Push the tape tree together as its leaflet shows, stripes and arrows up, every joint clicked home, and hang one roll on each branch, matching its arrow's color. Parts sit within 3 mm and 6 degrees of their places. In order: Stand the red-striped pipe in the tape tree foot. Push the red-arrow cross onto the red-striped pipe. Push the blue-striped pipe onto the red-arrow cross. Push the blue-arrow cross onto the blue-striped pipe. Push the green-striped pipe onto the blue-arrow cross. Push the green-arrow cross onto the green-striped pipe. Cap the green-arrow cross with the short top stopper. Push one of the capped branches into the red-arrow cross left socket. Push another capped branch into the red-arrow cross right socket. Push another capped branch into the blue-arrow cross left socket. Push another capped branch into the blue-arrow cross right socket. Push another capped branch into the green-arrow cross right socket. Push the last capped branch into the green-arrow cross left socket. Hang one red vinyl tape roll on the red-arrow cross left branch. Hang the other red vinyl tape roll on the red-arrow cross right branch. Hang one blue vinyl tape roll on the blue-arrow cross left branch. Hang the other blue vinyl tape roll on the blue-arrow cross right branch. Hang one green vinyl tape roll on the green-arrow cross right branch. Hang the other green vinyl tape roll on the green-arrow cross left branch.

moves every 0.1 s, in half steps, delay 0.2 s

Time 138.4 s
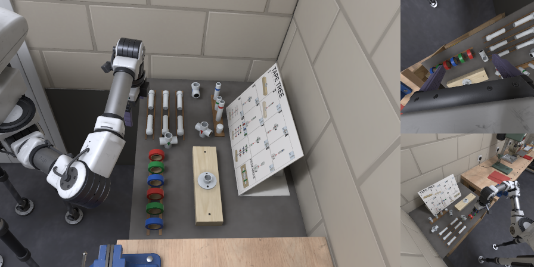C552 R468704428500600499517501598110e453672343

hold
R500496500
R500486500e500486500
R500474500e500472500
R500460500e500460500
R500450500e500456500
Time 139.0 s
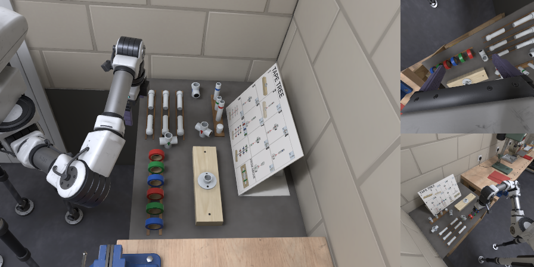C552 R468701428500600499517501598110e453669343

R500446500e499452503
R498452501e499454503
R500460500e500458500
R500458500e500458500
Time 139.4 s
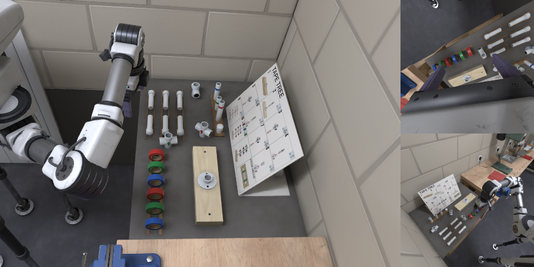C552 R468691428500600499517501599110e452660344

R500458500e500458500
R500456500e500458500
R500458500e500458500
R500460500e500460500
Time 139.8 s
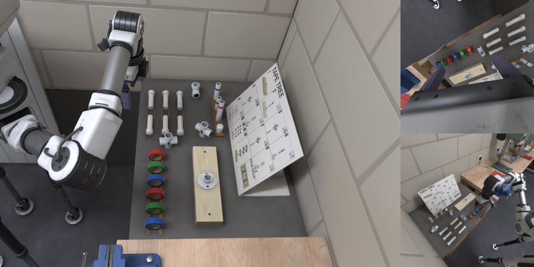C552 R468681428500600499517501598110e452651344

R500462500e500460500
R500460500e500460500
R500460500e500460500
R500462500e500460500
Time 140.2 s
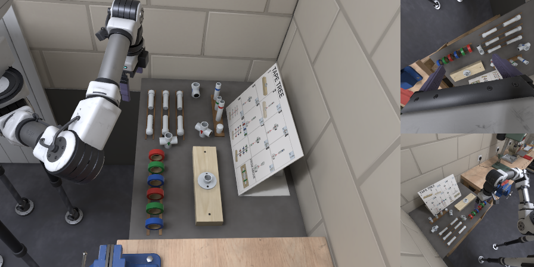C552 R468674428500600499517501598110e452643344

R500462500e502460499
R500468500e501462497
R500480500e501474497
hold
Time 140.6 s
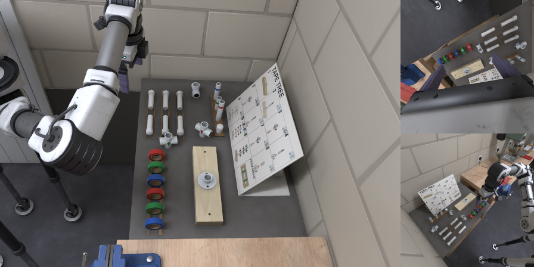C552 R468666428500600499517501598110e453635344

hold
hold
hold
hold
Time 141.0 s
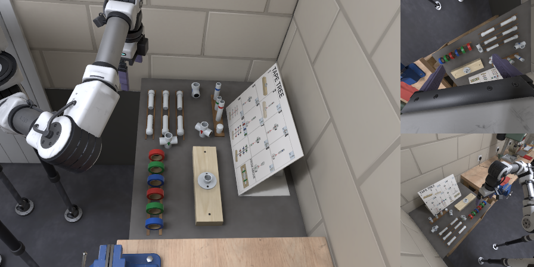C552 R468666428500600499517501598110e453634343

R500500500 B500501503
B500503513
B499506528
B498509544
B498511556
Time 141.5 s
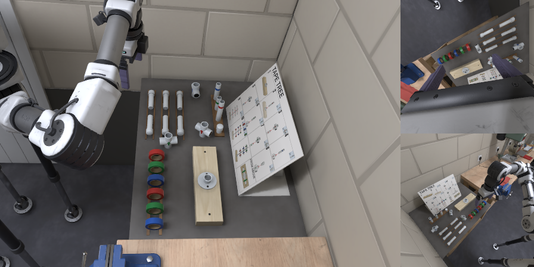C552 R467666434500600500514500599110e455634349

B498513566
B497514571
B497515573
B497515570
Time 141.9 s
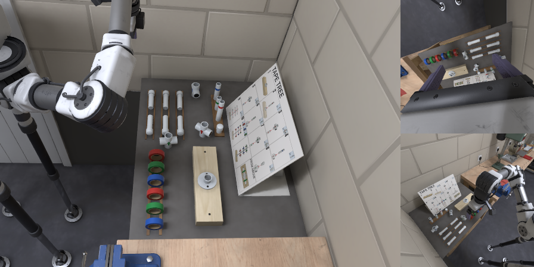C552 R461666463500600499496501600110e463634377

B498513564
B498511553
B499508540
B499505525
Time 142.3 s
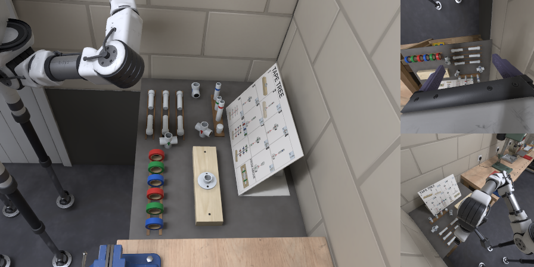C552 R448666491500600499478501597110e467634407

hold
hold
hold
hold
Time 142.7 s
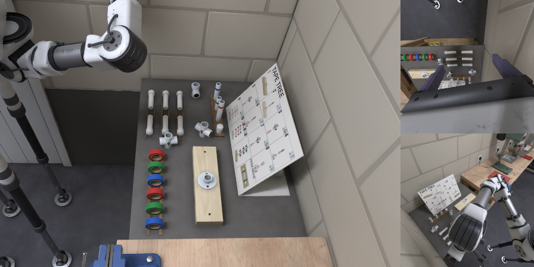C552 R444666498500600499474501596110e467634415

hold
R512506497500504500500
R527516494500510500500
R551530489500520500500
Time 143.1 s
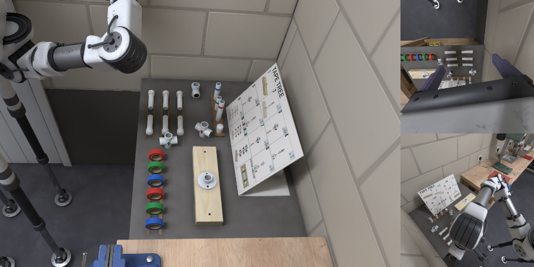C552 R446667497500600499475501597110e467634414

R570540485500530500460
R581546484500536500460
R582548483500538500460
R581548484499538498500
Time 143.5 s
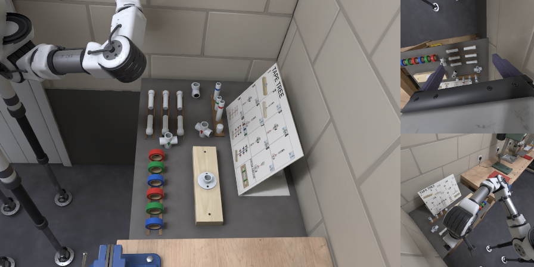C552 R460675495499600499496501600110e467638408

R579546485501538497500
R574544485502538499460
R573542483500540500460
R573540486500540500471
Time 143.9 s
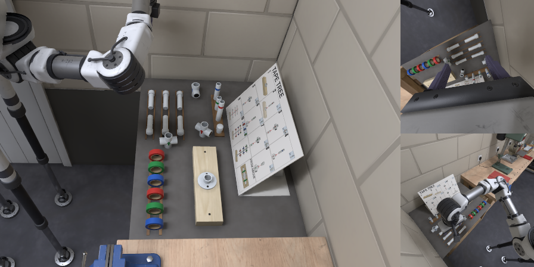C552 R476684491499600500524501597060e467643404

R571540487501538497500
R570542485501538497500
R568542486499538498500
R568542486500538500500
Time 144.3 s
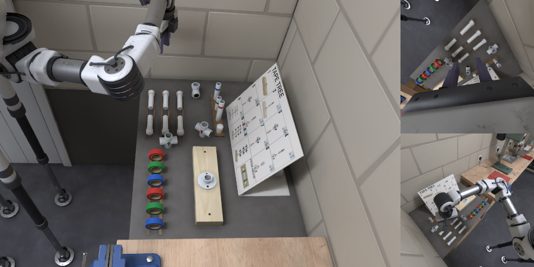C552 R489692489500600500546500589038e467646403

R568540486500538500500
R567542485502538499500
R570542485501538497500
R570544485499538498500
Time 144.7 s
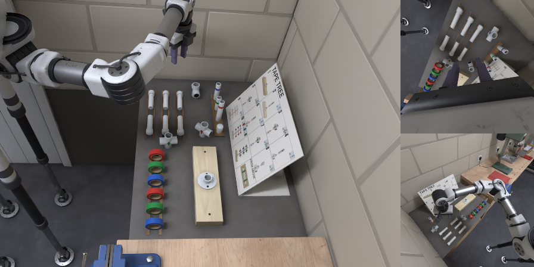C552 R503700486499600500569501573038e468650403

R570544485500538500500
R570544485500538500500
R573544486501540497500
R574548485499540498500
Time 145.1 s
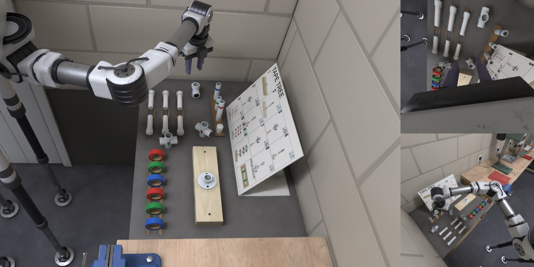C552 R519711483499600500587501549038e470654407

R576550484499538498500
R576554484500536500500
R574556485502536499500
R565554488501532497500
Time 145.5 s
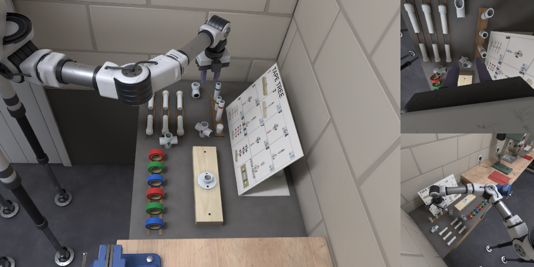C552 R534721480499600500597501523038e473660413

R550548490499524498500
R529536495499514498500
R512526497
R503514501501502497500
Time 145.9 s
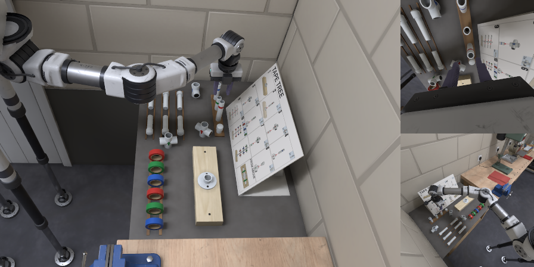C552 R543730478499600500600501508038e475665420

hold
R500500500
hold
hold
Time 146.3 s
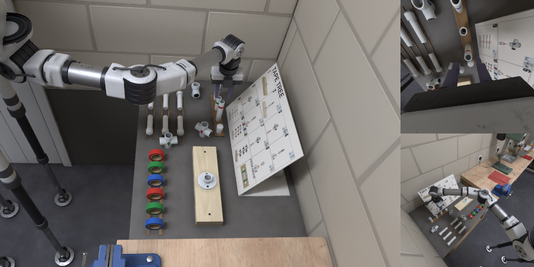C552 R543731478500600500600500508038e475666419

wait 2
R503510501
R504522500
R504544500
R502558499
R500564500
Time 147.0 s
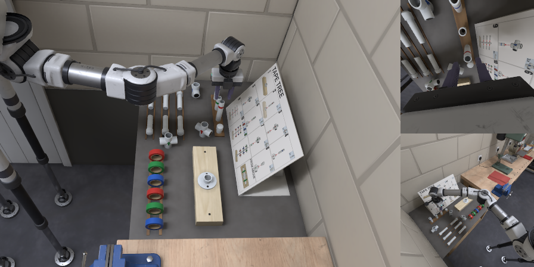C552 R544736478500600500600500508038e475669420

R500556500
R500540500
R500526500500500500475
R500514500
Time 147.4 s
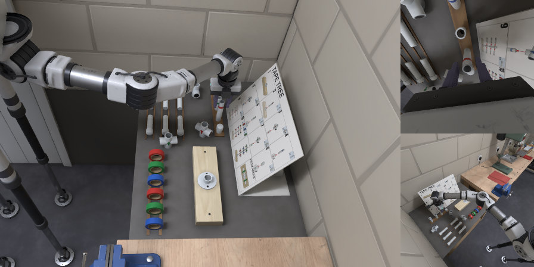C552 R544747478500600500600500508038e475674421

hold
hold
hold
hold
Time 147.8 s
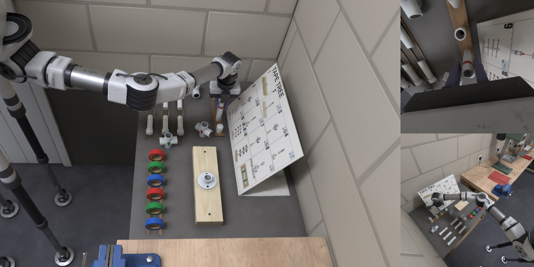C552 R544749478500600500600500508021e475675422

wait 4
R502500499
hold
hold
hold
R500484500
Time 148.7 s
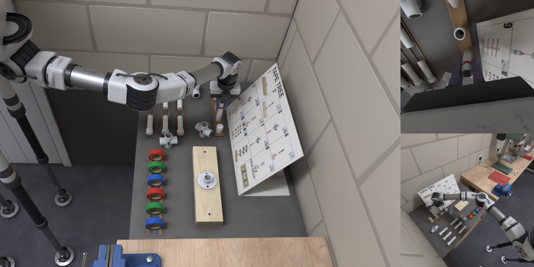C552 R544749478500600500600500507021e475675422

R499466498
R498444492
R495432480
R492430449
R488440419
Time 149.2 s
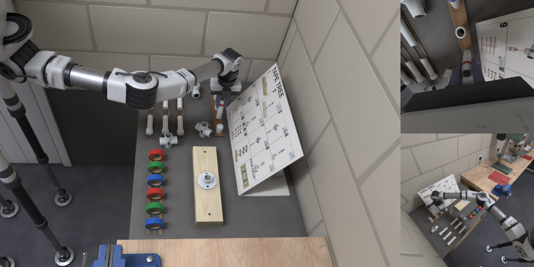C552 R544741477500600500600500508021e475670419

R485454398
R483466390
R482476384
R482482384
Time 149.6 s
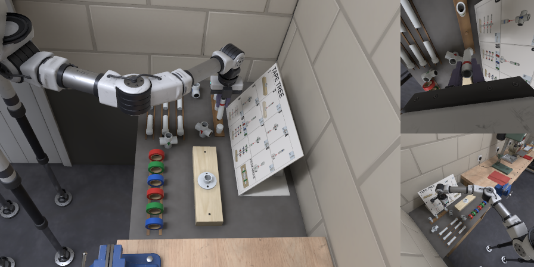C552 R542730460501600500600499507021e470664402

R482488384
R483490383
R482492381
R481496382
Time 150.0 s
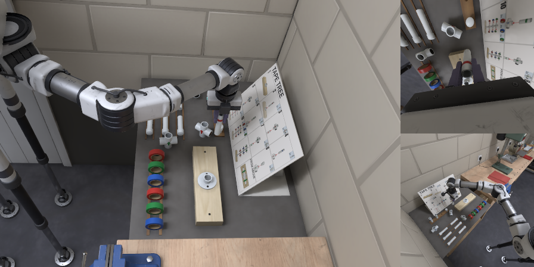C552 R538726434500600500600500508021e461662386

R480500385
R483506390
R486512407
R488518426
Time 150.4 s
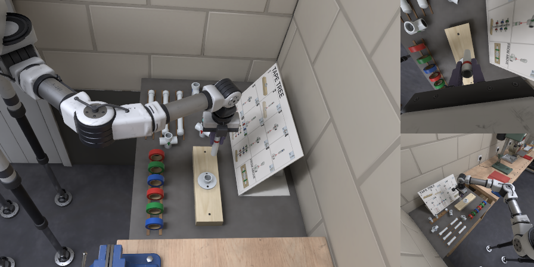C552 R534726410500600500600500508021e451662375

R493520456
R497520479
hold
R500506500
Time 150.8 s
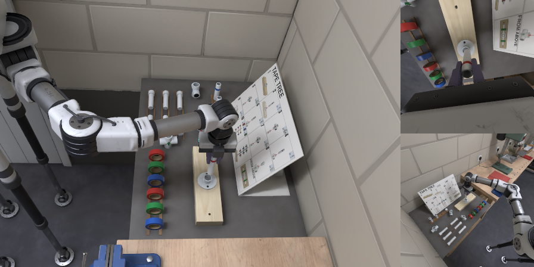C552 R533729400500600500600500507021e447663371

hold
hold
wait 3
R497508502
R493516504500502500500
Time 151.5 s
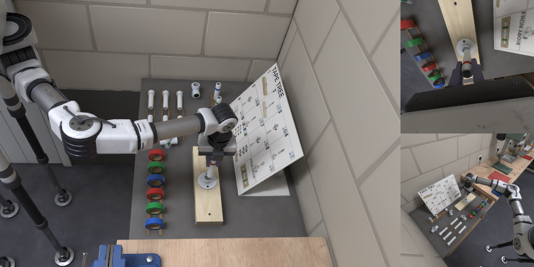C552 R533730400500600500600500508021e447664371

R493520504
R497518502
R498516501
R500514500
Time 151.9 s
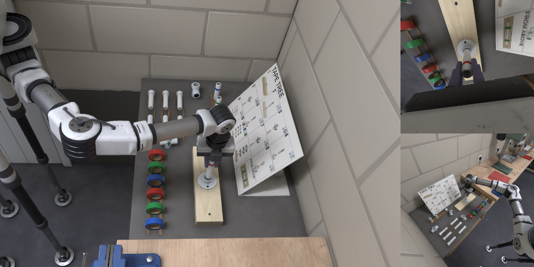C552 R531733400500600500600500507021e447665370

R500516500
R500518500
hold
R500504500
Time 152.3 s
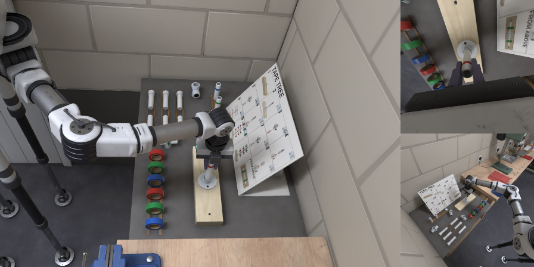C552 R531737400500600500600500507021e447667370

hold
hold
R500512500
R500524500
R500528500
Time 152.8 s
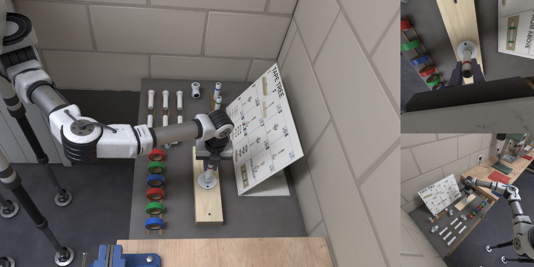C552 R531738400500600500600500507021e447668370

R500526500
R500526500
R498524501
R498508501
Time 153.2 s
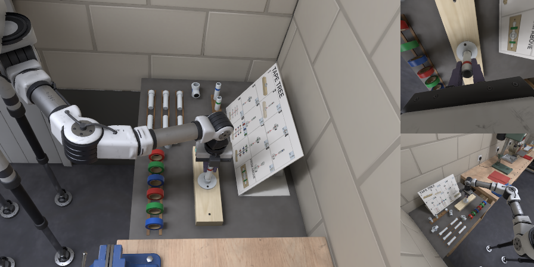C552 R531740400500600500600500507021e447669371

R498490501
R500486500
hold
hold
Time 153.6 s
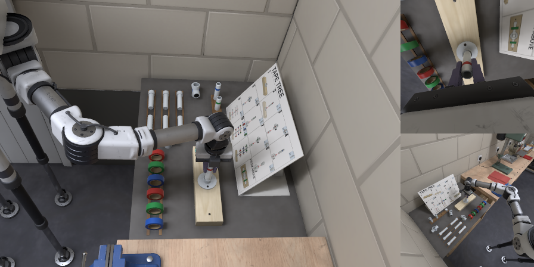C552 R531740400500600500600500507021e447668370

R500486500500500500517
hold
hold
hold
hold
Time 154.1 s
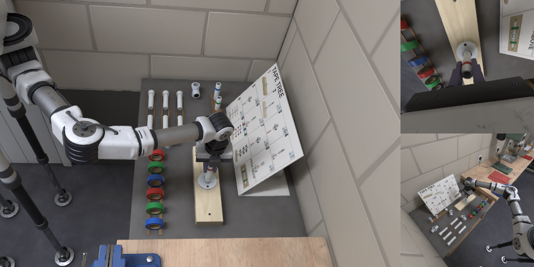C552 R532738400500600500600500507037e447668370

hold
hold
R498500501
hold
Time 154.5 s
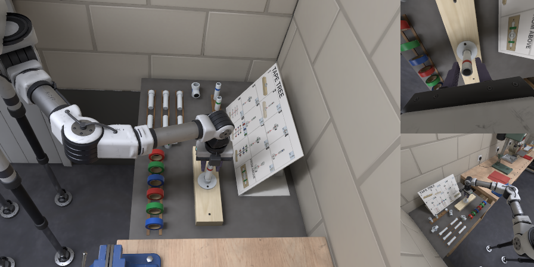C552 R532739400500600500600500507038e447668370

hold
hold
R500486500
R500468500
R500442500500494500500
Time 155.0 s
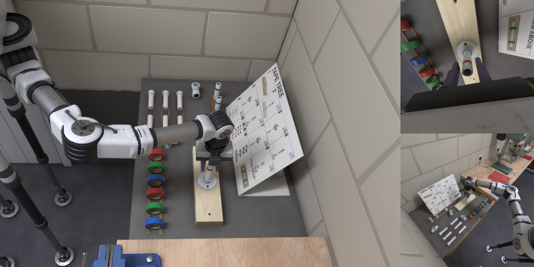C552 R531738400500600500600500507038e447667370

R499428505500486500510
R500432521500482500500
R498452540500478500500
R498480568500470500500
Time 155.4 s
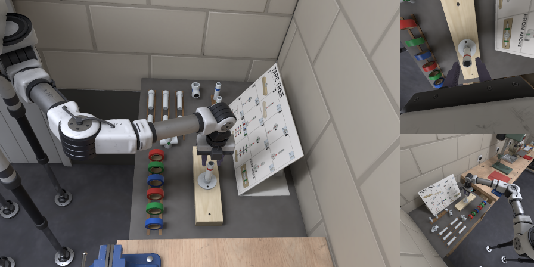C552 R531726401500600500599500513038e447661370

R498500589500464500500
R497518599500462500500
R496528597500462500500e534524531
R495534593500462500500e532524532
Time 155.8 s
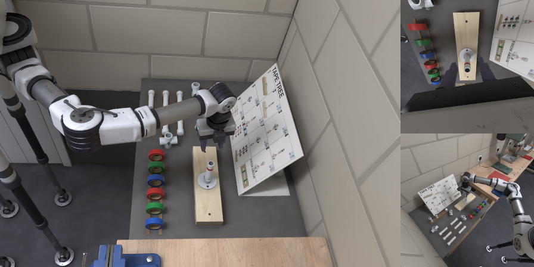C552 R531724418500600500593500537048e451660375

R497538592501460502500e536524539
R496542590500460500500
R497544592500460500500
R496550590500462500500
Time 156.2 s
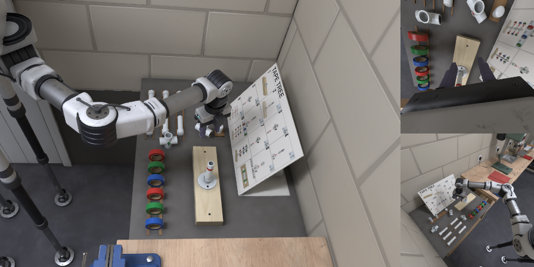C552 R530731437500600500579500561048e458665382

R498554589500464500500
R497554575500468500500
R498548557500476500500
R497538532502486499500
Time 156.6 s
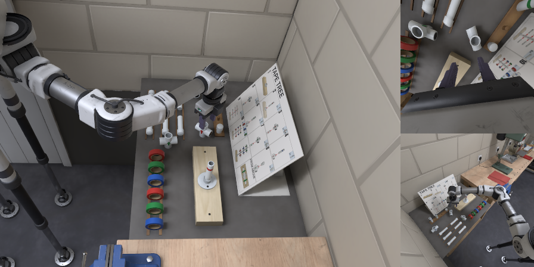C552 R529740453500600500563500578048e465670392

R500528512502494499500
R498516501
R500506500
hold
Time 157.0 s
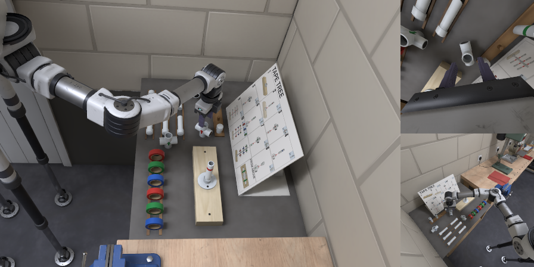C552 R529748458500600500555500583048e466674395

hold
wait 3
R501508502
R501520502
R501540502
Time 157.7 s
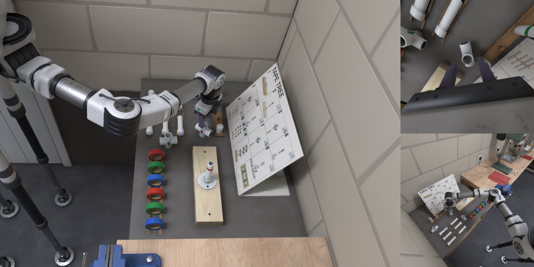C552 R529748458500600500555500583048e466674395

R502554499
R500558500
R500552500
R500536500
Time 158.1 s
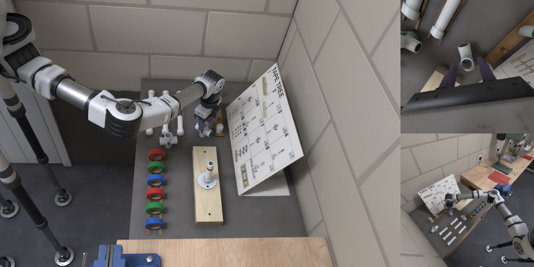C552 R529757459500600500555500583048e467679397

R500524500500500500473
R500512500
hold
hold
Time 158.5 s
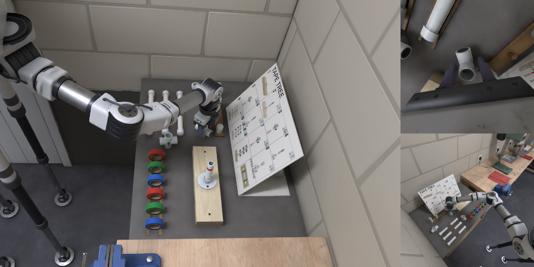C552 R529764459500600500555500583048e467682398

hold
hold
hold
hold
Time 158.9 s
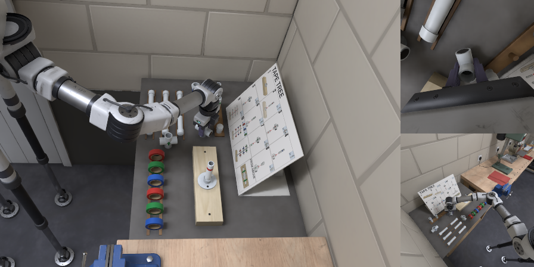C552 R529764459500600500556500583028e467682398

R500484500500502500500
R500466496500506500500
R500438479500516500500
R499420462500524500500
R499412438500532500500
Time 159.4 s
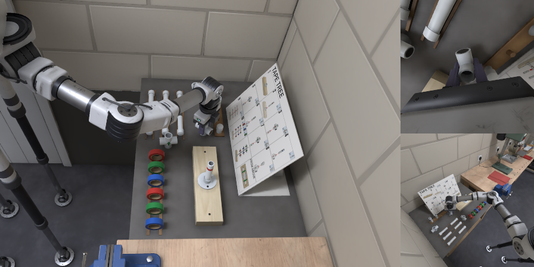C552 R529758457500600500560500580028e466678396

R497416423500536500500
R497424410501540502500e463464443
R497430407501540502500e460468447
R498436404498540501500e461468453
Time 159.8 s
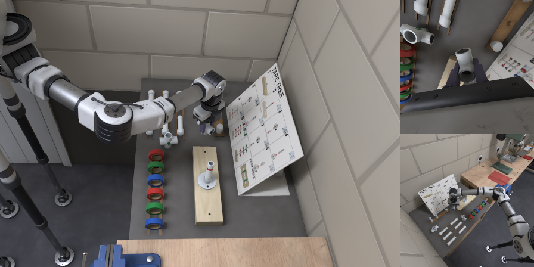C552 R528739440500600501580500560028e460669385

R497440403498540501500e461470456
R496442401500540500500
R497444398500540500500
R499448397500538500500
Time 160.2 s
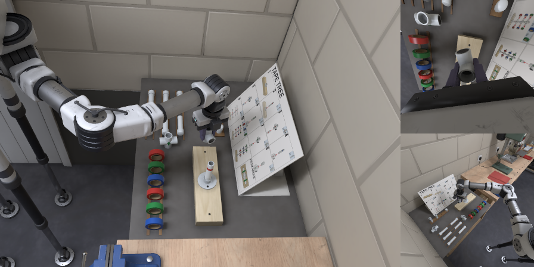C552 R528726420500600500594500535028e452663375

R497452398501536502500
R497462410501530502500
R497476423498524501500
R498492448498516501500
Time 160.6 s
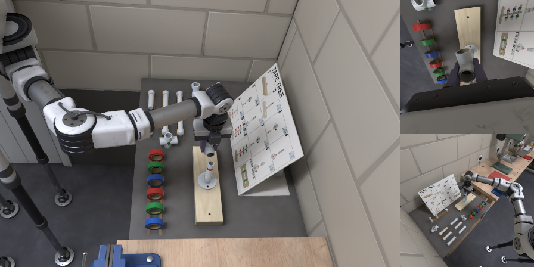C552 R528718402499600501599500514028e444658368

R499504470500508500500
R500508488500502500500
hold
hold
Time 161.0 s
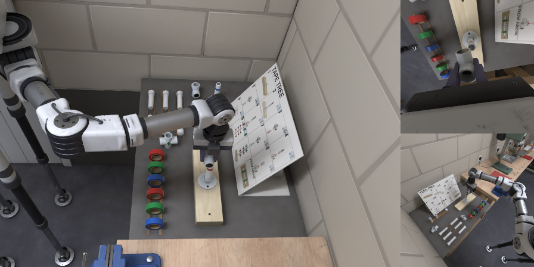C552 R527718395499600500600501507028e442658367

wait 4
R509504511
R516510521
R519522526
R516530521499502498500
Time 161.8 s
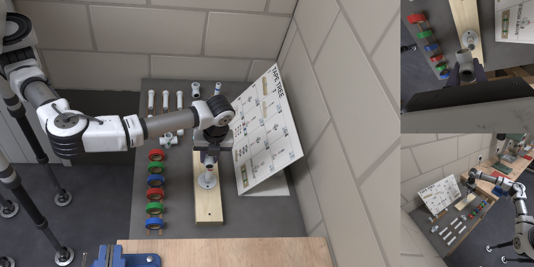C552 R529718396499600500600501507028e444658368

R511528515
R503522505
R501518502
R500516500
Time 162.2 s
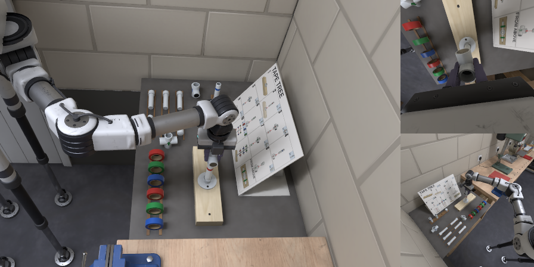C552 R531724400500600500600500506028e446661370

R500514500
R500514500
R500512500
hold
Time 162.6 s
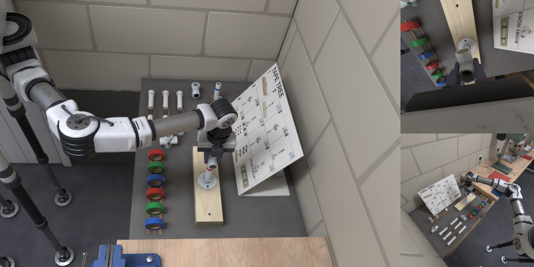C552 R531727400500600500600500506028e446663370

hold
hold
R500510500
R500522500
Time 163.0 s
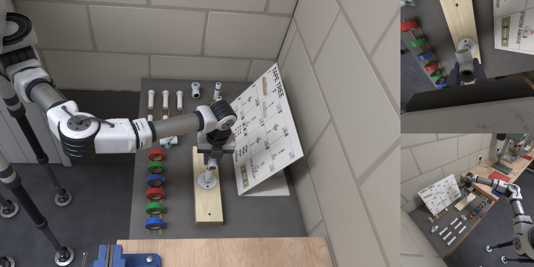C552 R531728400500600500600500506028e447663370

R500528500
R498528501
R500530500
R498526501
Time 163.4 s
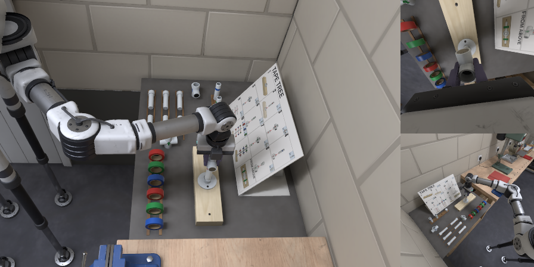C552 R531730400501600500600499506028e447664370

R498510501
R498496501
R498492501
hold
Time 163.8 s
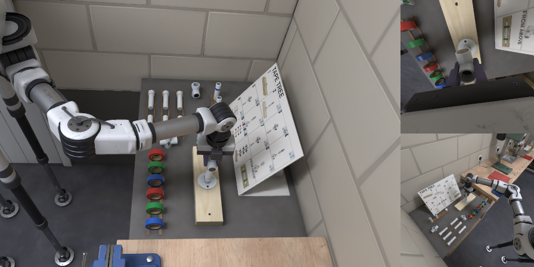C552 R531730400500600500600500506028e447664370

hold
R498492501500500500518
hold
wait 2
R500494500
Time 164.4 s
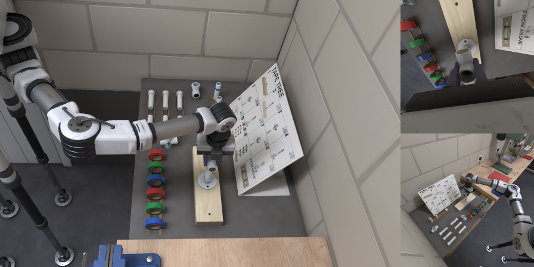C552 R531730400500600500600500506028e446664370

hold
hold
hold
hold
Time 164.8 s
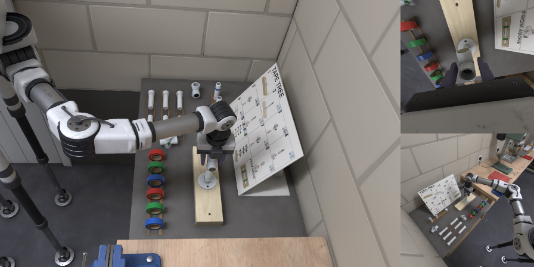C552 R531729400500600500600500506046e447663370

R500486500
R500468500
R500442500
R499426503
R503428512
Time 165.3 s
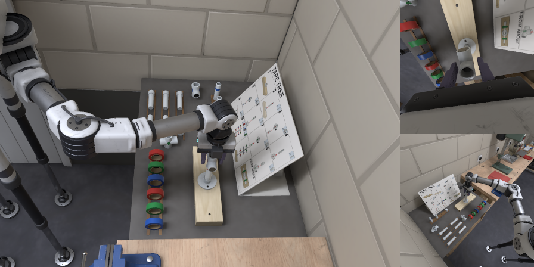C552 R531725400500600500600500506046e446660370

R504444528500500500492
R506466559
R509480587
R511496607
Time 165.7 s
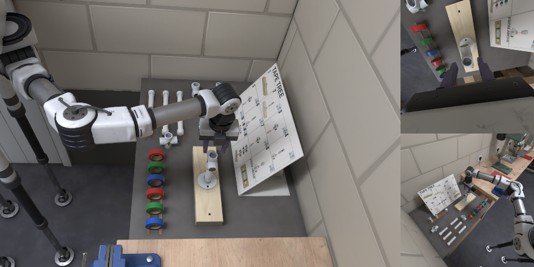C552 R532712404500600500600500506046e448654373

R514508612
R514516612
R514520612
R511524611
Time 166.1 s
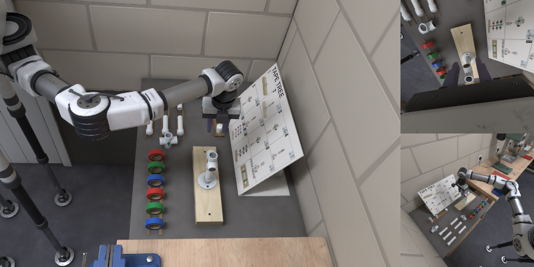C552 R534711425500600500600500506038e457654382

R511526611
R513526610
R513528610
R513530610
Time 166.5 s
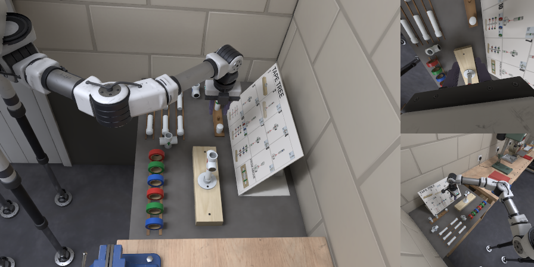C552 R537717451500600500600500506038e466657395

R512532609
R512532609
R512534609
R512536609
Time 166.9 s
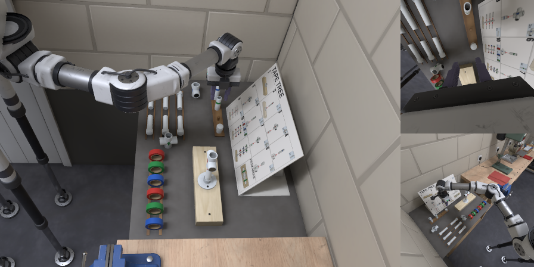C552 R539723473500600500600500506038e473660412

R511538607
R510538602
R509540596
R509538580
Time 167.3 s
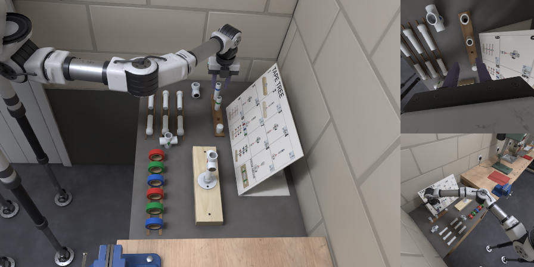C552 R541731495500600500600501506038e477665432

R507536561
R505530532
R503524512
R501514502
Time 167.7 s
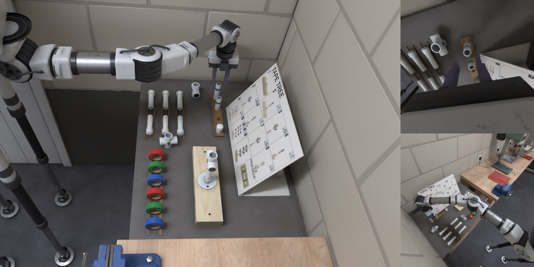C552 R542737507500600500600500506038e476670447

hold
hold
hold
hold
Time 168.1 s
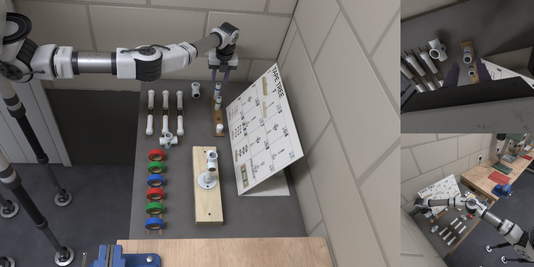C552 R542740508500600500600500506038e476671447

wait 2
R502514499
R502530499
R502552499
R500562500
R500554500
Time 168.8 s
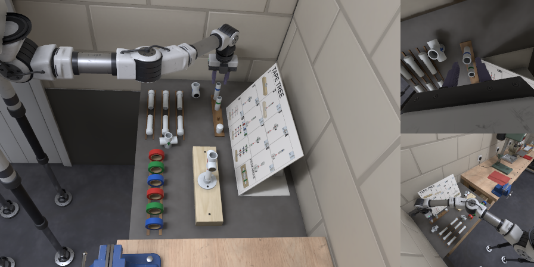C552 R542744508500600500600500506038e476674448

R499536498500500500475
R500518500
hold
hold
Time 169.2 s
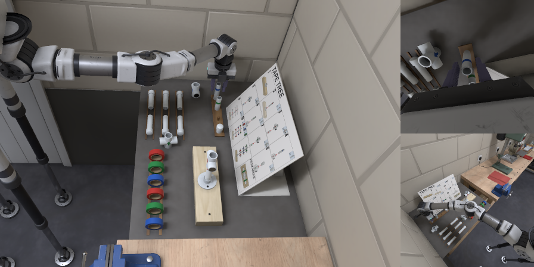C552 R542753508500600500600500506038e475678450

R500500500
hold
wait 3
R500484500
R500464500
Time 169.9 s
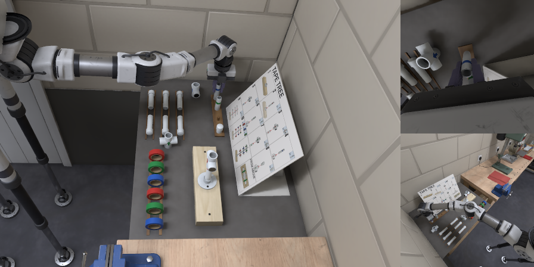C552 R542754508500600500600500506021e475679450

R500432493
R499410482
R497400458
R492404438
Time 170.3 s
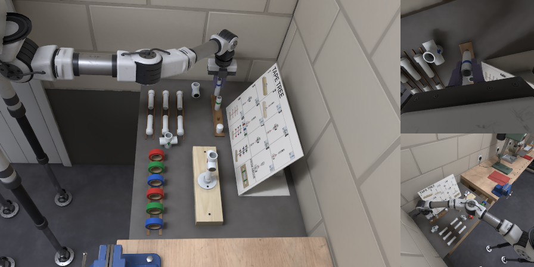C552 R542739506500600500600500506021e476672445

R492416417
R489428405
R490440398
R488446394
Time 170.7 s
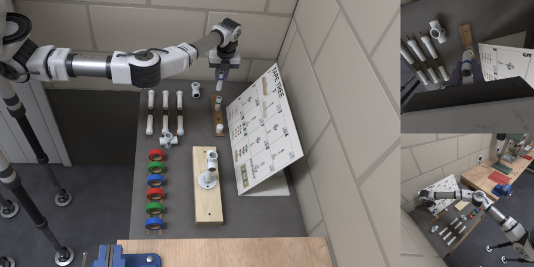C552 R541724491501600500600499506021e476662428

R488452391
R487454390
R488460387
R487462385
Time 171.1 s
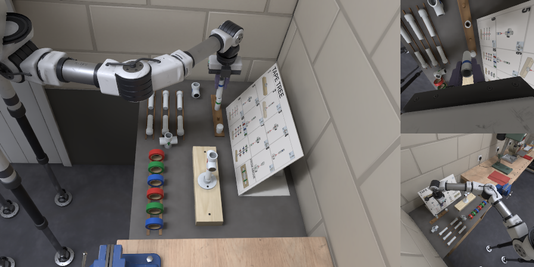C552 R538713466500600500600500506021e471655409

R487466385499500503500
R487468385
R487470385
R489472384
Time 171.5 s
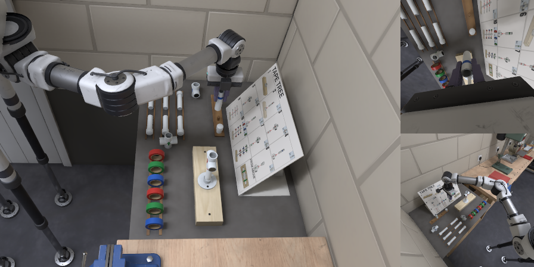C552 R536707446500600500600500506021e463651393

R488474382e454496441
R488478382
R487482385
R488486391
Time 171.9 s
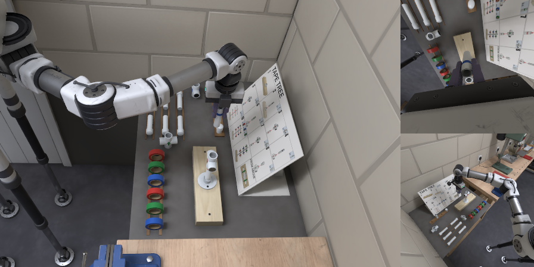C552 R534701422499600500600501506021e454650380

R489492409
R493500428
R496510456
R497516479
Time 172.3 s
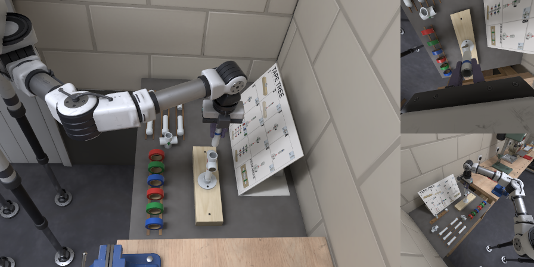C552 R532700403499600500600501506021e447650373

R499512494
hold
hold
hold
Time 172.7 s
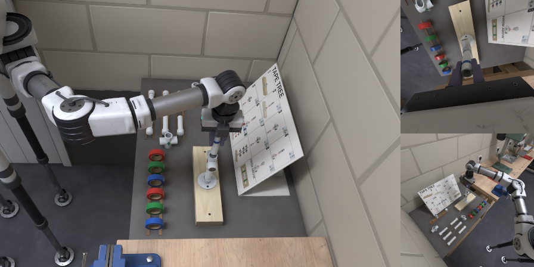C552 R532702400499600500600501506021e447651372

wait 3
R500504500
R500510500
R500514500
R500512500
R500512500
R500512500
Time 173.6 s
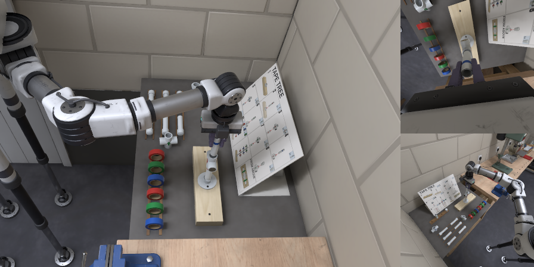C552 R532704400499600500600501506021e447652372

R500516500
R500516500
R500512500
hold
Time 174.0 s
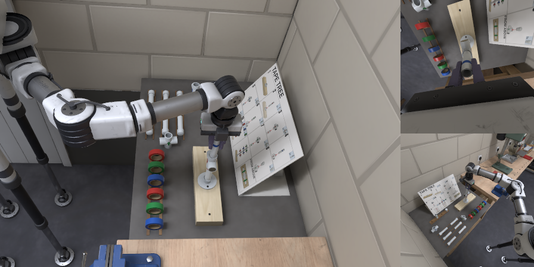C552 R532707400499600500600501506021e447653372

hold
hold
R500512500
R498524501
R498528501
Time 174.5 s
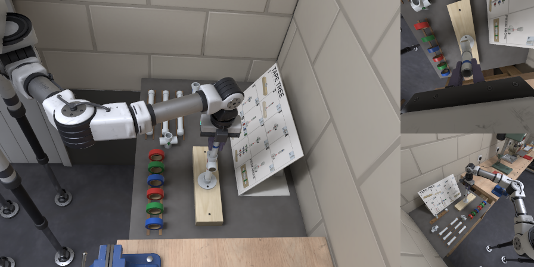C552 R532708400499600500600501506021e447654371

R500524500
R501526502
R501522502
R501508502
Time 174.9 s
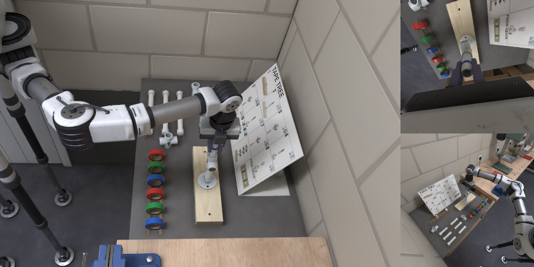C552 R531710400500600500600500506021e447655371

R501492502
R501488502
hold
hold
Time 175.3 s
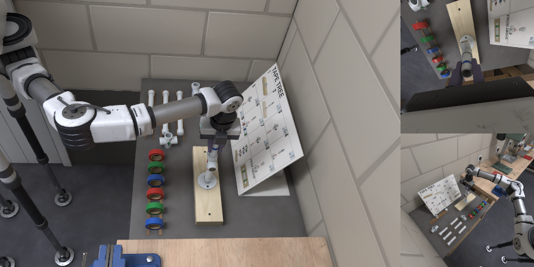C552 R532710400499600500600501506021e446655371

R501488502499500498517
hold
hold
hold
hold
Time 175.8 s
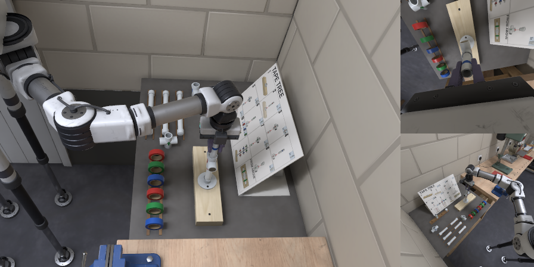C552 R532710400499600500600501506021e446654371

hold
hold
hold
hold
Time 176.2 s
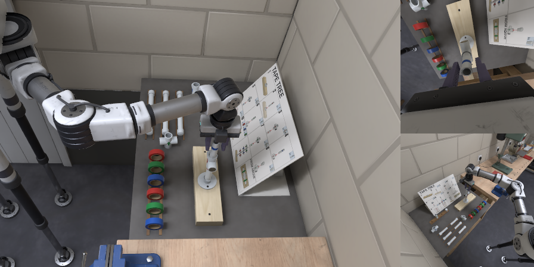C552 R532709400500600499600500506038e446654371

R498486501
R500470500
R500448500
R499436503500498500510
R498442517
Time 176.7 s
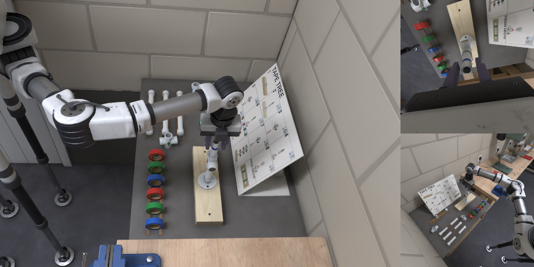C552 R532705400500600499600500506038e446651372

R498460536
R494486566
R492506590500498500500
R491524604
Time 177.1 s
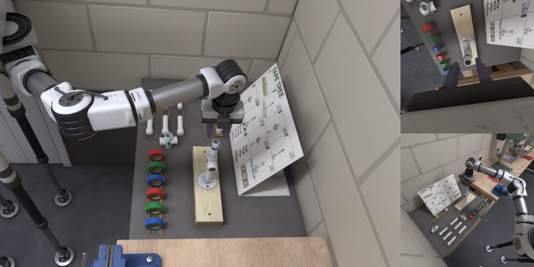C552 R531694405500600499600500507041e448647374

R489534605
R489540605501498502500
R489540605
R489544605502498499500
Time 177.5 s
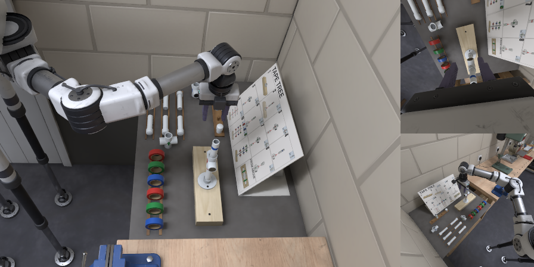C552 R529699426500600499600500508048e453648380

R491546604502498499500
R490546603500496500500
R490548603
R489550601500498500500
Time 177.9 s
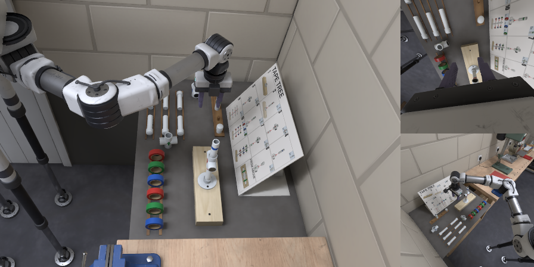C552 R527708447500600500600500510048e461652388

R491550600502498499500
R491550600
R491552600502496499500
R490552598
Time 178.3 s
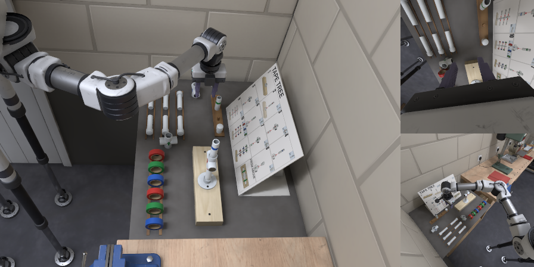C552 R524719468500600499599500511048e468657400

R488554599
R490554598500498500500
R491556597
R492556595502498499500
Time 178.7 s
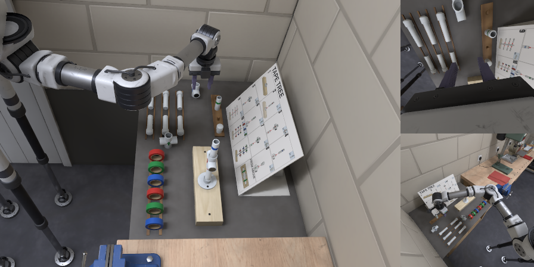C552 R522731490500600500599501513048e474663415

R491556588502498499500
R492552574
R492548555500498500500
R497536532
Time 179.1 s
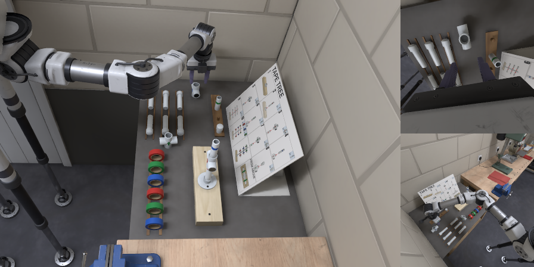C552 R520741507499600500599501514048e477669430

R498526513
R501512502
hold
R500500500
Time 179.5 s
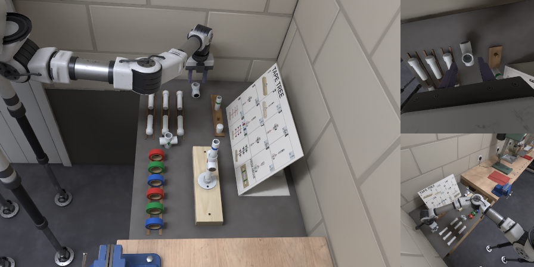C552 R519748512499600500599501515048e477672435

hold
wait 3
R500508500
R502520499
R502540499
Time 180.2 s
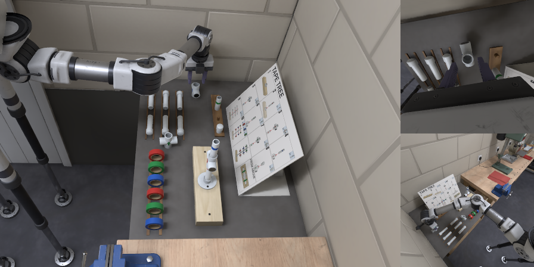C552 R519748512500600500599500515048e477673435

R501554502
R501558502
R500550500
R502536499
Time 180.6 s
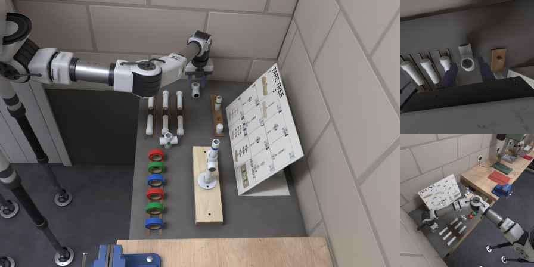C552 R519758512499600500599501515048e476678436

R500524500499502498473
R500512500
hold
R500502500
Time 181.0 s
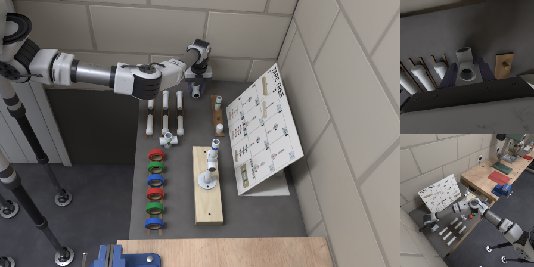C552 R519764512500600499599500514048e476681437

hold
hold
hold
hold
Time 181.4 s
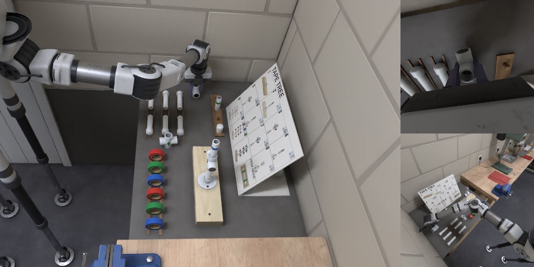C552 R519764512500600500599500514028e476681437

R500486500
R498466497
R493440476
R485424453
R482418432501502502500e493458416
R478422418501502502500
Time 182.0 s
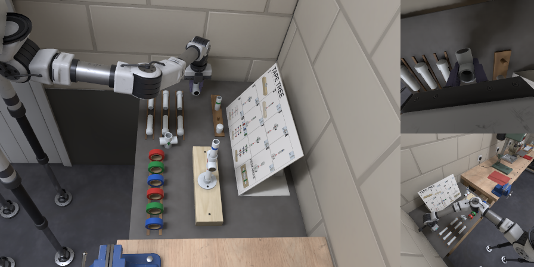C552 R518756509500600499599500514028e476674430

R479426408
R480430405498502501500
R485430402
R488434399499502503500
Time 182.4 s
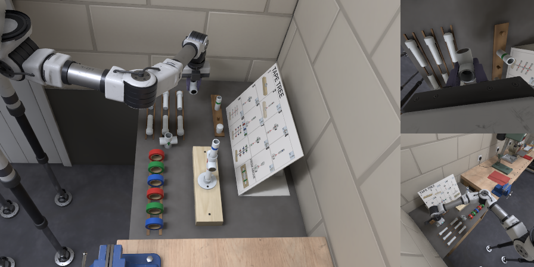C552 R514738490501600500599499513028e473666411

R491434397
R494436397498504501500
R497436398
R500438396
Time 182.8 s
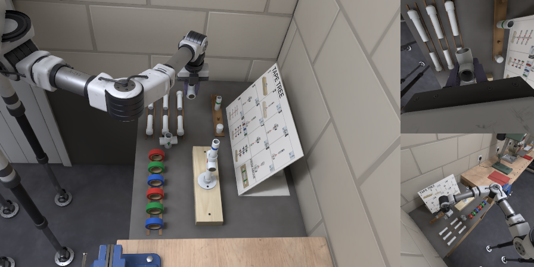C552 R512725470500600500599500511028e465657393

R505440396501502502500
R508442397
R509442396498502501500
R514442395498502501500
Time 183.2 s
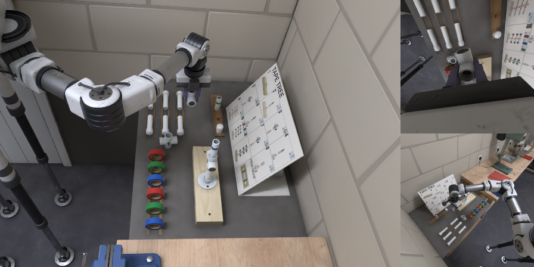C552 R513713449500600500599500510028e455651380

R516444396498502501500
R521446396500504500500e461488472
R525446396
R527448395498502501500
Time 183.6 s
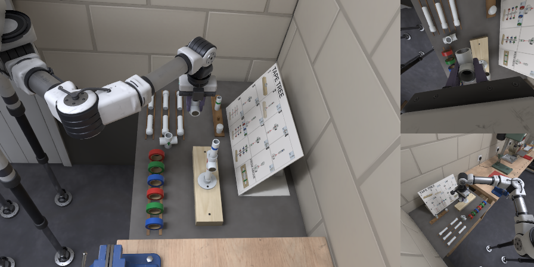C552 R516702430499600500600501509028e446647372

R531448397
R531456401498502501500
R533464412
R530474428
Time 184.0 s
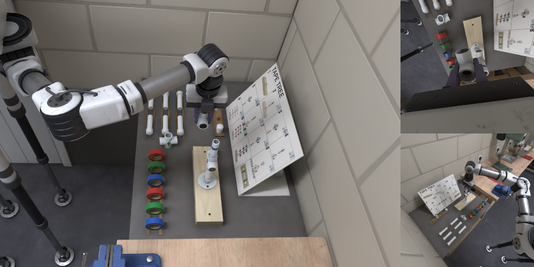C552 R523691407499600500600501507028e442644370

R523488452
R514500471
R507504489
R502502496
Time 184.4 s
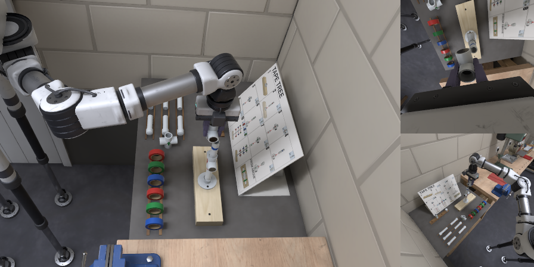C552 R527687395499600499600501507028e443644371

hold
hold
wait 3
R509504511
R516510521
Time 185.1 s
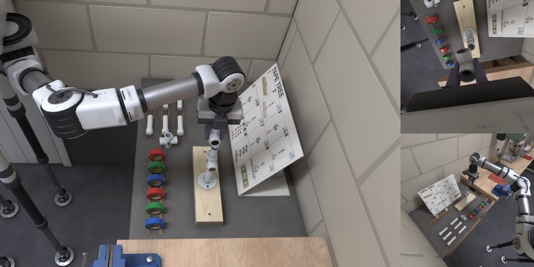C552 R528688395499600499600501507028e443644371

R519522526499502498500
R516530521
R510530513
R503524505
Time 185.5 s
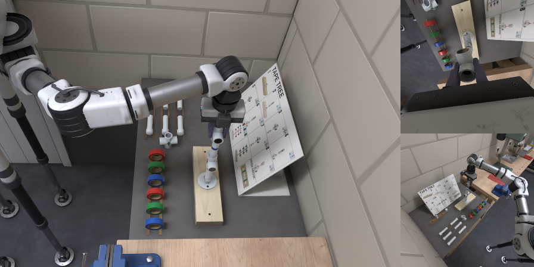C552 R531692399499600499600501506028e446646373

R500518500
R500514500
R500514500
R500516500
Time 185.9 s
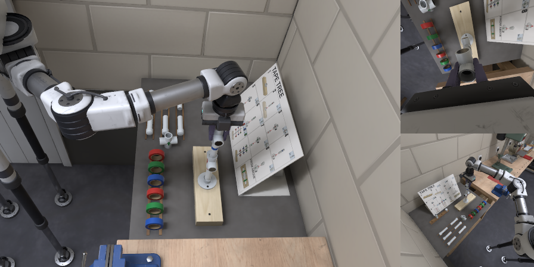C552 R531696400500600499600501506028e446648373

hold
R500504500
hold
hold
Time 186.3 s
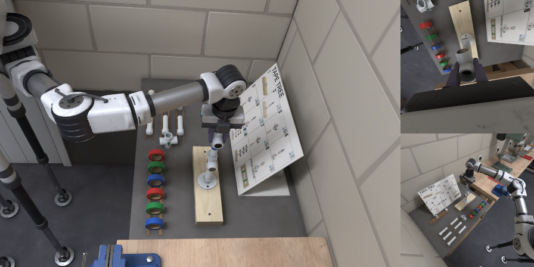C552 R532698400500600499600500506028e446649373

R500512500
R500524500
R500530500
R500528500
R500530500
R500526500
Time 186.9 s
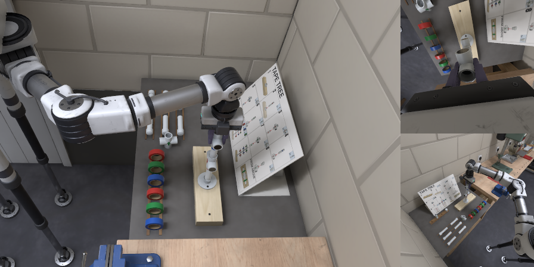C552 R531700400500600499600500506028e446650372

R500512500
R502496499
R500494500
R500492500500500500500
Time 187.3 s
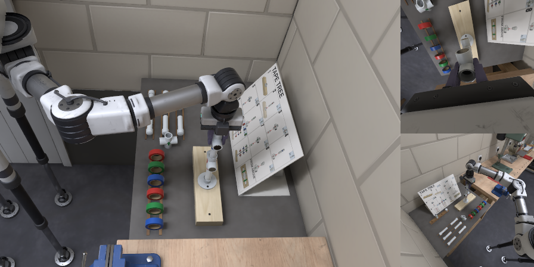C552 R531700400500600499600501506028e446650372

hold
hold
R501492502500500500518
hold
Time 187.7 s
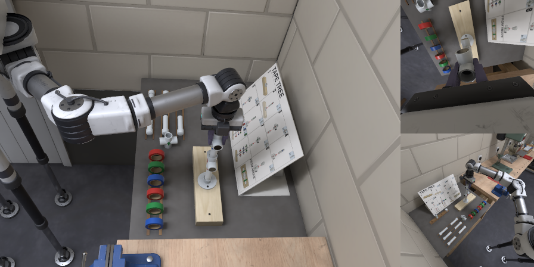C552 R532700400499600499600501506028e446650372

hold
hold
hold
R499504498
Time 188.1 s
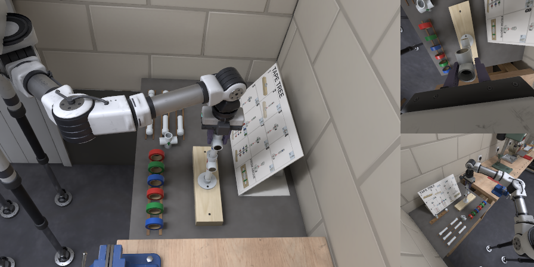C552 R532699400500600499600500506046e446649373

hold
hold
hold
hold
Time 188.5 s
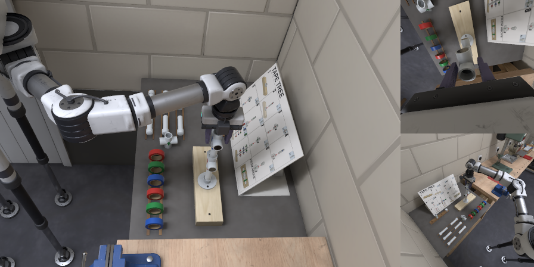C552 R531699400499600499600501506046e446649372

R500486500
R500468500
R501442502
R502428503
R502432511
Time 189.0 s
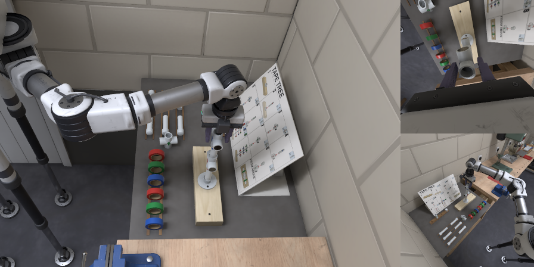C552 R532693400499600499600501506046e446646373

R502454524500500500492
R508484551
R512510576
R513532594
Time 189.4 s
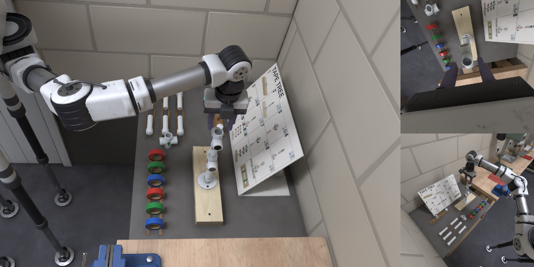C552 R532683405500600499600500506046e448642377

R513544599
R514554600
R516558599
R515560598
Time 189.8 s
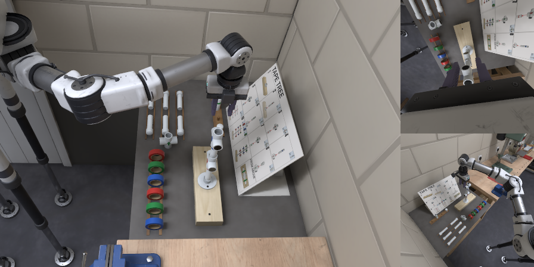C552 R535691425499600499600501506038e456645384

R514560596
R513562594
R513564594
R513566594502500499500
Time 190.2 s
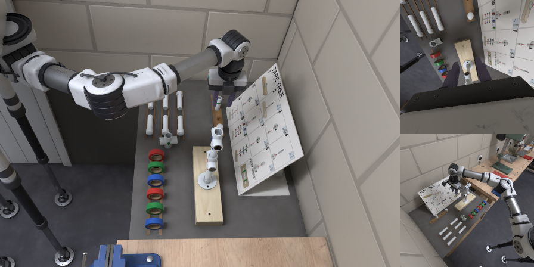C552 R537704444499600499600501506038e464650394

R513566594
R513566592
R513568592
R513570592
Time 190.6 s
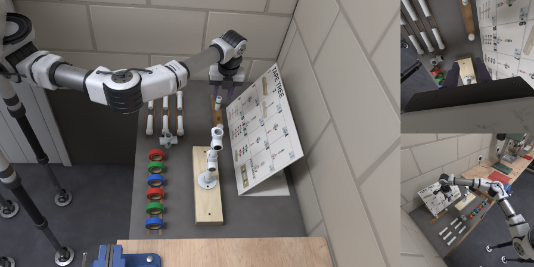C552 R539715461499600500600501506038e471657406

R512570590
R510570586
R510570582
R509564568
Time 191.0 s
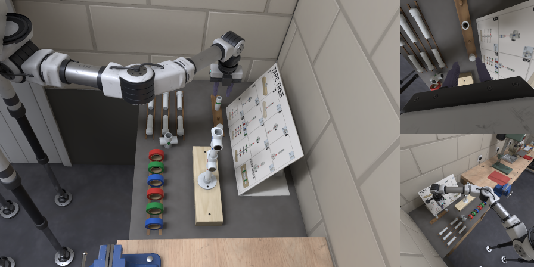C552 R542730480499600500600501506038e476665422

R507556552
R504540528
R502528511
R501514502
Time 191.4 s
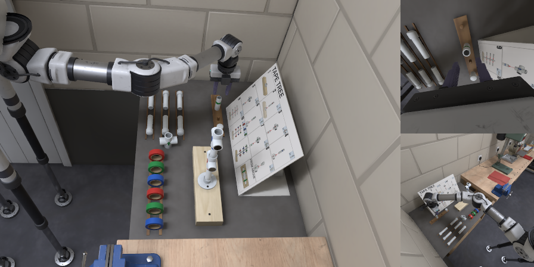C552 R543742493499600500600501506038e477672434

hold
R500500500
hold
hold
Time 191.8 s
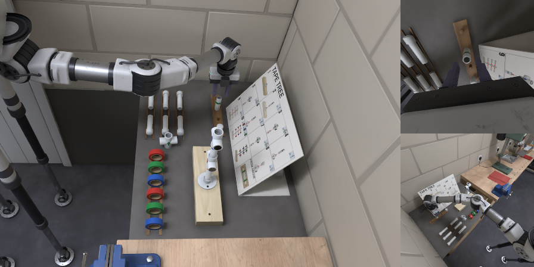C552 R544745493500600500600500506038e477673434

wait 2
R499514498
R499530498
R499552498
R500560500
R498554501
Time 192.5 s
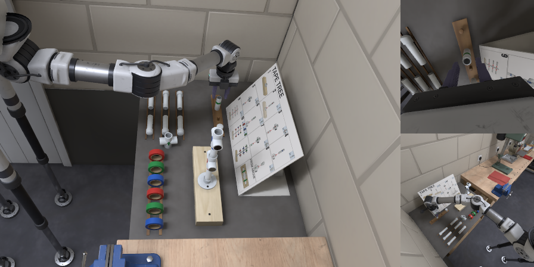C552 R543750493500600500600500506038e477676435

R500534500499498498475
R500518500
R500508500
hold
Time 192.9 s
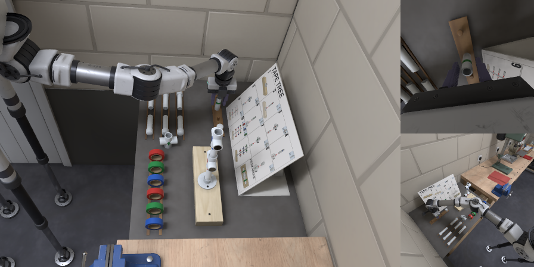C552 R543759493500600500600500507038e476680436

hold
hold
hold
hold
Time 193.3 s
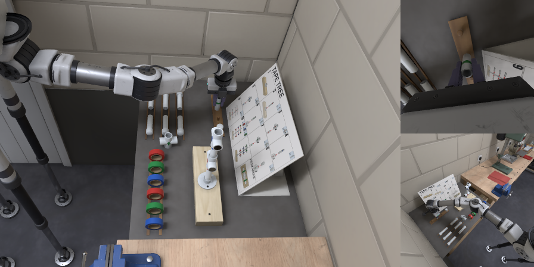C552 R543759493500600500600500507021e476680436

hold
R500486500
R500468500
R501438497
R499416491
R497402474
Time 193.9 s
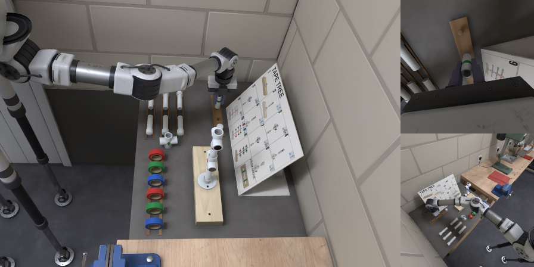C552 R543753493500600500600500507021e476677434

R494400457
R492404442501502502500
R491410436
R490418427
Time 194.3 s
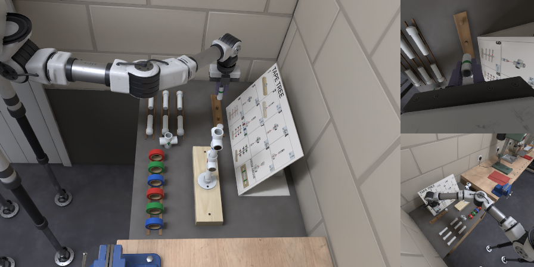C552 R542733485501600500600499506021e476666424

R489422421
R489424416
R488428415
R489432412
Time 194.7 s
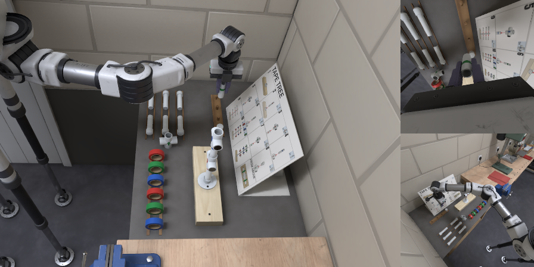C552 R540714467500600500600500506021e472657410

R489434412
R489434409
R488438407
R487440406498500501500
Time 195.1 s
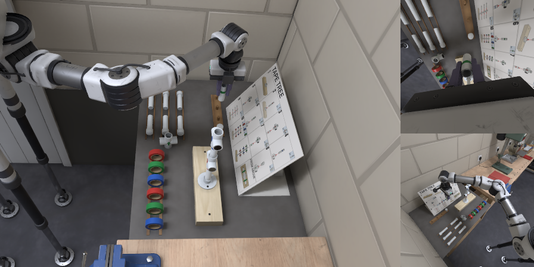C552 R538701449500600500600500506021e466650398

R486442407
R487442406
R488444403
R488444403
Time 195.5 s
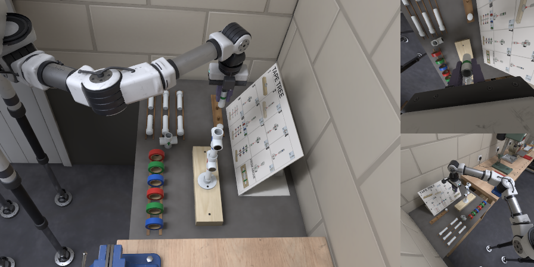C552 R535689430500600499600500506021e458644388

R485448402
R487452406
R489460412
R490474427
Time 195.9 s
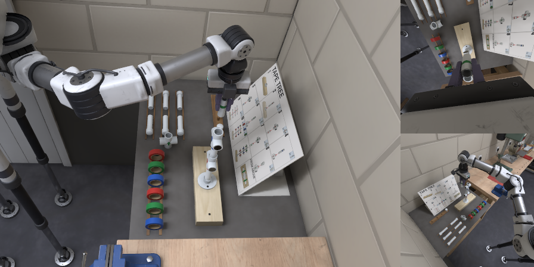C552 R533678410500600500600500506021e451639381

R491486445498500501500
R495500468
R498510485
hold
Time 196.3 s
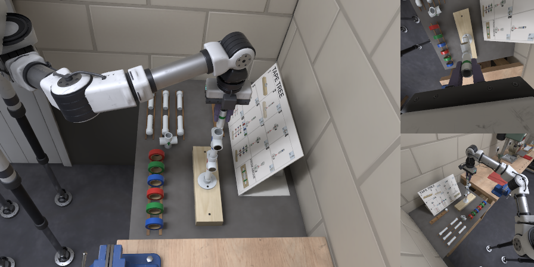C552 R532676400500600499600500506021e447638378

hold
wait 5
R500504500
R500510500
R500512500
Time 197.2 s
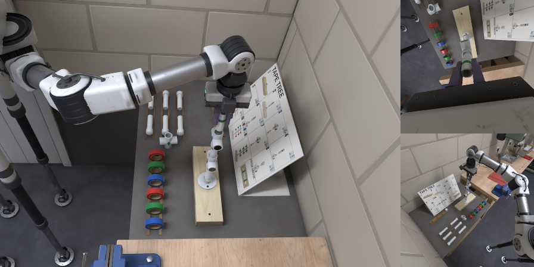C552 R532677400499600499600501506021e447639377

R500512500
R500512500
R499514498
R499516498
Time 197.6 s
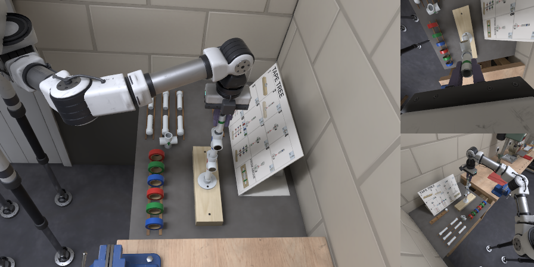C552 R532680400500600499600501506021e447640377

R500516500
R501512502
hold
R500500500
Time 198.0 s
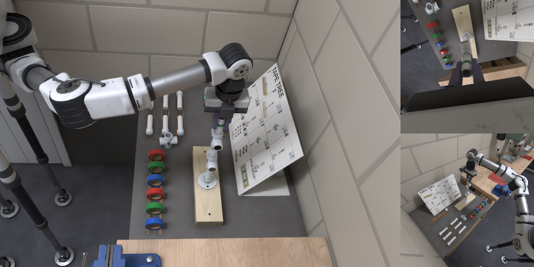C552 R532683400499600499600501506021e447641376

hold
R500500500
R500512500
R500522500
R500528500
R500526500
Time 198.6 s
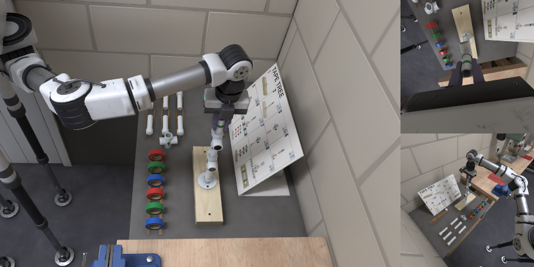C552 R532684400499600499600501506021e447642375

R500528500
R502524499
R502508499
R502492499
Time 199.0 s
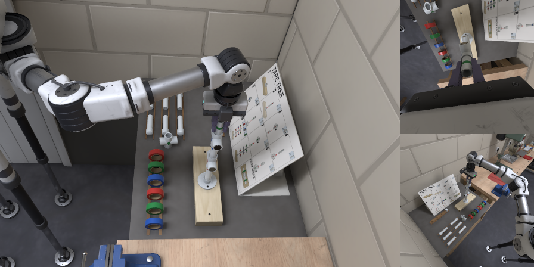C552 R531685400500600499600500506021e447643375

R501490502500500500500
hold
hold
R500490500
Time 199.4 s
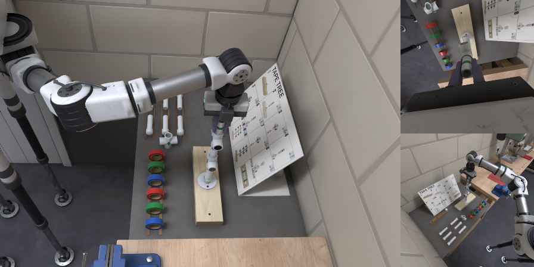C552 R532685400500600499600501506021e447642375

R500490500500500500517
hold
hold
hold
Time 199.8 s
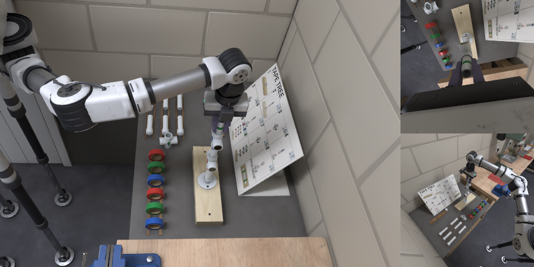C552 R532685400499600499600501506021e447642375

hold
hold
hold
hold
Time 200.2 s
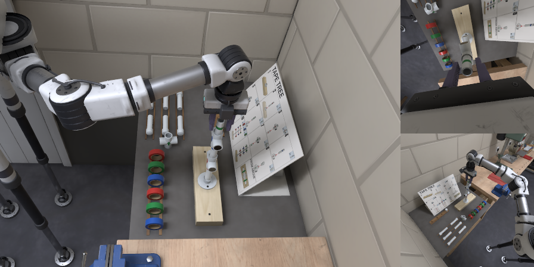C552 R532684400500600499600500506038e447642375

hold
R500500500
R500498500
R500486500
R500468500
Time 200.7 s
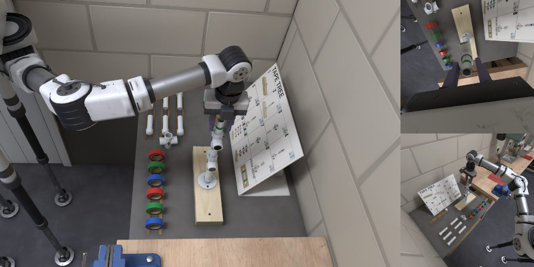C552 R532684400500600499600500506038e447642375

R498442501500506500500
R496426505500514500510
R488428516500518500500
R476446530500522500500
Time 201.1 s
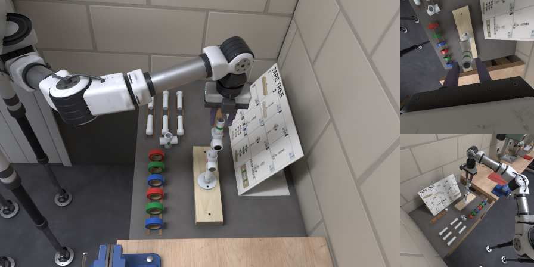C552 R531674400500600499600500502038e447637378

R461478548500526500500
R447508560500532500500
R443536565500536500500
R445554564502538499500
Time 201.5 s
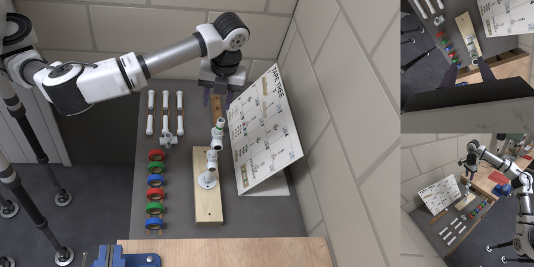C552 R524668409500600499599500483048e443632377

R450568558503538501500
R455572554503538501500
R459576549501538502500
R461578545500538500500
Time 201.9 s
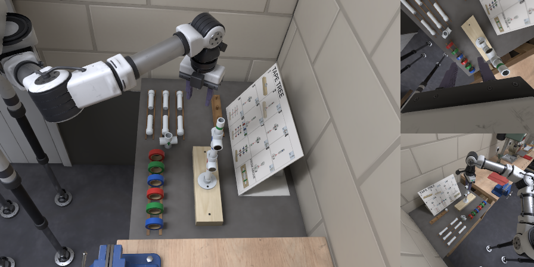C552 R512682422500600499589500455048e439634372

R464582541502540499500
R466582538502540499500
R470584536503540501500
R472586535501538502500
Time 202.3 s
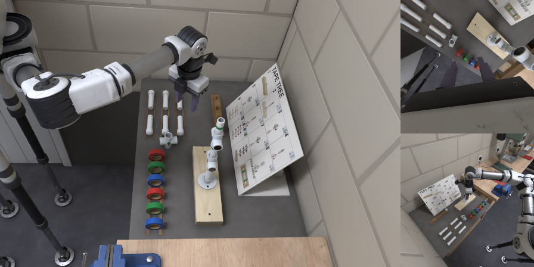C552 R505699430500600499573499432048e438637370

R474590531500538500500
R474592531500538500500
R475596528502538499500
R478600526502538499500
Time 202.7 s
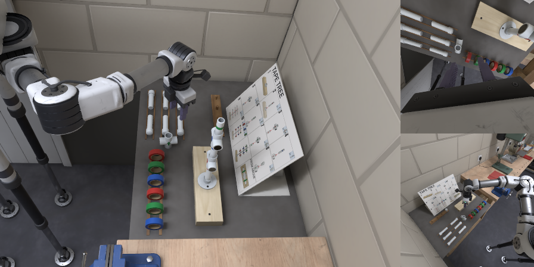C552 R499718437500600499552500414048e441641370

R482602522502538499500
R485602518500536500500
R486590512500528500500
R492572507500522500500
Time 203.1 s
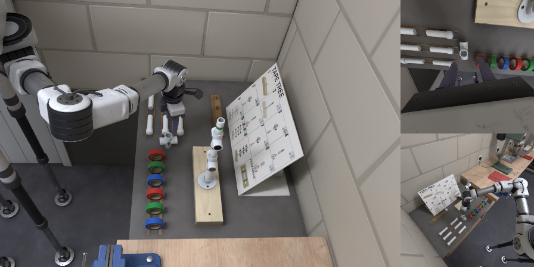C552 R496739441500600500528500404048e445649372

R498548504500514500500
R501532502
R500516500
hold
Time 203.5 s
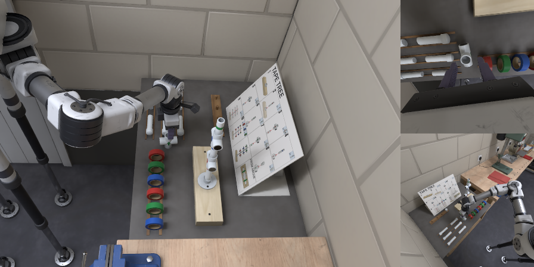C552 R495748442499600500520500402048e448655373

hold
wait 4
R497508502500502500500
R493520504
R491538505500502500500
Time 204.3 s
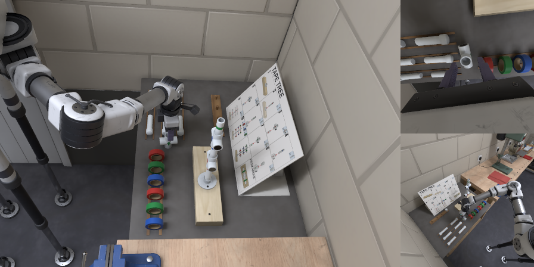C552 R495748442500600500520500402048e448656373

R496550505
R498556501
R500552500
R500540500
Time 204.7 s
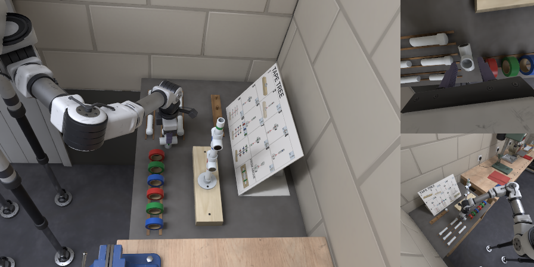C552 R494758442500600500519500402048e450661374

R500524500499502498473
R500512500
R500506500
hold
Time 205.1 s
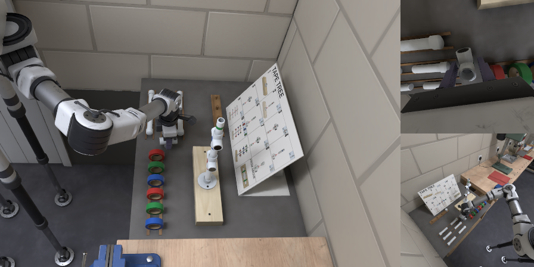C552 R494764442500600499518499402047e451664374

hold
hold
hold
R500486500500498500500e494498494
R499468498500494500500
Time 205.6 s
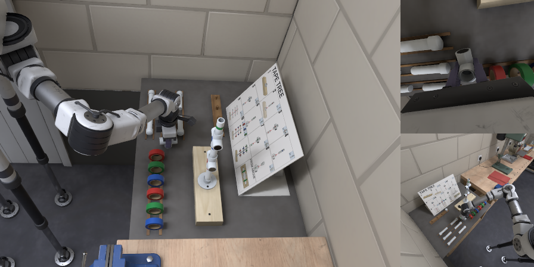C552 R494764442500600500518500402028e451664374

R497438490500484500500
R494414481500476500500
R496398470500468500500
R497396463501464502500
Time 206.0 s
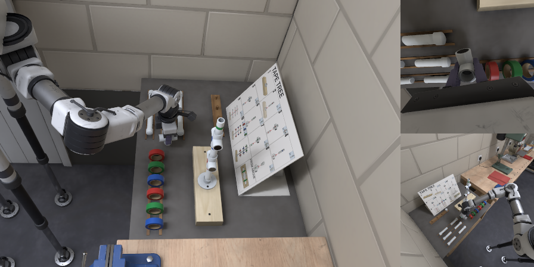C552 R493753440501600500528500404028e447658371

R501396458501462502500
R504398454500462500500
R508402454500462500500
R513406454498462501500
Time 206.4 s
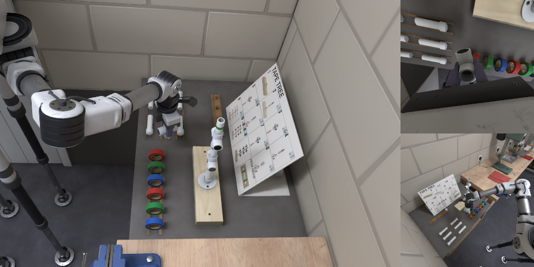C552 R493731432500600500552500414028e437645366

R518408455498460501500
R521410456498460501500
R525412456500460500500
R528414456501462502500e490508490
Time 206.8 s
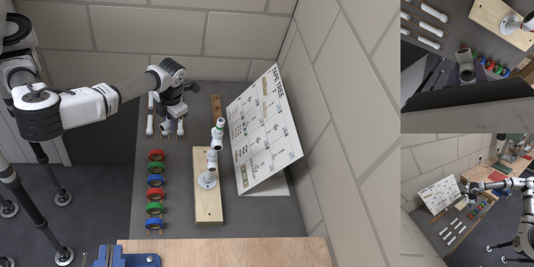C552 R497710422500600500576500435028e430638364

R531414454501462502500e499522491
R536416454498460501500e506512499
R540416454497460499500
R546416455498460501500
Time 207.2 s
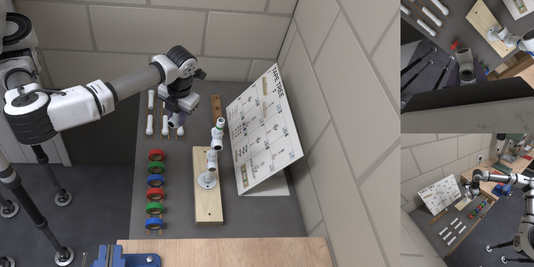C552 R504692413500600500591501458028e429640363

R549416453500462500500
R554416453500462500500
R559420454499462498500
R561426458497464499500e541470543
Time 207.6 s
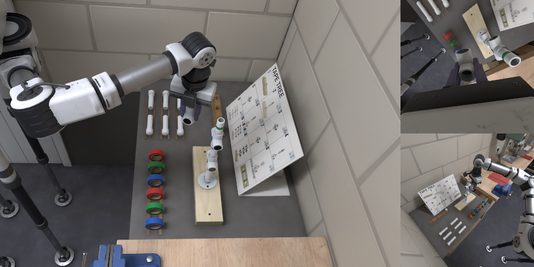C552 R514675403499600501599501484028e433636367

R559440462497472499500e540472546
R551454468500478500500e538480543
R535476477500486500500e530494529
R523492487499492498500
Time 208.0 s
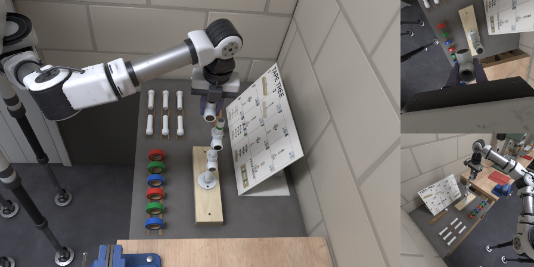C552 R525664397499600501600501502028e441632376

R510500494497496499500
R505500497
hold
hold
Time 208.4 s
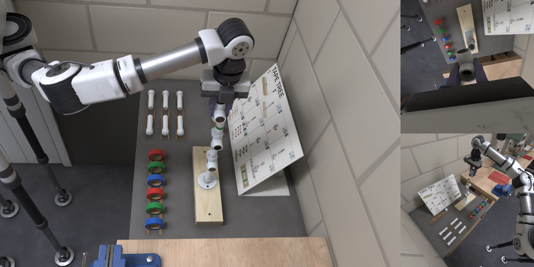C552 R528663395499600500600501506028e444632378

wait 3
R509504511
R516510521502500499500
R519522526
R514530520
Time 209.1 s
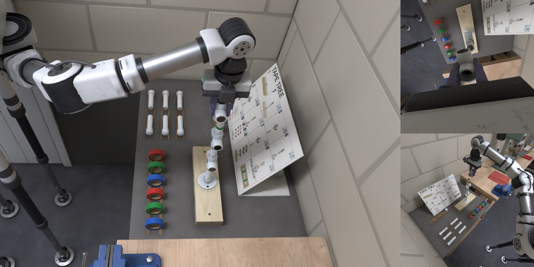C552 R530664398499600500600501506028e446632379

R510528513
R505520504
R501516502
R498514501
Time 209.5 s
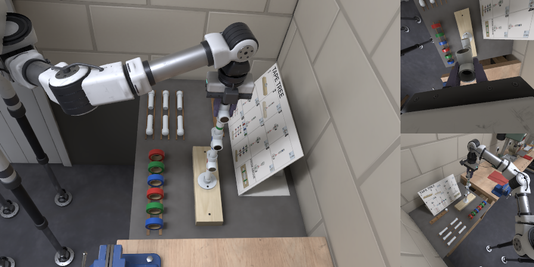C552 R532669400500600500600500506028e447635380

R500516500
R500516500
R500512500
hold
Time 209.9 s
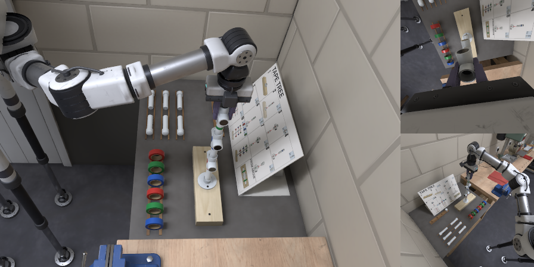C552 R532672400500600500600500506028e447636378

hold
hold
R500510500
R500522500
R500528500
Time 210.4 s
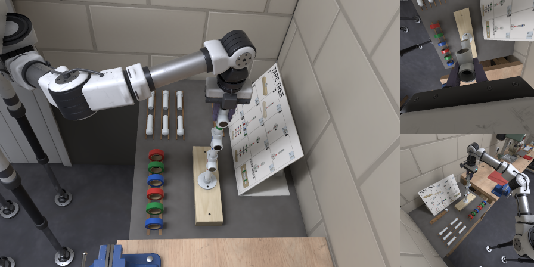C552 R531674400500600500600500506028e447637378

R499528498
R502530499
R502526499
R502510499
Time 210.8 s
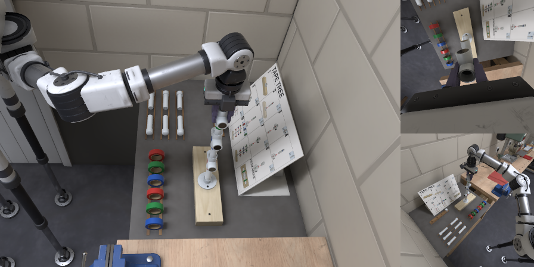C552 R531675400500600500600499506028e447638377

R502496499
R502492499
R500492500
hold
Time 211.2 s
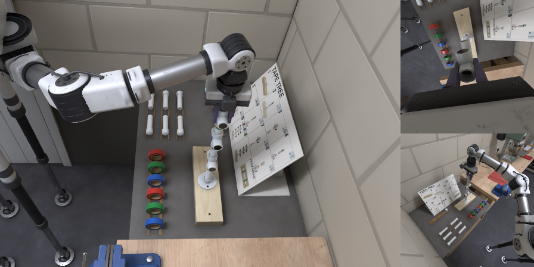C552 R532675400499600501600501506028e447637378

hold
R500492500500500500518
hold
hold
hold
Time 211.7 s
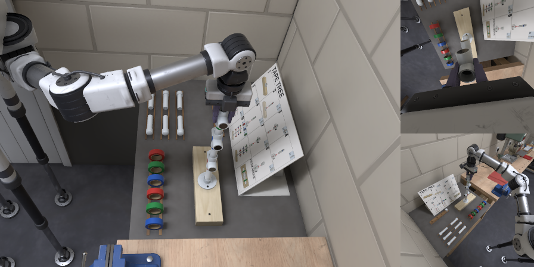C552 R532675400499600501600501506028e447637378

hold
hold
R500504500
hold
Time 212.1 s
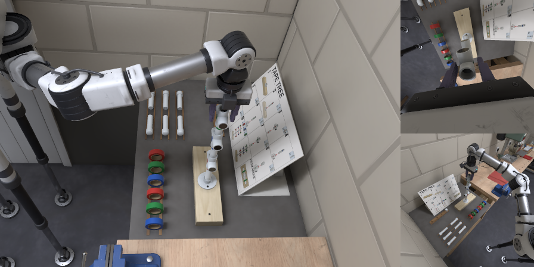C552 R532674400500600500600500506046e447637378

hold
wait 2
R500486500
R500468500
R500444500
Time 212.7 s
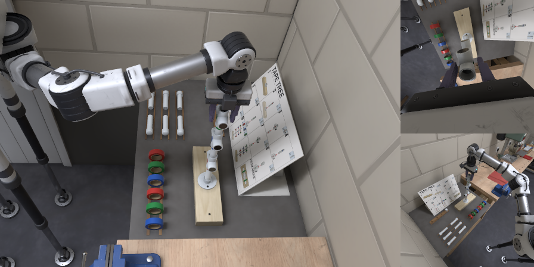C552 R531674400499600500600501506046e447637378

R501434502
R502442508
R503464517500500500497
R510496542500500500497
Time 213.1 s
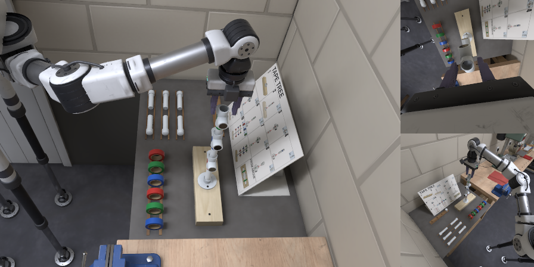C552 R532661400500600501600500506046e448632382

R515524565500500500497
R520550583
R519568586
R518580584
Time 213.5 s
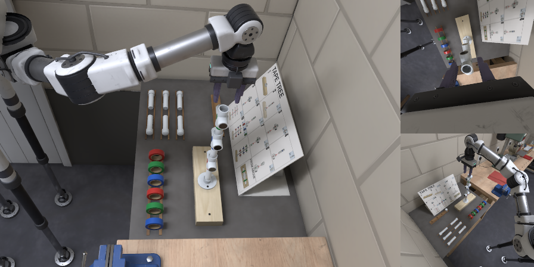C552 R534665412499600500600501506043e452633386

R518584580
R518588575
R516592572
R515594567
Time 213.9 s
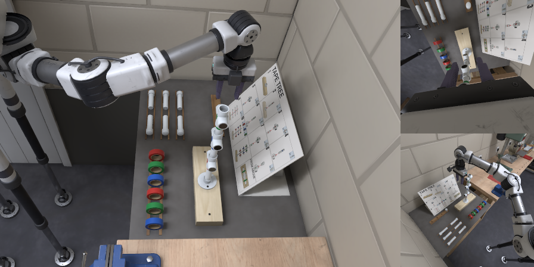C552 R538682429499600500600501506043e458640390

R515596565
R514598564
R513600559
R513602555
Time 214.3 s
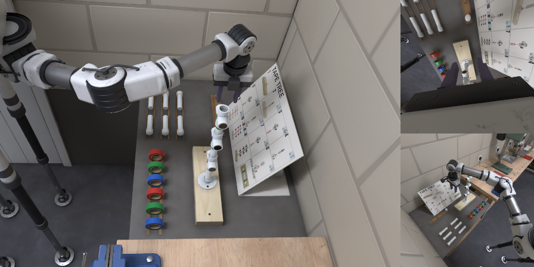C552 R541701442499600500600501506043e464649395

R512604553
R511604551
R509606548499500498500
R510606542
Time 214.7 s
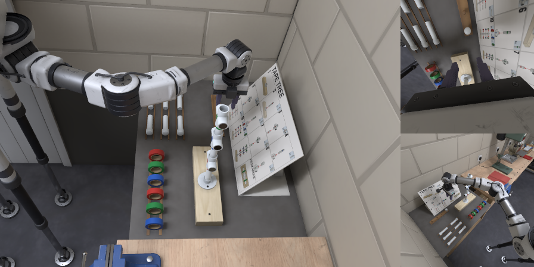C552 R543720452499600500600501506043e469660402

R509604539
R507592528
R504576519
R502552508
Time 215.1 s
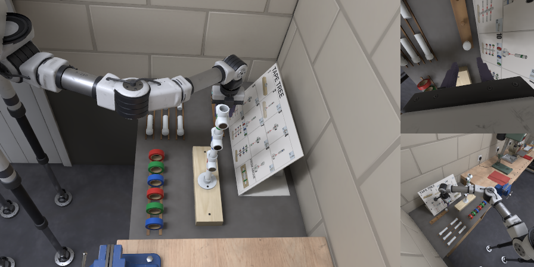C552 R545744461499600500600501506043e472671409

R500534504
R500516500
hold
hold
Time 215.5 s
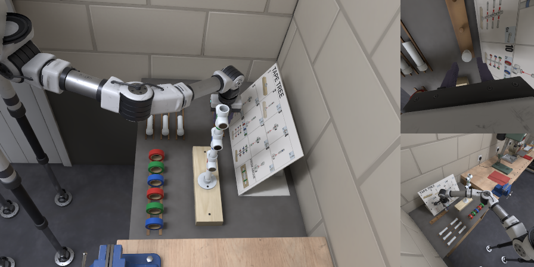C552 R545752462500600500600500506043e473675411

hold
R500500500
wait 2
R500510500
R498520501
R498534501
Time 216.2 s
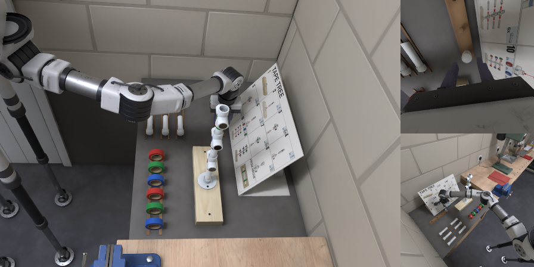C552 R545752462500600500600500506043e473675411

R500542500
R499538498
R499524498500500500475
R500512500
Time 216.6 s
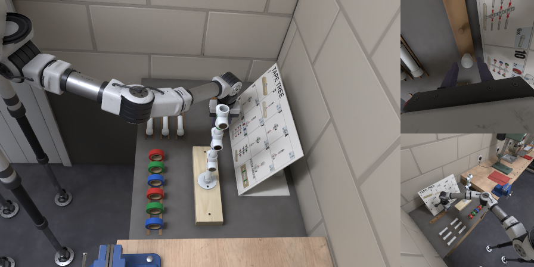C552 R545760462500600500600500506043e473679412

R500506500
hold
hold
hold
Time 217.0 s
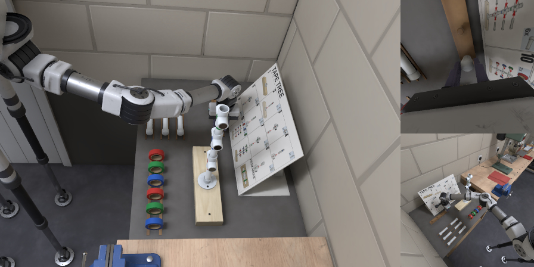C552 R545761462500600500600500506026e473680413

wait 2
R500486500
R500468500
R501438497
R499416494
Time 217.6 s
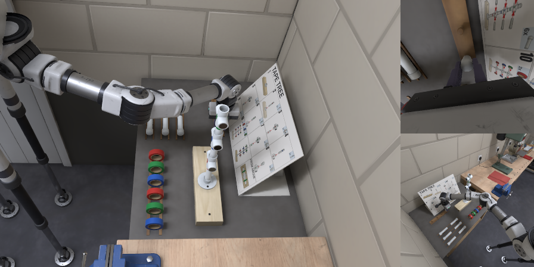C552 R545758462500600500600500506025e473678412

R497398488
R496392481
R494392473
R493392467
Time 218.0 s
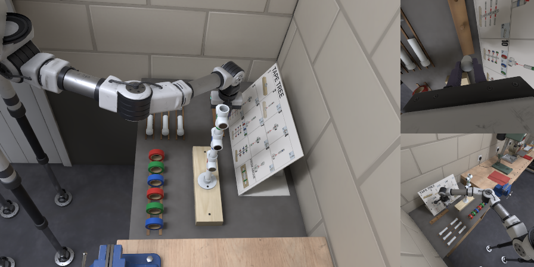C552 R544739460500600500600500506025e472668407

R492396463
R491396461
R490398458
R489398453
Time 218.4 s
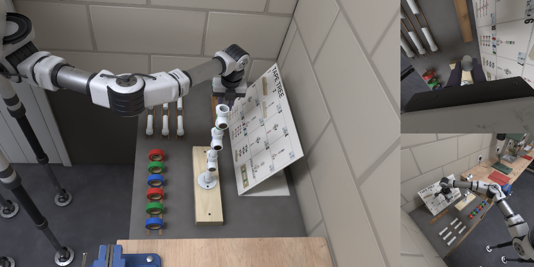C552 R543718453500600500600500506025e468657401

R490400450
R490402450
R488404447
R489404444
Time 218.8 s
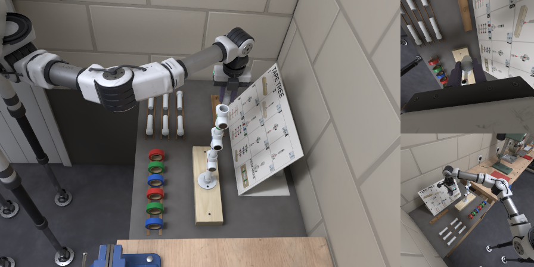C552 R541697443500600500600500506025e464647396

R487406438
R486408436
R485412435
R485414430
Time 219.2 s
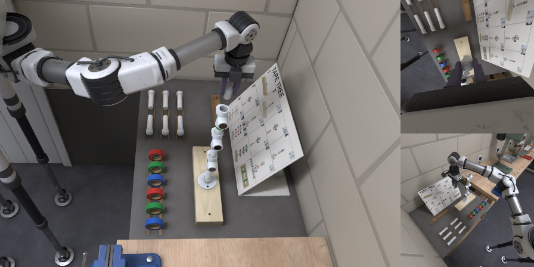C552 R538678431500600500600500506025e458638392

R485418426
R484422424
R483432422
R483446422
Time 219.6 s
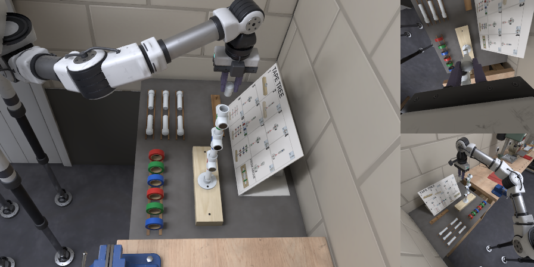C552 R535661416500600500600500506025e453631390

R485466430
R488486447
R493504467
R497512486
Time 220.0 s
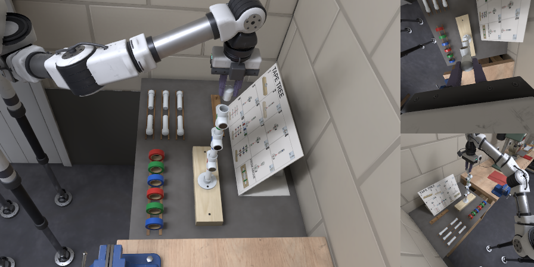C552 R532653402500600500600500506025e450628387

R501512497
hold
hold
hold
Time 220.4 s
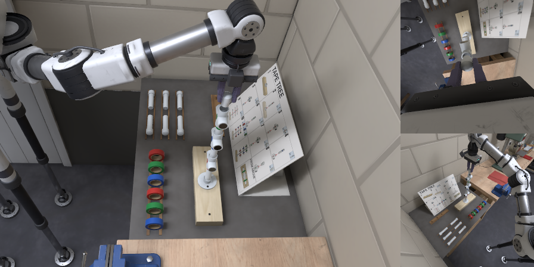C552 R532654400500600500600500506025e449628386

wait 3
R499504498501500502500
R497508499
R497512499
R500512500
R500512500
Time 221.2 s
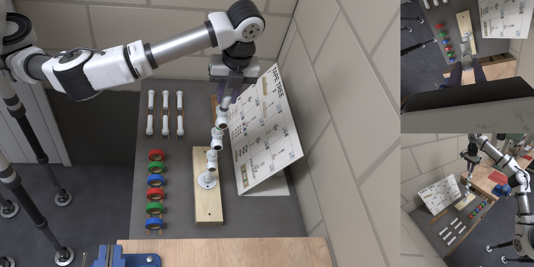C552 R531656400499600500600501506025e449629385

R500514500
R500516500
R500516500
R500510500
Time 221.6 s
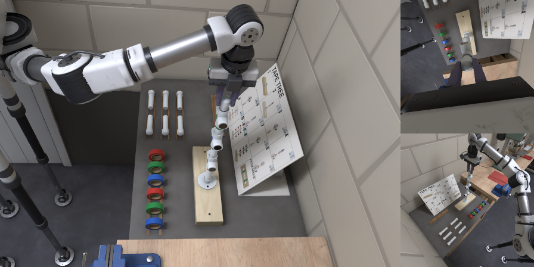C552 R532659400499600500600501506025e449630384

R500504500
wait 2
R500512500
R500524500
R500530500
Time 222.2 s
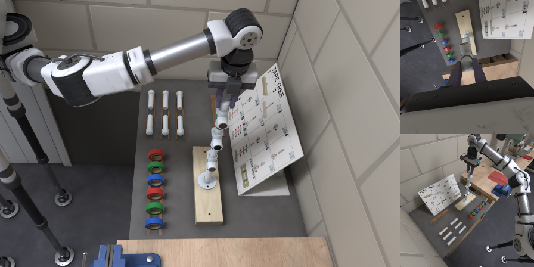C552 R532661400499600500600501506025e448631383

R500526500
hold
hold
R502508499
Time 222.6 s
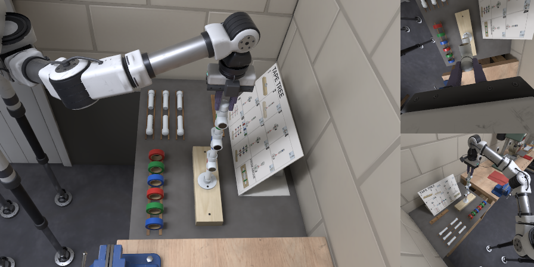C552 R531663400500600500600500506026e448632381

R502492499
R503490501
hold
R498488501
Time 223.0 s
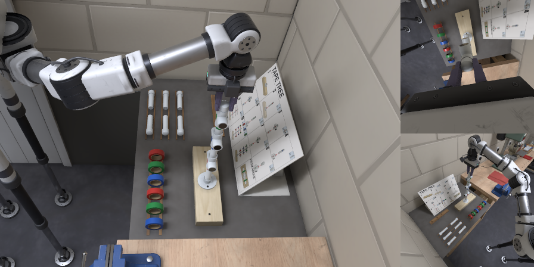C552 R532663400499600501600501506025e448632382

hold
R498488501502500499519
hold
hold
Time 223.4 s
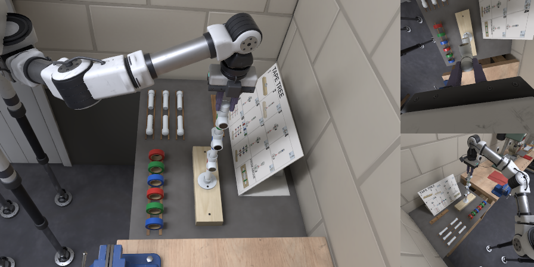C552 R532663400499600501600501506025e448632382

hold
R497492499
hold
hold
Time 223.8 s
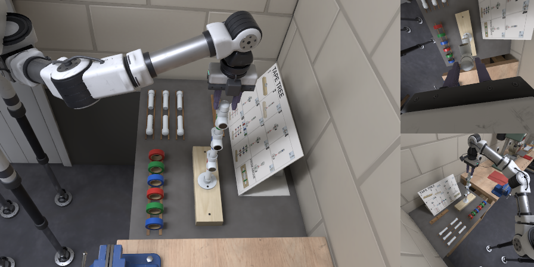C552 R531661400500600501600500506044e448631382

R500502500
hold
hold
hold
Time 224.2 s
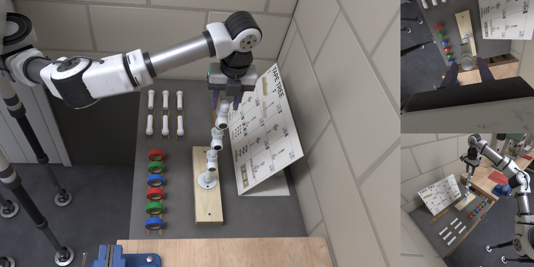C552 R531661400499600501600501506044e448632382

R500486500
R500470500
R500458504
R497460511498500501485
R492482530
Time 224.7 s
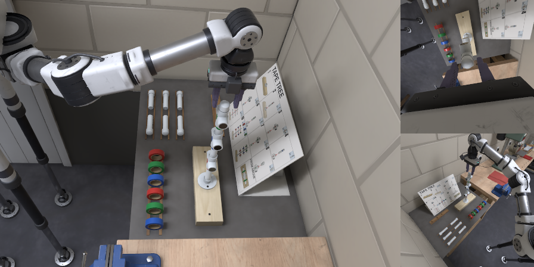C552 R531656400499600501600501506044e449629385

R486512552
R481542571
R478562582502500499500
R477574585
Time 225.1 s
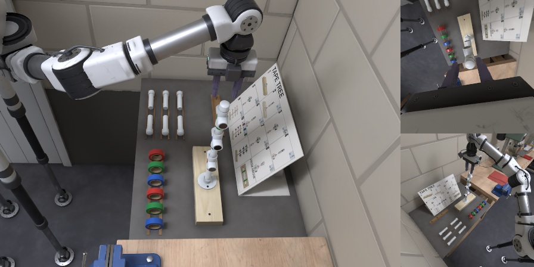C552 R529656408499600500600501506029e448629384

R476576583
R476578583
R477580580500498500500
R479582579
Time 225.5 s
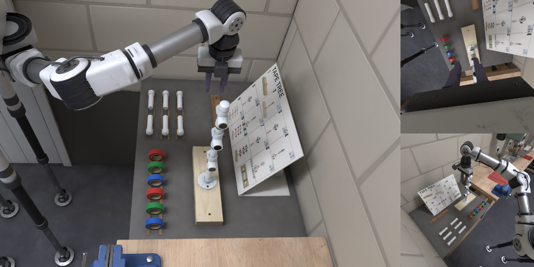C552 R524671425500600500600500506029e448634381

R479582579
R479584579
R479582579
R478584577
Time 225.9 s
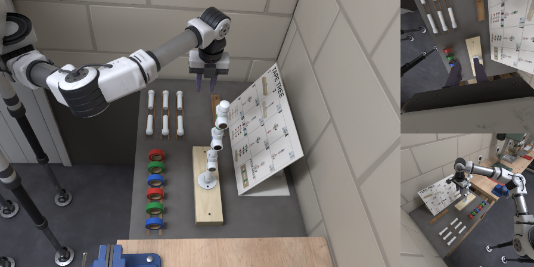C552 R520688441499600500600501507029e453640383

R478582577e527526524
R478584577
R479584576
R478586575
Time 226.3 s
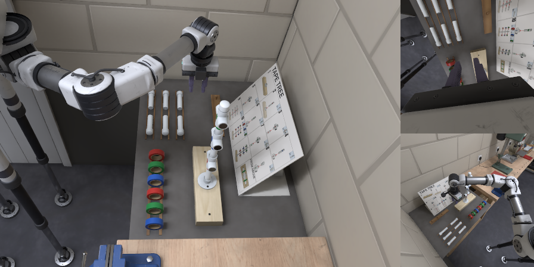C552 R514707458499600500600500507029e459646388

R478586575
R478586575
R478586575
R480586574
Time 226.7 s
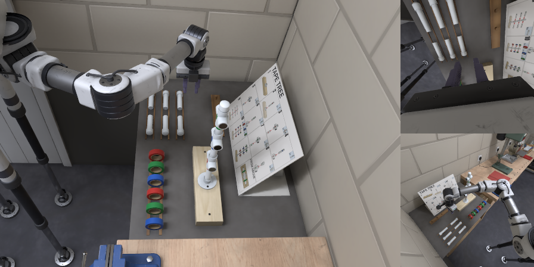C552 R510725474499600500600501507029e466654396

R480586574
R481586571
R481586567
R482576554
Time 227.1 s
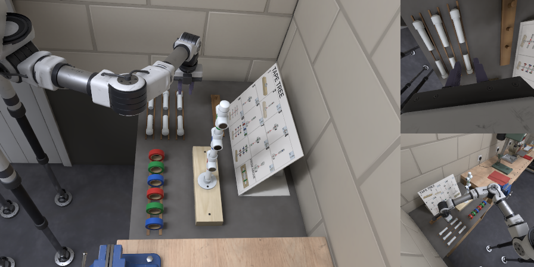C552 R506740487499600500600501507029e472663408

R487564542
R495546524
R497530511
R499514503
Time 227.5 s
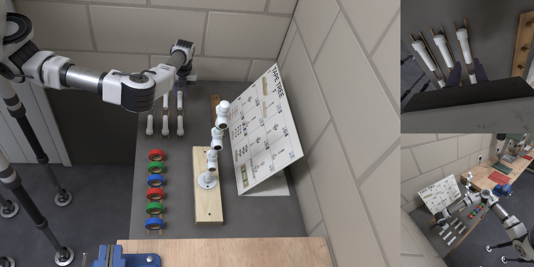C552 R503755497499600500600501507029e474671416

R500504500
hold
hold
hold
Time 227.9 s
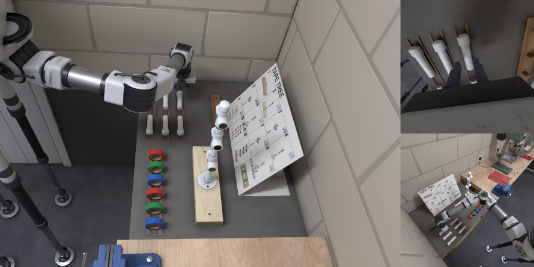C552 R503758498500600500600500507029e474672417

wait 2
R501512502
R501526502
R501538502499502498500
R500540500
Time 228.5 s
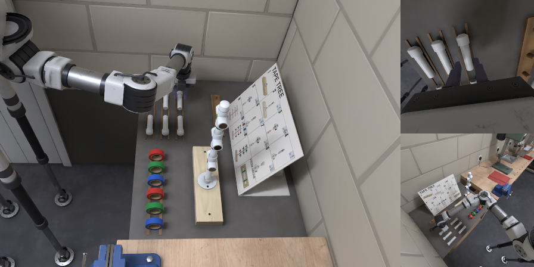C552 R503760498499600500600500507029e474673417

R500532500
R500520500500500500486
R500510500
hold
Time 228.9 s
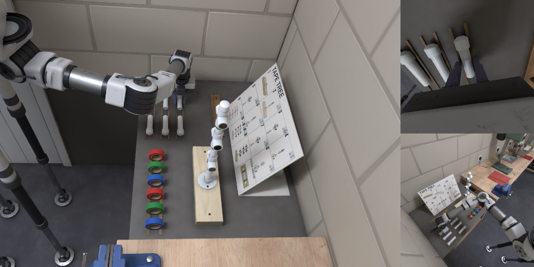C552 R503767498500600500600500506029e474676418

R500502500
hold
hold
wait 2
R500486500
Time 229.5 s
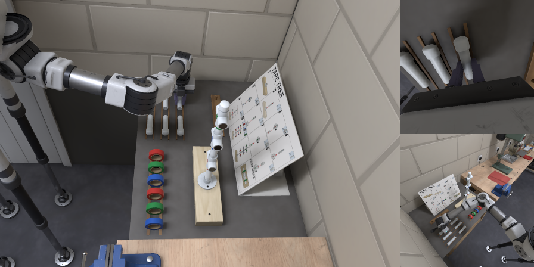C552 R503767498500600500600500506020e474677419

R501468497501500497500
R503446482501500490500
R505432460499500482500
R508428433500500477500
R508434413501500474500
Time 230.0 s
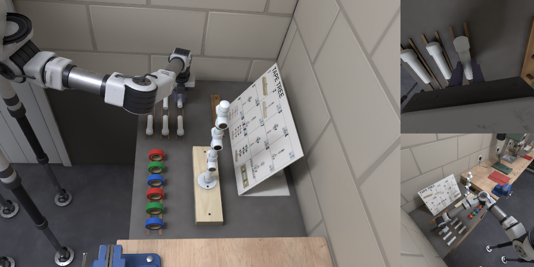C552 R503760496505600500600495506020e473670413

R509446398500500472500
R509452396498502469500e446454402
R510458393498502469500e438460404
R512462392500500468500
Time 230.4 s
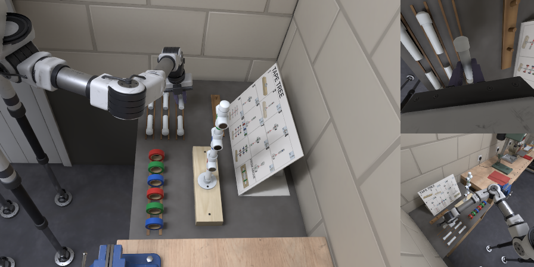C552 R505747478524597501597476506020e465658394

R511464387500500468500
R511466387500502468500
R512466389500502468500
R513468391498500469500
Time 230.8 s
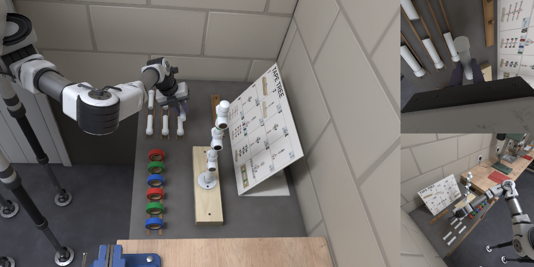C552 R508739455546589501589454505020e449651375

R515470390499500470500
R517472393500500472500
R518478407500500477500
R520482426499500482500e439502470
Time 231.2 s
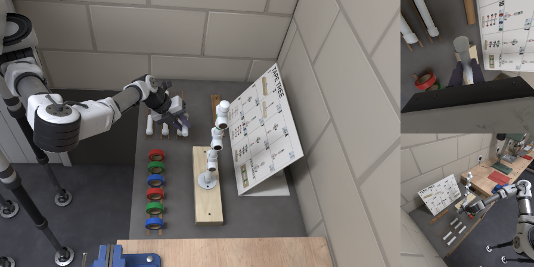C552 R511733433564577501577436505020e429650360

R521490451500502488500
R519496473500502493500
hold
R505500497
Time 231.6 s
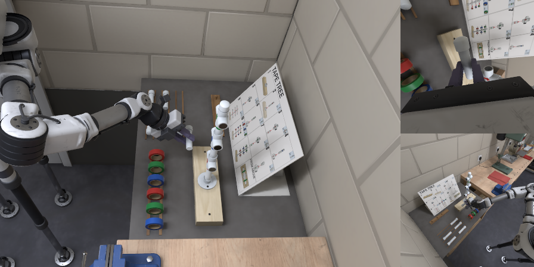C552 R515730419572569501569428504020e421651356

hold
hold
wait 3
R512498505
R528496509
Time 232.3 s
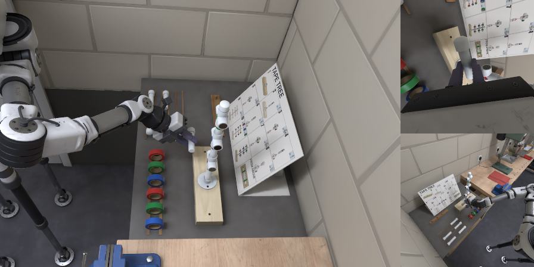C552 R516730419573569500569427504020e421652356

R551494512498500501500
R564492512
R559492503
R544494493499500498500
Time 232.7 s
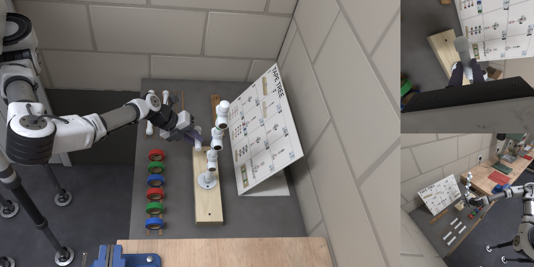C552 R525728421572569500569428505020e428651359

R526496485e508492507
R512498484
R503498482
R501498486
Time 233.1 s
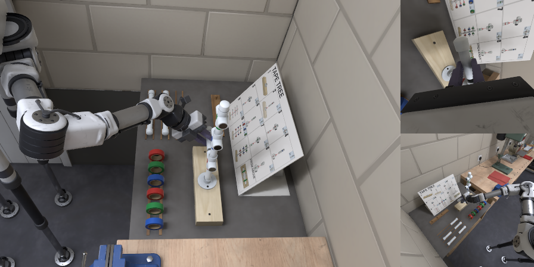C552 R531728419573569500569427505020e431650361

R501500486
R500500488
R499500491
hold
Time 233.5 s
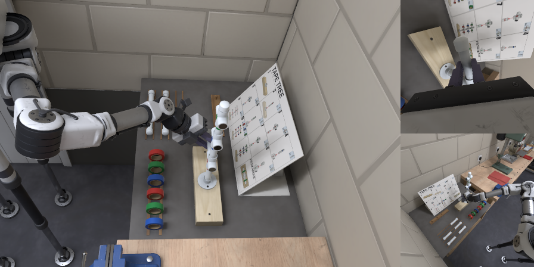C552 R532728416573569500569427505020e429650360

hold
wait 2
R500500488
R500500479
R499498478
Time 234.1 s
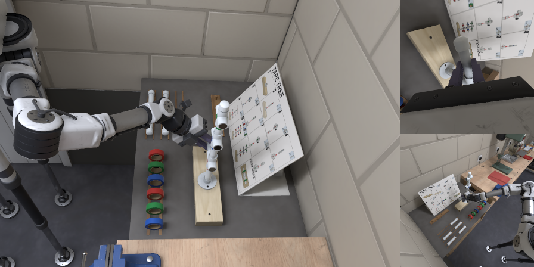C552 R532728414573569500569427505020e429649360

R500500484
hold
R499500491
R498500501
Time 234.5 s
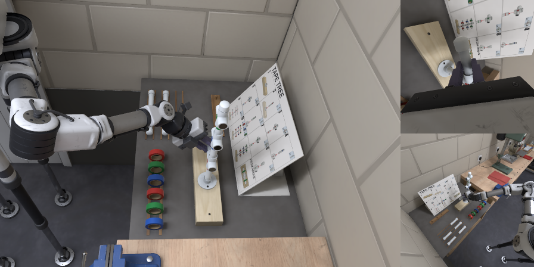C552 R532728413573569501569427505020e427649359

R498500508
R499500510
hold
hold
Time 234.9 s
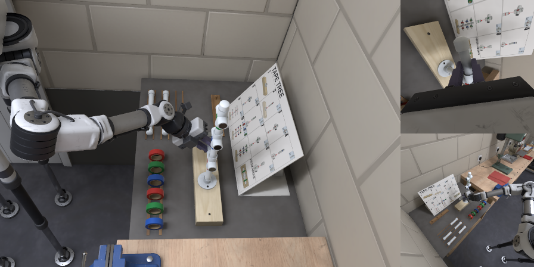C552 R532728413573568500568427505020e428650359

R497500506500498500518
hold
hold
hold
hold
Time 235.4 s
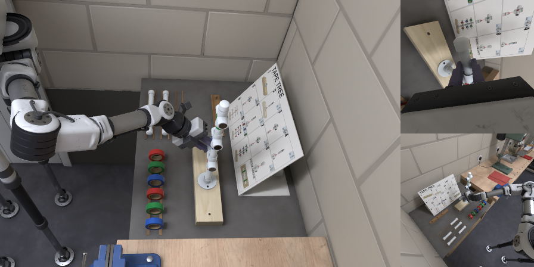C552 R531728414573568500568427505037e428650359

hold
hold
hold
R491490501
R478480501499500503500
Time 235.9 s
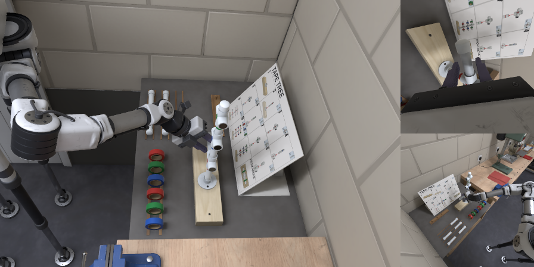C552 R531728414573568500568427505038e428650359

R460470507501500509500
R449470520500500516491e480460502
R445488545501500525500e503476510
R447514572501500530500e534510515
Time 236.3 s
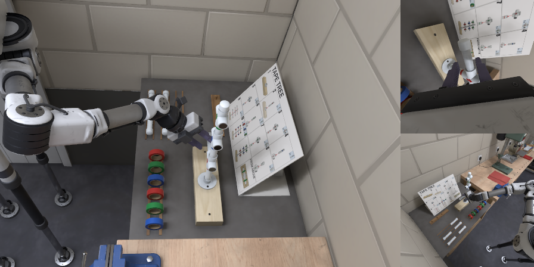C552 R523722417567574500574433505038e424643359

R456536592499498535500e564518528
R462550598500498539500
R469558599501498541500
R471562595500498539500
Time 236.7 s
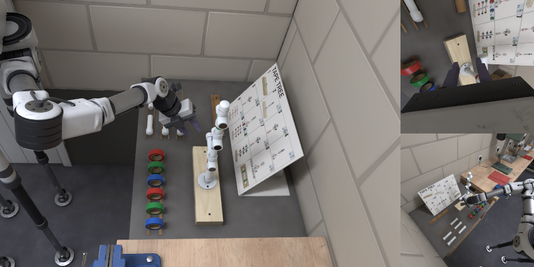C552 R515728432550587500586450506038e435645365

R475562593500498539500
R477564592500498539500
R478568591501498538500
R480570585500500537500
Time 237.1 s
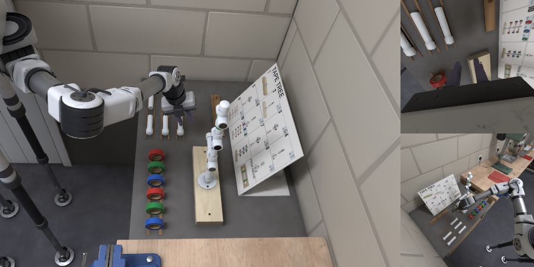C552 R509741452524597500597476507029e453651379

R483564570501500530500
R489556553500498521500
R493542527500498512500
R498528513
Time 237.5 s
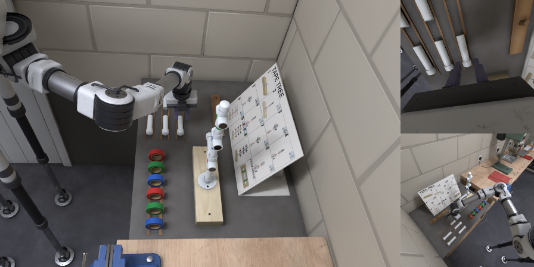C552 R505754466503600500600497508029e464662392

R501514502
R500504500500500500500
hold
hold
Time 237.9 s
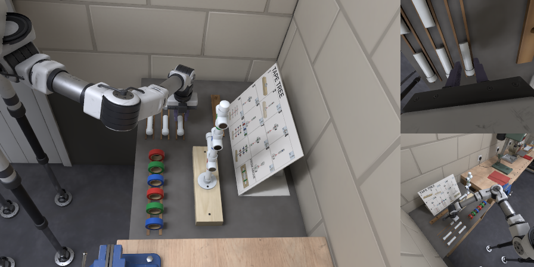C552 R505758468500600500600500508029e466665394

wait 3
R500512500500502500500
R500526500
R498538501500502500500
R498540501500502500500
R500532500
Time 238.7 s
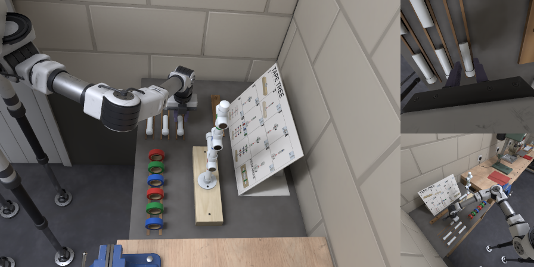C552 R505761468500600500600500508029e466667395

R500520500500500500486
R500508500
R500504500
hold
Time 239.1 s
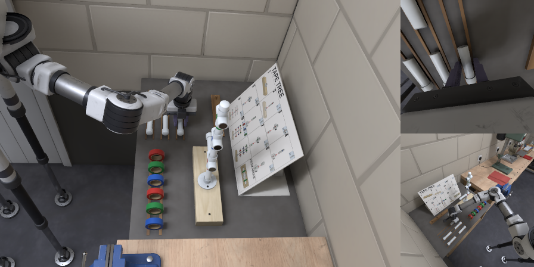C552 R505767468500600500600500507029e467670396

hold
hold
hold
hold
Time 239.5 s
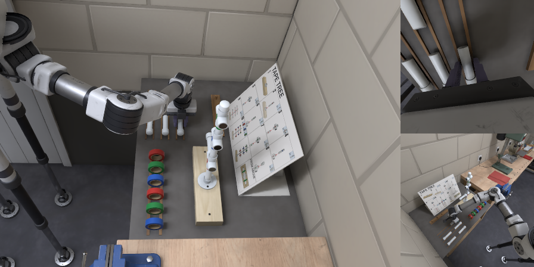C552 R505767468500600500600500507021e467670396

hold
R500486500
R501468497501500497500
R504444484501500490500
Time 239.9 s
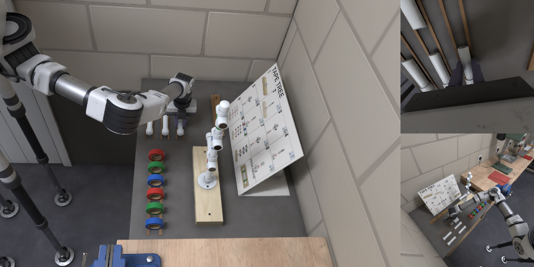C552 R505765468500600500600500507020e467670396

R508428466501500486500
R512422440502500480500
R515426422502500476500
R516434408501500474500
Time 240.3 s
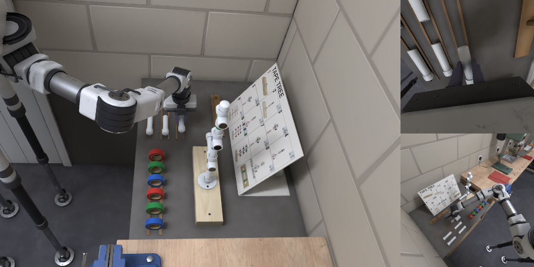C552 R507753461510600501599490507020e461660387

R519440404501500474500e421458423
R519446401503500473500
R519448401503500473500
R518448399502500471500
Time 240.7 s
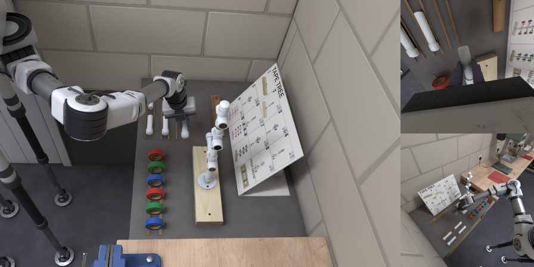C552 R511739439531595503595469506020e446650372

R520452399502500471500
R521454396502500471500
R519454397502500471500
R518456395502500471500
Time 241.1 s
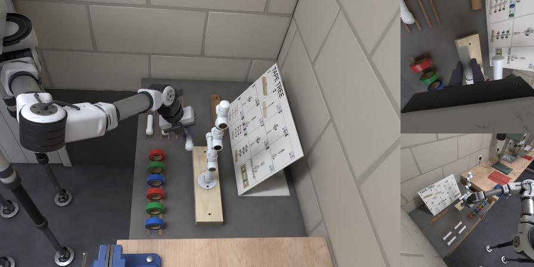C552 R515729419549587505587451506020e427646360

R521458396503500473500
R521462396501500474500
R521464400502500476500
R517472414502500480500
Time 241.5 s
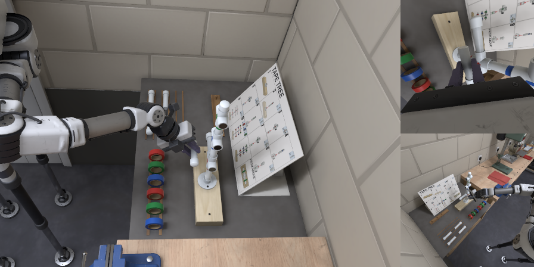C552 R519722400563578506577437505020e409646353

R516480428501500486500
R513490451498500489500
R510498469
R504500486501500497500
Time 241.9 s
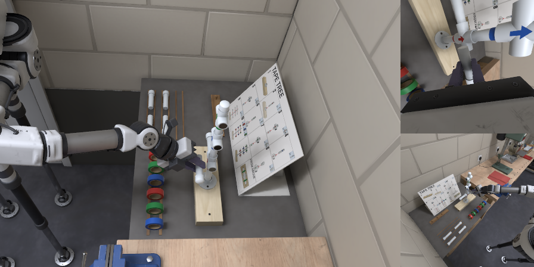C552 R522717385571570507570428505020e400648351

hold
R500500500
hold
hold
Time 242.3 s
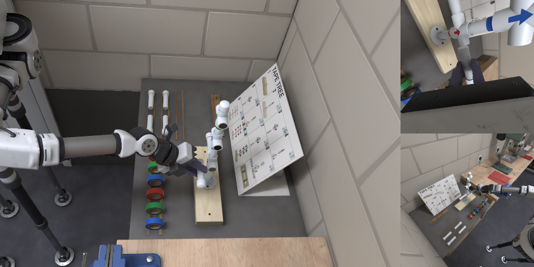C552 R523717384572569507569428504020e400648350

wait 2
R507508492
R517518481
R533532474
R545540474
R544540489
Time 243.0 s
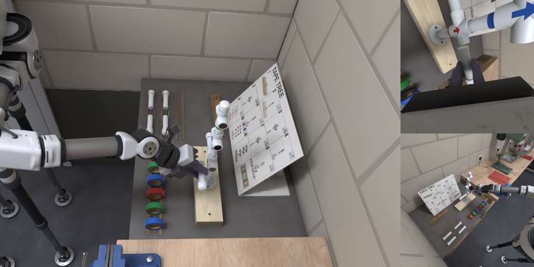C552 R525720381572569507569428504020e403651350

R533532504
R518518515
R506508515
R502502515
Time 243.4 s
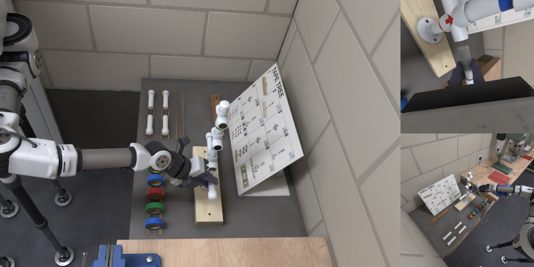C552 R533728380572569508569428504020e410656351

R501500513
R499500514
R499500514
hold
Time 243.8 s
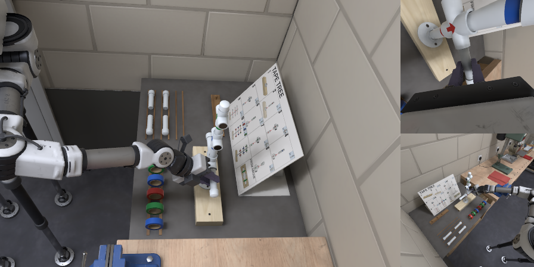C552 R534728383572569507569428504020e411658351

hold
hold
R499500510e503496501
R499500519e505498501
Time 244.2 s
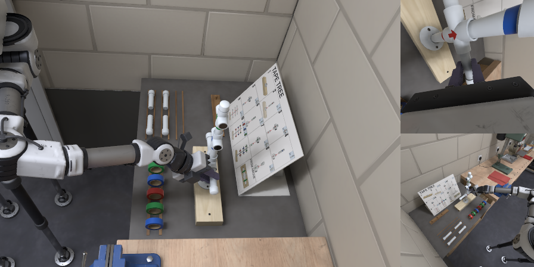C552 R533728384572569508569427504020e411658351

R500500521
R499500514
R500502512
hold
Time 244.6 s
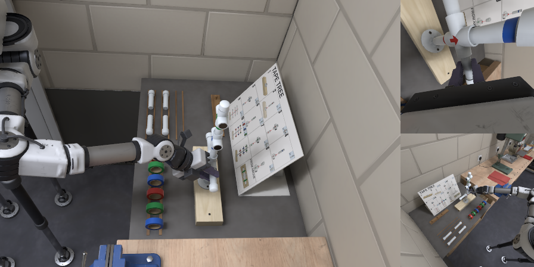C552 R533728386572569507569427504020e411658351

R499502503
R500502496
R500502493
hold
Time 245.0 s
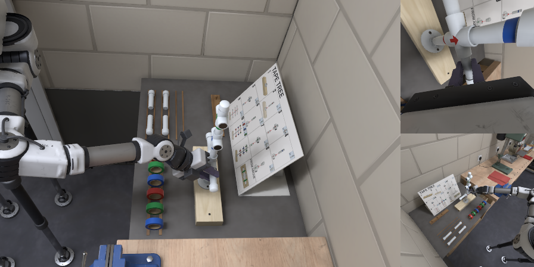C552 R533728386572569507569427504020e411658351

hold
R500500496500500500518
hold
R500500496
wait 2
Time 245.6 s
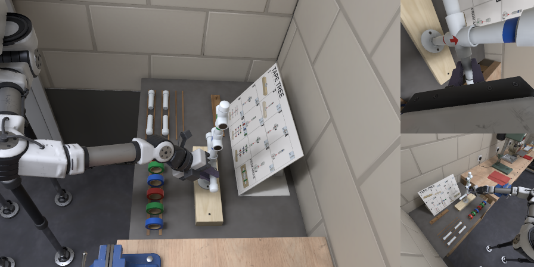C552 R533728386572569508569427504020e411658351

hold
hold
hold
R490492499
R479480500
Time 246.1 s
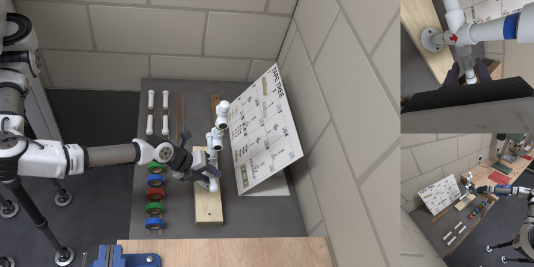C552 R533728386572569507569427504038e411658351

R465470507500500504500
R455470519501500509491
R448482546498500513500
R446496575497500515500
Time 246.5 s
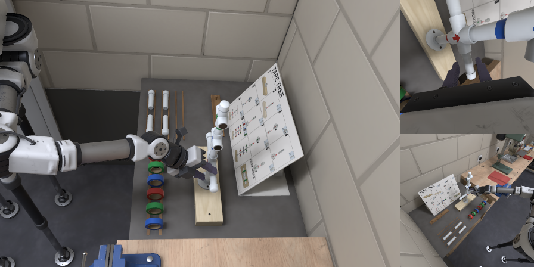C552 R526722388570571507571430504038e406652351

R451508595498500517500
R458516603498500520500e546482515
R462522607499500522500e564482523
R462526607500500523500e570486526
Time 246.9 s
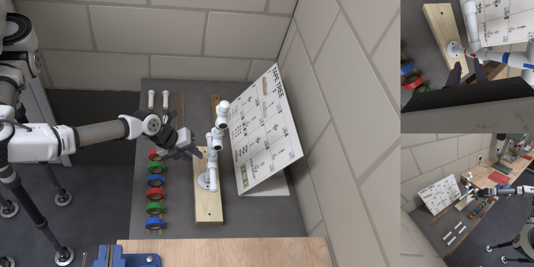C552 R516724407560580506579439505029e410648353

R464530606500500523500e578494531
R466530605499500522500
R467530607497500523500
R467532607498500524500
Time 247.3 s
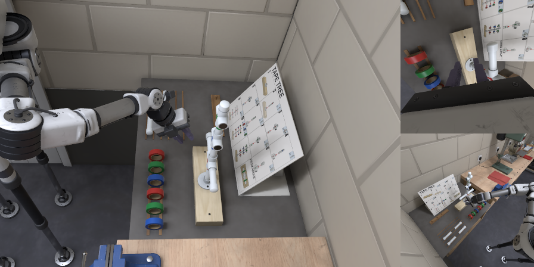C552 R508730428547588505588453506029e425646359

R468532606498500524500
R468534606500500523500
R468534606500500523500
R468534606500500523500
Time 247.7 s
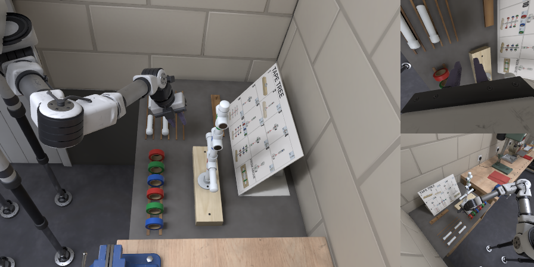C552 R502735447534594503594466506029e444649370

R470534605499500522500
R470536605499498522500
R472538604499498522500
R472540604498500520500
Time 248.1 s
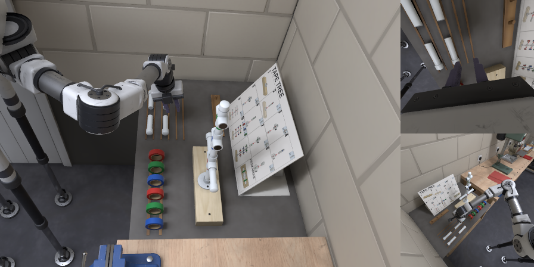C552 R495744471517599502598483507029e460655386

R473540601497500518500
R476538595498500517500
R481538575501500513500
R484536557501500509500
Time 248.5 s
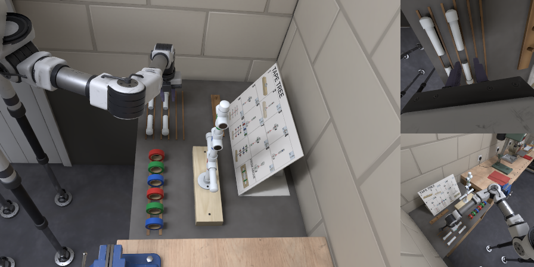C552 R490752491504600500600496507029e471663405

R490530531500500504500
R496522514
R501512502501500502500
hold
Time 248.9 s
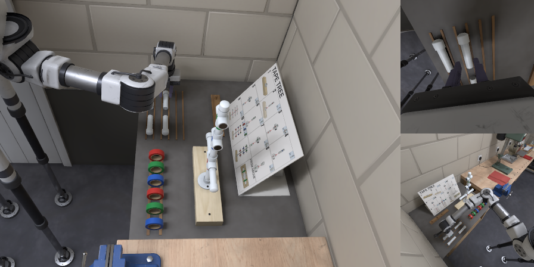C552 R488757497500600500600500507029e474668413

hold
hold
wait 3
R500512500500502500500
R501526502
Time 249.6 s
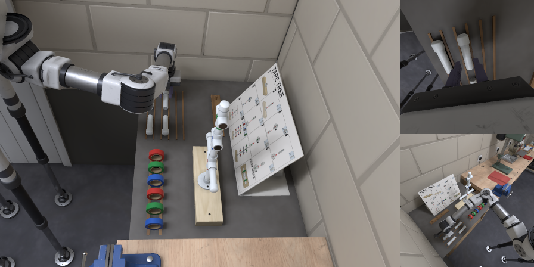C552 R488758497500600500600500507029e474669413

R501538502
R500542500
R500532500
R500520500499500498486
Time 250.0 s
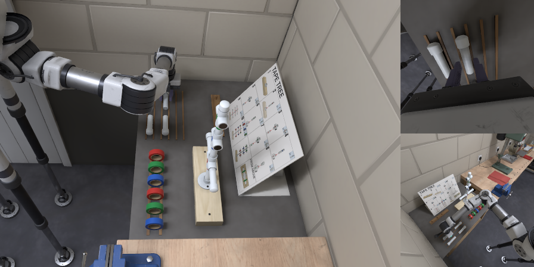C552 R488765497500600500600500506029e474672414

R500510500
hold
R500502500
hold
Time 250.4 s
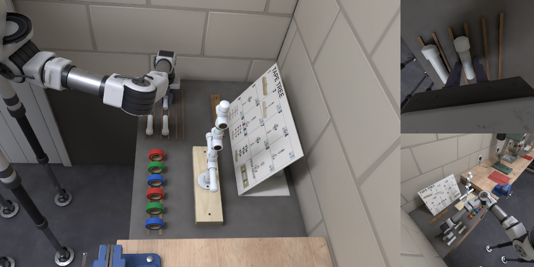C552 R488767497500600500600500506020e474674415

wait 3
R500486500502502499500
R502468496501502497500
R508440482500500488500
R514422464500500479500
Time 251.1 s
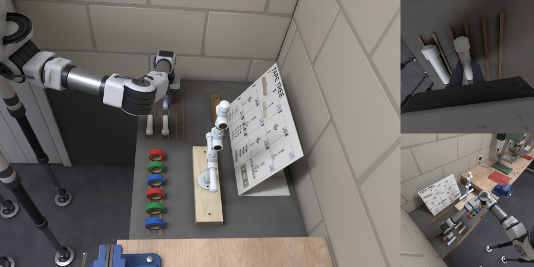C552 R488766497501600500600499505020e474672414

R520416442500500472500
R523418427501500469500
R526424416500502468500
R529428410499502466500e447444415
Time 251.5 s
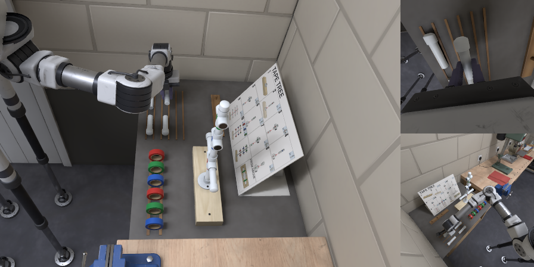C552 R492748486519598501598481506020e469658403

R530432407500502463500e439448418
R530436404500500463500
R531436406500500463500
R530436404500502463500
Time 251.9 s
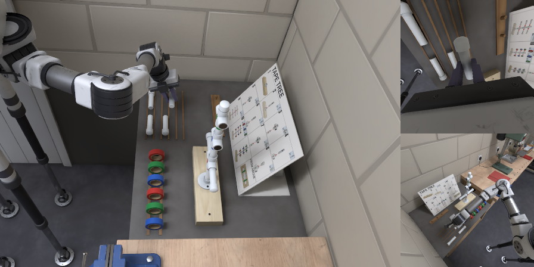C552 R497736470540592501591460504020e457646385

R532438403500502463500e411490417
R532438403501500462500e402514413
R534440402500502463500e400520419
R534438402500502463500e397506432
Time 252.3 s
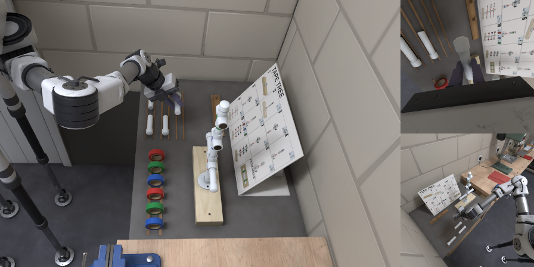C552 R504723451562578501578438504020e439643368

R535440404499502466500e399500445
R535444408500500468500e405506455
R536452422501500474500
R533462437500500479500
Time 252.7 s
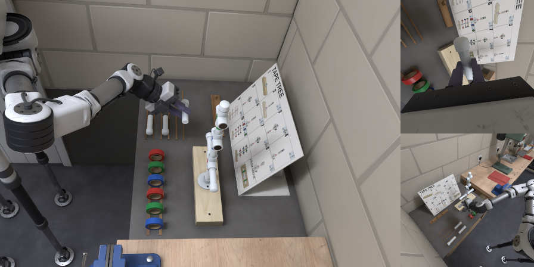C552 R512709429581559501559419503020e419644357

R526474462499500487500
R520486479499502491500
R511494491
hold
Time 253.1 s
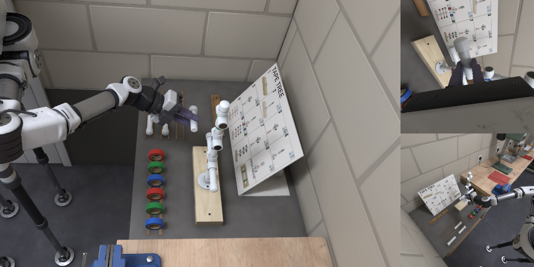C552 R517703420587550500549413503020e412647353

hold
hold
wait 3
R514496504
R526490506
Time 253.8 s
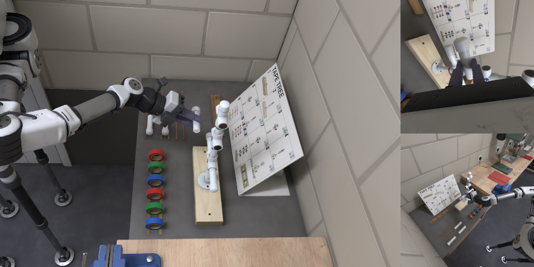C552 R518703419587549500549413503020e412647353

R546482508500498500500e536482519
R555476508
R552478502
R539484491
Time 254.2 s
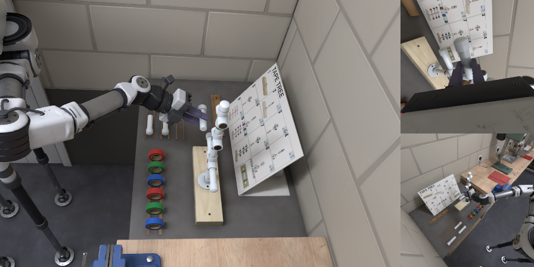C552 R526700421587549501549413503020e418644356

R523490484
R511494482e495512496
R503498485e490522490
R501500486e490524490
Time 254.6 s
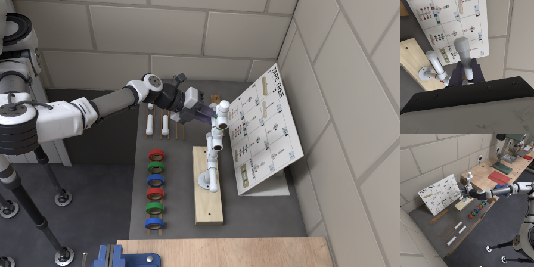C552 R532697419587549501549413503020e419644357

R501500486e488514491
R499500487
hold
hold
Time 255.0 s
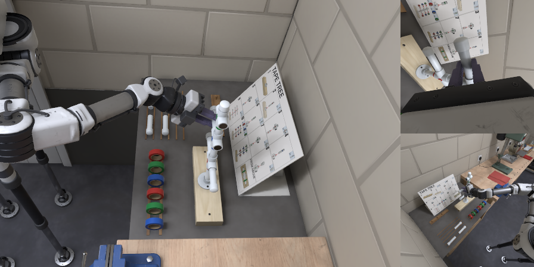C552 R532697416587549501549413503020e417647355

R500500500
hold
R501500497
R500500488
R500500479
R501500478
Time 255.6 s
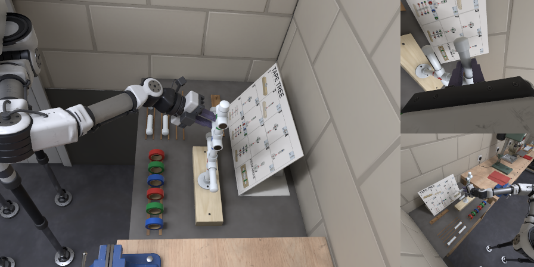C552 R532697415587549501549413503020e416647355

R502500483
hold
R501502490
R500502500
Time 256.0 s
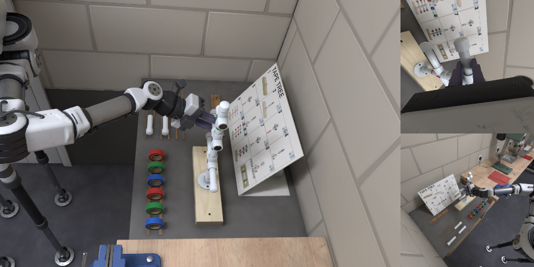C552 R532697413587549502549413503020e415647354

R501502509
R501500509
R500500507
hold
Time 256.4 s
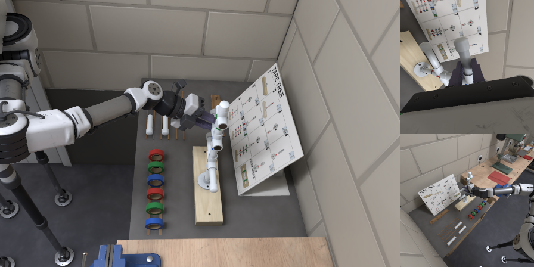C552 R532697413587549500549413503020e416647355

hold
R499500503500500500518
hold
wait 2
R499500503
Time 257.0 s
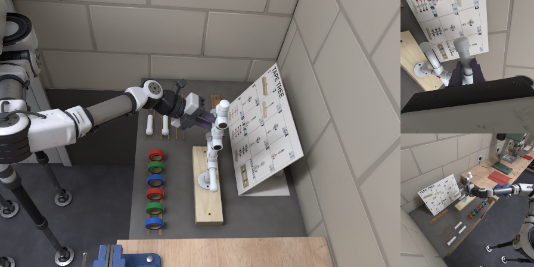C552 R532697414587549501549413504030e416647355

hold
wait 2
R488494500
R475486501501500502500
R455484505501500509500
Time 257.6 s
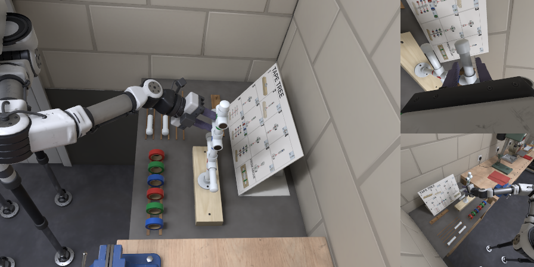C552 R532697414587549501549413504038e416647355

R442488515500500516491e469472499
R434512533500500523500e488478503
R436538553500498528500e515500505
R441562566498498533500e543512510
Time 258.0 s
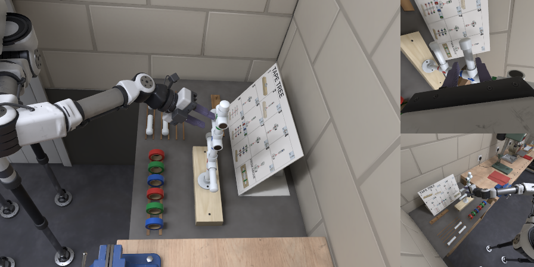C552 R520696417582557501557418503038e410642354

R447574572499498538500e564512519
R454578573500498539500e578502531
R458578572500498539500
R461580569500500539500
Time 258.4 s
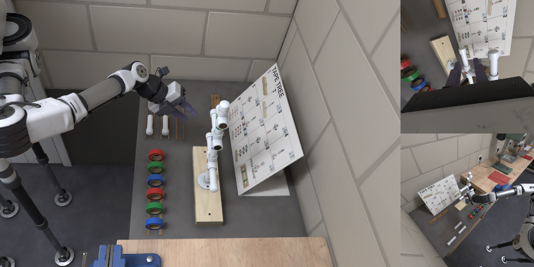C552 R509709431565576501576435505029e422643358

R463580568500500539500
R464580567500498539500
R465580568500498539500
R465582568500498539500
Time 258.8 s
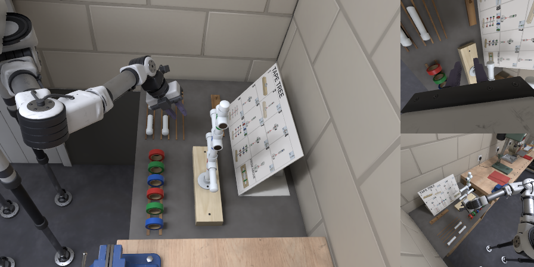C552 R501726445542591501590458506029e439646367

R465584568500500539500
R469586566500500537500
R471582563500498532500
R476574551500498528500
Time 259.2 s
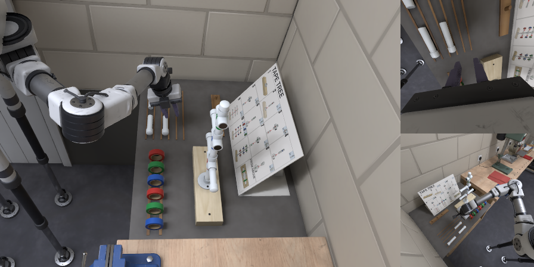C552 R494743459516599500598484506029e454656379

R481562536500500521500
R490544519500500512500
R495528507
R498514501501500502500
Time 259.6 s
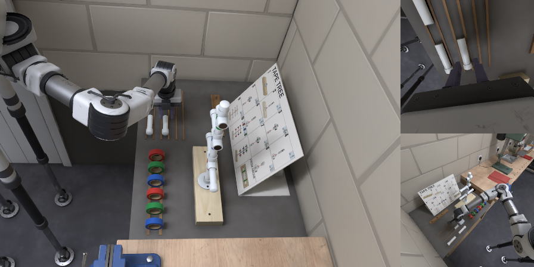C552 R490756467501600500600499507029e461666387

hold
R502498499500500500500
hold
hold
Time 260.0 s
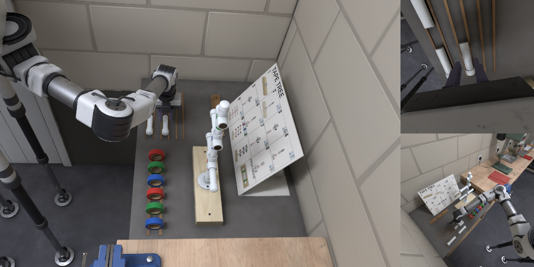C552 R490758467500600500600500507029e462667387

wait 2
R500512500
R498526501
R498538501500502500500
R500540500
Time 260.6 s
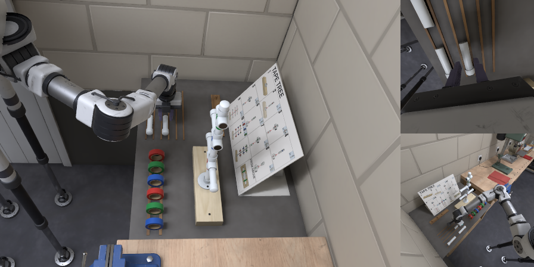C552 R490759467500600500600500507029e462668388

R500532500
R500520500500500500486
R500510500
hold
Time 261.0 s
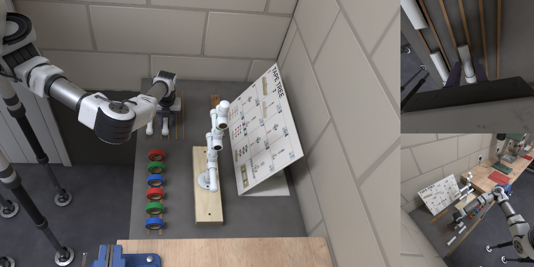C552 R490766467500600500600500507029e463672389

R500502500
hold
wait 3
R500488500502500499500
R501468497501500497500
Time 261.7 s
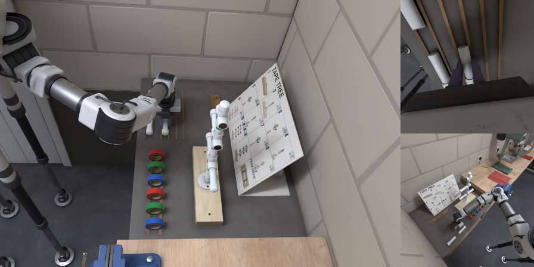C552 R490767467500600500600500507020e463672389

R507440484500500488500
R513420467501500481500
R520410447502500476500
R526412432503500473500e435444431
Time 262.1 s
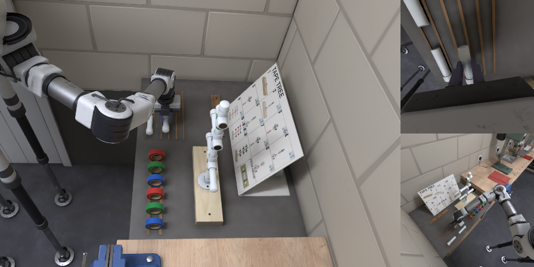C552 R492754462510600501599490507020e459664384

R530416423502500471500
R529420419502500471500
R530422416503500468500
R529424414502500467500
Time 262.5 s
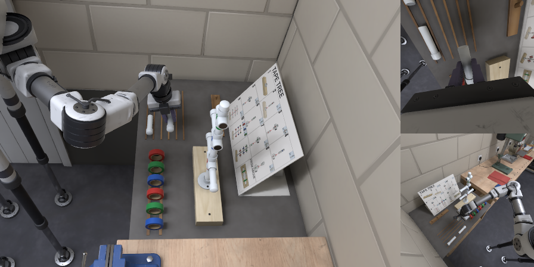C552 R498737447530595503595470506020e445653370

R531426413502498467500
R533426412502498467500
R532428410503500466500
R531428409503500466500
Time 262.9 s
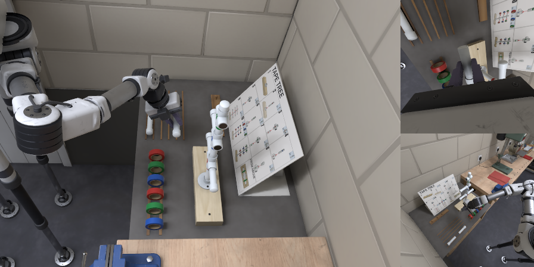C552 R504722429551586505586449506020e424646359

R532430408503500466500
R532430408502500467500
R532430408502500467500
R531432406503500468500
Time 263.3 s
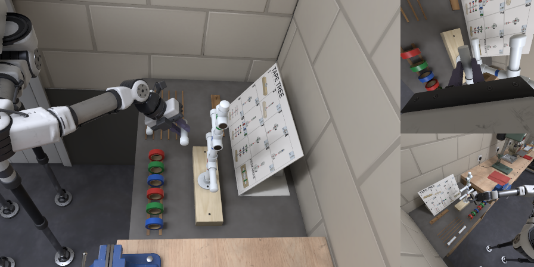C552 R510709413568573507573432505020e404646352

R531436406502500471500
R532440410503500473500e444508495
R529450421503500477500e462504499
R524462433501500481500e474506499
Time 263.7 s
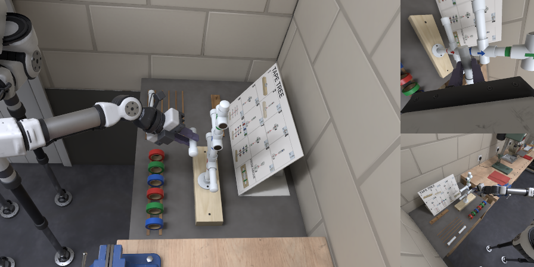C552 R517696394581558508558418504020e389648349

R519478452500500488500e487508498
R514492471500502493500e495506499
R506498487e499506498
hold
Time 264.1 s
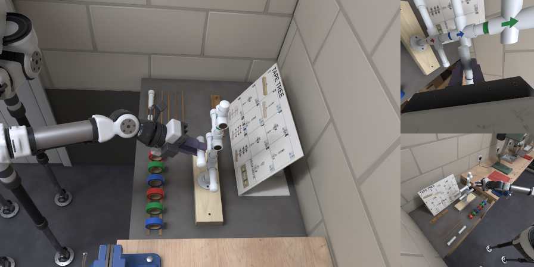C552 R521690384586550509550413503020e386648349

hold
hold
hold
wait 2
R509504492
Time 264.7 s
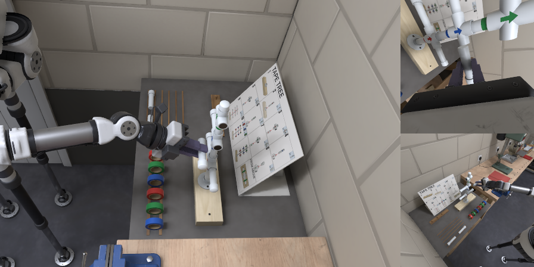C552 R521690383587549508549413503020e386649349

R522512483
R539522475499498498500
R552530477
R550530490
R540522505
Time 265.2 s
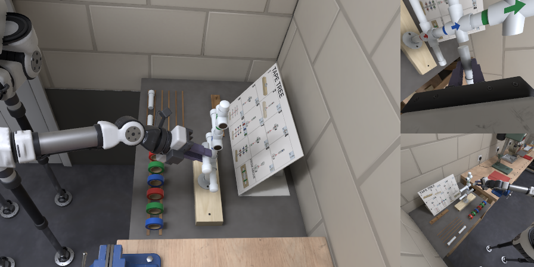C552 R528694379587549509549413503020e392651349

R521512513
R509504516
R502502515
R500500516
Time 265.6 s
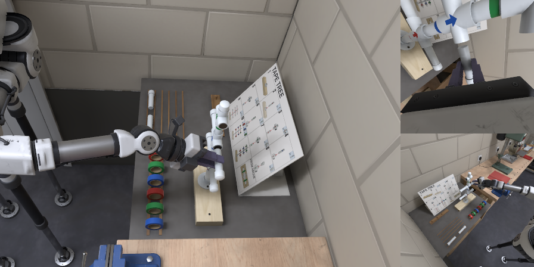C552 R534697381587549509549413503020e398656349

R499500514
R498500513
R500500512
hold
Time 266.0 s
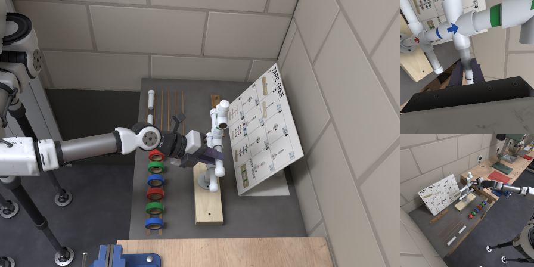C552 R534697383587549508549413503020e398657348

hold
hold
R499502510
R499502522
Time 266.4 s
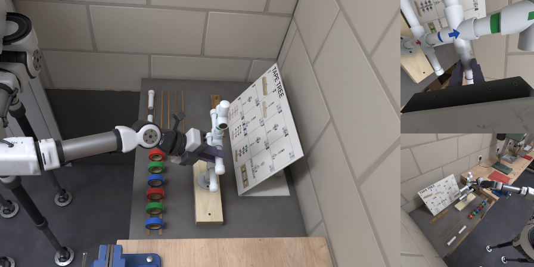C552 R534697384587549509549413503020e399657348

R500502523
R500502516498500501500
hold
hold
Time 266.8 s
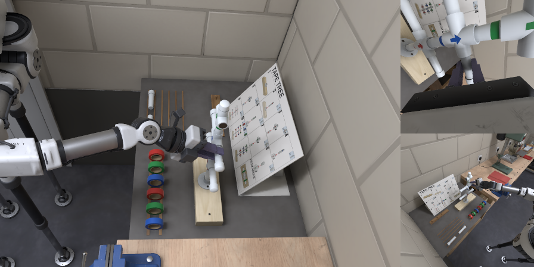C552 R533697387587549508548413503020e399659348

R500502500e498486501
R500502493
R499502491
R500502493
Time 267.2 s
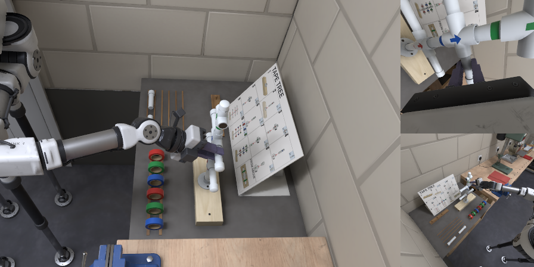C552 R534697386587549508548413504020e399658349

hold
hold
R501502497498500501518
hold
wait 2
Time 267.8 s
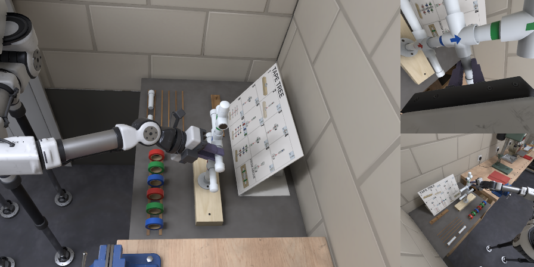C552 R534697386587549509549413503020e399658349

hold
hold
R500498500
hold
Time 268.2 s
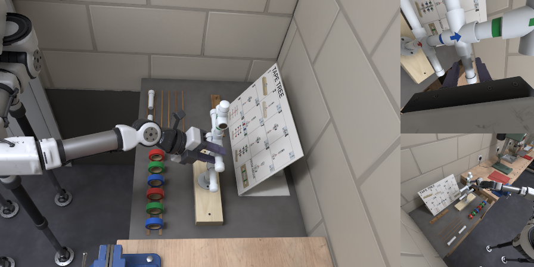C552 R534698386587549508549413504038e399657349

hold
hold
R487494498
R474488499501500502500
R456482504500500504500
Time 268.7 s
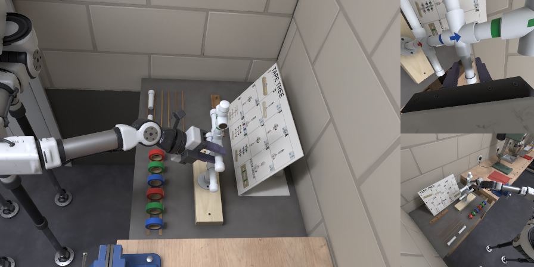C552 R533697385587549508549413504038e398657349

R445484517499500510491
R437502543499500514500
R438520568499500519500e490470506
R440534585499500522500e511474507
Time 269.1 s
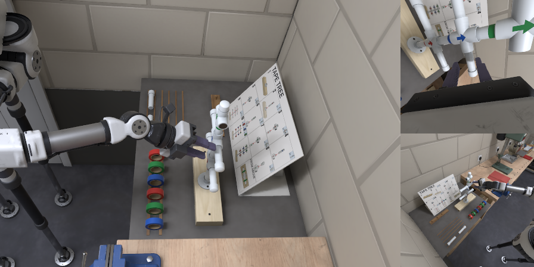C552 R522695389584554508554416504038e391650349

R445542594498500524500
R451546595498500524500
R454548596499500526500
R456550597499500526500
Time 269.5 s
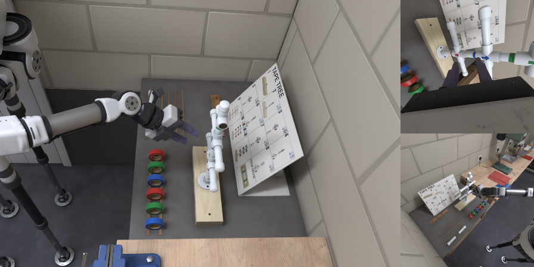C552 R511703407574567507567426505031e396647350

R456552597499500526500
R456552597497500527500
R458552596498500529500e598486534
R461552596498500529500
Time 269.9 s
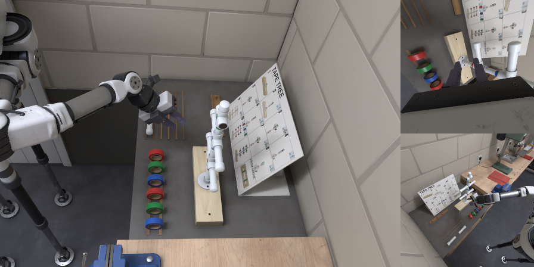C552 R500714429559581505580441506029e412645354

R461554596498500529500
R459554597497498527500
R461554596499500526500
R461554596499500526500
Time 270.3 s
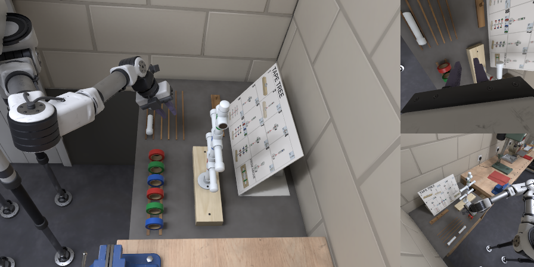C552 R493724446544590504589456507029e434645364

R460554595498500529500
R461554596497500527500
R462556595499500526500
R462556595500500523500
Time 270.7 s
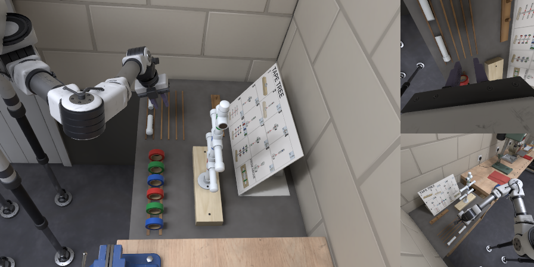C552 R484736468524597502597475507029e454652379

R463556593500500523500
R464556590499500522500
R467556583499500522500
R474552570498500517500
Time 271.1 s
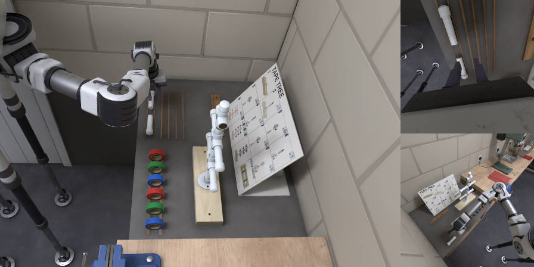C552 R476748486509600501599491508029e467662398

R480546553500500512500
R487536530501500506500
R494526513502500503500
hold
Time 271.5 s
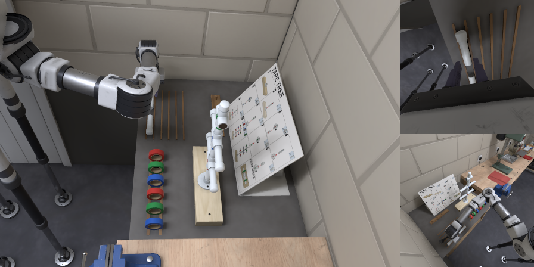C552 R473756496501600500600499507029e473670410

hold
R500500500
hold
hold
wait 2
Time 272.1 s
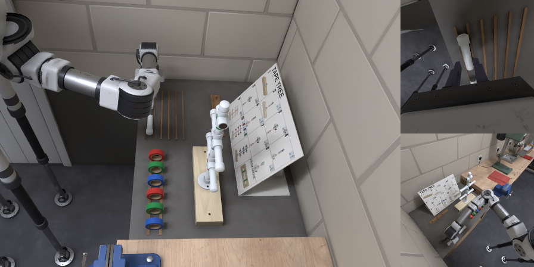C552 R472758496500600500600500507029e473671410

R501512502
R503526501498502501500
R501538502
R500540500
R500532500
R500520500502500499486
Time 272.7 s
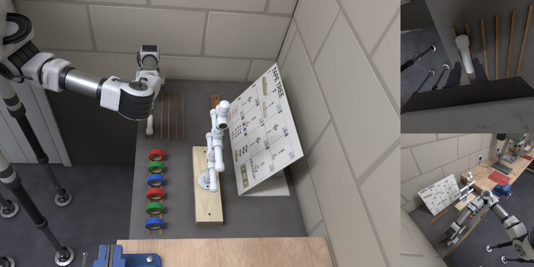C552 R473763496500600500600500507029e473675412

R500510500
hold
R502502499
hold
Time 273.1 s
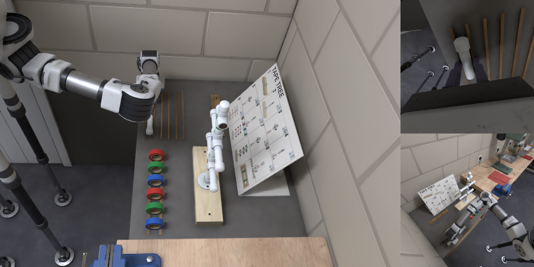C552 R473767496500600500600500507029e473676412

hold
hold
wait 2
R500486500
R501468497499500498500
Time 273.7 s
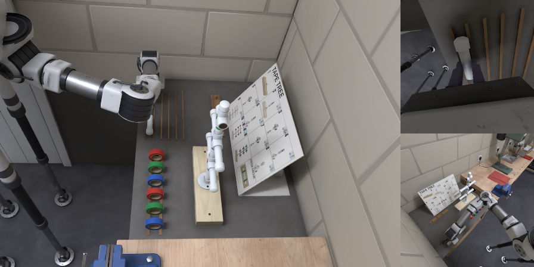C552 R473767496500600500600500506020e473676412

R508440486500500493500
R515420473500500488500e490450462
R523408457500500484500
R527408443499500482500
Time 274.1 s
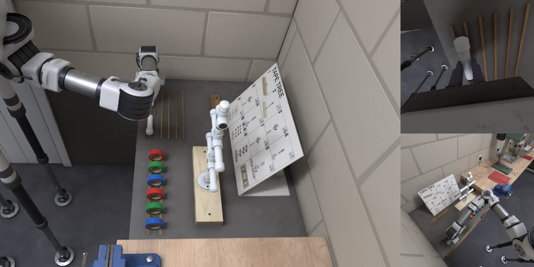C552 R474756494505600501600495507020e472669407

R533412433500502479500
R534414430500502479500
R535416429499500478500
R537416428499500478500
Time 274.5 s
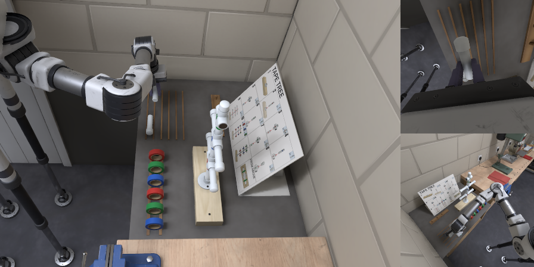C552 R481738481519598501598481506020e465655394

R539418427500500477500
R540418424500500477500
R540420424500502477500
R540420424499502478500
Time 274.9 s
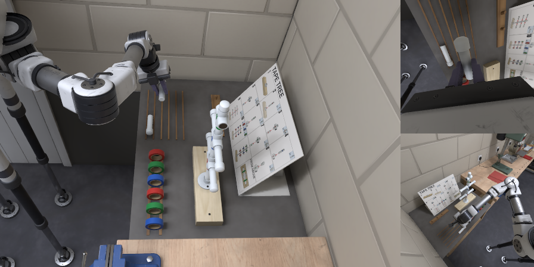C552 R489719464536593501593464506020e451643379

R540422424499500478500e424498435
R540422422500500477500e424522435
R542422421500502477500e422518441
R542420421500502477500
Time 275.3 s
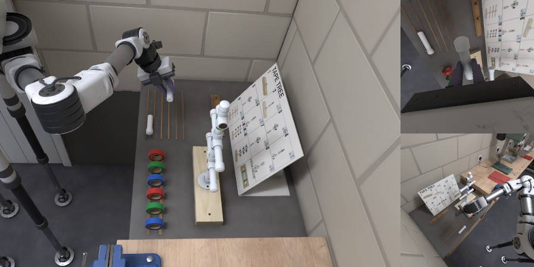C552 R496705451549587501587451506020e435641366

R541422423499500478500
R543424422499500478500
R545426421500502479500
R545428426501502481500
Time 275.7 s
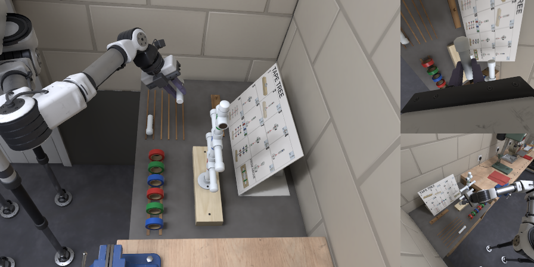C552 R505689435562579501578438505020e420641358

R542440437500500484500
R537454451499500487500
R530472469
R522484483500500496500
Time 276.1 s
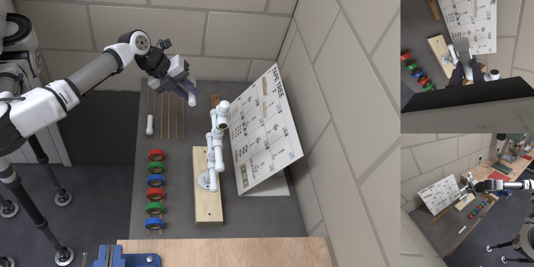C552 R515676421571570501570429505020e412642355

R513494495501500497500
hold
hold
hold
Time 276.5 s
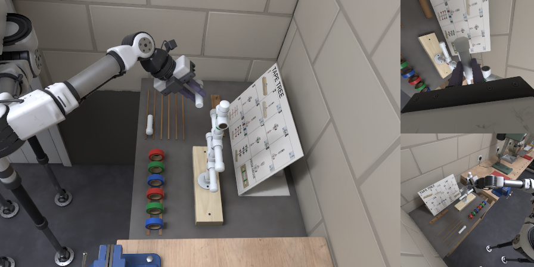C552 R517674420572569501569428504020e412643355

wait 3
R511498503
R526498506
R547496510
R561494509497498499500
R556494500
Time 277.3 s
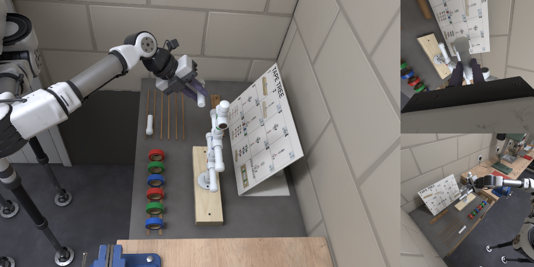C552 R520674420572570501570428504020e416642356

R541494491
R522496485
R510498485
R503500485
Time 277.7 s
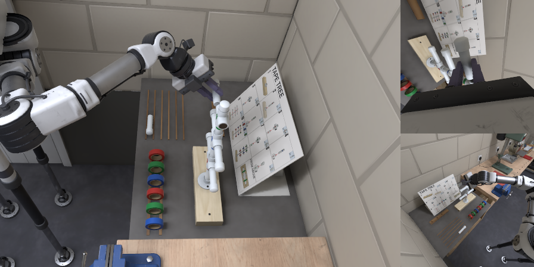C552 R531673420572569501569428506020e422642359

R501500486
R501500486
R502500487
R499500491
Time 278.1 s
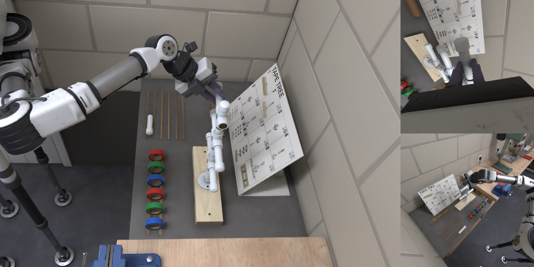C552 R531673417572569501569428506020e421643358

R500500493500502500500
hold
R500500500
R499500498
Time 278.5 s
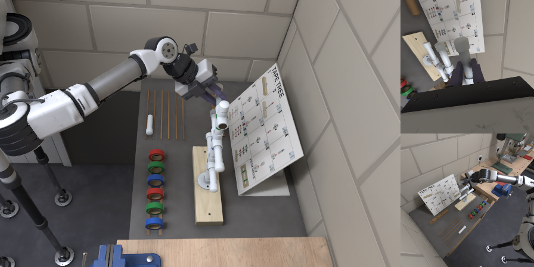C552 R532673416572569501569428505020e421643358

R500500488
R501500478
R500500477
R501500481
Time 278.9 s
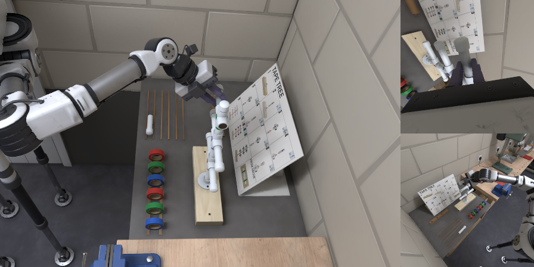C552 R532673414572569501569428505020e419644357

hold
hold
R500502504
R498502517
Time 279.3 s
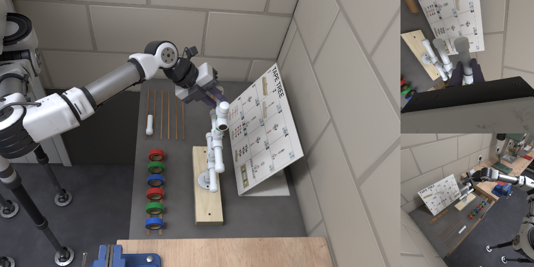C552 R532673413572569502569428505020e419645356

R497502515
hold
R499500505
hold
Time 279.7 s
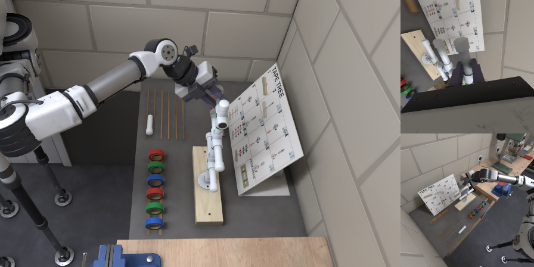C552 R532673414572569500569428505020e420643357

R499500505501500502518
hold
hold
hold
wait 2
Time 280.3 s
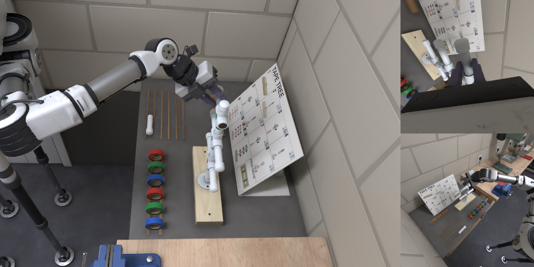C552 R531673415572570501569428505038e420643357

hold
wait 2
R491490501
R479480500
R463476503500500504500
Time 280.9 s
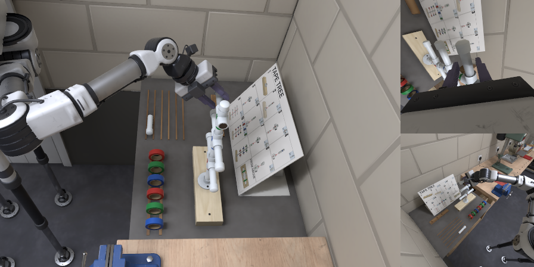C552 R531672415572570501569428505038e420643357

R450482510501498509491
R441506525500500512500
R436538541500500516500
R435566551499500519500
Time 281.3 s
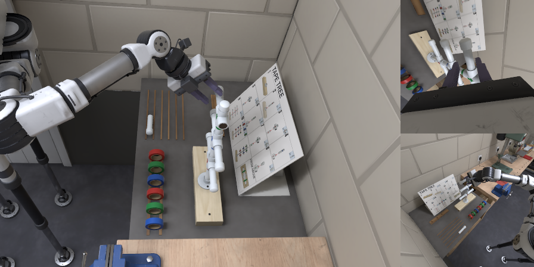C552 R523669416569572501572431506038e415640357

R439580554501498522500
R442586556500498523500
R447590556501500525500
R449590557501500525500
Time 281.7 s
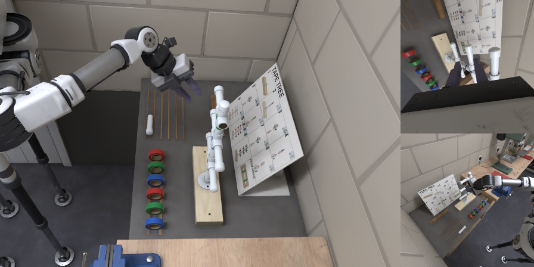C552 R509684427557582501582443506029e417640357

R450592554501500525500
R450592554499498526500
R450594554499498526500
R453594555501500525500
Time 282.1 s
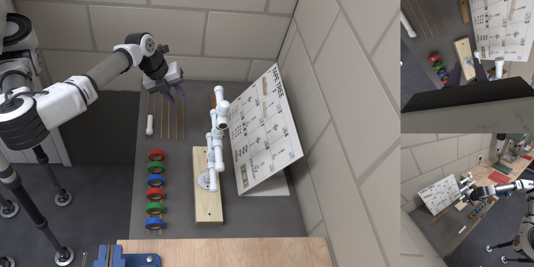C552 R499701437544590501589456506029e427642361

R455594554501500525500
R455594554501500525500
R454594552501500525500
R455594551500500523500
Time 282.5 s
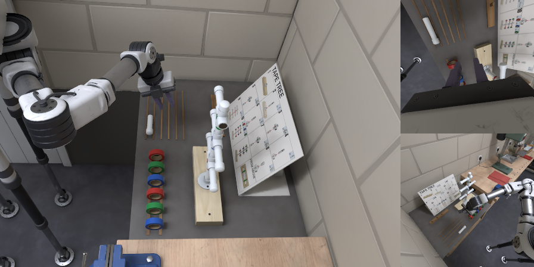C552 R490720448528596500596472507029e440648367

R457594550500498523500
R462594550500498521500
R464590546500500521500
R468580537500500516500
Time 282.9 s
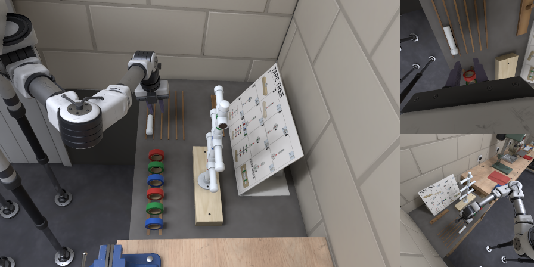C552 R481739458511599500599489507029e452659375

R476566527500500512500
R487546514501500506500
R495528507
R498514501
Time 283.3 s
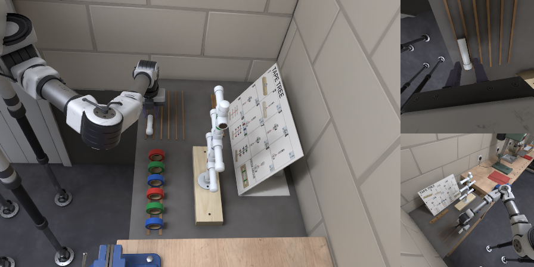C552 R475755465501600500600499507029e458668382

hold
hold
hold
hold
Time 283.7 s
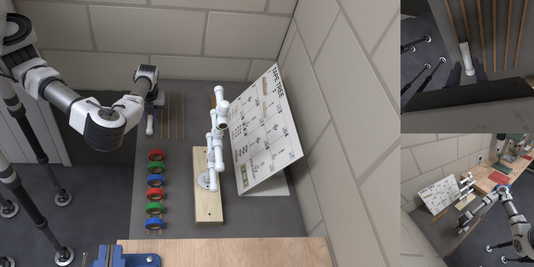C552 R475758466500600500600499507029e458670382

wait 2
R500512500498500501500
R499524503
R499538503500502500500e502528503
R500540500e499532503
R500532500
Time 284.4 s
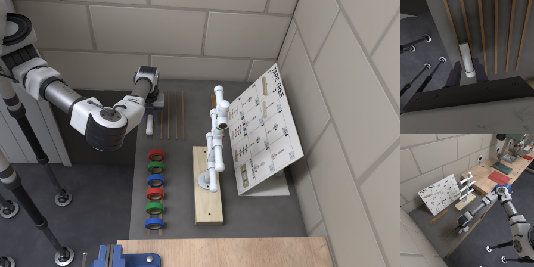C552 R474762466500600500600500507029e458672383

R500520500500500500486
R500510500
R500504500
hold
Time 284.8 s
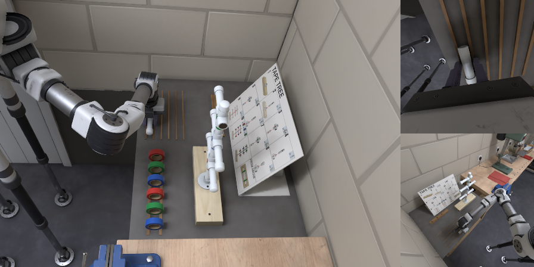C552 R474767466500600500600500506027e458676383

hold
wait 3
R500486500
R502468496501500497500
R509440488500500493500
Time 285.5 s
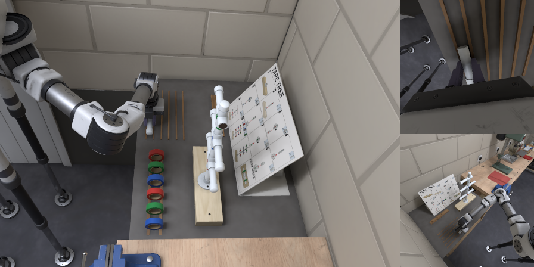C552 R474766466500600500600500506020e458675383

R516418475501500490500
R524406458501500486500
R531404445502500483500
R536406438502500483500
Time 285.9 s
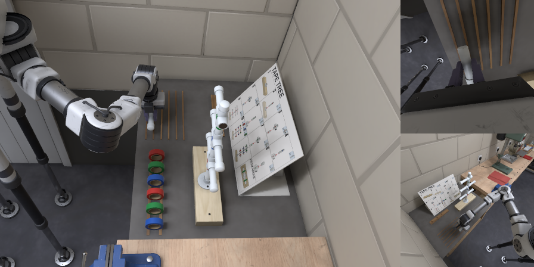C552 R478749460509600501599491506020e454665377

R538410437502498483500e432446449
R538412434501498481500e426450452
R540414433500500479500e426458455
R541412430501500478500e423462461
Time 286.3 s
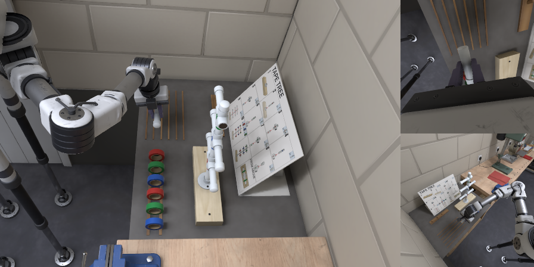C552 R485732448520598502598480507020e440653366

R541414430502500480500
R541416430501500478500
R543416429501500478500
R542416428501500478500
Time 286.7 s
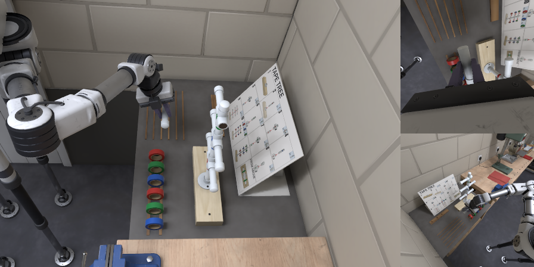C552 R494713433536593504593464506020e424646358

R542416425501500478500
R542418425501500478500
R543418427501500478500
R543418427501500478500
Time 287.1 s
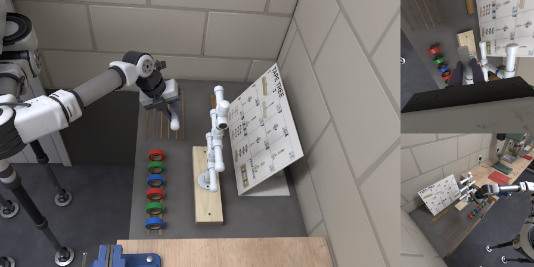C552 R502698420548588505587452506020e409643354

R542418425502500480500
R541420423502500480500
R541422423501500481500
R542424425501500481500
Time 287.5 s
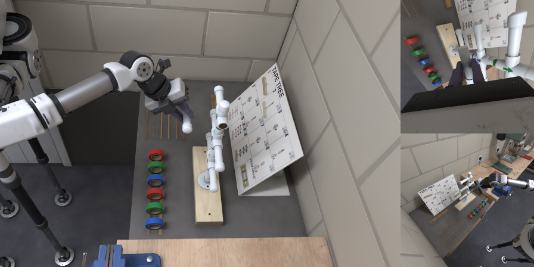C552 R511681404560580507580440505020e401645351

R542428425502500483500
R537440432501500486500
R532456443500500488500
R523474459499500491500
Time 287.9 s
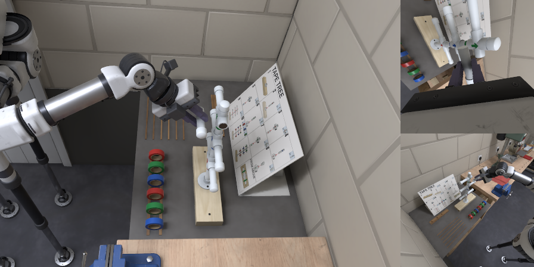C552 R519666390568572508572431505020e399646351

R515488473
R506496487
hold
R500500500
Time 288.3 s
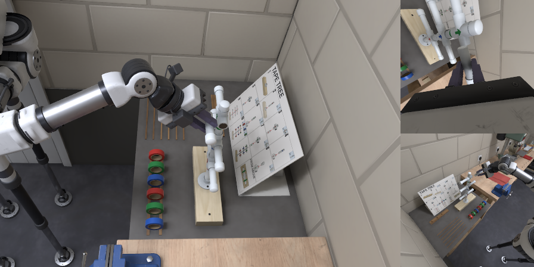C552 R523663383571570508570428505020e399648350

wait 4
R509506492
R518516483
R534532476500502500500
R543542475
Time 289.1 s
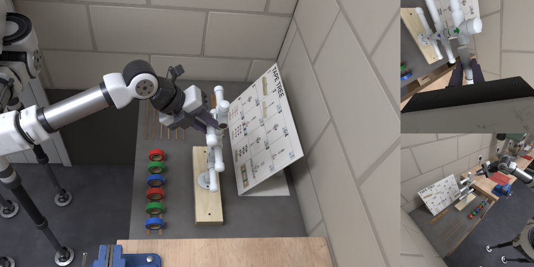C552 R525664382571570508570428505020e401649350

R542540490
R533530504
R518518515
R507508517
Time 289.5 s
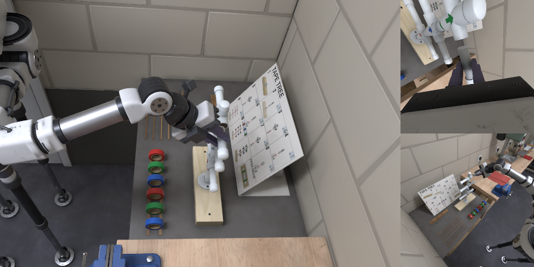C552 R533672380571570507570428504020e407652351

R500502516
R499500514
R499500514
R501500513
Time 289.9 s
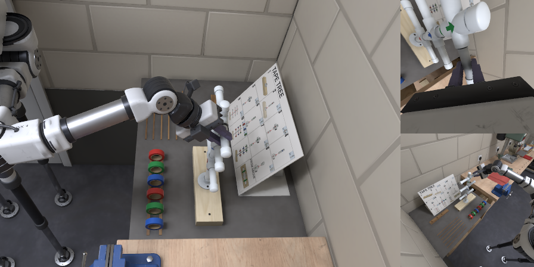C552 R534673383571570507570428504020e408652351

hold
hold
hold
hold
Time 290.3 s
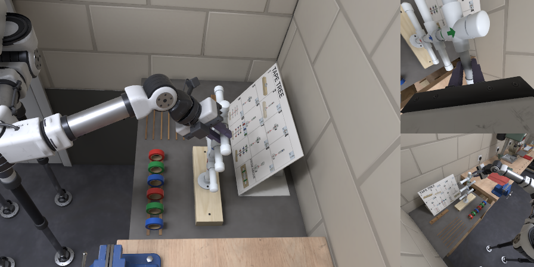C552 R534673384572570507569428504020e408651351

R500502500500500500500
hold
R499500503
R499500510
R499502522
R500502523
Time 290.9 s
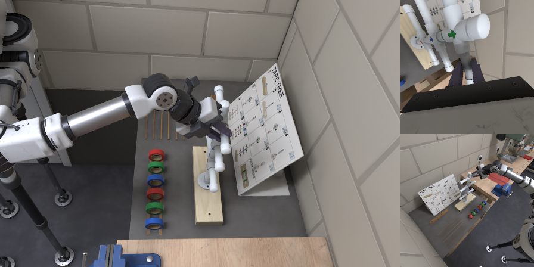C552 R533673385572570507569428504020e408651351

R501502518
R501502513
R501502509
R501502497
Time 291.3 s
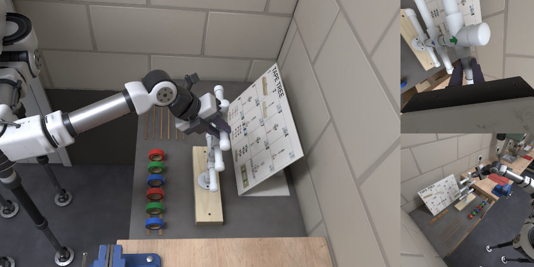C552 R533672387572569507569428504020e409650352

R501502486
R501502486
hold
hold
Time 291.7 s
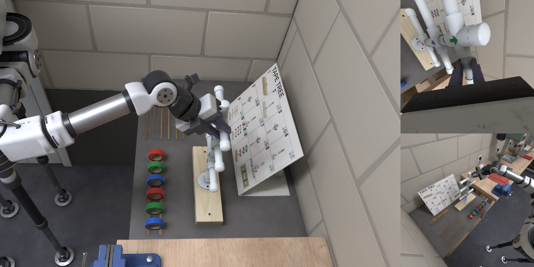C552 R533673386571570508569428504020e409651351

hold
R501500495499500498518
hold
hold
R499500498498502501500
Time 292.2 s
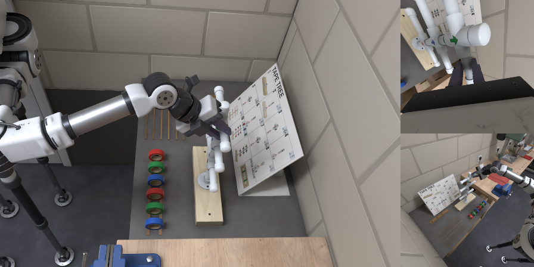C552 R533673386572569508569428504028e408652351

hold
hold
hold
hold
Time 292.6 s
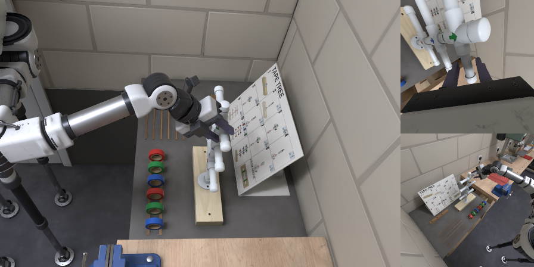C552 R533673385572570507569428504038e408651351

R490490499
R478480499
R465474499
R455478505500500500536
R445504517
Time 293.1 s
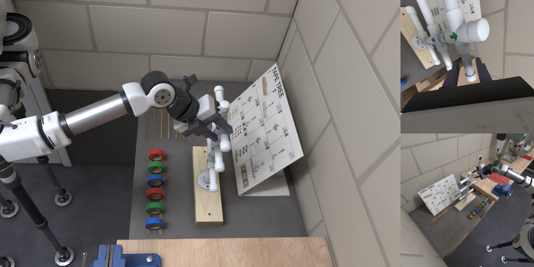C552 R531670385572570507569428504038e405650351

R441534534
R442562543
R446578547500498504500
R450590549499498514500
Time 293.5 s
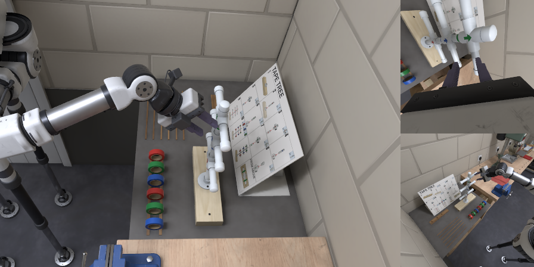C552 R518675391572569507569428504052e396651349

R453596550498500524500
R454598549497500532500
R454598549497500534500
R456598548498500536500
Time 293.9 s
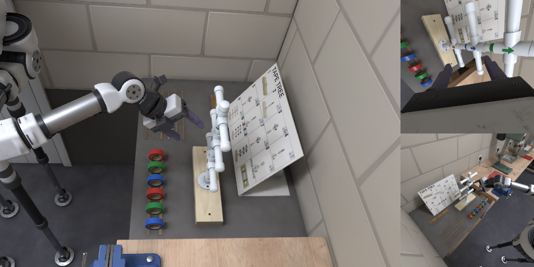C552 R508694401561579506579439505074e396653349

R456600548498500536500
R456600548497500539500
R458600547497500539500
R459598544496500537500
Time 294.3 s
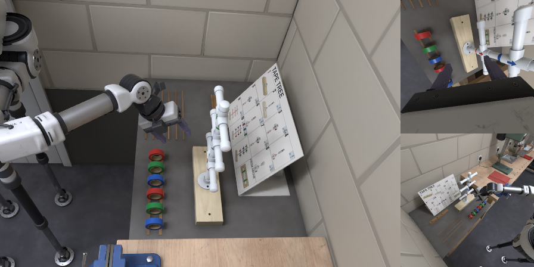C552 R500712409542590504590457506074e406653351

R459598544498500536500
R460596543497500534500
R466594540497500532500
R471582533498500524500
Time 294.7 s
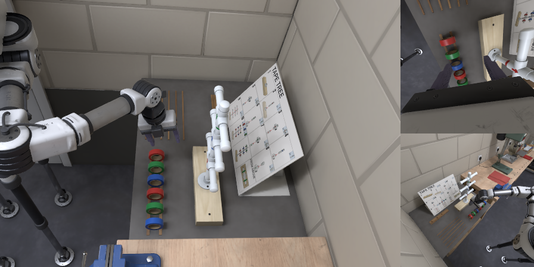C552 R490734419515599501599485507074e421657354

R479568524499500519500
R487546514500500512500
R494530506
hold
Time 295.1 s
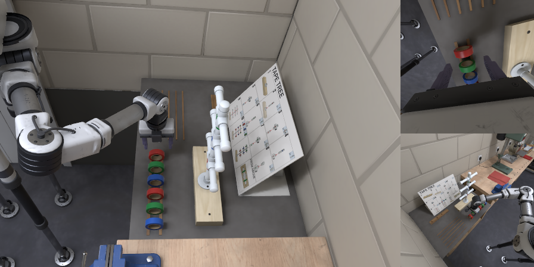C552 R486748424500600500600500507074e430664358

hold
hold
hold
hold
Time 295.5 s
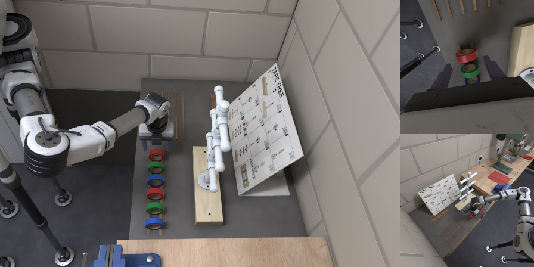C552 R485750424500600500600500507074e430664358

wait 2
R499516503
R496534505
R496554505
R498564501
R500556500e508538507
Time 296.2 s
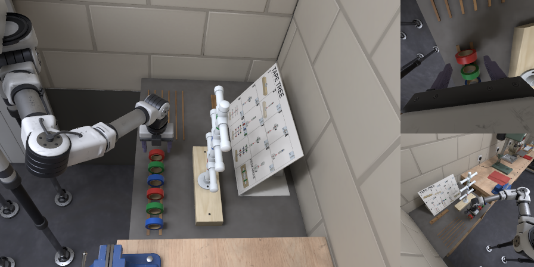C552 R485754425500600500600500507074e431668359

R500540500500500500478e505528504
R499520498e501514502
R499508498e501506502
hold
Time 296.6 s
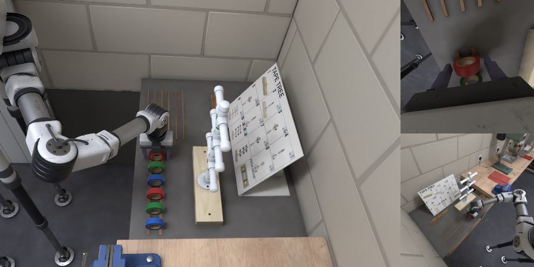C552 R485765425500600500600500507074e432673360

hold
hold
hold
hold
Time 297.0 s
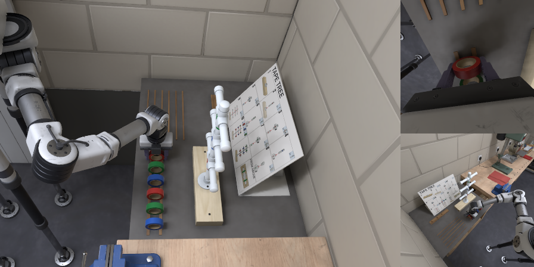C552 R485765425500600500600500507056e432674359

R500486500499500498500
R503468501500500496500
R511440498500500484500
R521418497502502471500
R533410493502500464500
R542414490501500462500
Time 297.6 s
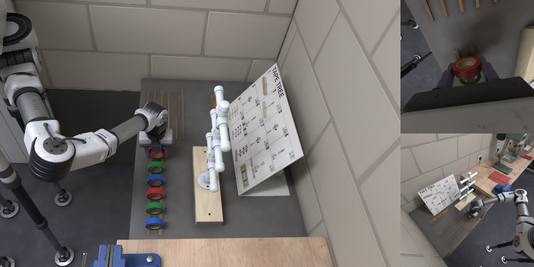C552 R486757425508600500599492507056e428667357

R551420489501500462500e457484481
R556424489502500460500e463494487
R559428487502500460500e464496486
R562428487502500460500e471496489
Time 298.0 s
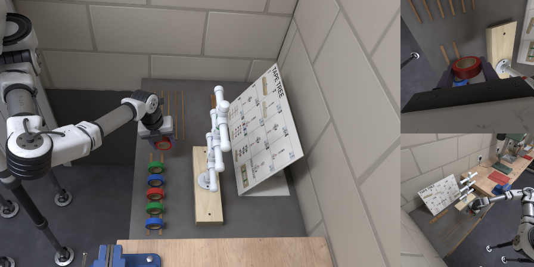C552 R495739423534594501594466506056e419662353

R566430490503502461500
R567434492501502462500
R564442495502500467500
R558454501502500471500
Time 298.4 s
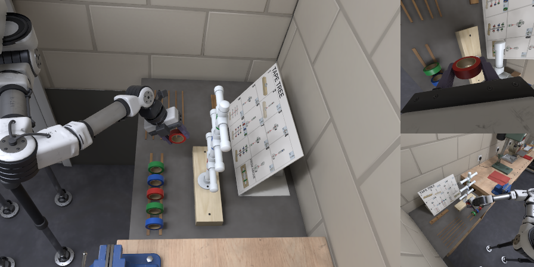C552 R510723421561579503579439505056e415663352

R543474507501500481500
R528490512500500488500
R514500508
hold
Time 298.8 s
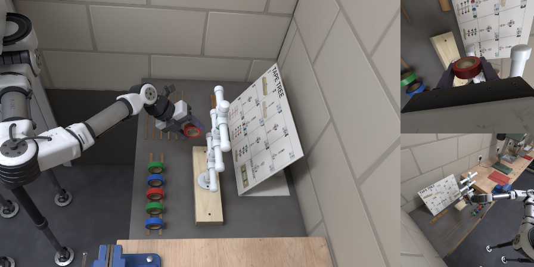C552 R519717422571570504570429504056e418666353

R500500500
hold
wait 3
R504504511
R510512526
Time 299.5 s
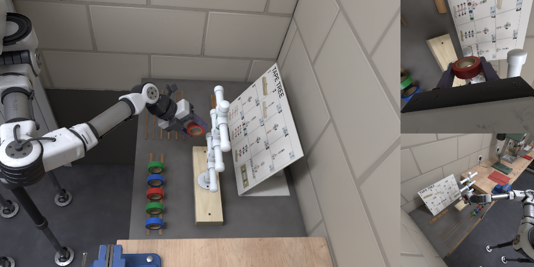C552 R520717422572569504569428504056e418666353

R522524543
R535534549
R544542544
R547546530
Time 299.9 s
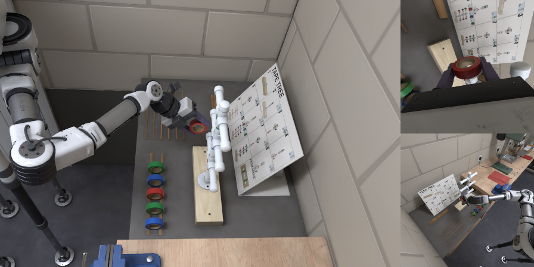C552 R524721430572569504569428504056e427670357

R538536506499498498500
R525524483
R512508465
R506502458
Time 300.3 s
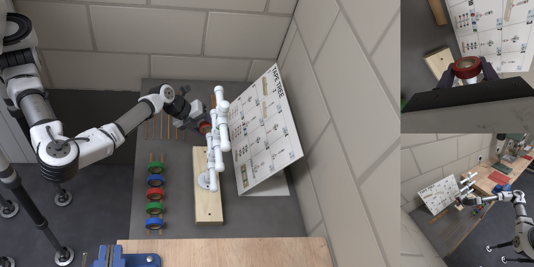C552 R532729432572569504569427505056e433675360

R503500452
R503502452
R501502453
R502502460
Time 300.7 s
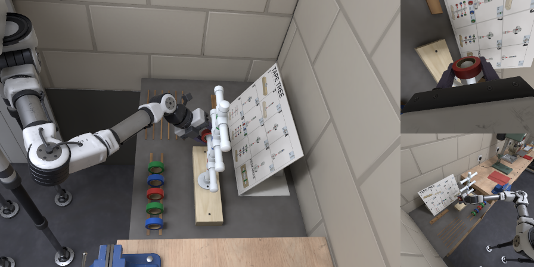C552 R533729422573569504569427505056e428674357

R502506467
R501508478
R500508488
R499504494
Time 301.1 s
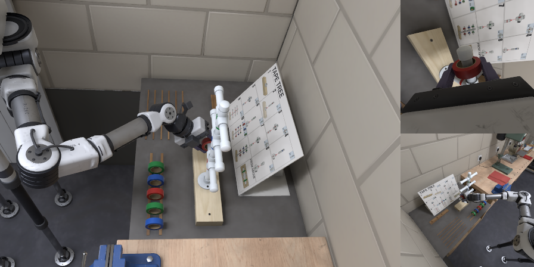C552 R533731416573569504569427505056e424674355

hold
R500500500
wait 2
R500500500500500500516
hold
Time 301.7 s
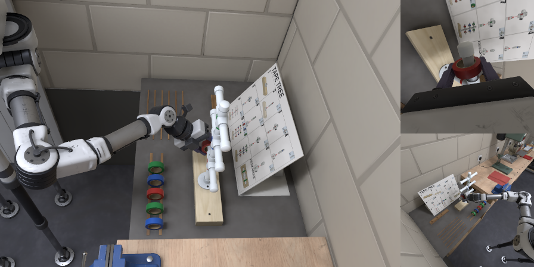C552 R533731415573569504569427505056e423674355

hold
hold
hold
hold
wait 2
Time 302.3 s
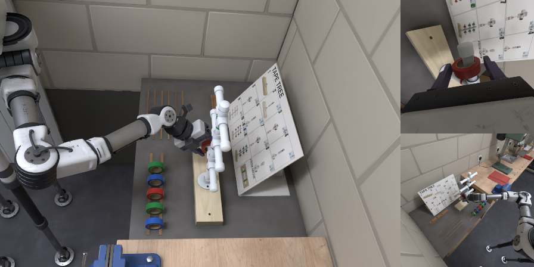C552 R533731415573569504569427505072e423674355

R490492499
R477480500501500502500
R457460497500500507500
R439448494499500514500
R427456485500500523500
R422476473499500531500
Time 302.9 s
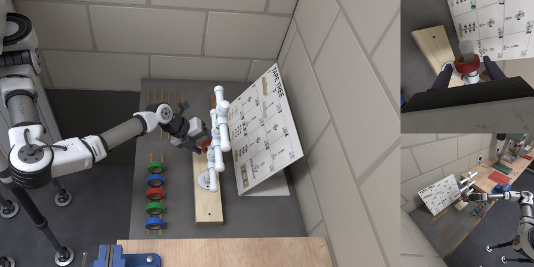C552 R525724415569572504572431505072e418666353

R423502459498500536500
R424524449497500539500
R430540443498500540500
R437550442500500539500
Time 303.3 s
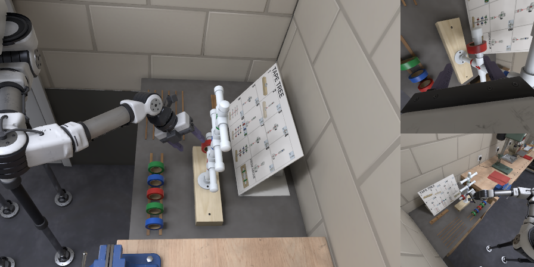C552 R511722408554584503584446506072e410654351

R442556443500500539500
R446560441498500540500
R448562442497498539500
R450564446498498536500
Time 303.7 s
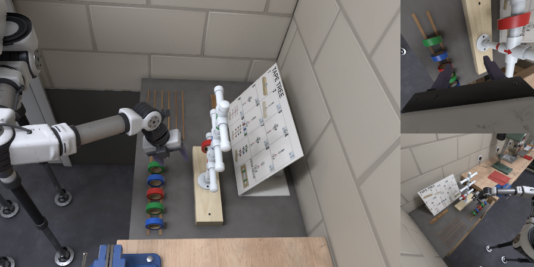C552 R497734395525597501597475506072e407652351

R458562455497500532500
R469558467499500526500
R483544482500500516500
R493530492
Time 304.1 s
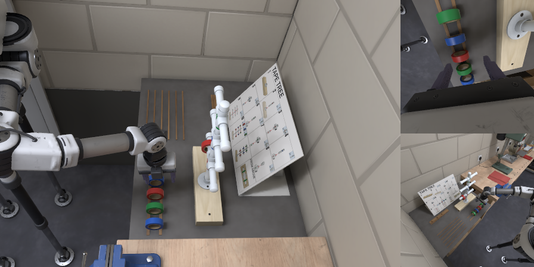C552 R489746386503600500600497508072e410655351

R499514498498500501500
hold
hold
hold
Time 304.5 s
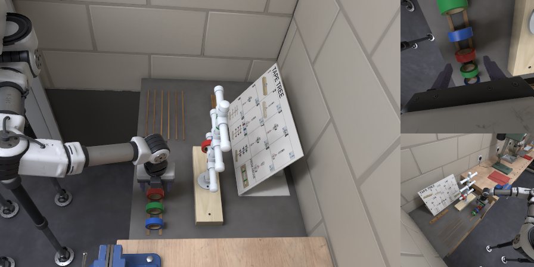C552 R488750385500600500600500507072e412657351

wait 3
R497514502500502500500
R494532506500504500500
R494554506
R497564502
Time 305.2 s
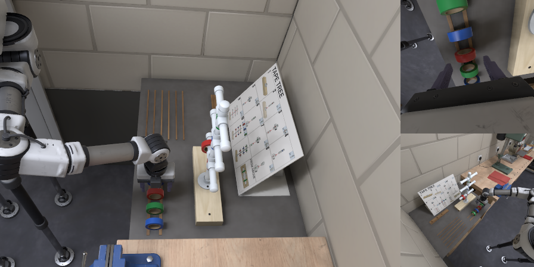C552 R488752385500600500600500507072e412659351

R498556501
R500538500500500500480
R500520500
hold
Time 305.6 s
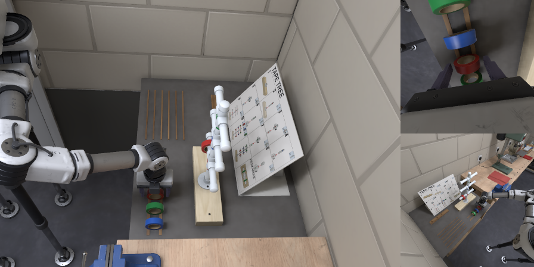C552 R487763386500600500600500506072e414665351

R500502500
hold
hold
hold
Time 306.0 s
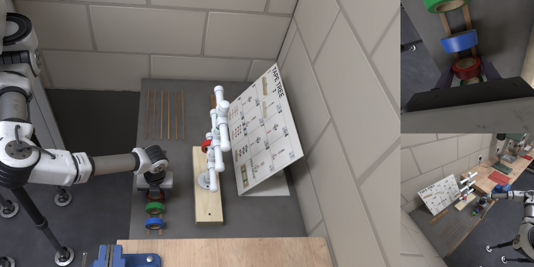C552 R487765386500600500600500506057e414666351

hold
R500486500
R502468499500500496500
R512438497500500484500
R524418493502500471500
R538408490502500464500
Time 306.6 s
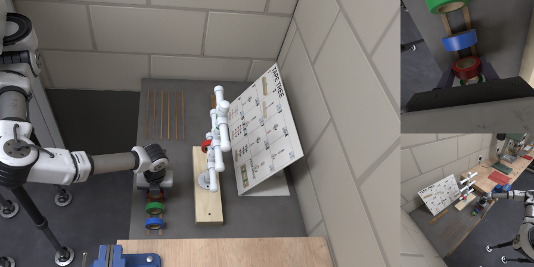C552 R488759385505600500600495506056e411662351

R546412488503500461500e445478492
R556418484502500460500e449492492
R559422482502500460500
R562426480502500460500
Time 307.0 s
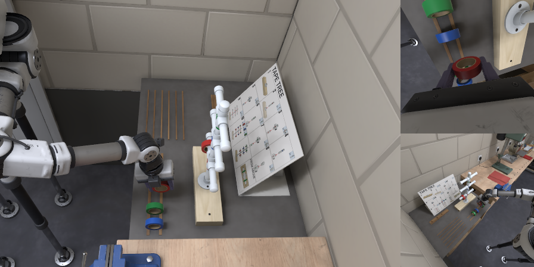C552 R495743384527596501596473506056e400657349

R565430481500500461500
R569432476500500461500
R570434474501500462500
R564444468502500467500
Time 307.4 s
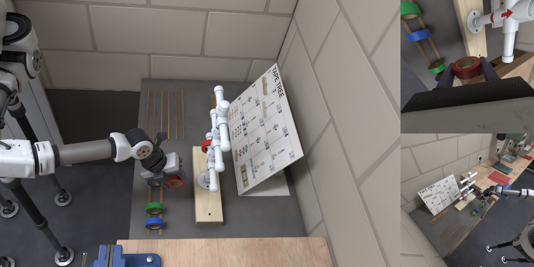C552 R509728380553585502585447505056e395658348

R556456468502500471500
R540476473501500481500
R523492480500500488500
R510498490
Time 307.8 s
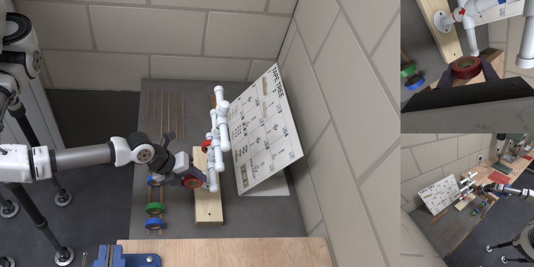C552 R522717373571571504571429504056e394662348

hold
R500500500
hold
hold
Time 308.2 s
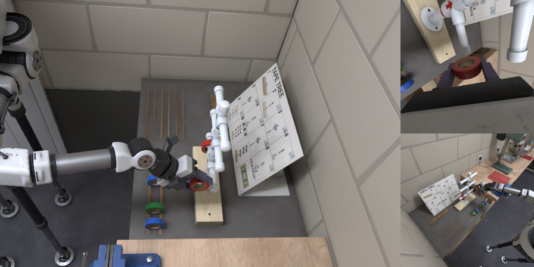C552 R523717372572569504569428504056e394663348

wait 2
R505506493
R514514485
R527526475500502500500
R540536473
R547544478
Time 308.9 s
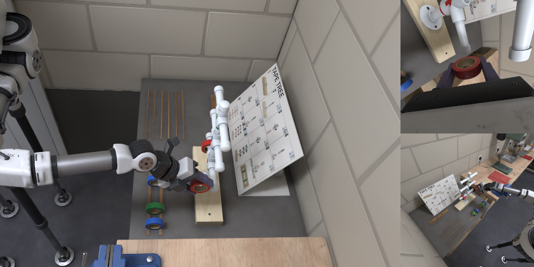C552 R525719370572569504569428504056e397665348

R545544490
R534534508
R520520523
R508508534
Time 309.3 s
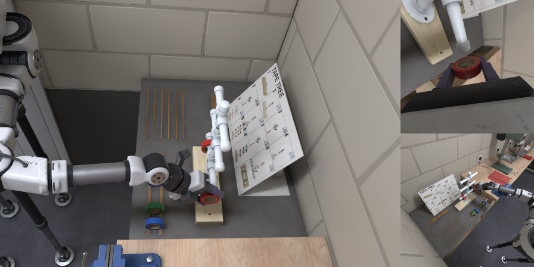C552 R535728367572569503569428504056e405670349

R501502541
R499500547
R497500548
R498502545
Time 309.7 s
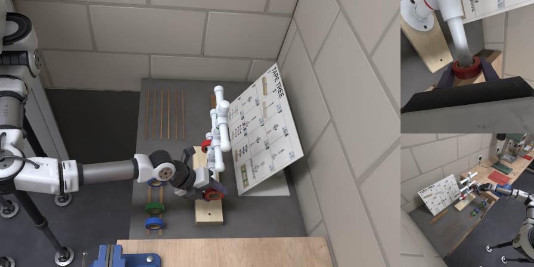C552 R536729374572569503569428504056e408672350

R498504540
R498506533
R500508523
R500508512
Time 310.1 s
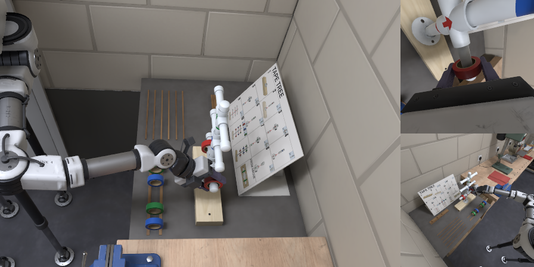C552 R535730383572569503569428504056e409674350

R500506507
hold
hold
hold
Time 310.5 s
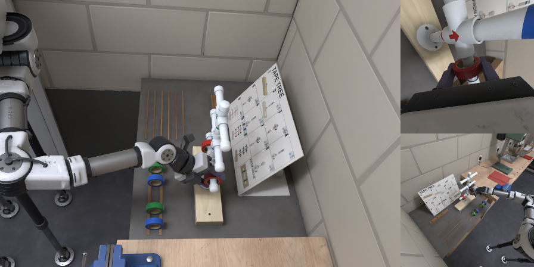C552 R535731385572569503569428504056e410675350

hold
hold
R500502500500500500516
hold
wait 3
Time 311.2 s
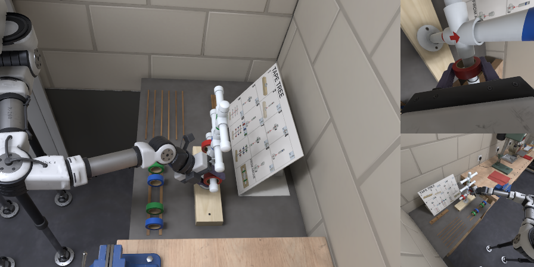C552 R535731385572569503569428504066e410676350

hold
hold
hold
hold
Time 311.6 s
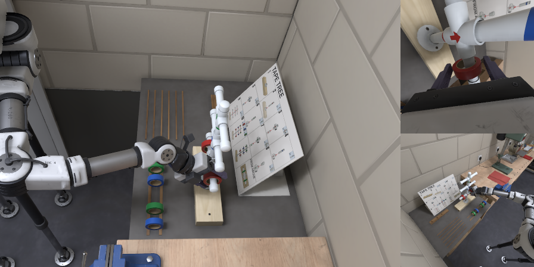C552 R535731385572569503569428504072e410676350

R490490499
R478478499
R457460497500500507500
R437448499500500516500
R421452504499500526500
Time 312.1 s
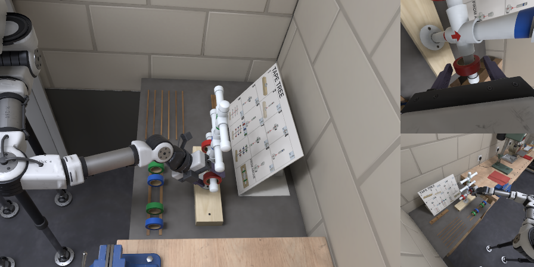C552 R529726385570571503571430504072e406672349

R413468513498498533500
R411492521499498538500
R413514529499498538500
R418534533498498540500
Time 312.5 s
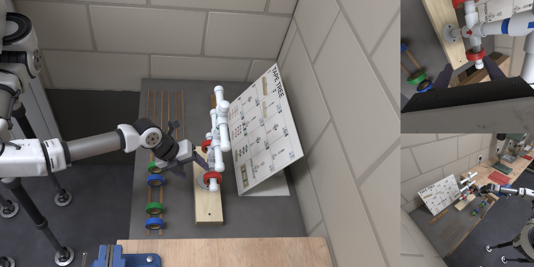C552 R511721387553585502585447505072e400657349

R425546534498498540500
R429554534498498540500
R436562532499498538500
R442570528499498538500
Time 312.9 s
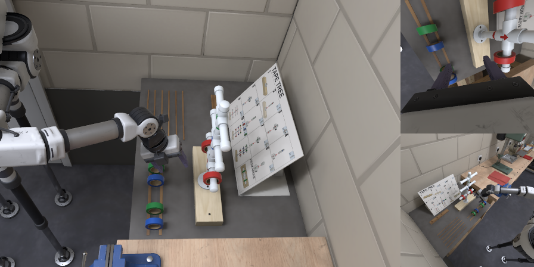C552 R496730394528596501596472507072e403651350

R452574525498500536500
R466572517499500531500
R478564510500500523500
R489546504500500516500
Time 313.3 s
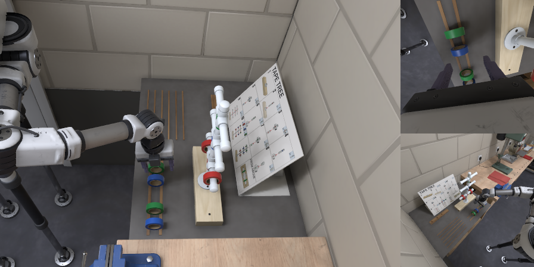C552 R488743398507600500599493508072e412654352

R496528500
R498514501
hold
hold
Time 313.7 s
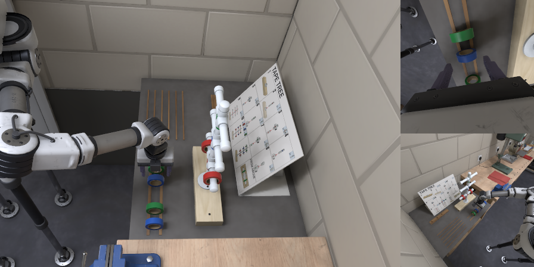C552 R486750399500600500600500508072e416658353

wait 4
R500516500500502500500
R499532498500504500500
R500554500
R500564500
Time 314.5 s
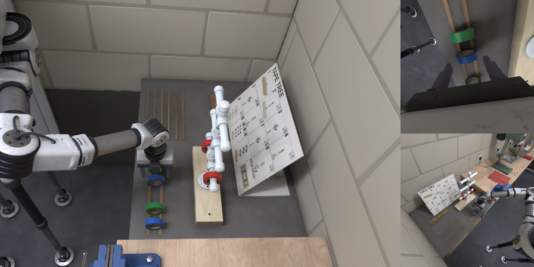C552 R486753399500600500600500506072e417660353

R498558501
R500540500500500500480
R500520500
R500508500
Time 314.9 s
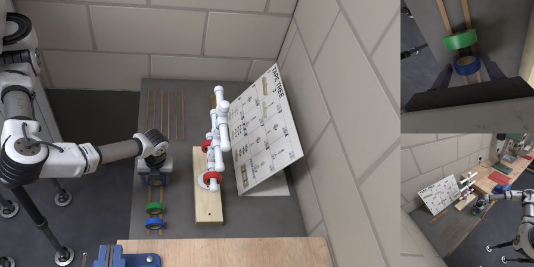C552 R486764399500600500600500506072e419666353

hold
hold
hold
hold
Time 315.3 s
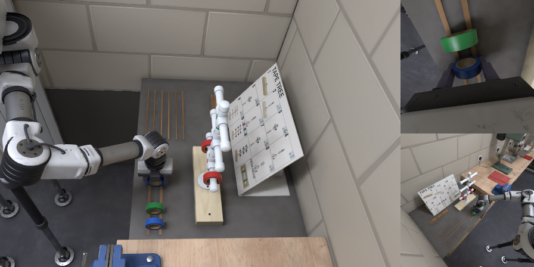C552 R486765399500600500600500506056e419667353

hold
R500486500
R503468501500500496500
R509438504501500486500e469470490
R516414507501500474500e451464487
R524402514502500467500
R532402519501500462500
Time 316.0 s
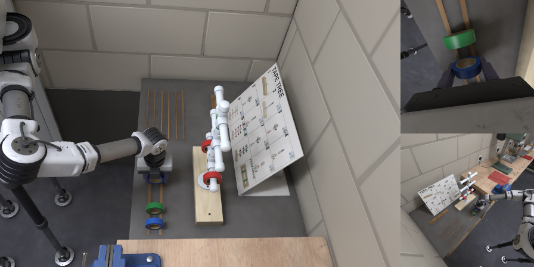C552 R488754399510600500599490506056e414661352

R536404523503500461500
R537408525503500461500
R537410525502500460500
R537412525502500460500
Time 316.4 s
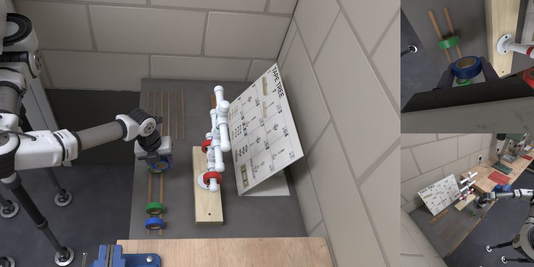C552 R494737403532595502594467505056e405654350

R538414526503500461500
R541414527501500462500
R542412529500500461500
R543412531502500460500
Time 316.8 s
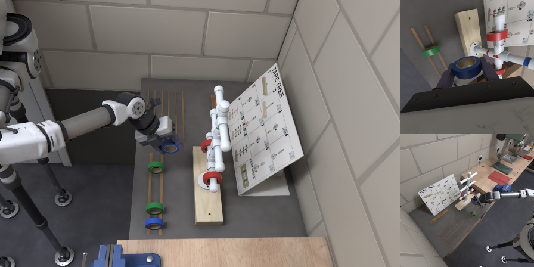C552 R501719408557582503582443504056e400653349

R544410532503500461500
R546412536502500464500
R543426535501500469500
R539442535501500474500
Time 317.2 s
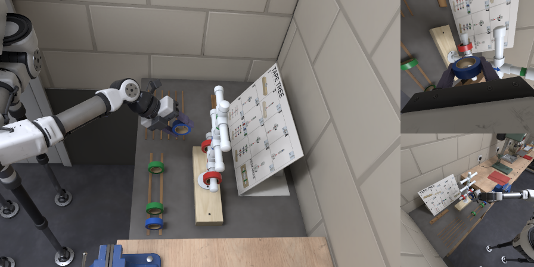C552 R510700415577564504564423503056e402656349

R528464528501500481500
R518484520500500488500
R510496510
hold
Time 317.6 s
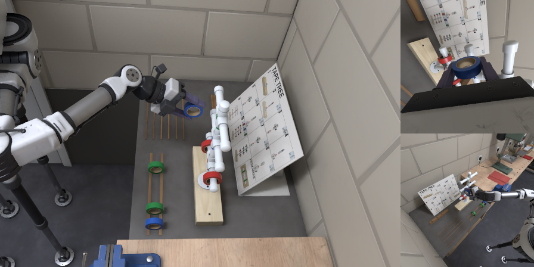C552 R517690421586551505550414503056e408660350

R500500500
hold
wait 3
R506504510
R512508525
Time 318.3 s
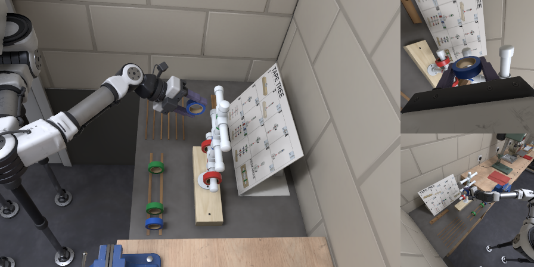C552 R518690422587549505549413503056e409660350

R527518542
R541524551
R552532546
R556532530
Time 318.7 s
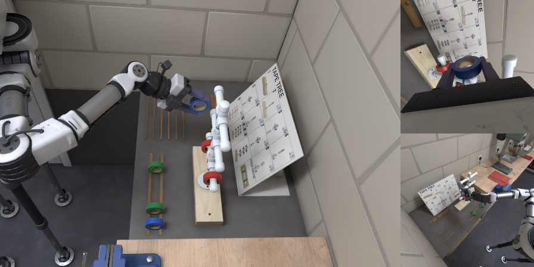C552 R523693430587550505549413503056e420663353

R544526505
R529516483
R514508464
R506502458
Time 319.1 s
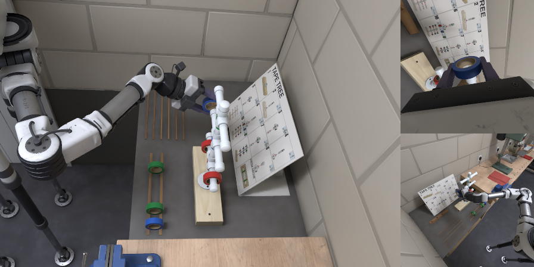C552 R532698432587550505549413503056e427667357

R503500452e466492485
R503500452e467488487
R502500455
R500506461
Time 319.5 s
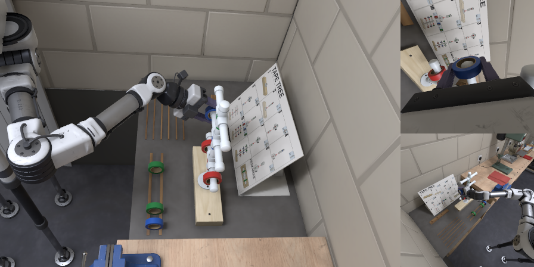C552 R534699423587549505549413503056e421666354

R501504469
R500508477
R501508486
R500506493
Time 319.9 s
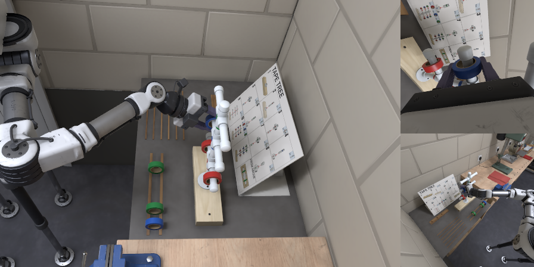C552 R534700416587550505549413503056e417666352

hold
R500500500
hold
hold
R500500500500500500516
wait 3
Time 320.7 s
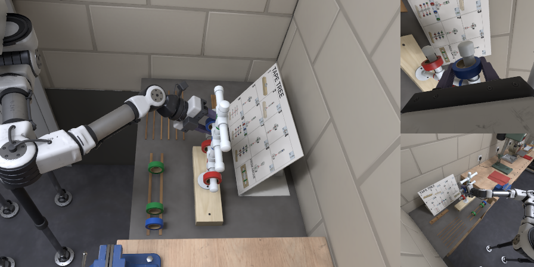C552 R534701415587550505549413503056e416666352

hold
hold
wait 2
R487494501
R471484498
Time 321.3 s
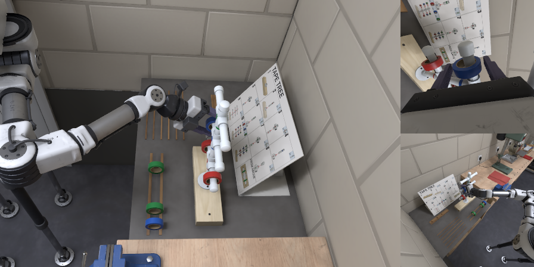C552 R534701415587550505549413503072e416666352

R448472498499500505500
R432466493500500512500
R426478483499500519500
R429502465500500523500e434432497
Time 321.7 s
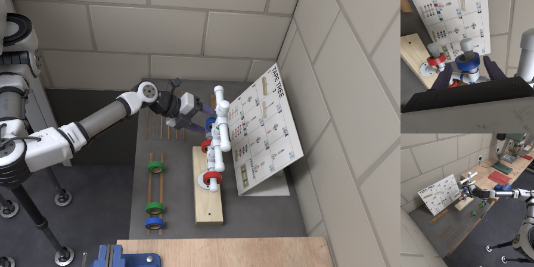C552 R524696415585553504552415503072e409660350

R435530443499500531500e434436501
R439554426498500536500
R447568420498498540500
R454572420498498540500
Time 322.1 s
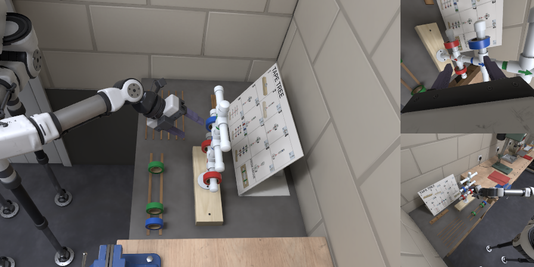C552 R509702402570571503571429504072e395648350

R460572422498500540500
R461574423498500540500
R463576424498500540500
R465578423496500541500
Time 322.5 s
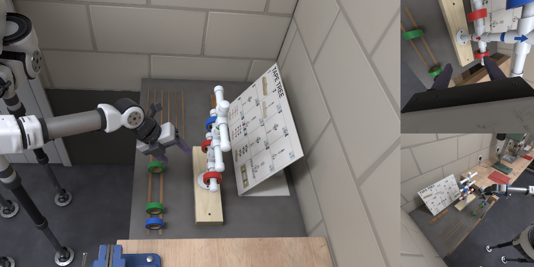C552 R502715388551586503586449506072e392644351

R467578422496498541500
R467580422498498540500
R468582424499500538500
R470582427498500536500
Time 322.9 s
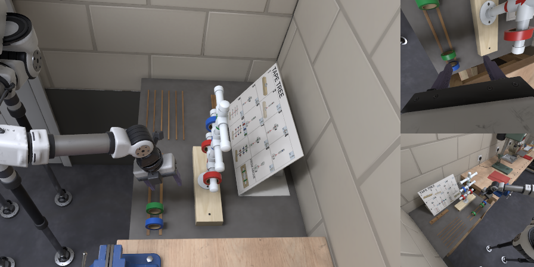C552 R495731372524597502597476508072e397647350

R475574441496500530500
R483562454497500523500
R491546475499500514500
R497530490500500507500
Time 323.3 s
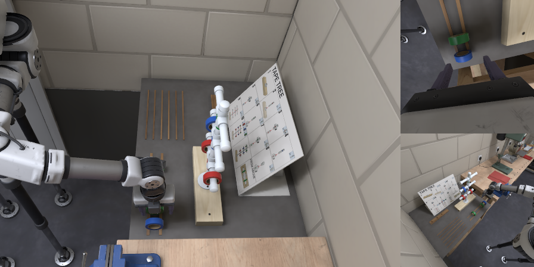C552 R490746360503600500600497508072e405654350

R499516498
hold
hold
hold
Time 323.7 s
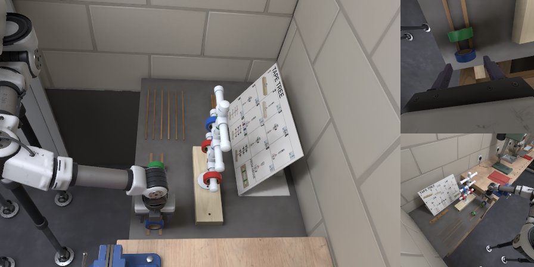C552 R490751358500600500600500508072e407657350

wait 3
R496514505
R492530507
R494552506500502500500
R498564501
R500558500
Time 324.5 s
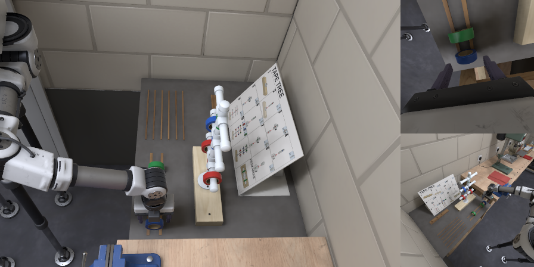C552 R489754359500600500600500508072e408659350

R500540500500500500480
R501520502
hold
R500502500
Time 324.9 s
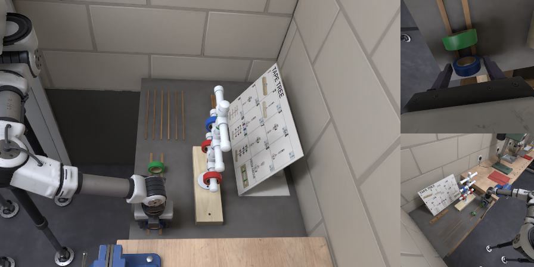C552 R489765359500600500600500507072e409665350

hold
hold
hold
hold
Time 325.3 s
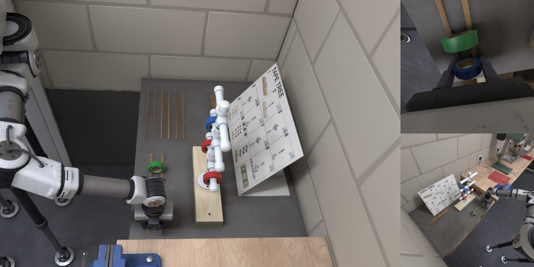C552 R489765359500600500600500507056e409665350

R500486500499500498500
R502468499500500496500
R508438502500500484500
R516416507501500474500e442466492
R525404511502500467500
R532404516504500463500
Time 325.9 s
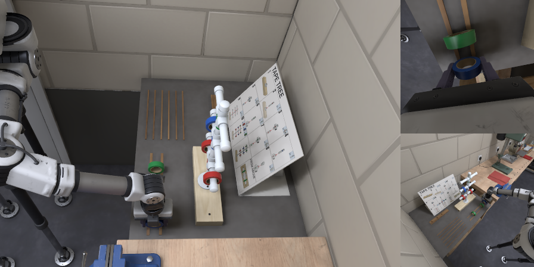C552 R490757360507600500599493507056e403659349

R537408520503500461500
R537412520503500461500
R537414520502500460500
R537414520502500460500
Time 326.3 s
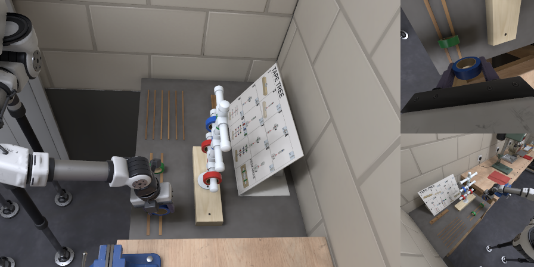C552 R496737363533595502594467507056e391653348

R540414521503500461500
R541414520503500461500
R541414520503500461500
R542414522503500461500
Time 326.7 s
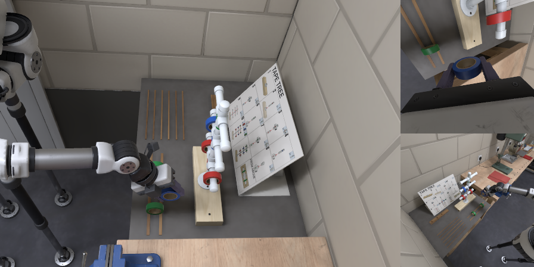C552 R504720367557582503582443505056e383652348

R544412521501502462500
R547412517501502462500
R544420512502500467500
R540434505501500474500
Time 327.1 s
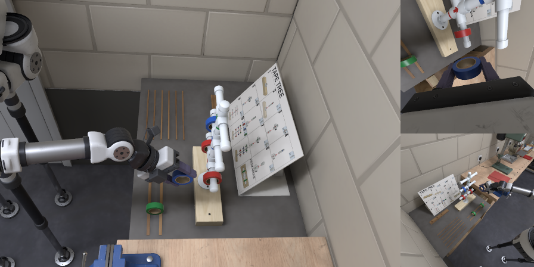C552 R514700372579561504561421504056e381655348

R530458496502500483500
R521480493501500490500
R512494493
R505498497499500498500
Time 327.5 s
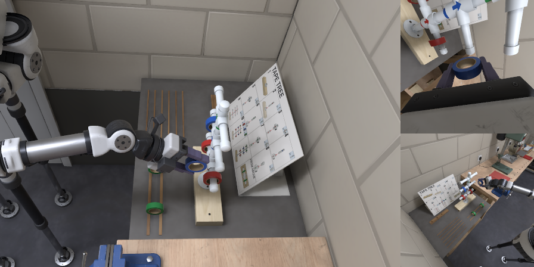C552 R520691372586551505551414503056e382658348

R500500500
hold
hold
hold
hold
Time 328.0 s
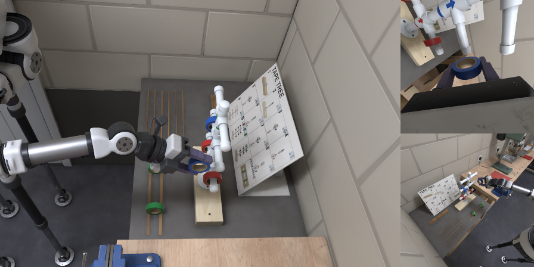C552 R521690372587550505550413503056e383658348

R508504493
R516508484
R533518477
R547526473499500498500
R555532480
R555532491
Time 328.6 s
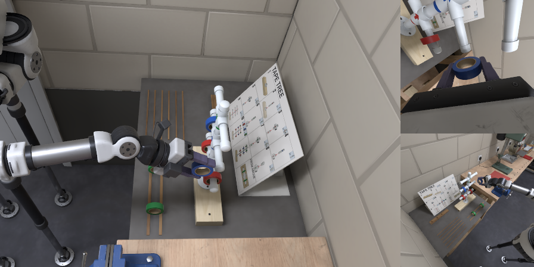C552 R527693368587549505549413503056e388660347

R541524507498500501500
R524514521
R510506533
R502502543
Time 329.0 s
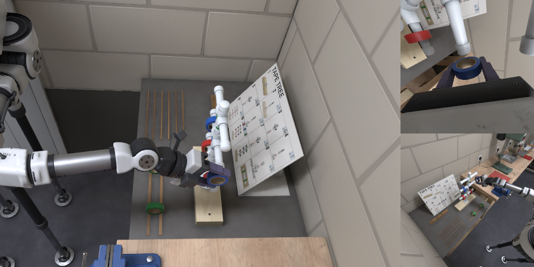C552 R536698368587549505549413504056e397664348

R499500547
R497500548
R498502545
R498504540
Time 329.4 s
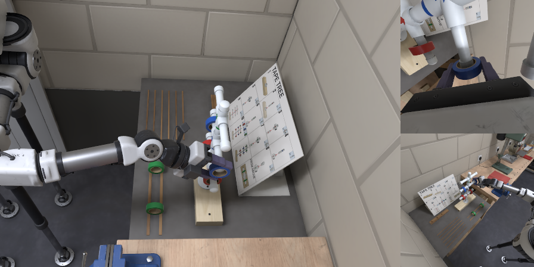C552 R536699376587549504549413504056e399667348

R498506533
R500508523
R500508512
R500506507
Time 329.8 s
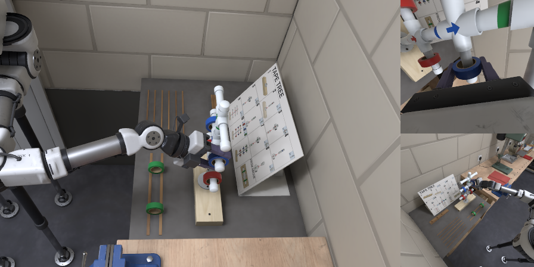C552 R536700384587549504549413504056e401671348

R499504503
hold
hold
hold
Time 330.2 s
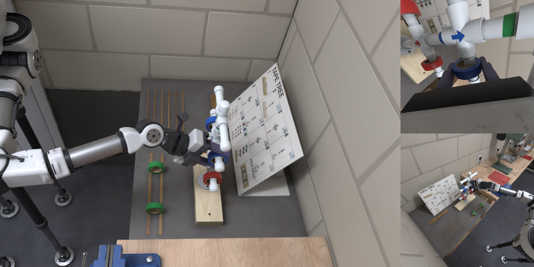C552 R536701385587549504549413504056e401672348

hold
hold
R500502500
hold
hold
R500502500500500500516
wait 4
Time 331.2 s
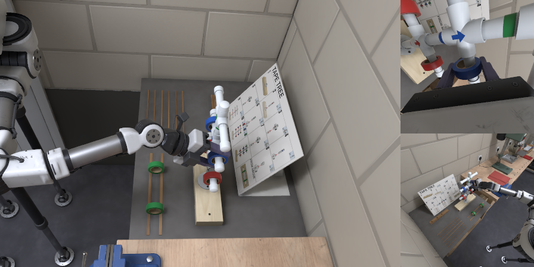C552 R536701385587549504549413504056e401672348

hold
hold
hold
hold
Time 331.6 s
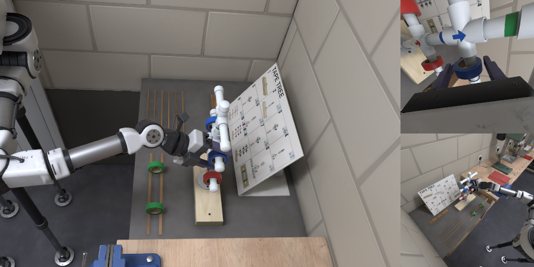C552 R536701385587549504549413504072e401672348

R488492500
R472484500
R448472498500500507500
R427464498499500514500e442426496
R409466502500500523500
R401480508499500531500
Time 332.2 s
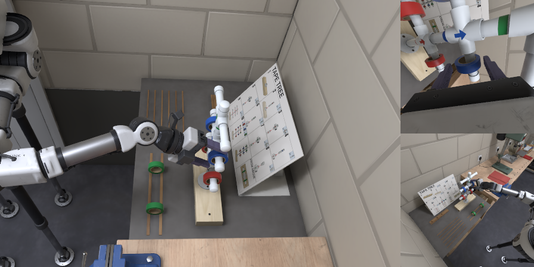C552 R528697385585552504552415504072e393664347

R404508521498500536500
R412534532499500538500
R428560539500498539500
R441574541500498539500
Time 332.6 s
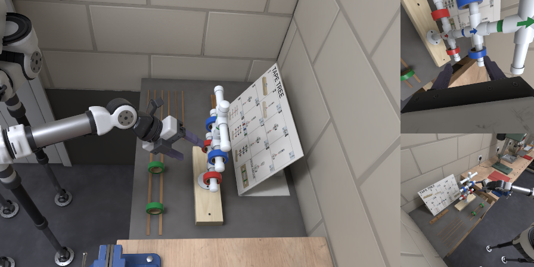C552 R507696388571571503571429505072e383649349

R451580544498500540500
R459582544498500540500
R465584543500500539500
R467586542499500538500
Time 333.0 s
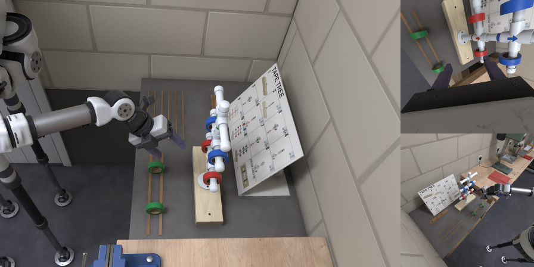C552 R497710395552586502585448506072e391644350

R469588543499500538500
R471590542499500538500
R475592540499500538500
R476590539498500536500
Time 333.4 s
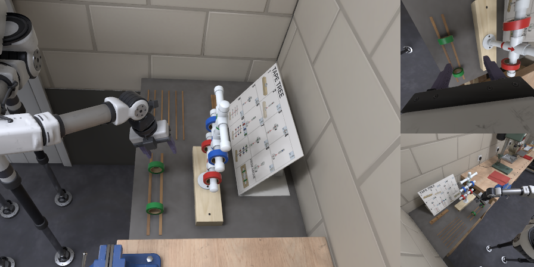C552 R490727404527596501596473506072e407647352

R481582532498500529500
R485566522499500522500
R493546511501500513500
R496528505
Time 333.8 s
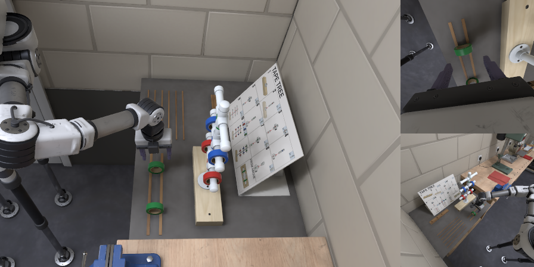C552 R485747411503600500600497506072e422654355

R498514501
R500504500
hold
hold
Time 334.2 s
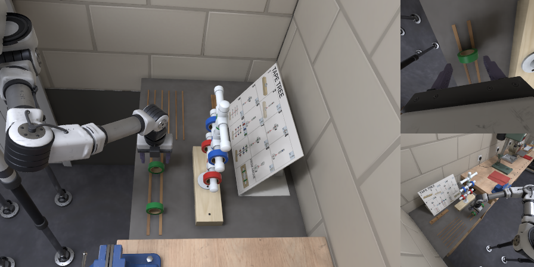C552 R485750412500600500600500506072e424656356

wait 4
R502516499
R502532499
R502554499
R500566500
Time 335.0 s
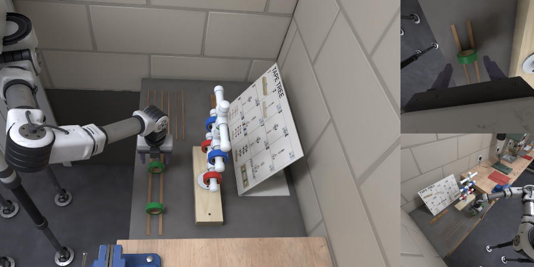C552 R485755412500600500600500506072e424658356

R501558502
R500538500498500501480
R500518500
R500508500500500500500
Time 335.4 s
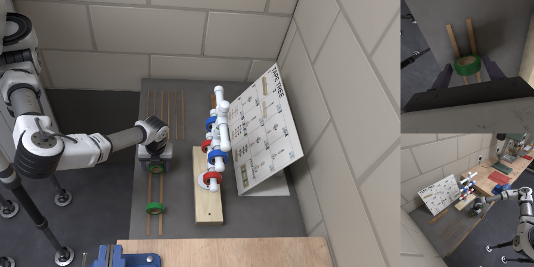C552 R485765412500600500600500506072e427664357

hold
hold
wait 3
R500486500
R503466501501500497500
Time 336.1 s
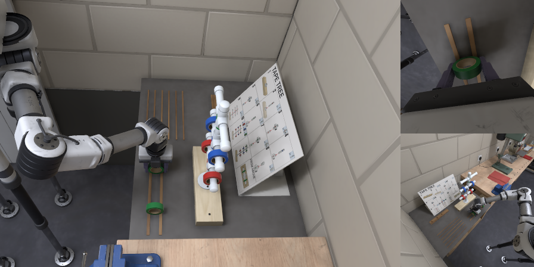C552 R485765412500600500600500506056e427665357

R510436501501500490500
R518412503500500484500
R528394505500500479500
R534388506500500477500e464446493
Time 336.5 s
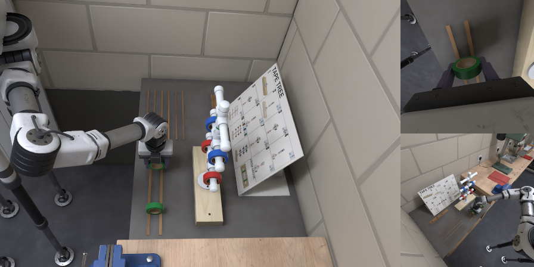C552 R487754412506600500600494506056e424658356

R536386507502500476500
R535386505503500473500
R536386507502500471500
R539386508502500471500
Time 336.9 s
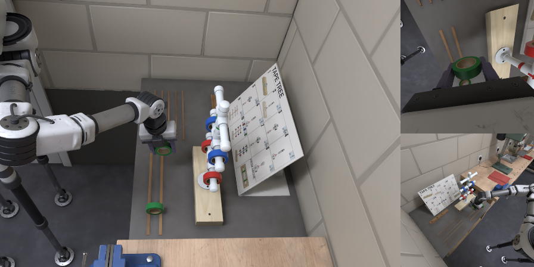C552 R494731413523597501597477506056e417647355

R540386509502500471500
R539386508502500471500e476490498
R539386508502500471500e482510492
R539386508502500471500e486502496
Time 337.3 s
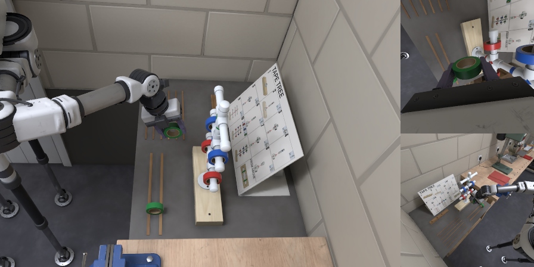C552 R502707415542591502590458506056e410640355

R542386508500500472500e493482504
R541386511501500474500
R542388513502500476500
R540394514502500476500e518506503
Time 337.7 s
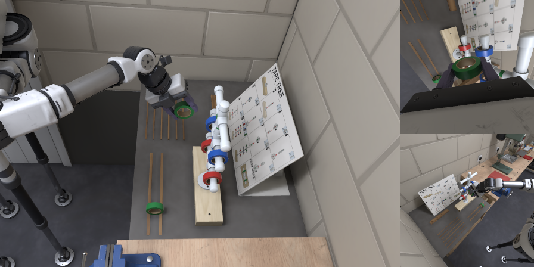C552 R510684417559581503581441505056e408638355

R537408516501500478500e527516503
R532428516500502484500
R525454516501502490500
R517476513500500493500
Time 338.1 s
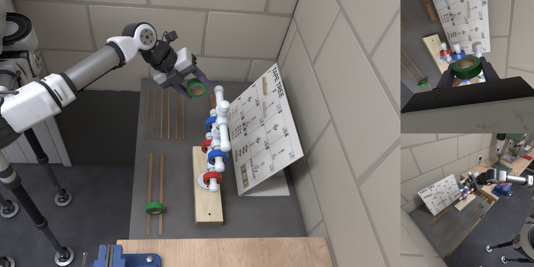C552 R518665420570572504571430504056e412638356

R509494508
hold
hold
hold
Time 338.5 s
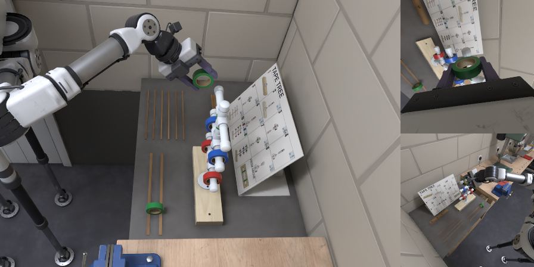C552 R520662422572569504569428504056e414637358

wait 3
R504504511
R510512526
R524526542498500501500
R533538550e563514521
R544546544497502499500e573538518
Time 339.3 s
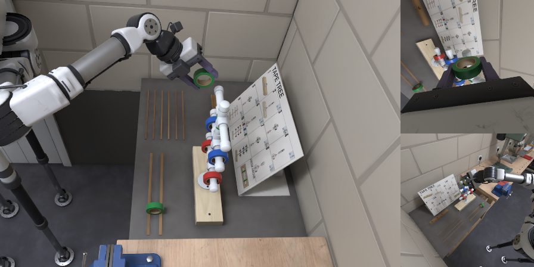C552 R521663426572569504569428504056e419636359

R546548529e562542515
R537540504
R525526483
R512510465
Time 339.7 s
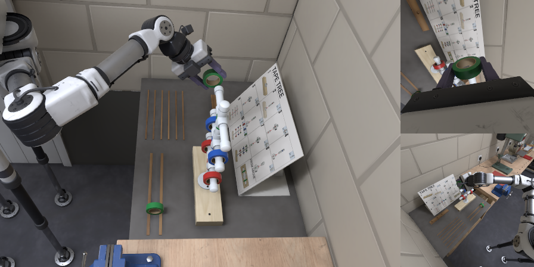C552 R530673433572569502569428505056e431642363

R506502458
R503500452
R503500452
R502502455
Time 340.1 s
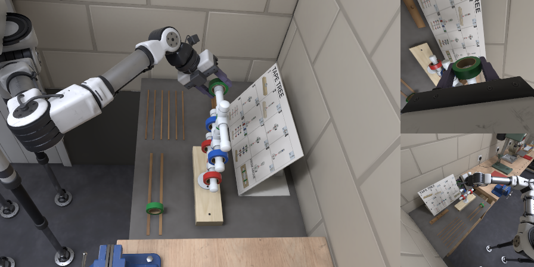C552 R533675426572569502569428505056e427645360

R500504461
R501506469
R500508477
R501508486
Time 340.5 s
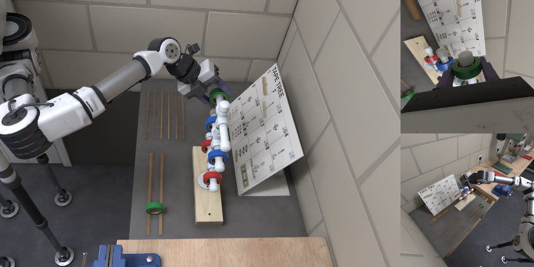C552 R533676418572569502569428505056e423647357

hold
R501502497
hold
hold
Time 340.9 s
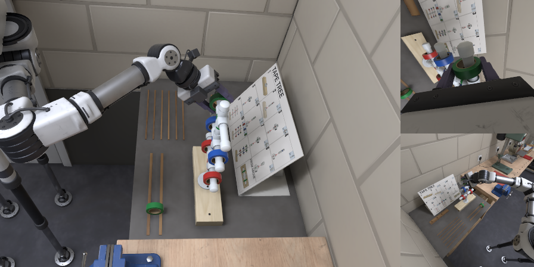C552 R533676415572569502569428505056e422648357

hold
R500504500500500500516
hold
hold
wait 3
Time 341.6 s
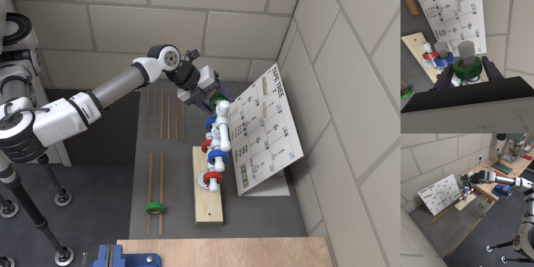C552 R533677415572569502569428505072e422648357

hold
hold
hold
R500498500
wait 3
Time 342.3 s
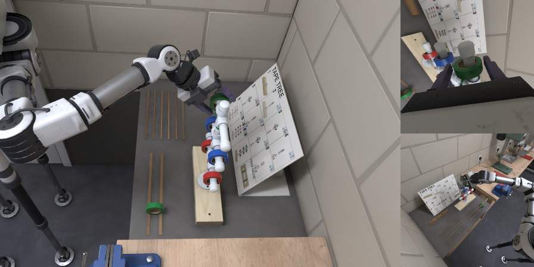C552 R533677415572569502569428505072e422648357

R489488502
R477476500
R458460499500500504500
R445454497500500507500
R439468491499500510500
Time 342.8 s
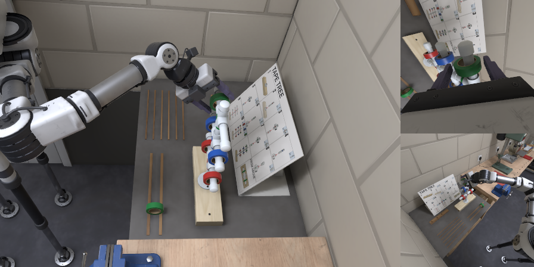C552 R529672415571570502570428505072e419646356

R441494481499498514500
R442534464499498519500
R443568449500500523500
R448592445499500526500
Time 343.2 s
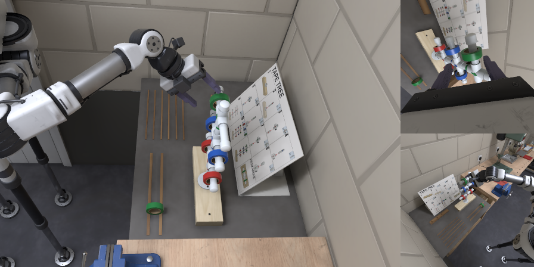C552 R518669412566575502575434506072e410643354

R450598446499500526500
R455602445500500528500
R457602446499500531500
R462604446499500531500
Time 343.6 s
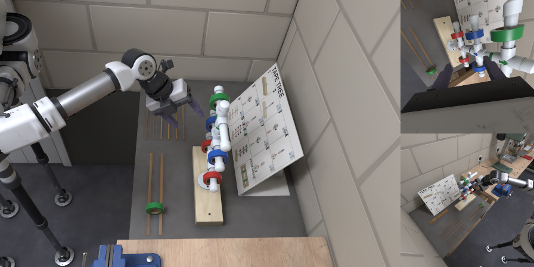C552 R506690400550587502586450506072e402650350

R463604447498498529500
R463604447498498529500
R464604449498500529500
R465606451498500529500
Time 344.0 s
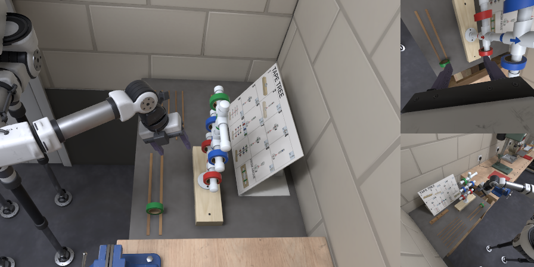C552 R500709390533594501594467507072e399657349

R467606450498500529500
R468604452499500526500
R471600454500500523500
R476588463499500519500
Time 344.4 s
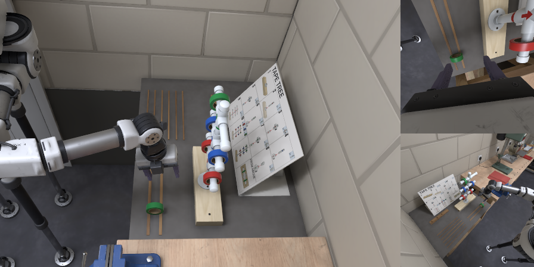C552 R493730380514599501599486508072e401663348

R482574473497500515500
R489552485499500510500
R496532493e505520501
R499514498e500512500
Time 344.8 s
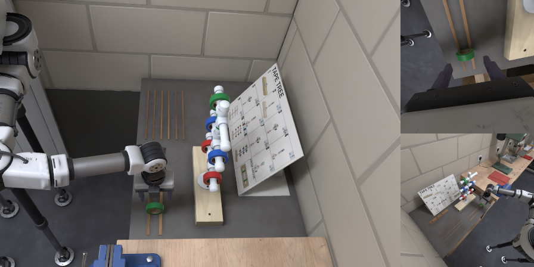C552 R488747373501600500600499508072e403669349

Re500504500
hold
hold
hold
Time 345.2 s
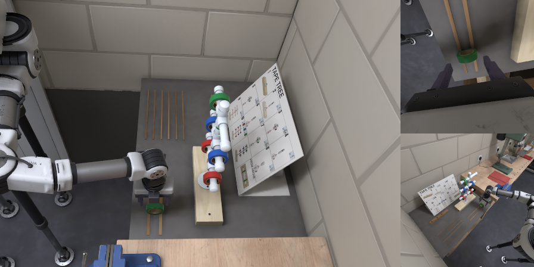C552 R488750372500600500600500508072e403671349

hold
hold
R500516500500502500500
R500534500500504500500
R500554500
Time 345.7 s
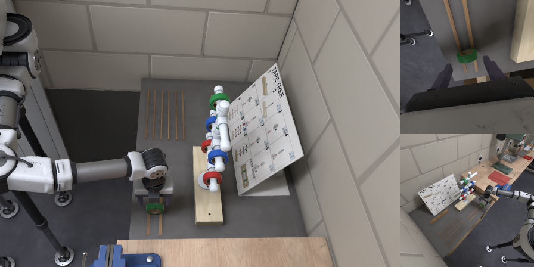C552 R488751372500600500600500507072e404671349

R500564500
R498556501
R498540501500500500480
R500520500
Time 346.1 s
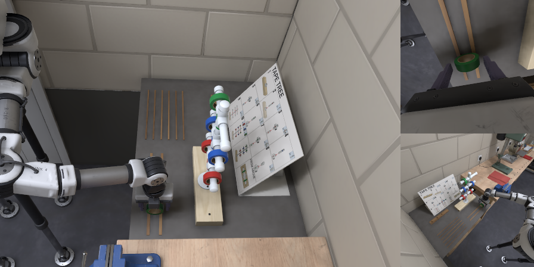C552 R488763372500600500600500506072e405677349

hold
hold
hold
hold
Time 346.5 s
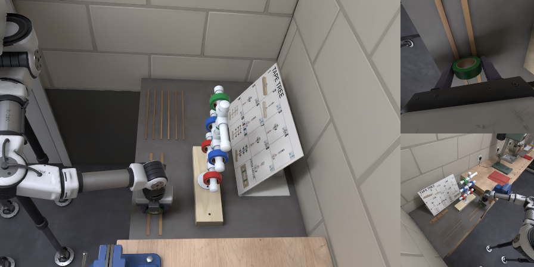C552 R488765372500600500600500506056e405678350

hold
R500500500
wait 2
R500486500499500498500
R502466499e489490497
R510436501499500491500e481478495
R520414502501500486500
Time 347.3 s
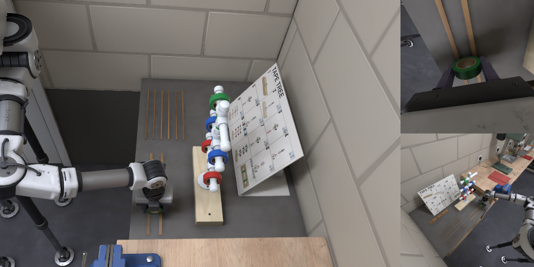C552 R488761372501600500600499506056e404677349

R529396502501500478500
R533390502502500476500
R535388505501500474500
R538388506501500474500
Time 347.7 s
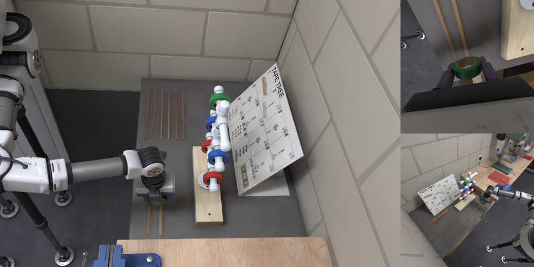C552 R493742373514599500599486506056e399669348

R540386505503500473500
R540388502502500471500
R540388502502500471500
R539388503502500471500e487480501
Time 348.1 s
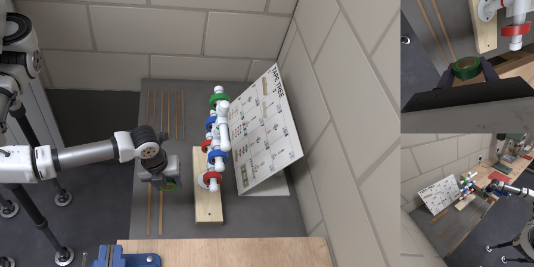C552 R502717374535594502593465505056e395662348

R540386502502500471500e491486501
R540386502500500472500
R542386501500500472500
R541388499500498472500
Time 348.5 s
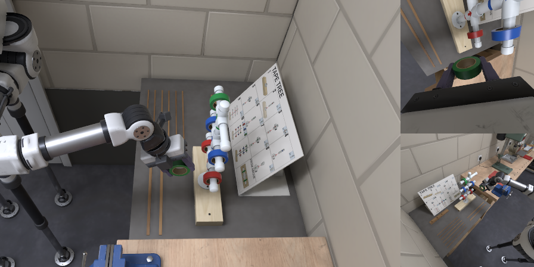C552 R510693375553585502585447505056e393658348

R542388497501498474500
R541394495502500476500
R538408494502500480500
R532428491500500484500
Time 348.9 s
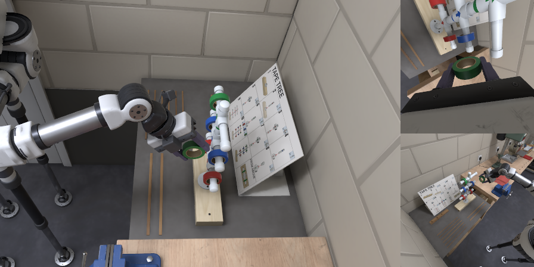C552 R518673374565575504575434505056e395653349

R525454488498500489500
R517476486500502493500
hold
R502498496
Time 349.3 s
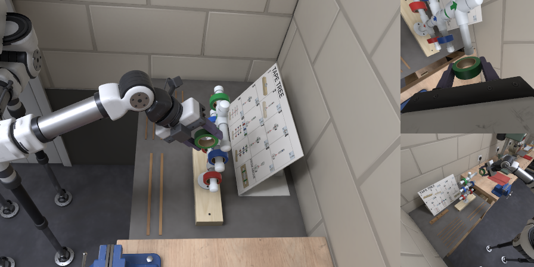C552 R523663372571570504570428505056e398651349

hold
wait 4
R506506494
R514514485
R528526477
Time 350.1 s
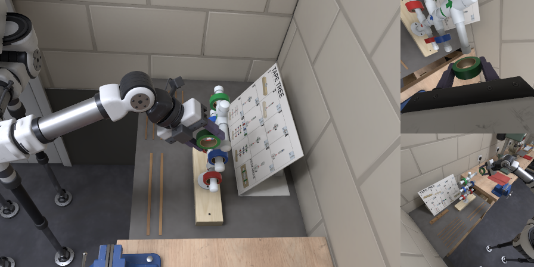C552 R524663371572569504569428504056e399652349

R540536473
R546544480
R546544492
R534532508497500499500
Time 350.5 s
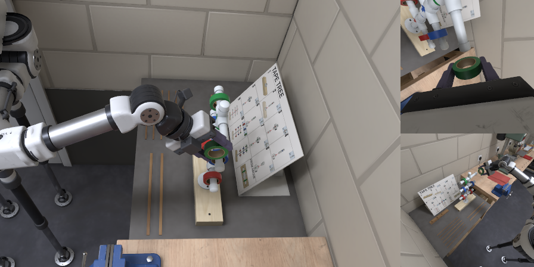C552 R532671367572570504569428504056e404656350

R519520521
R507508535
R500502544
R499500547
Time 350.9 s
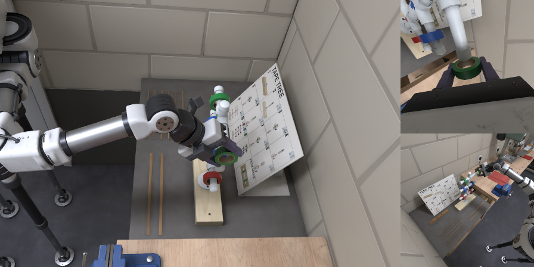C552 R536675371572569503569428505056e408657350

R497500548
R498502545501498502500
R498504540
R497506532
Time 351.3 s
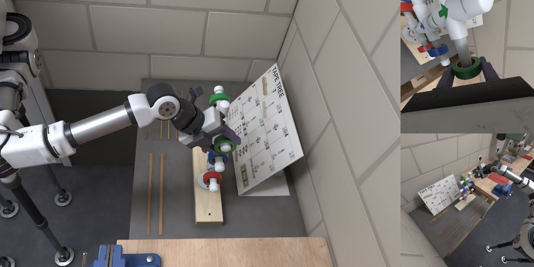C552 R536675381572570504570428505056e410655351

R499508522
R498508513
R500506507
hold
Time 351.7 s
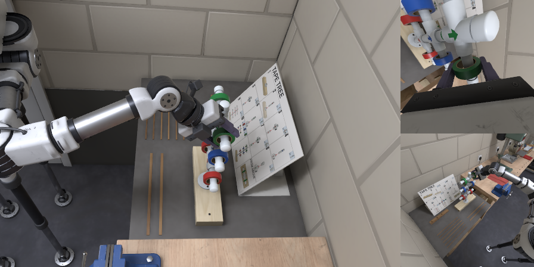C552 R535676385571570504570428505056e411655351

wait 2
R502502499500500500516
hold
R500500500
hold
R500500500
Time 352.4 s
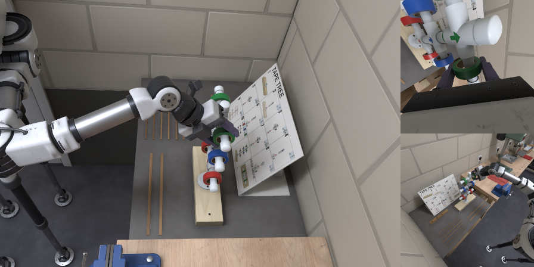C552 R535676385572570504570428505060e411655351

hold
hold
hold
hold
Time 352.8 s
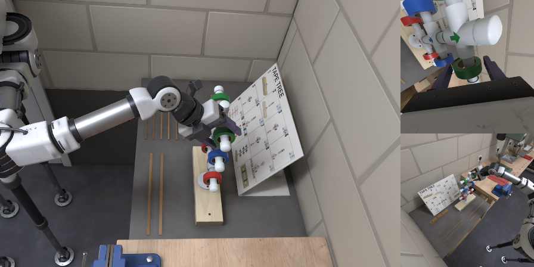C552 R535676385571570504570428505072e411655351

R490492499
R478478499
R457458497
R442442499
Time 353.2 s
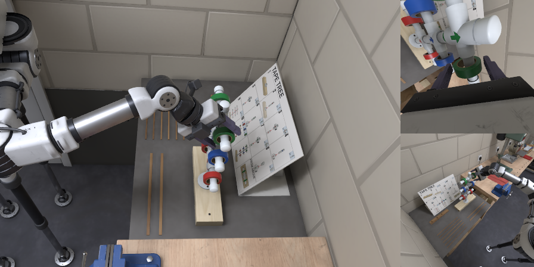C552 R532674385571570504570428505072e409654351

R431432496
R429432497
R436440497500500500500
R449450499
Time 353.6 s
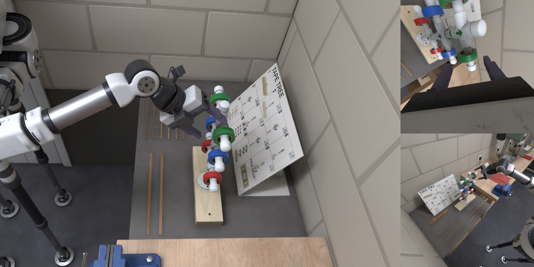C552 R520662384572570504569428505072e398649350

R467466498
R478480499
R490492499
hold
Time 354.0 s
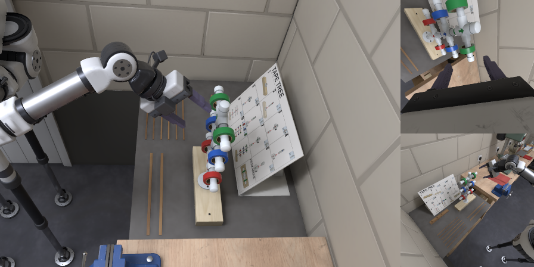C552 R512654384572570504569428505072e392646350

hold
hold
hold
hold
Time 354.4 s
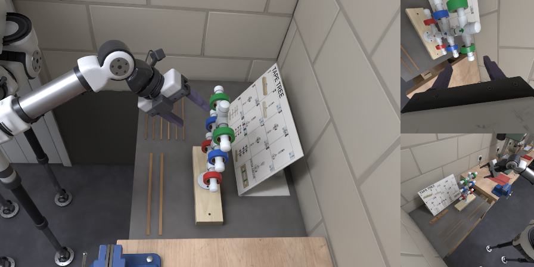C552 R512654384572570504569428505072e392646350

hold
hold
hold
hold
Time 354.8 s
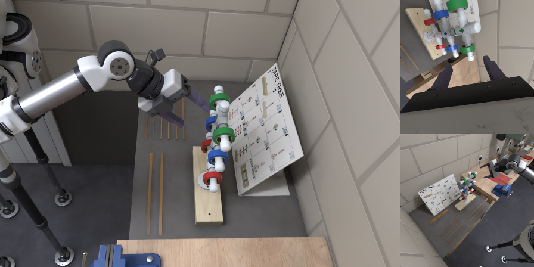C552 R512654384572570504569428505072e392646350

done
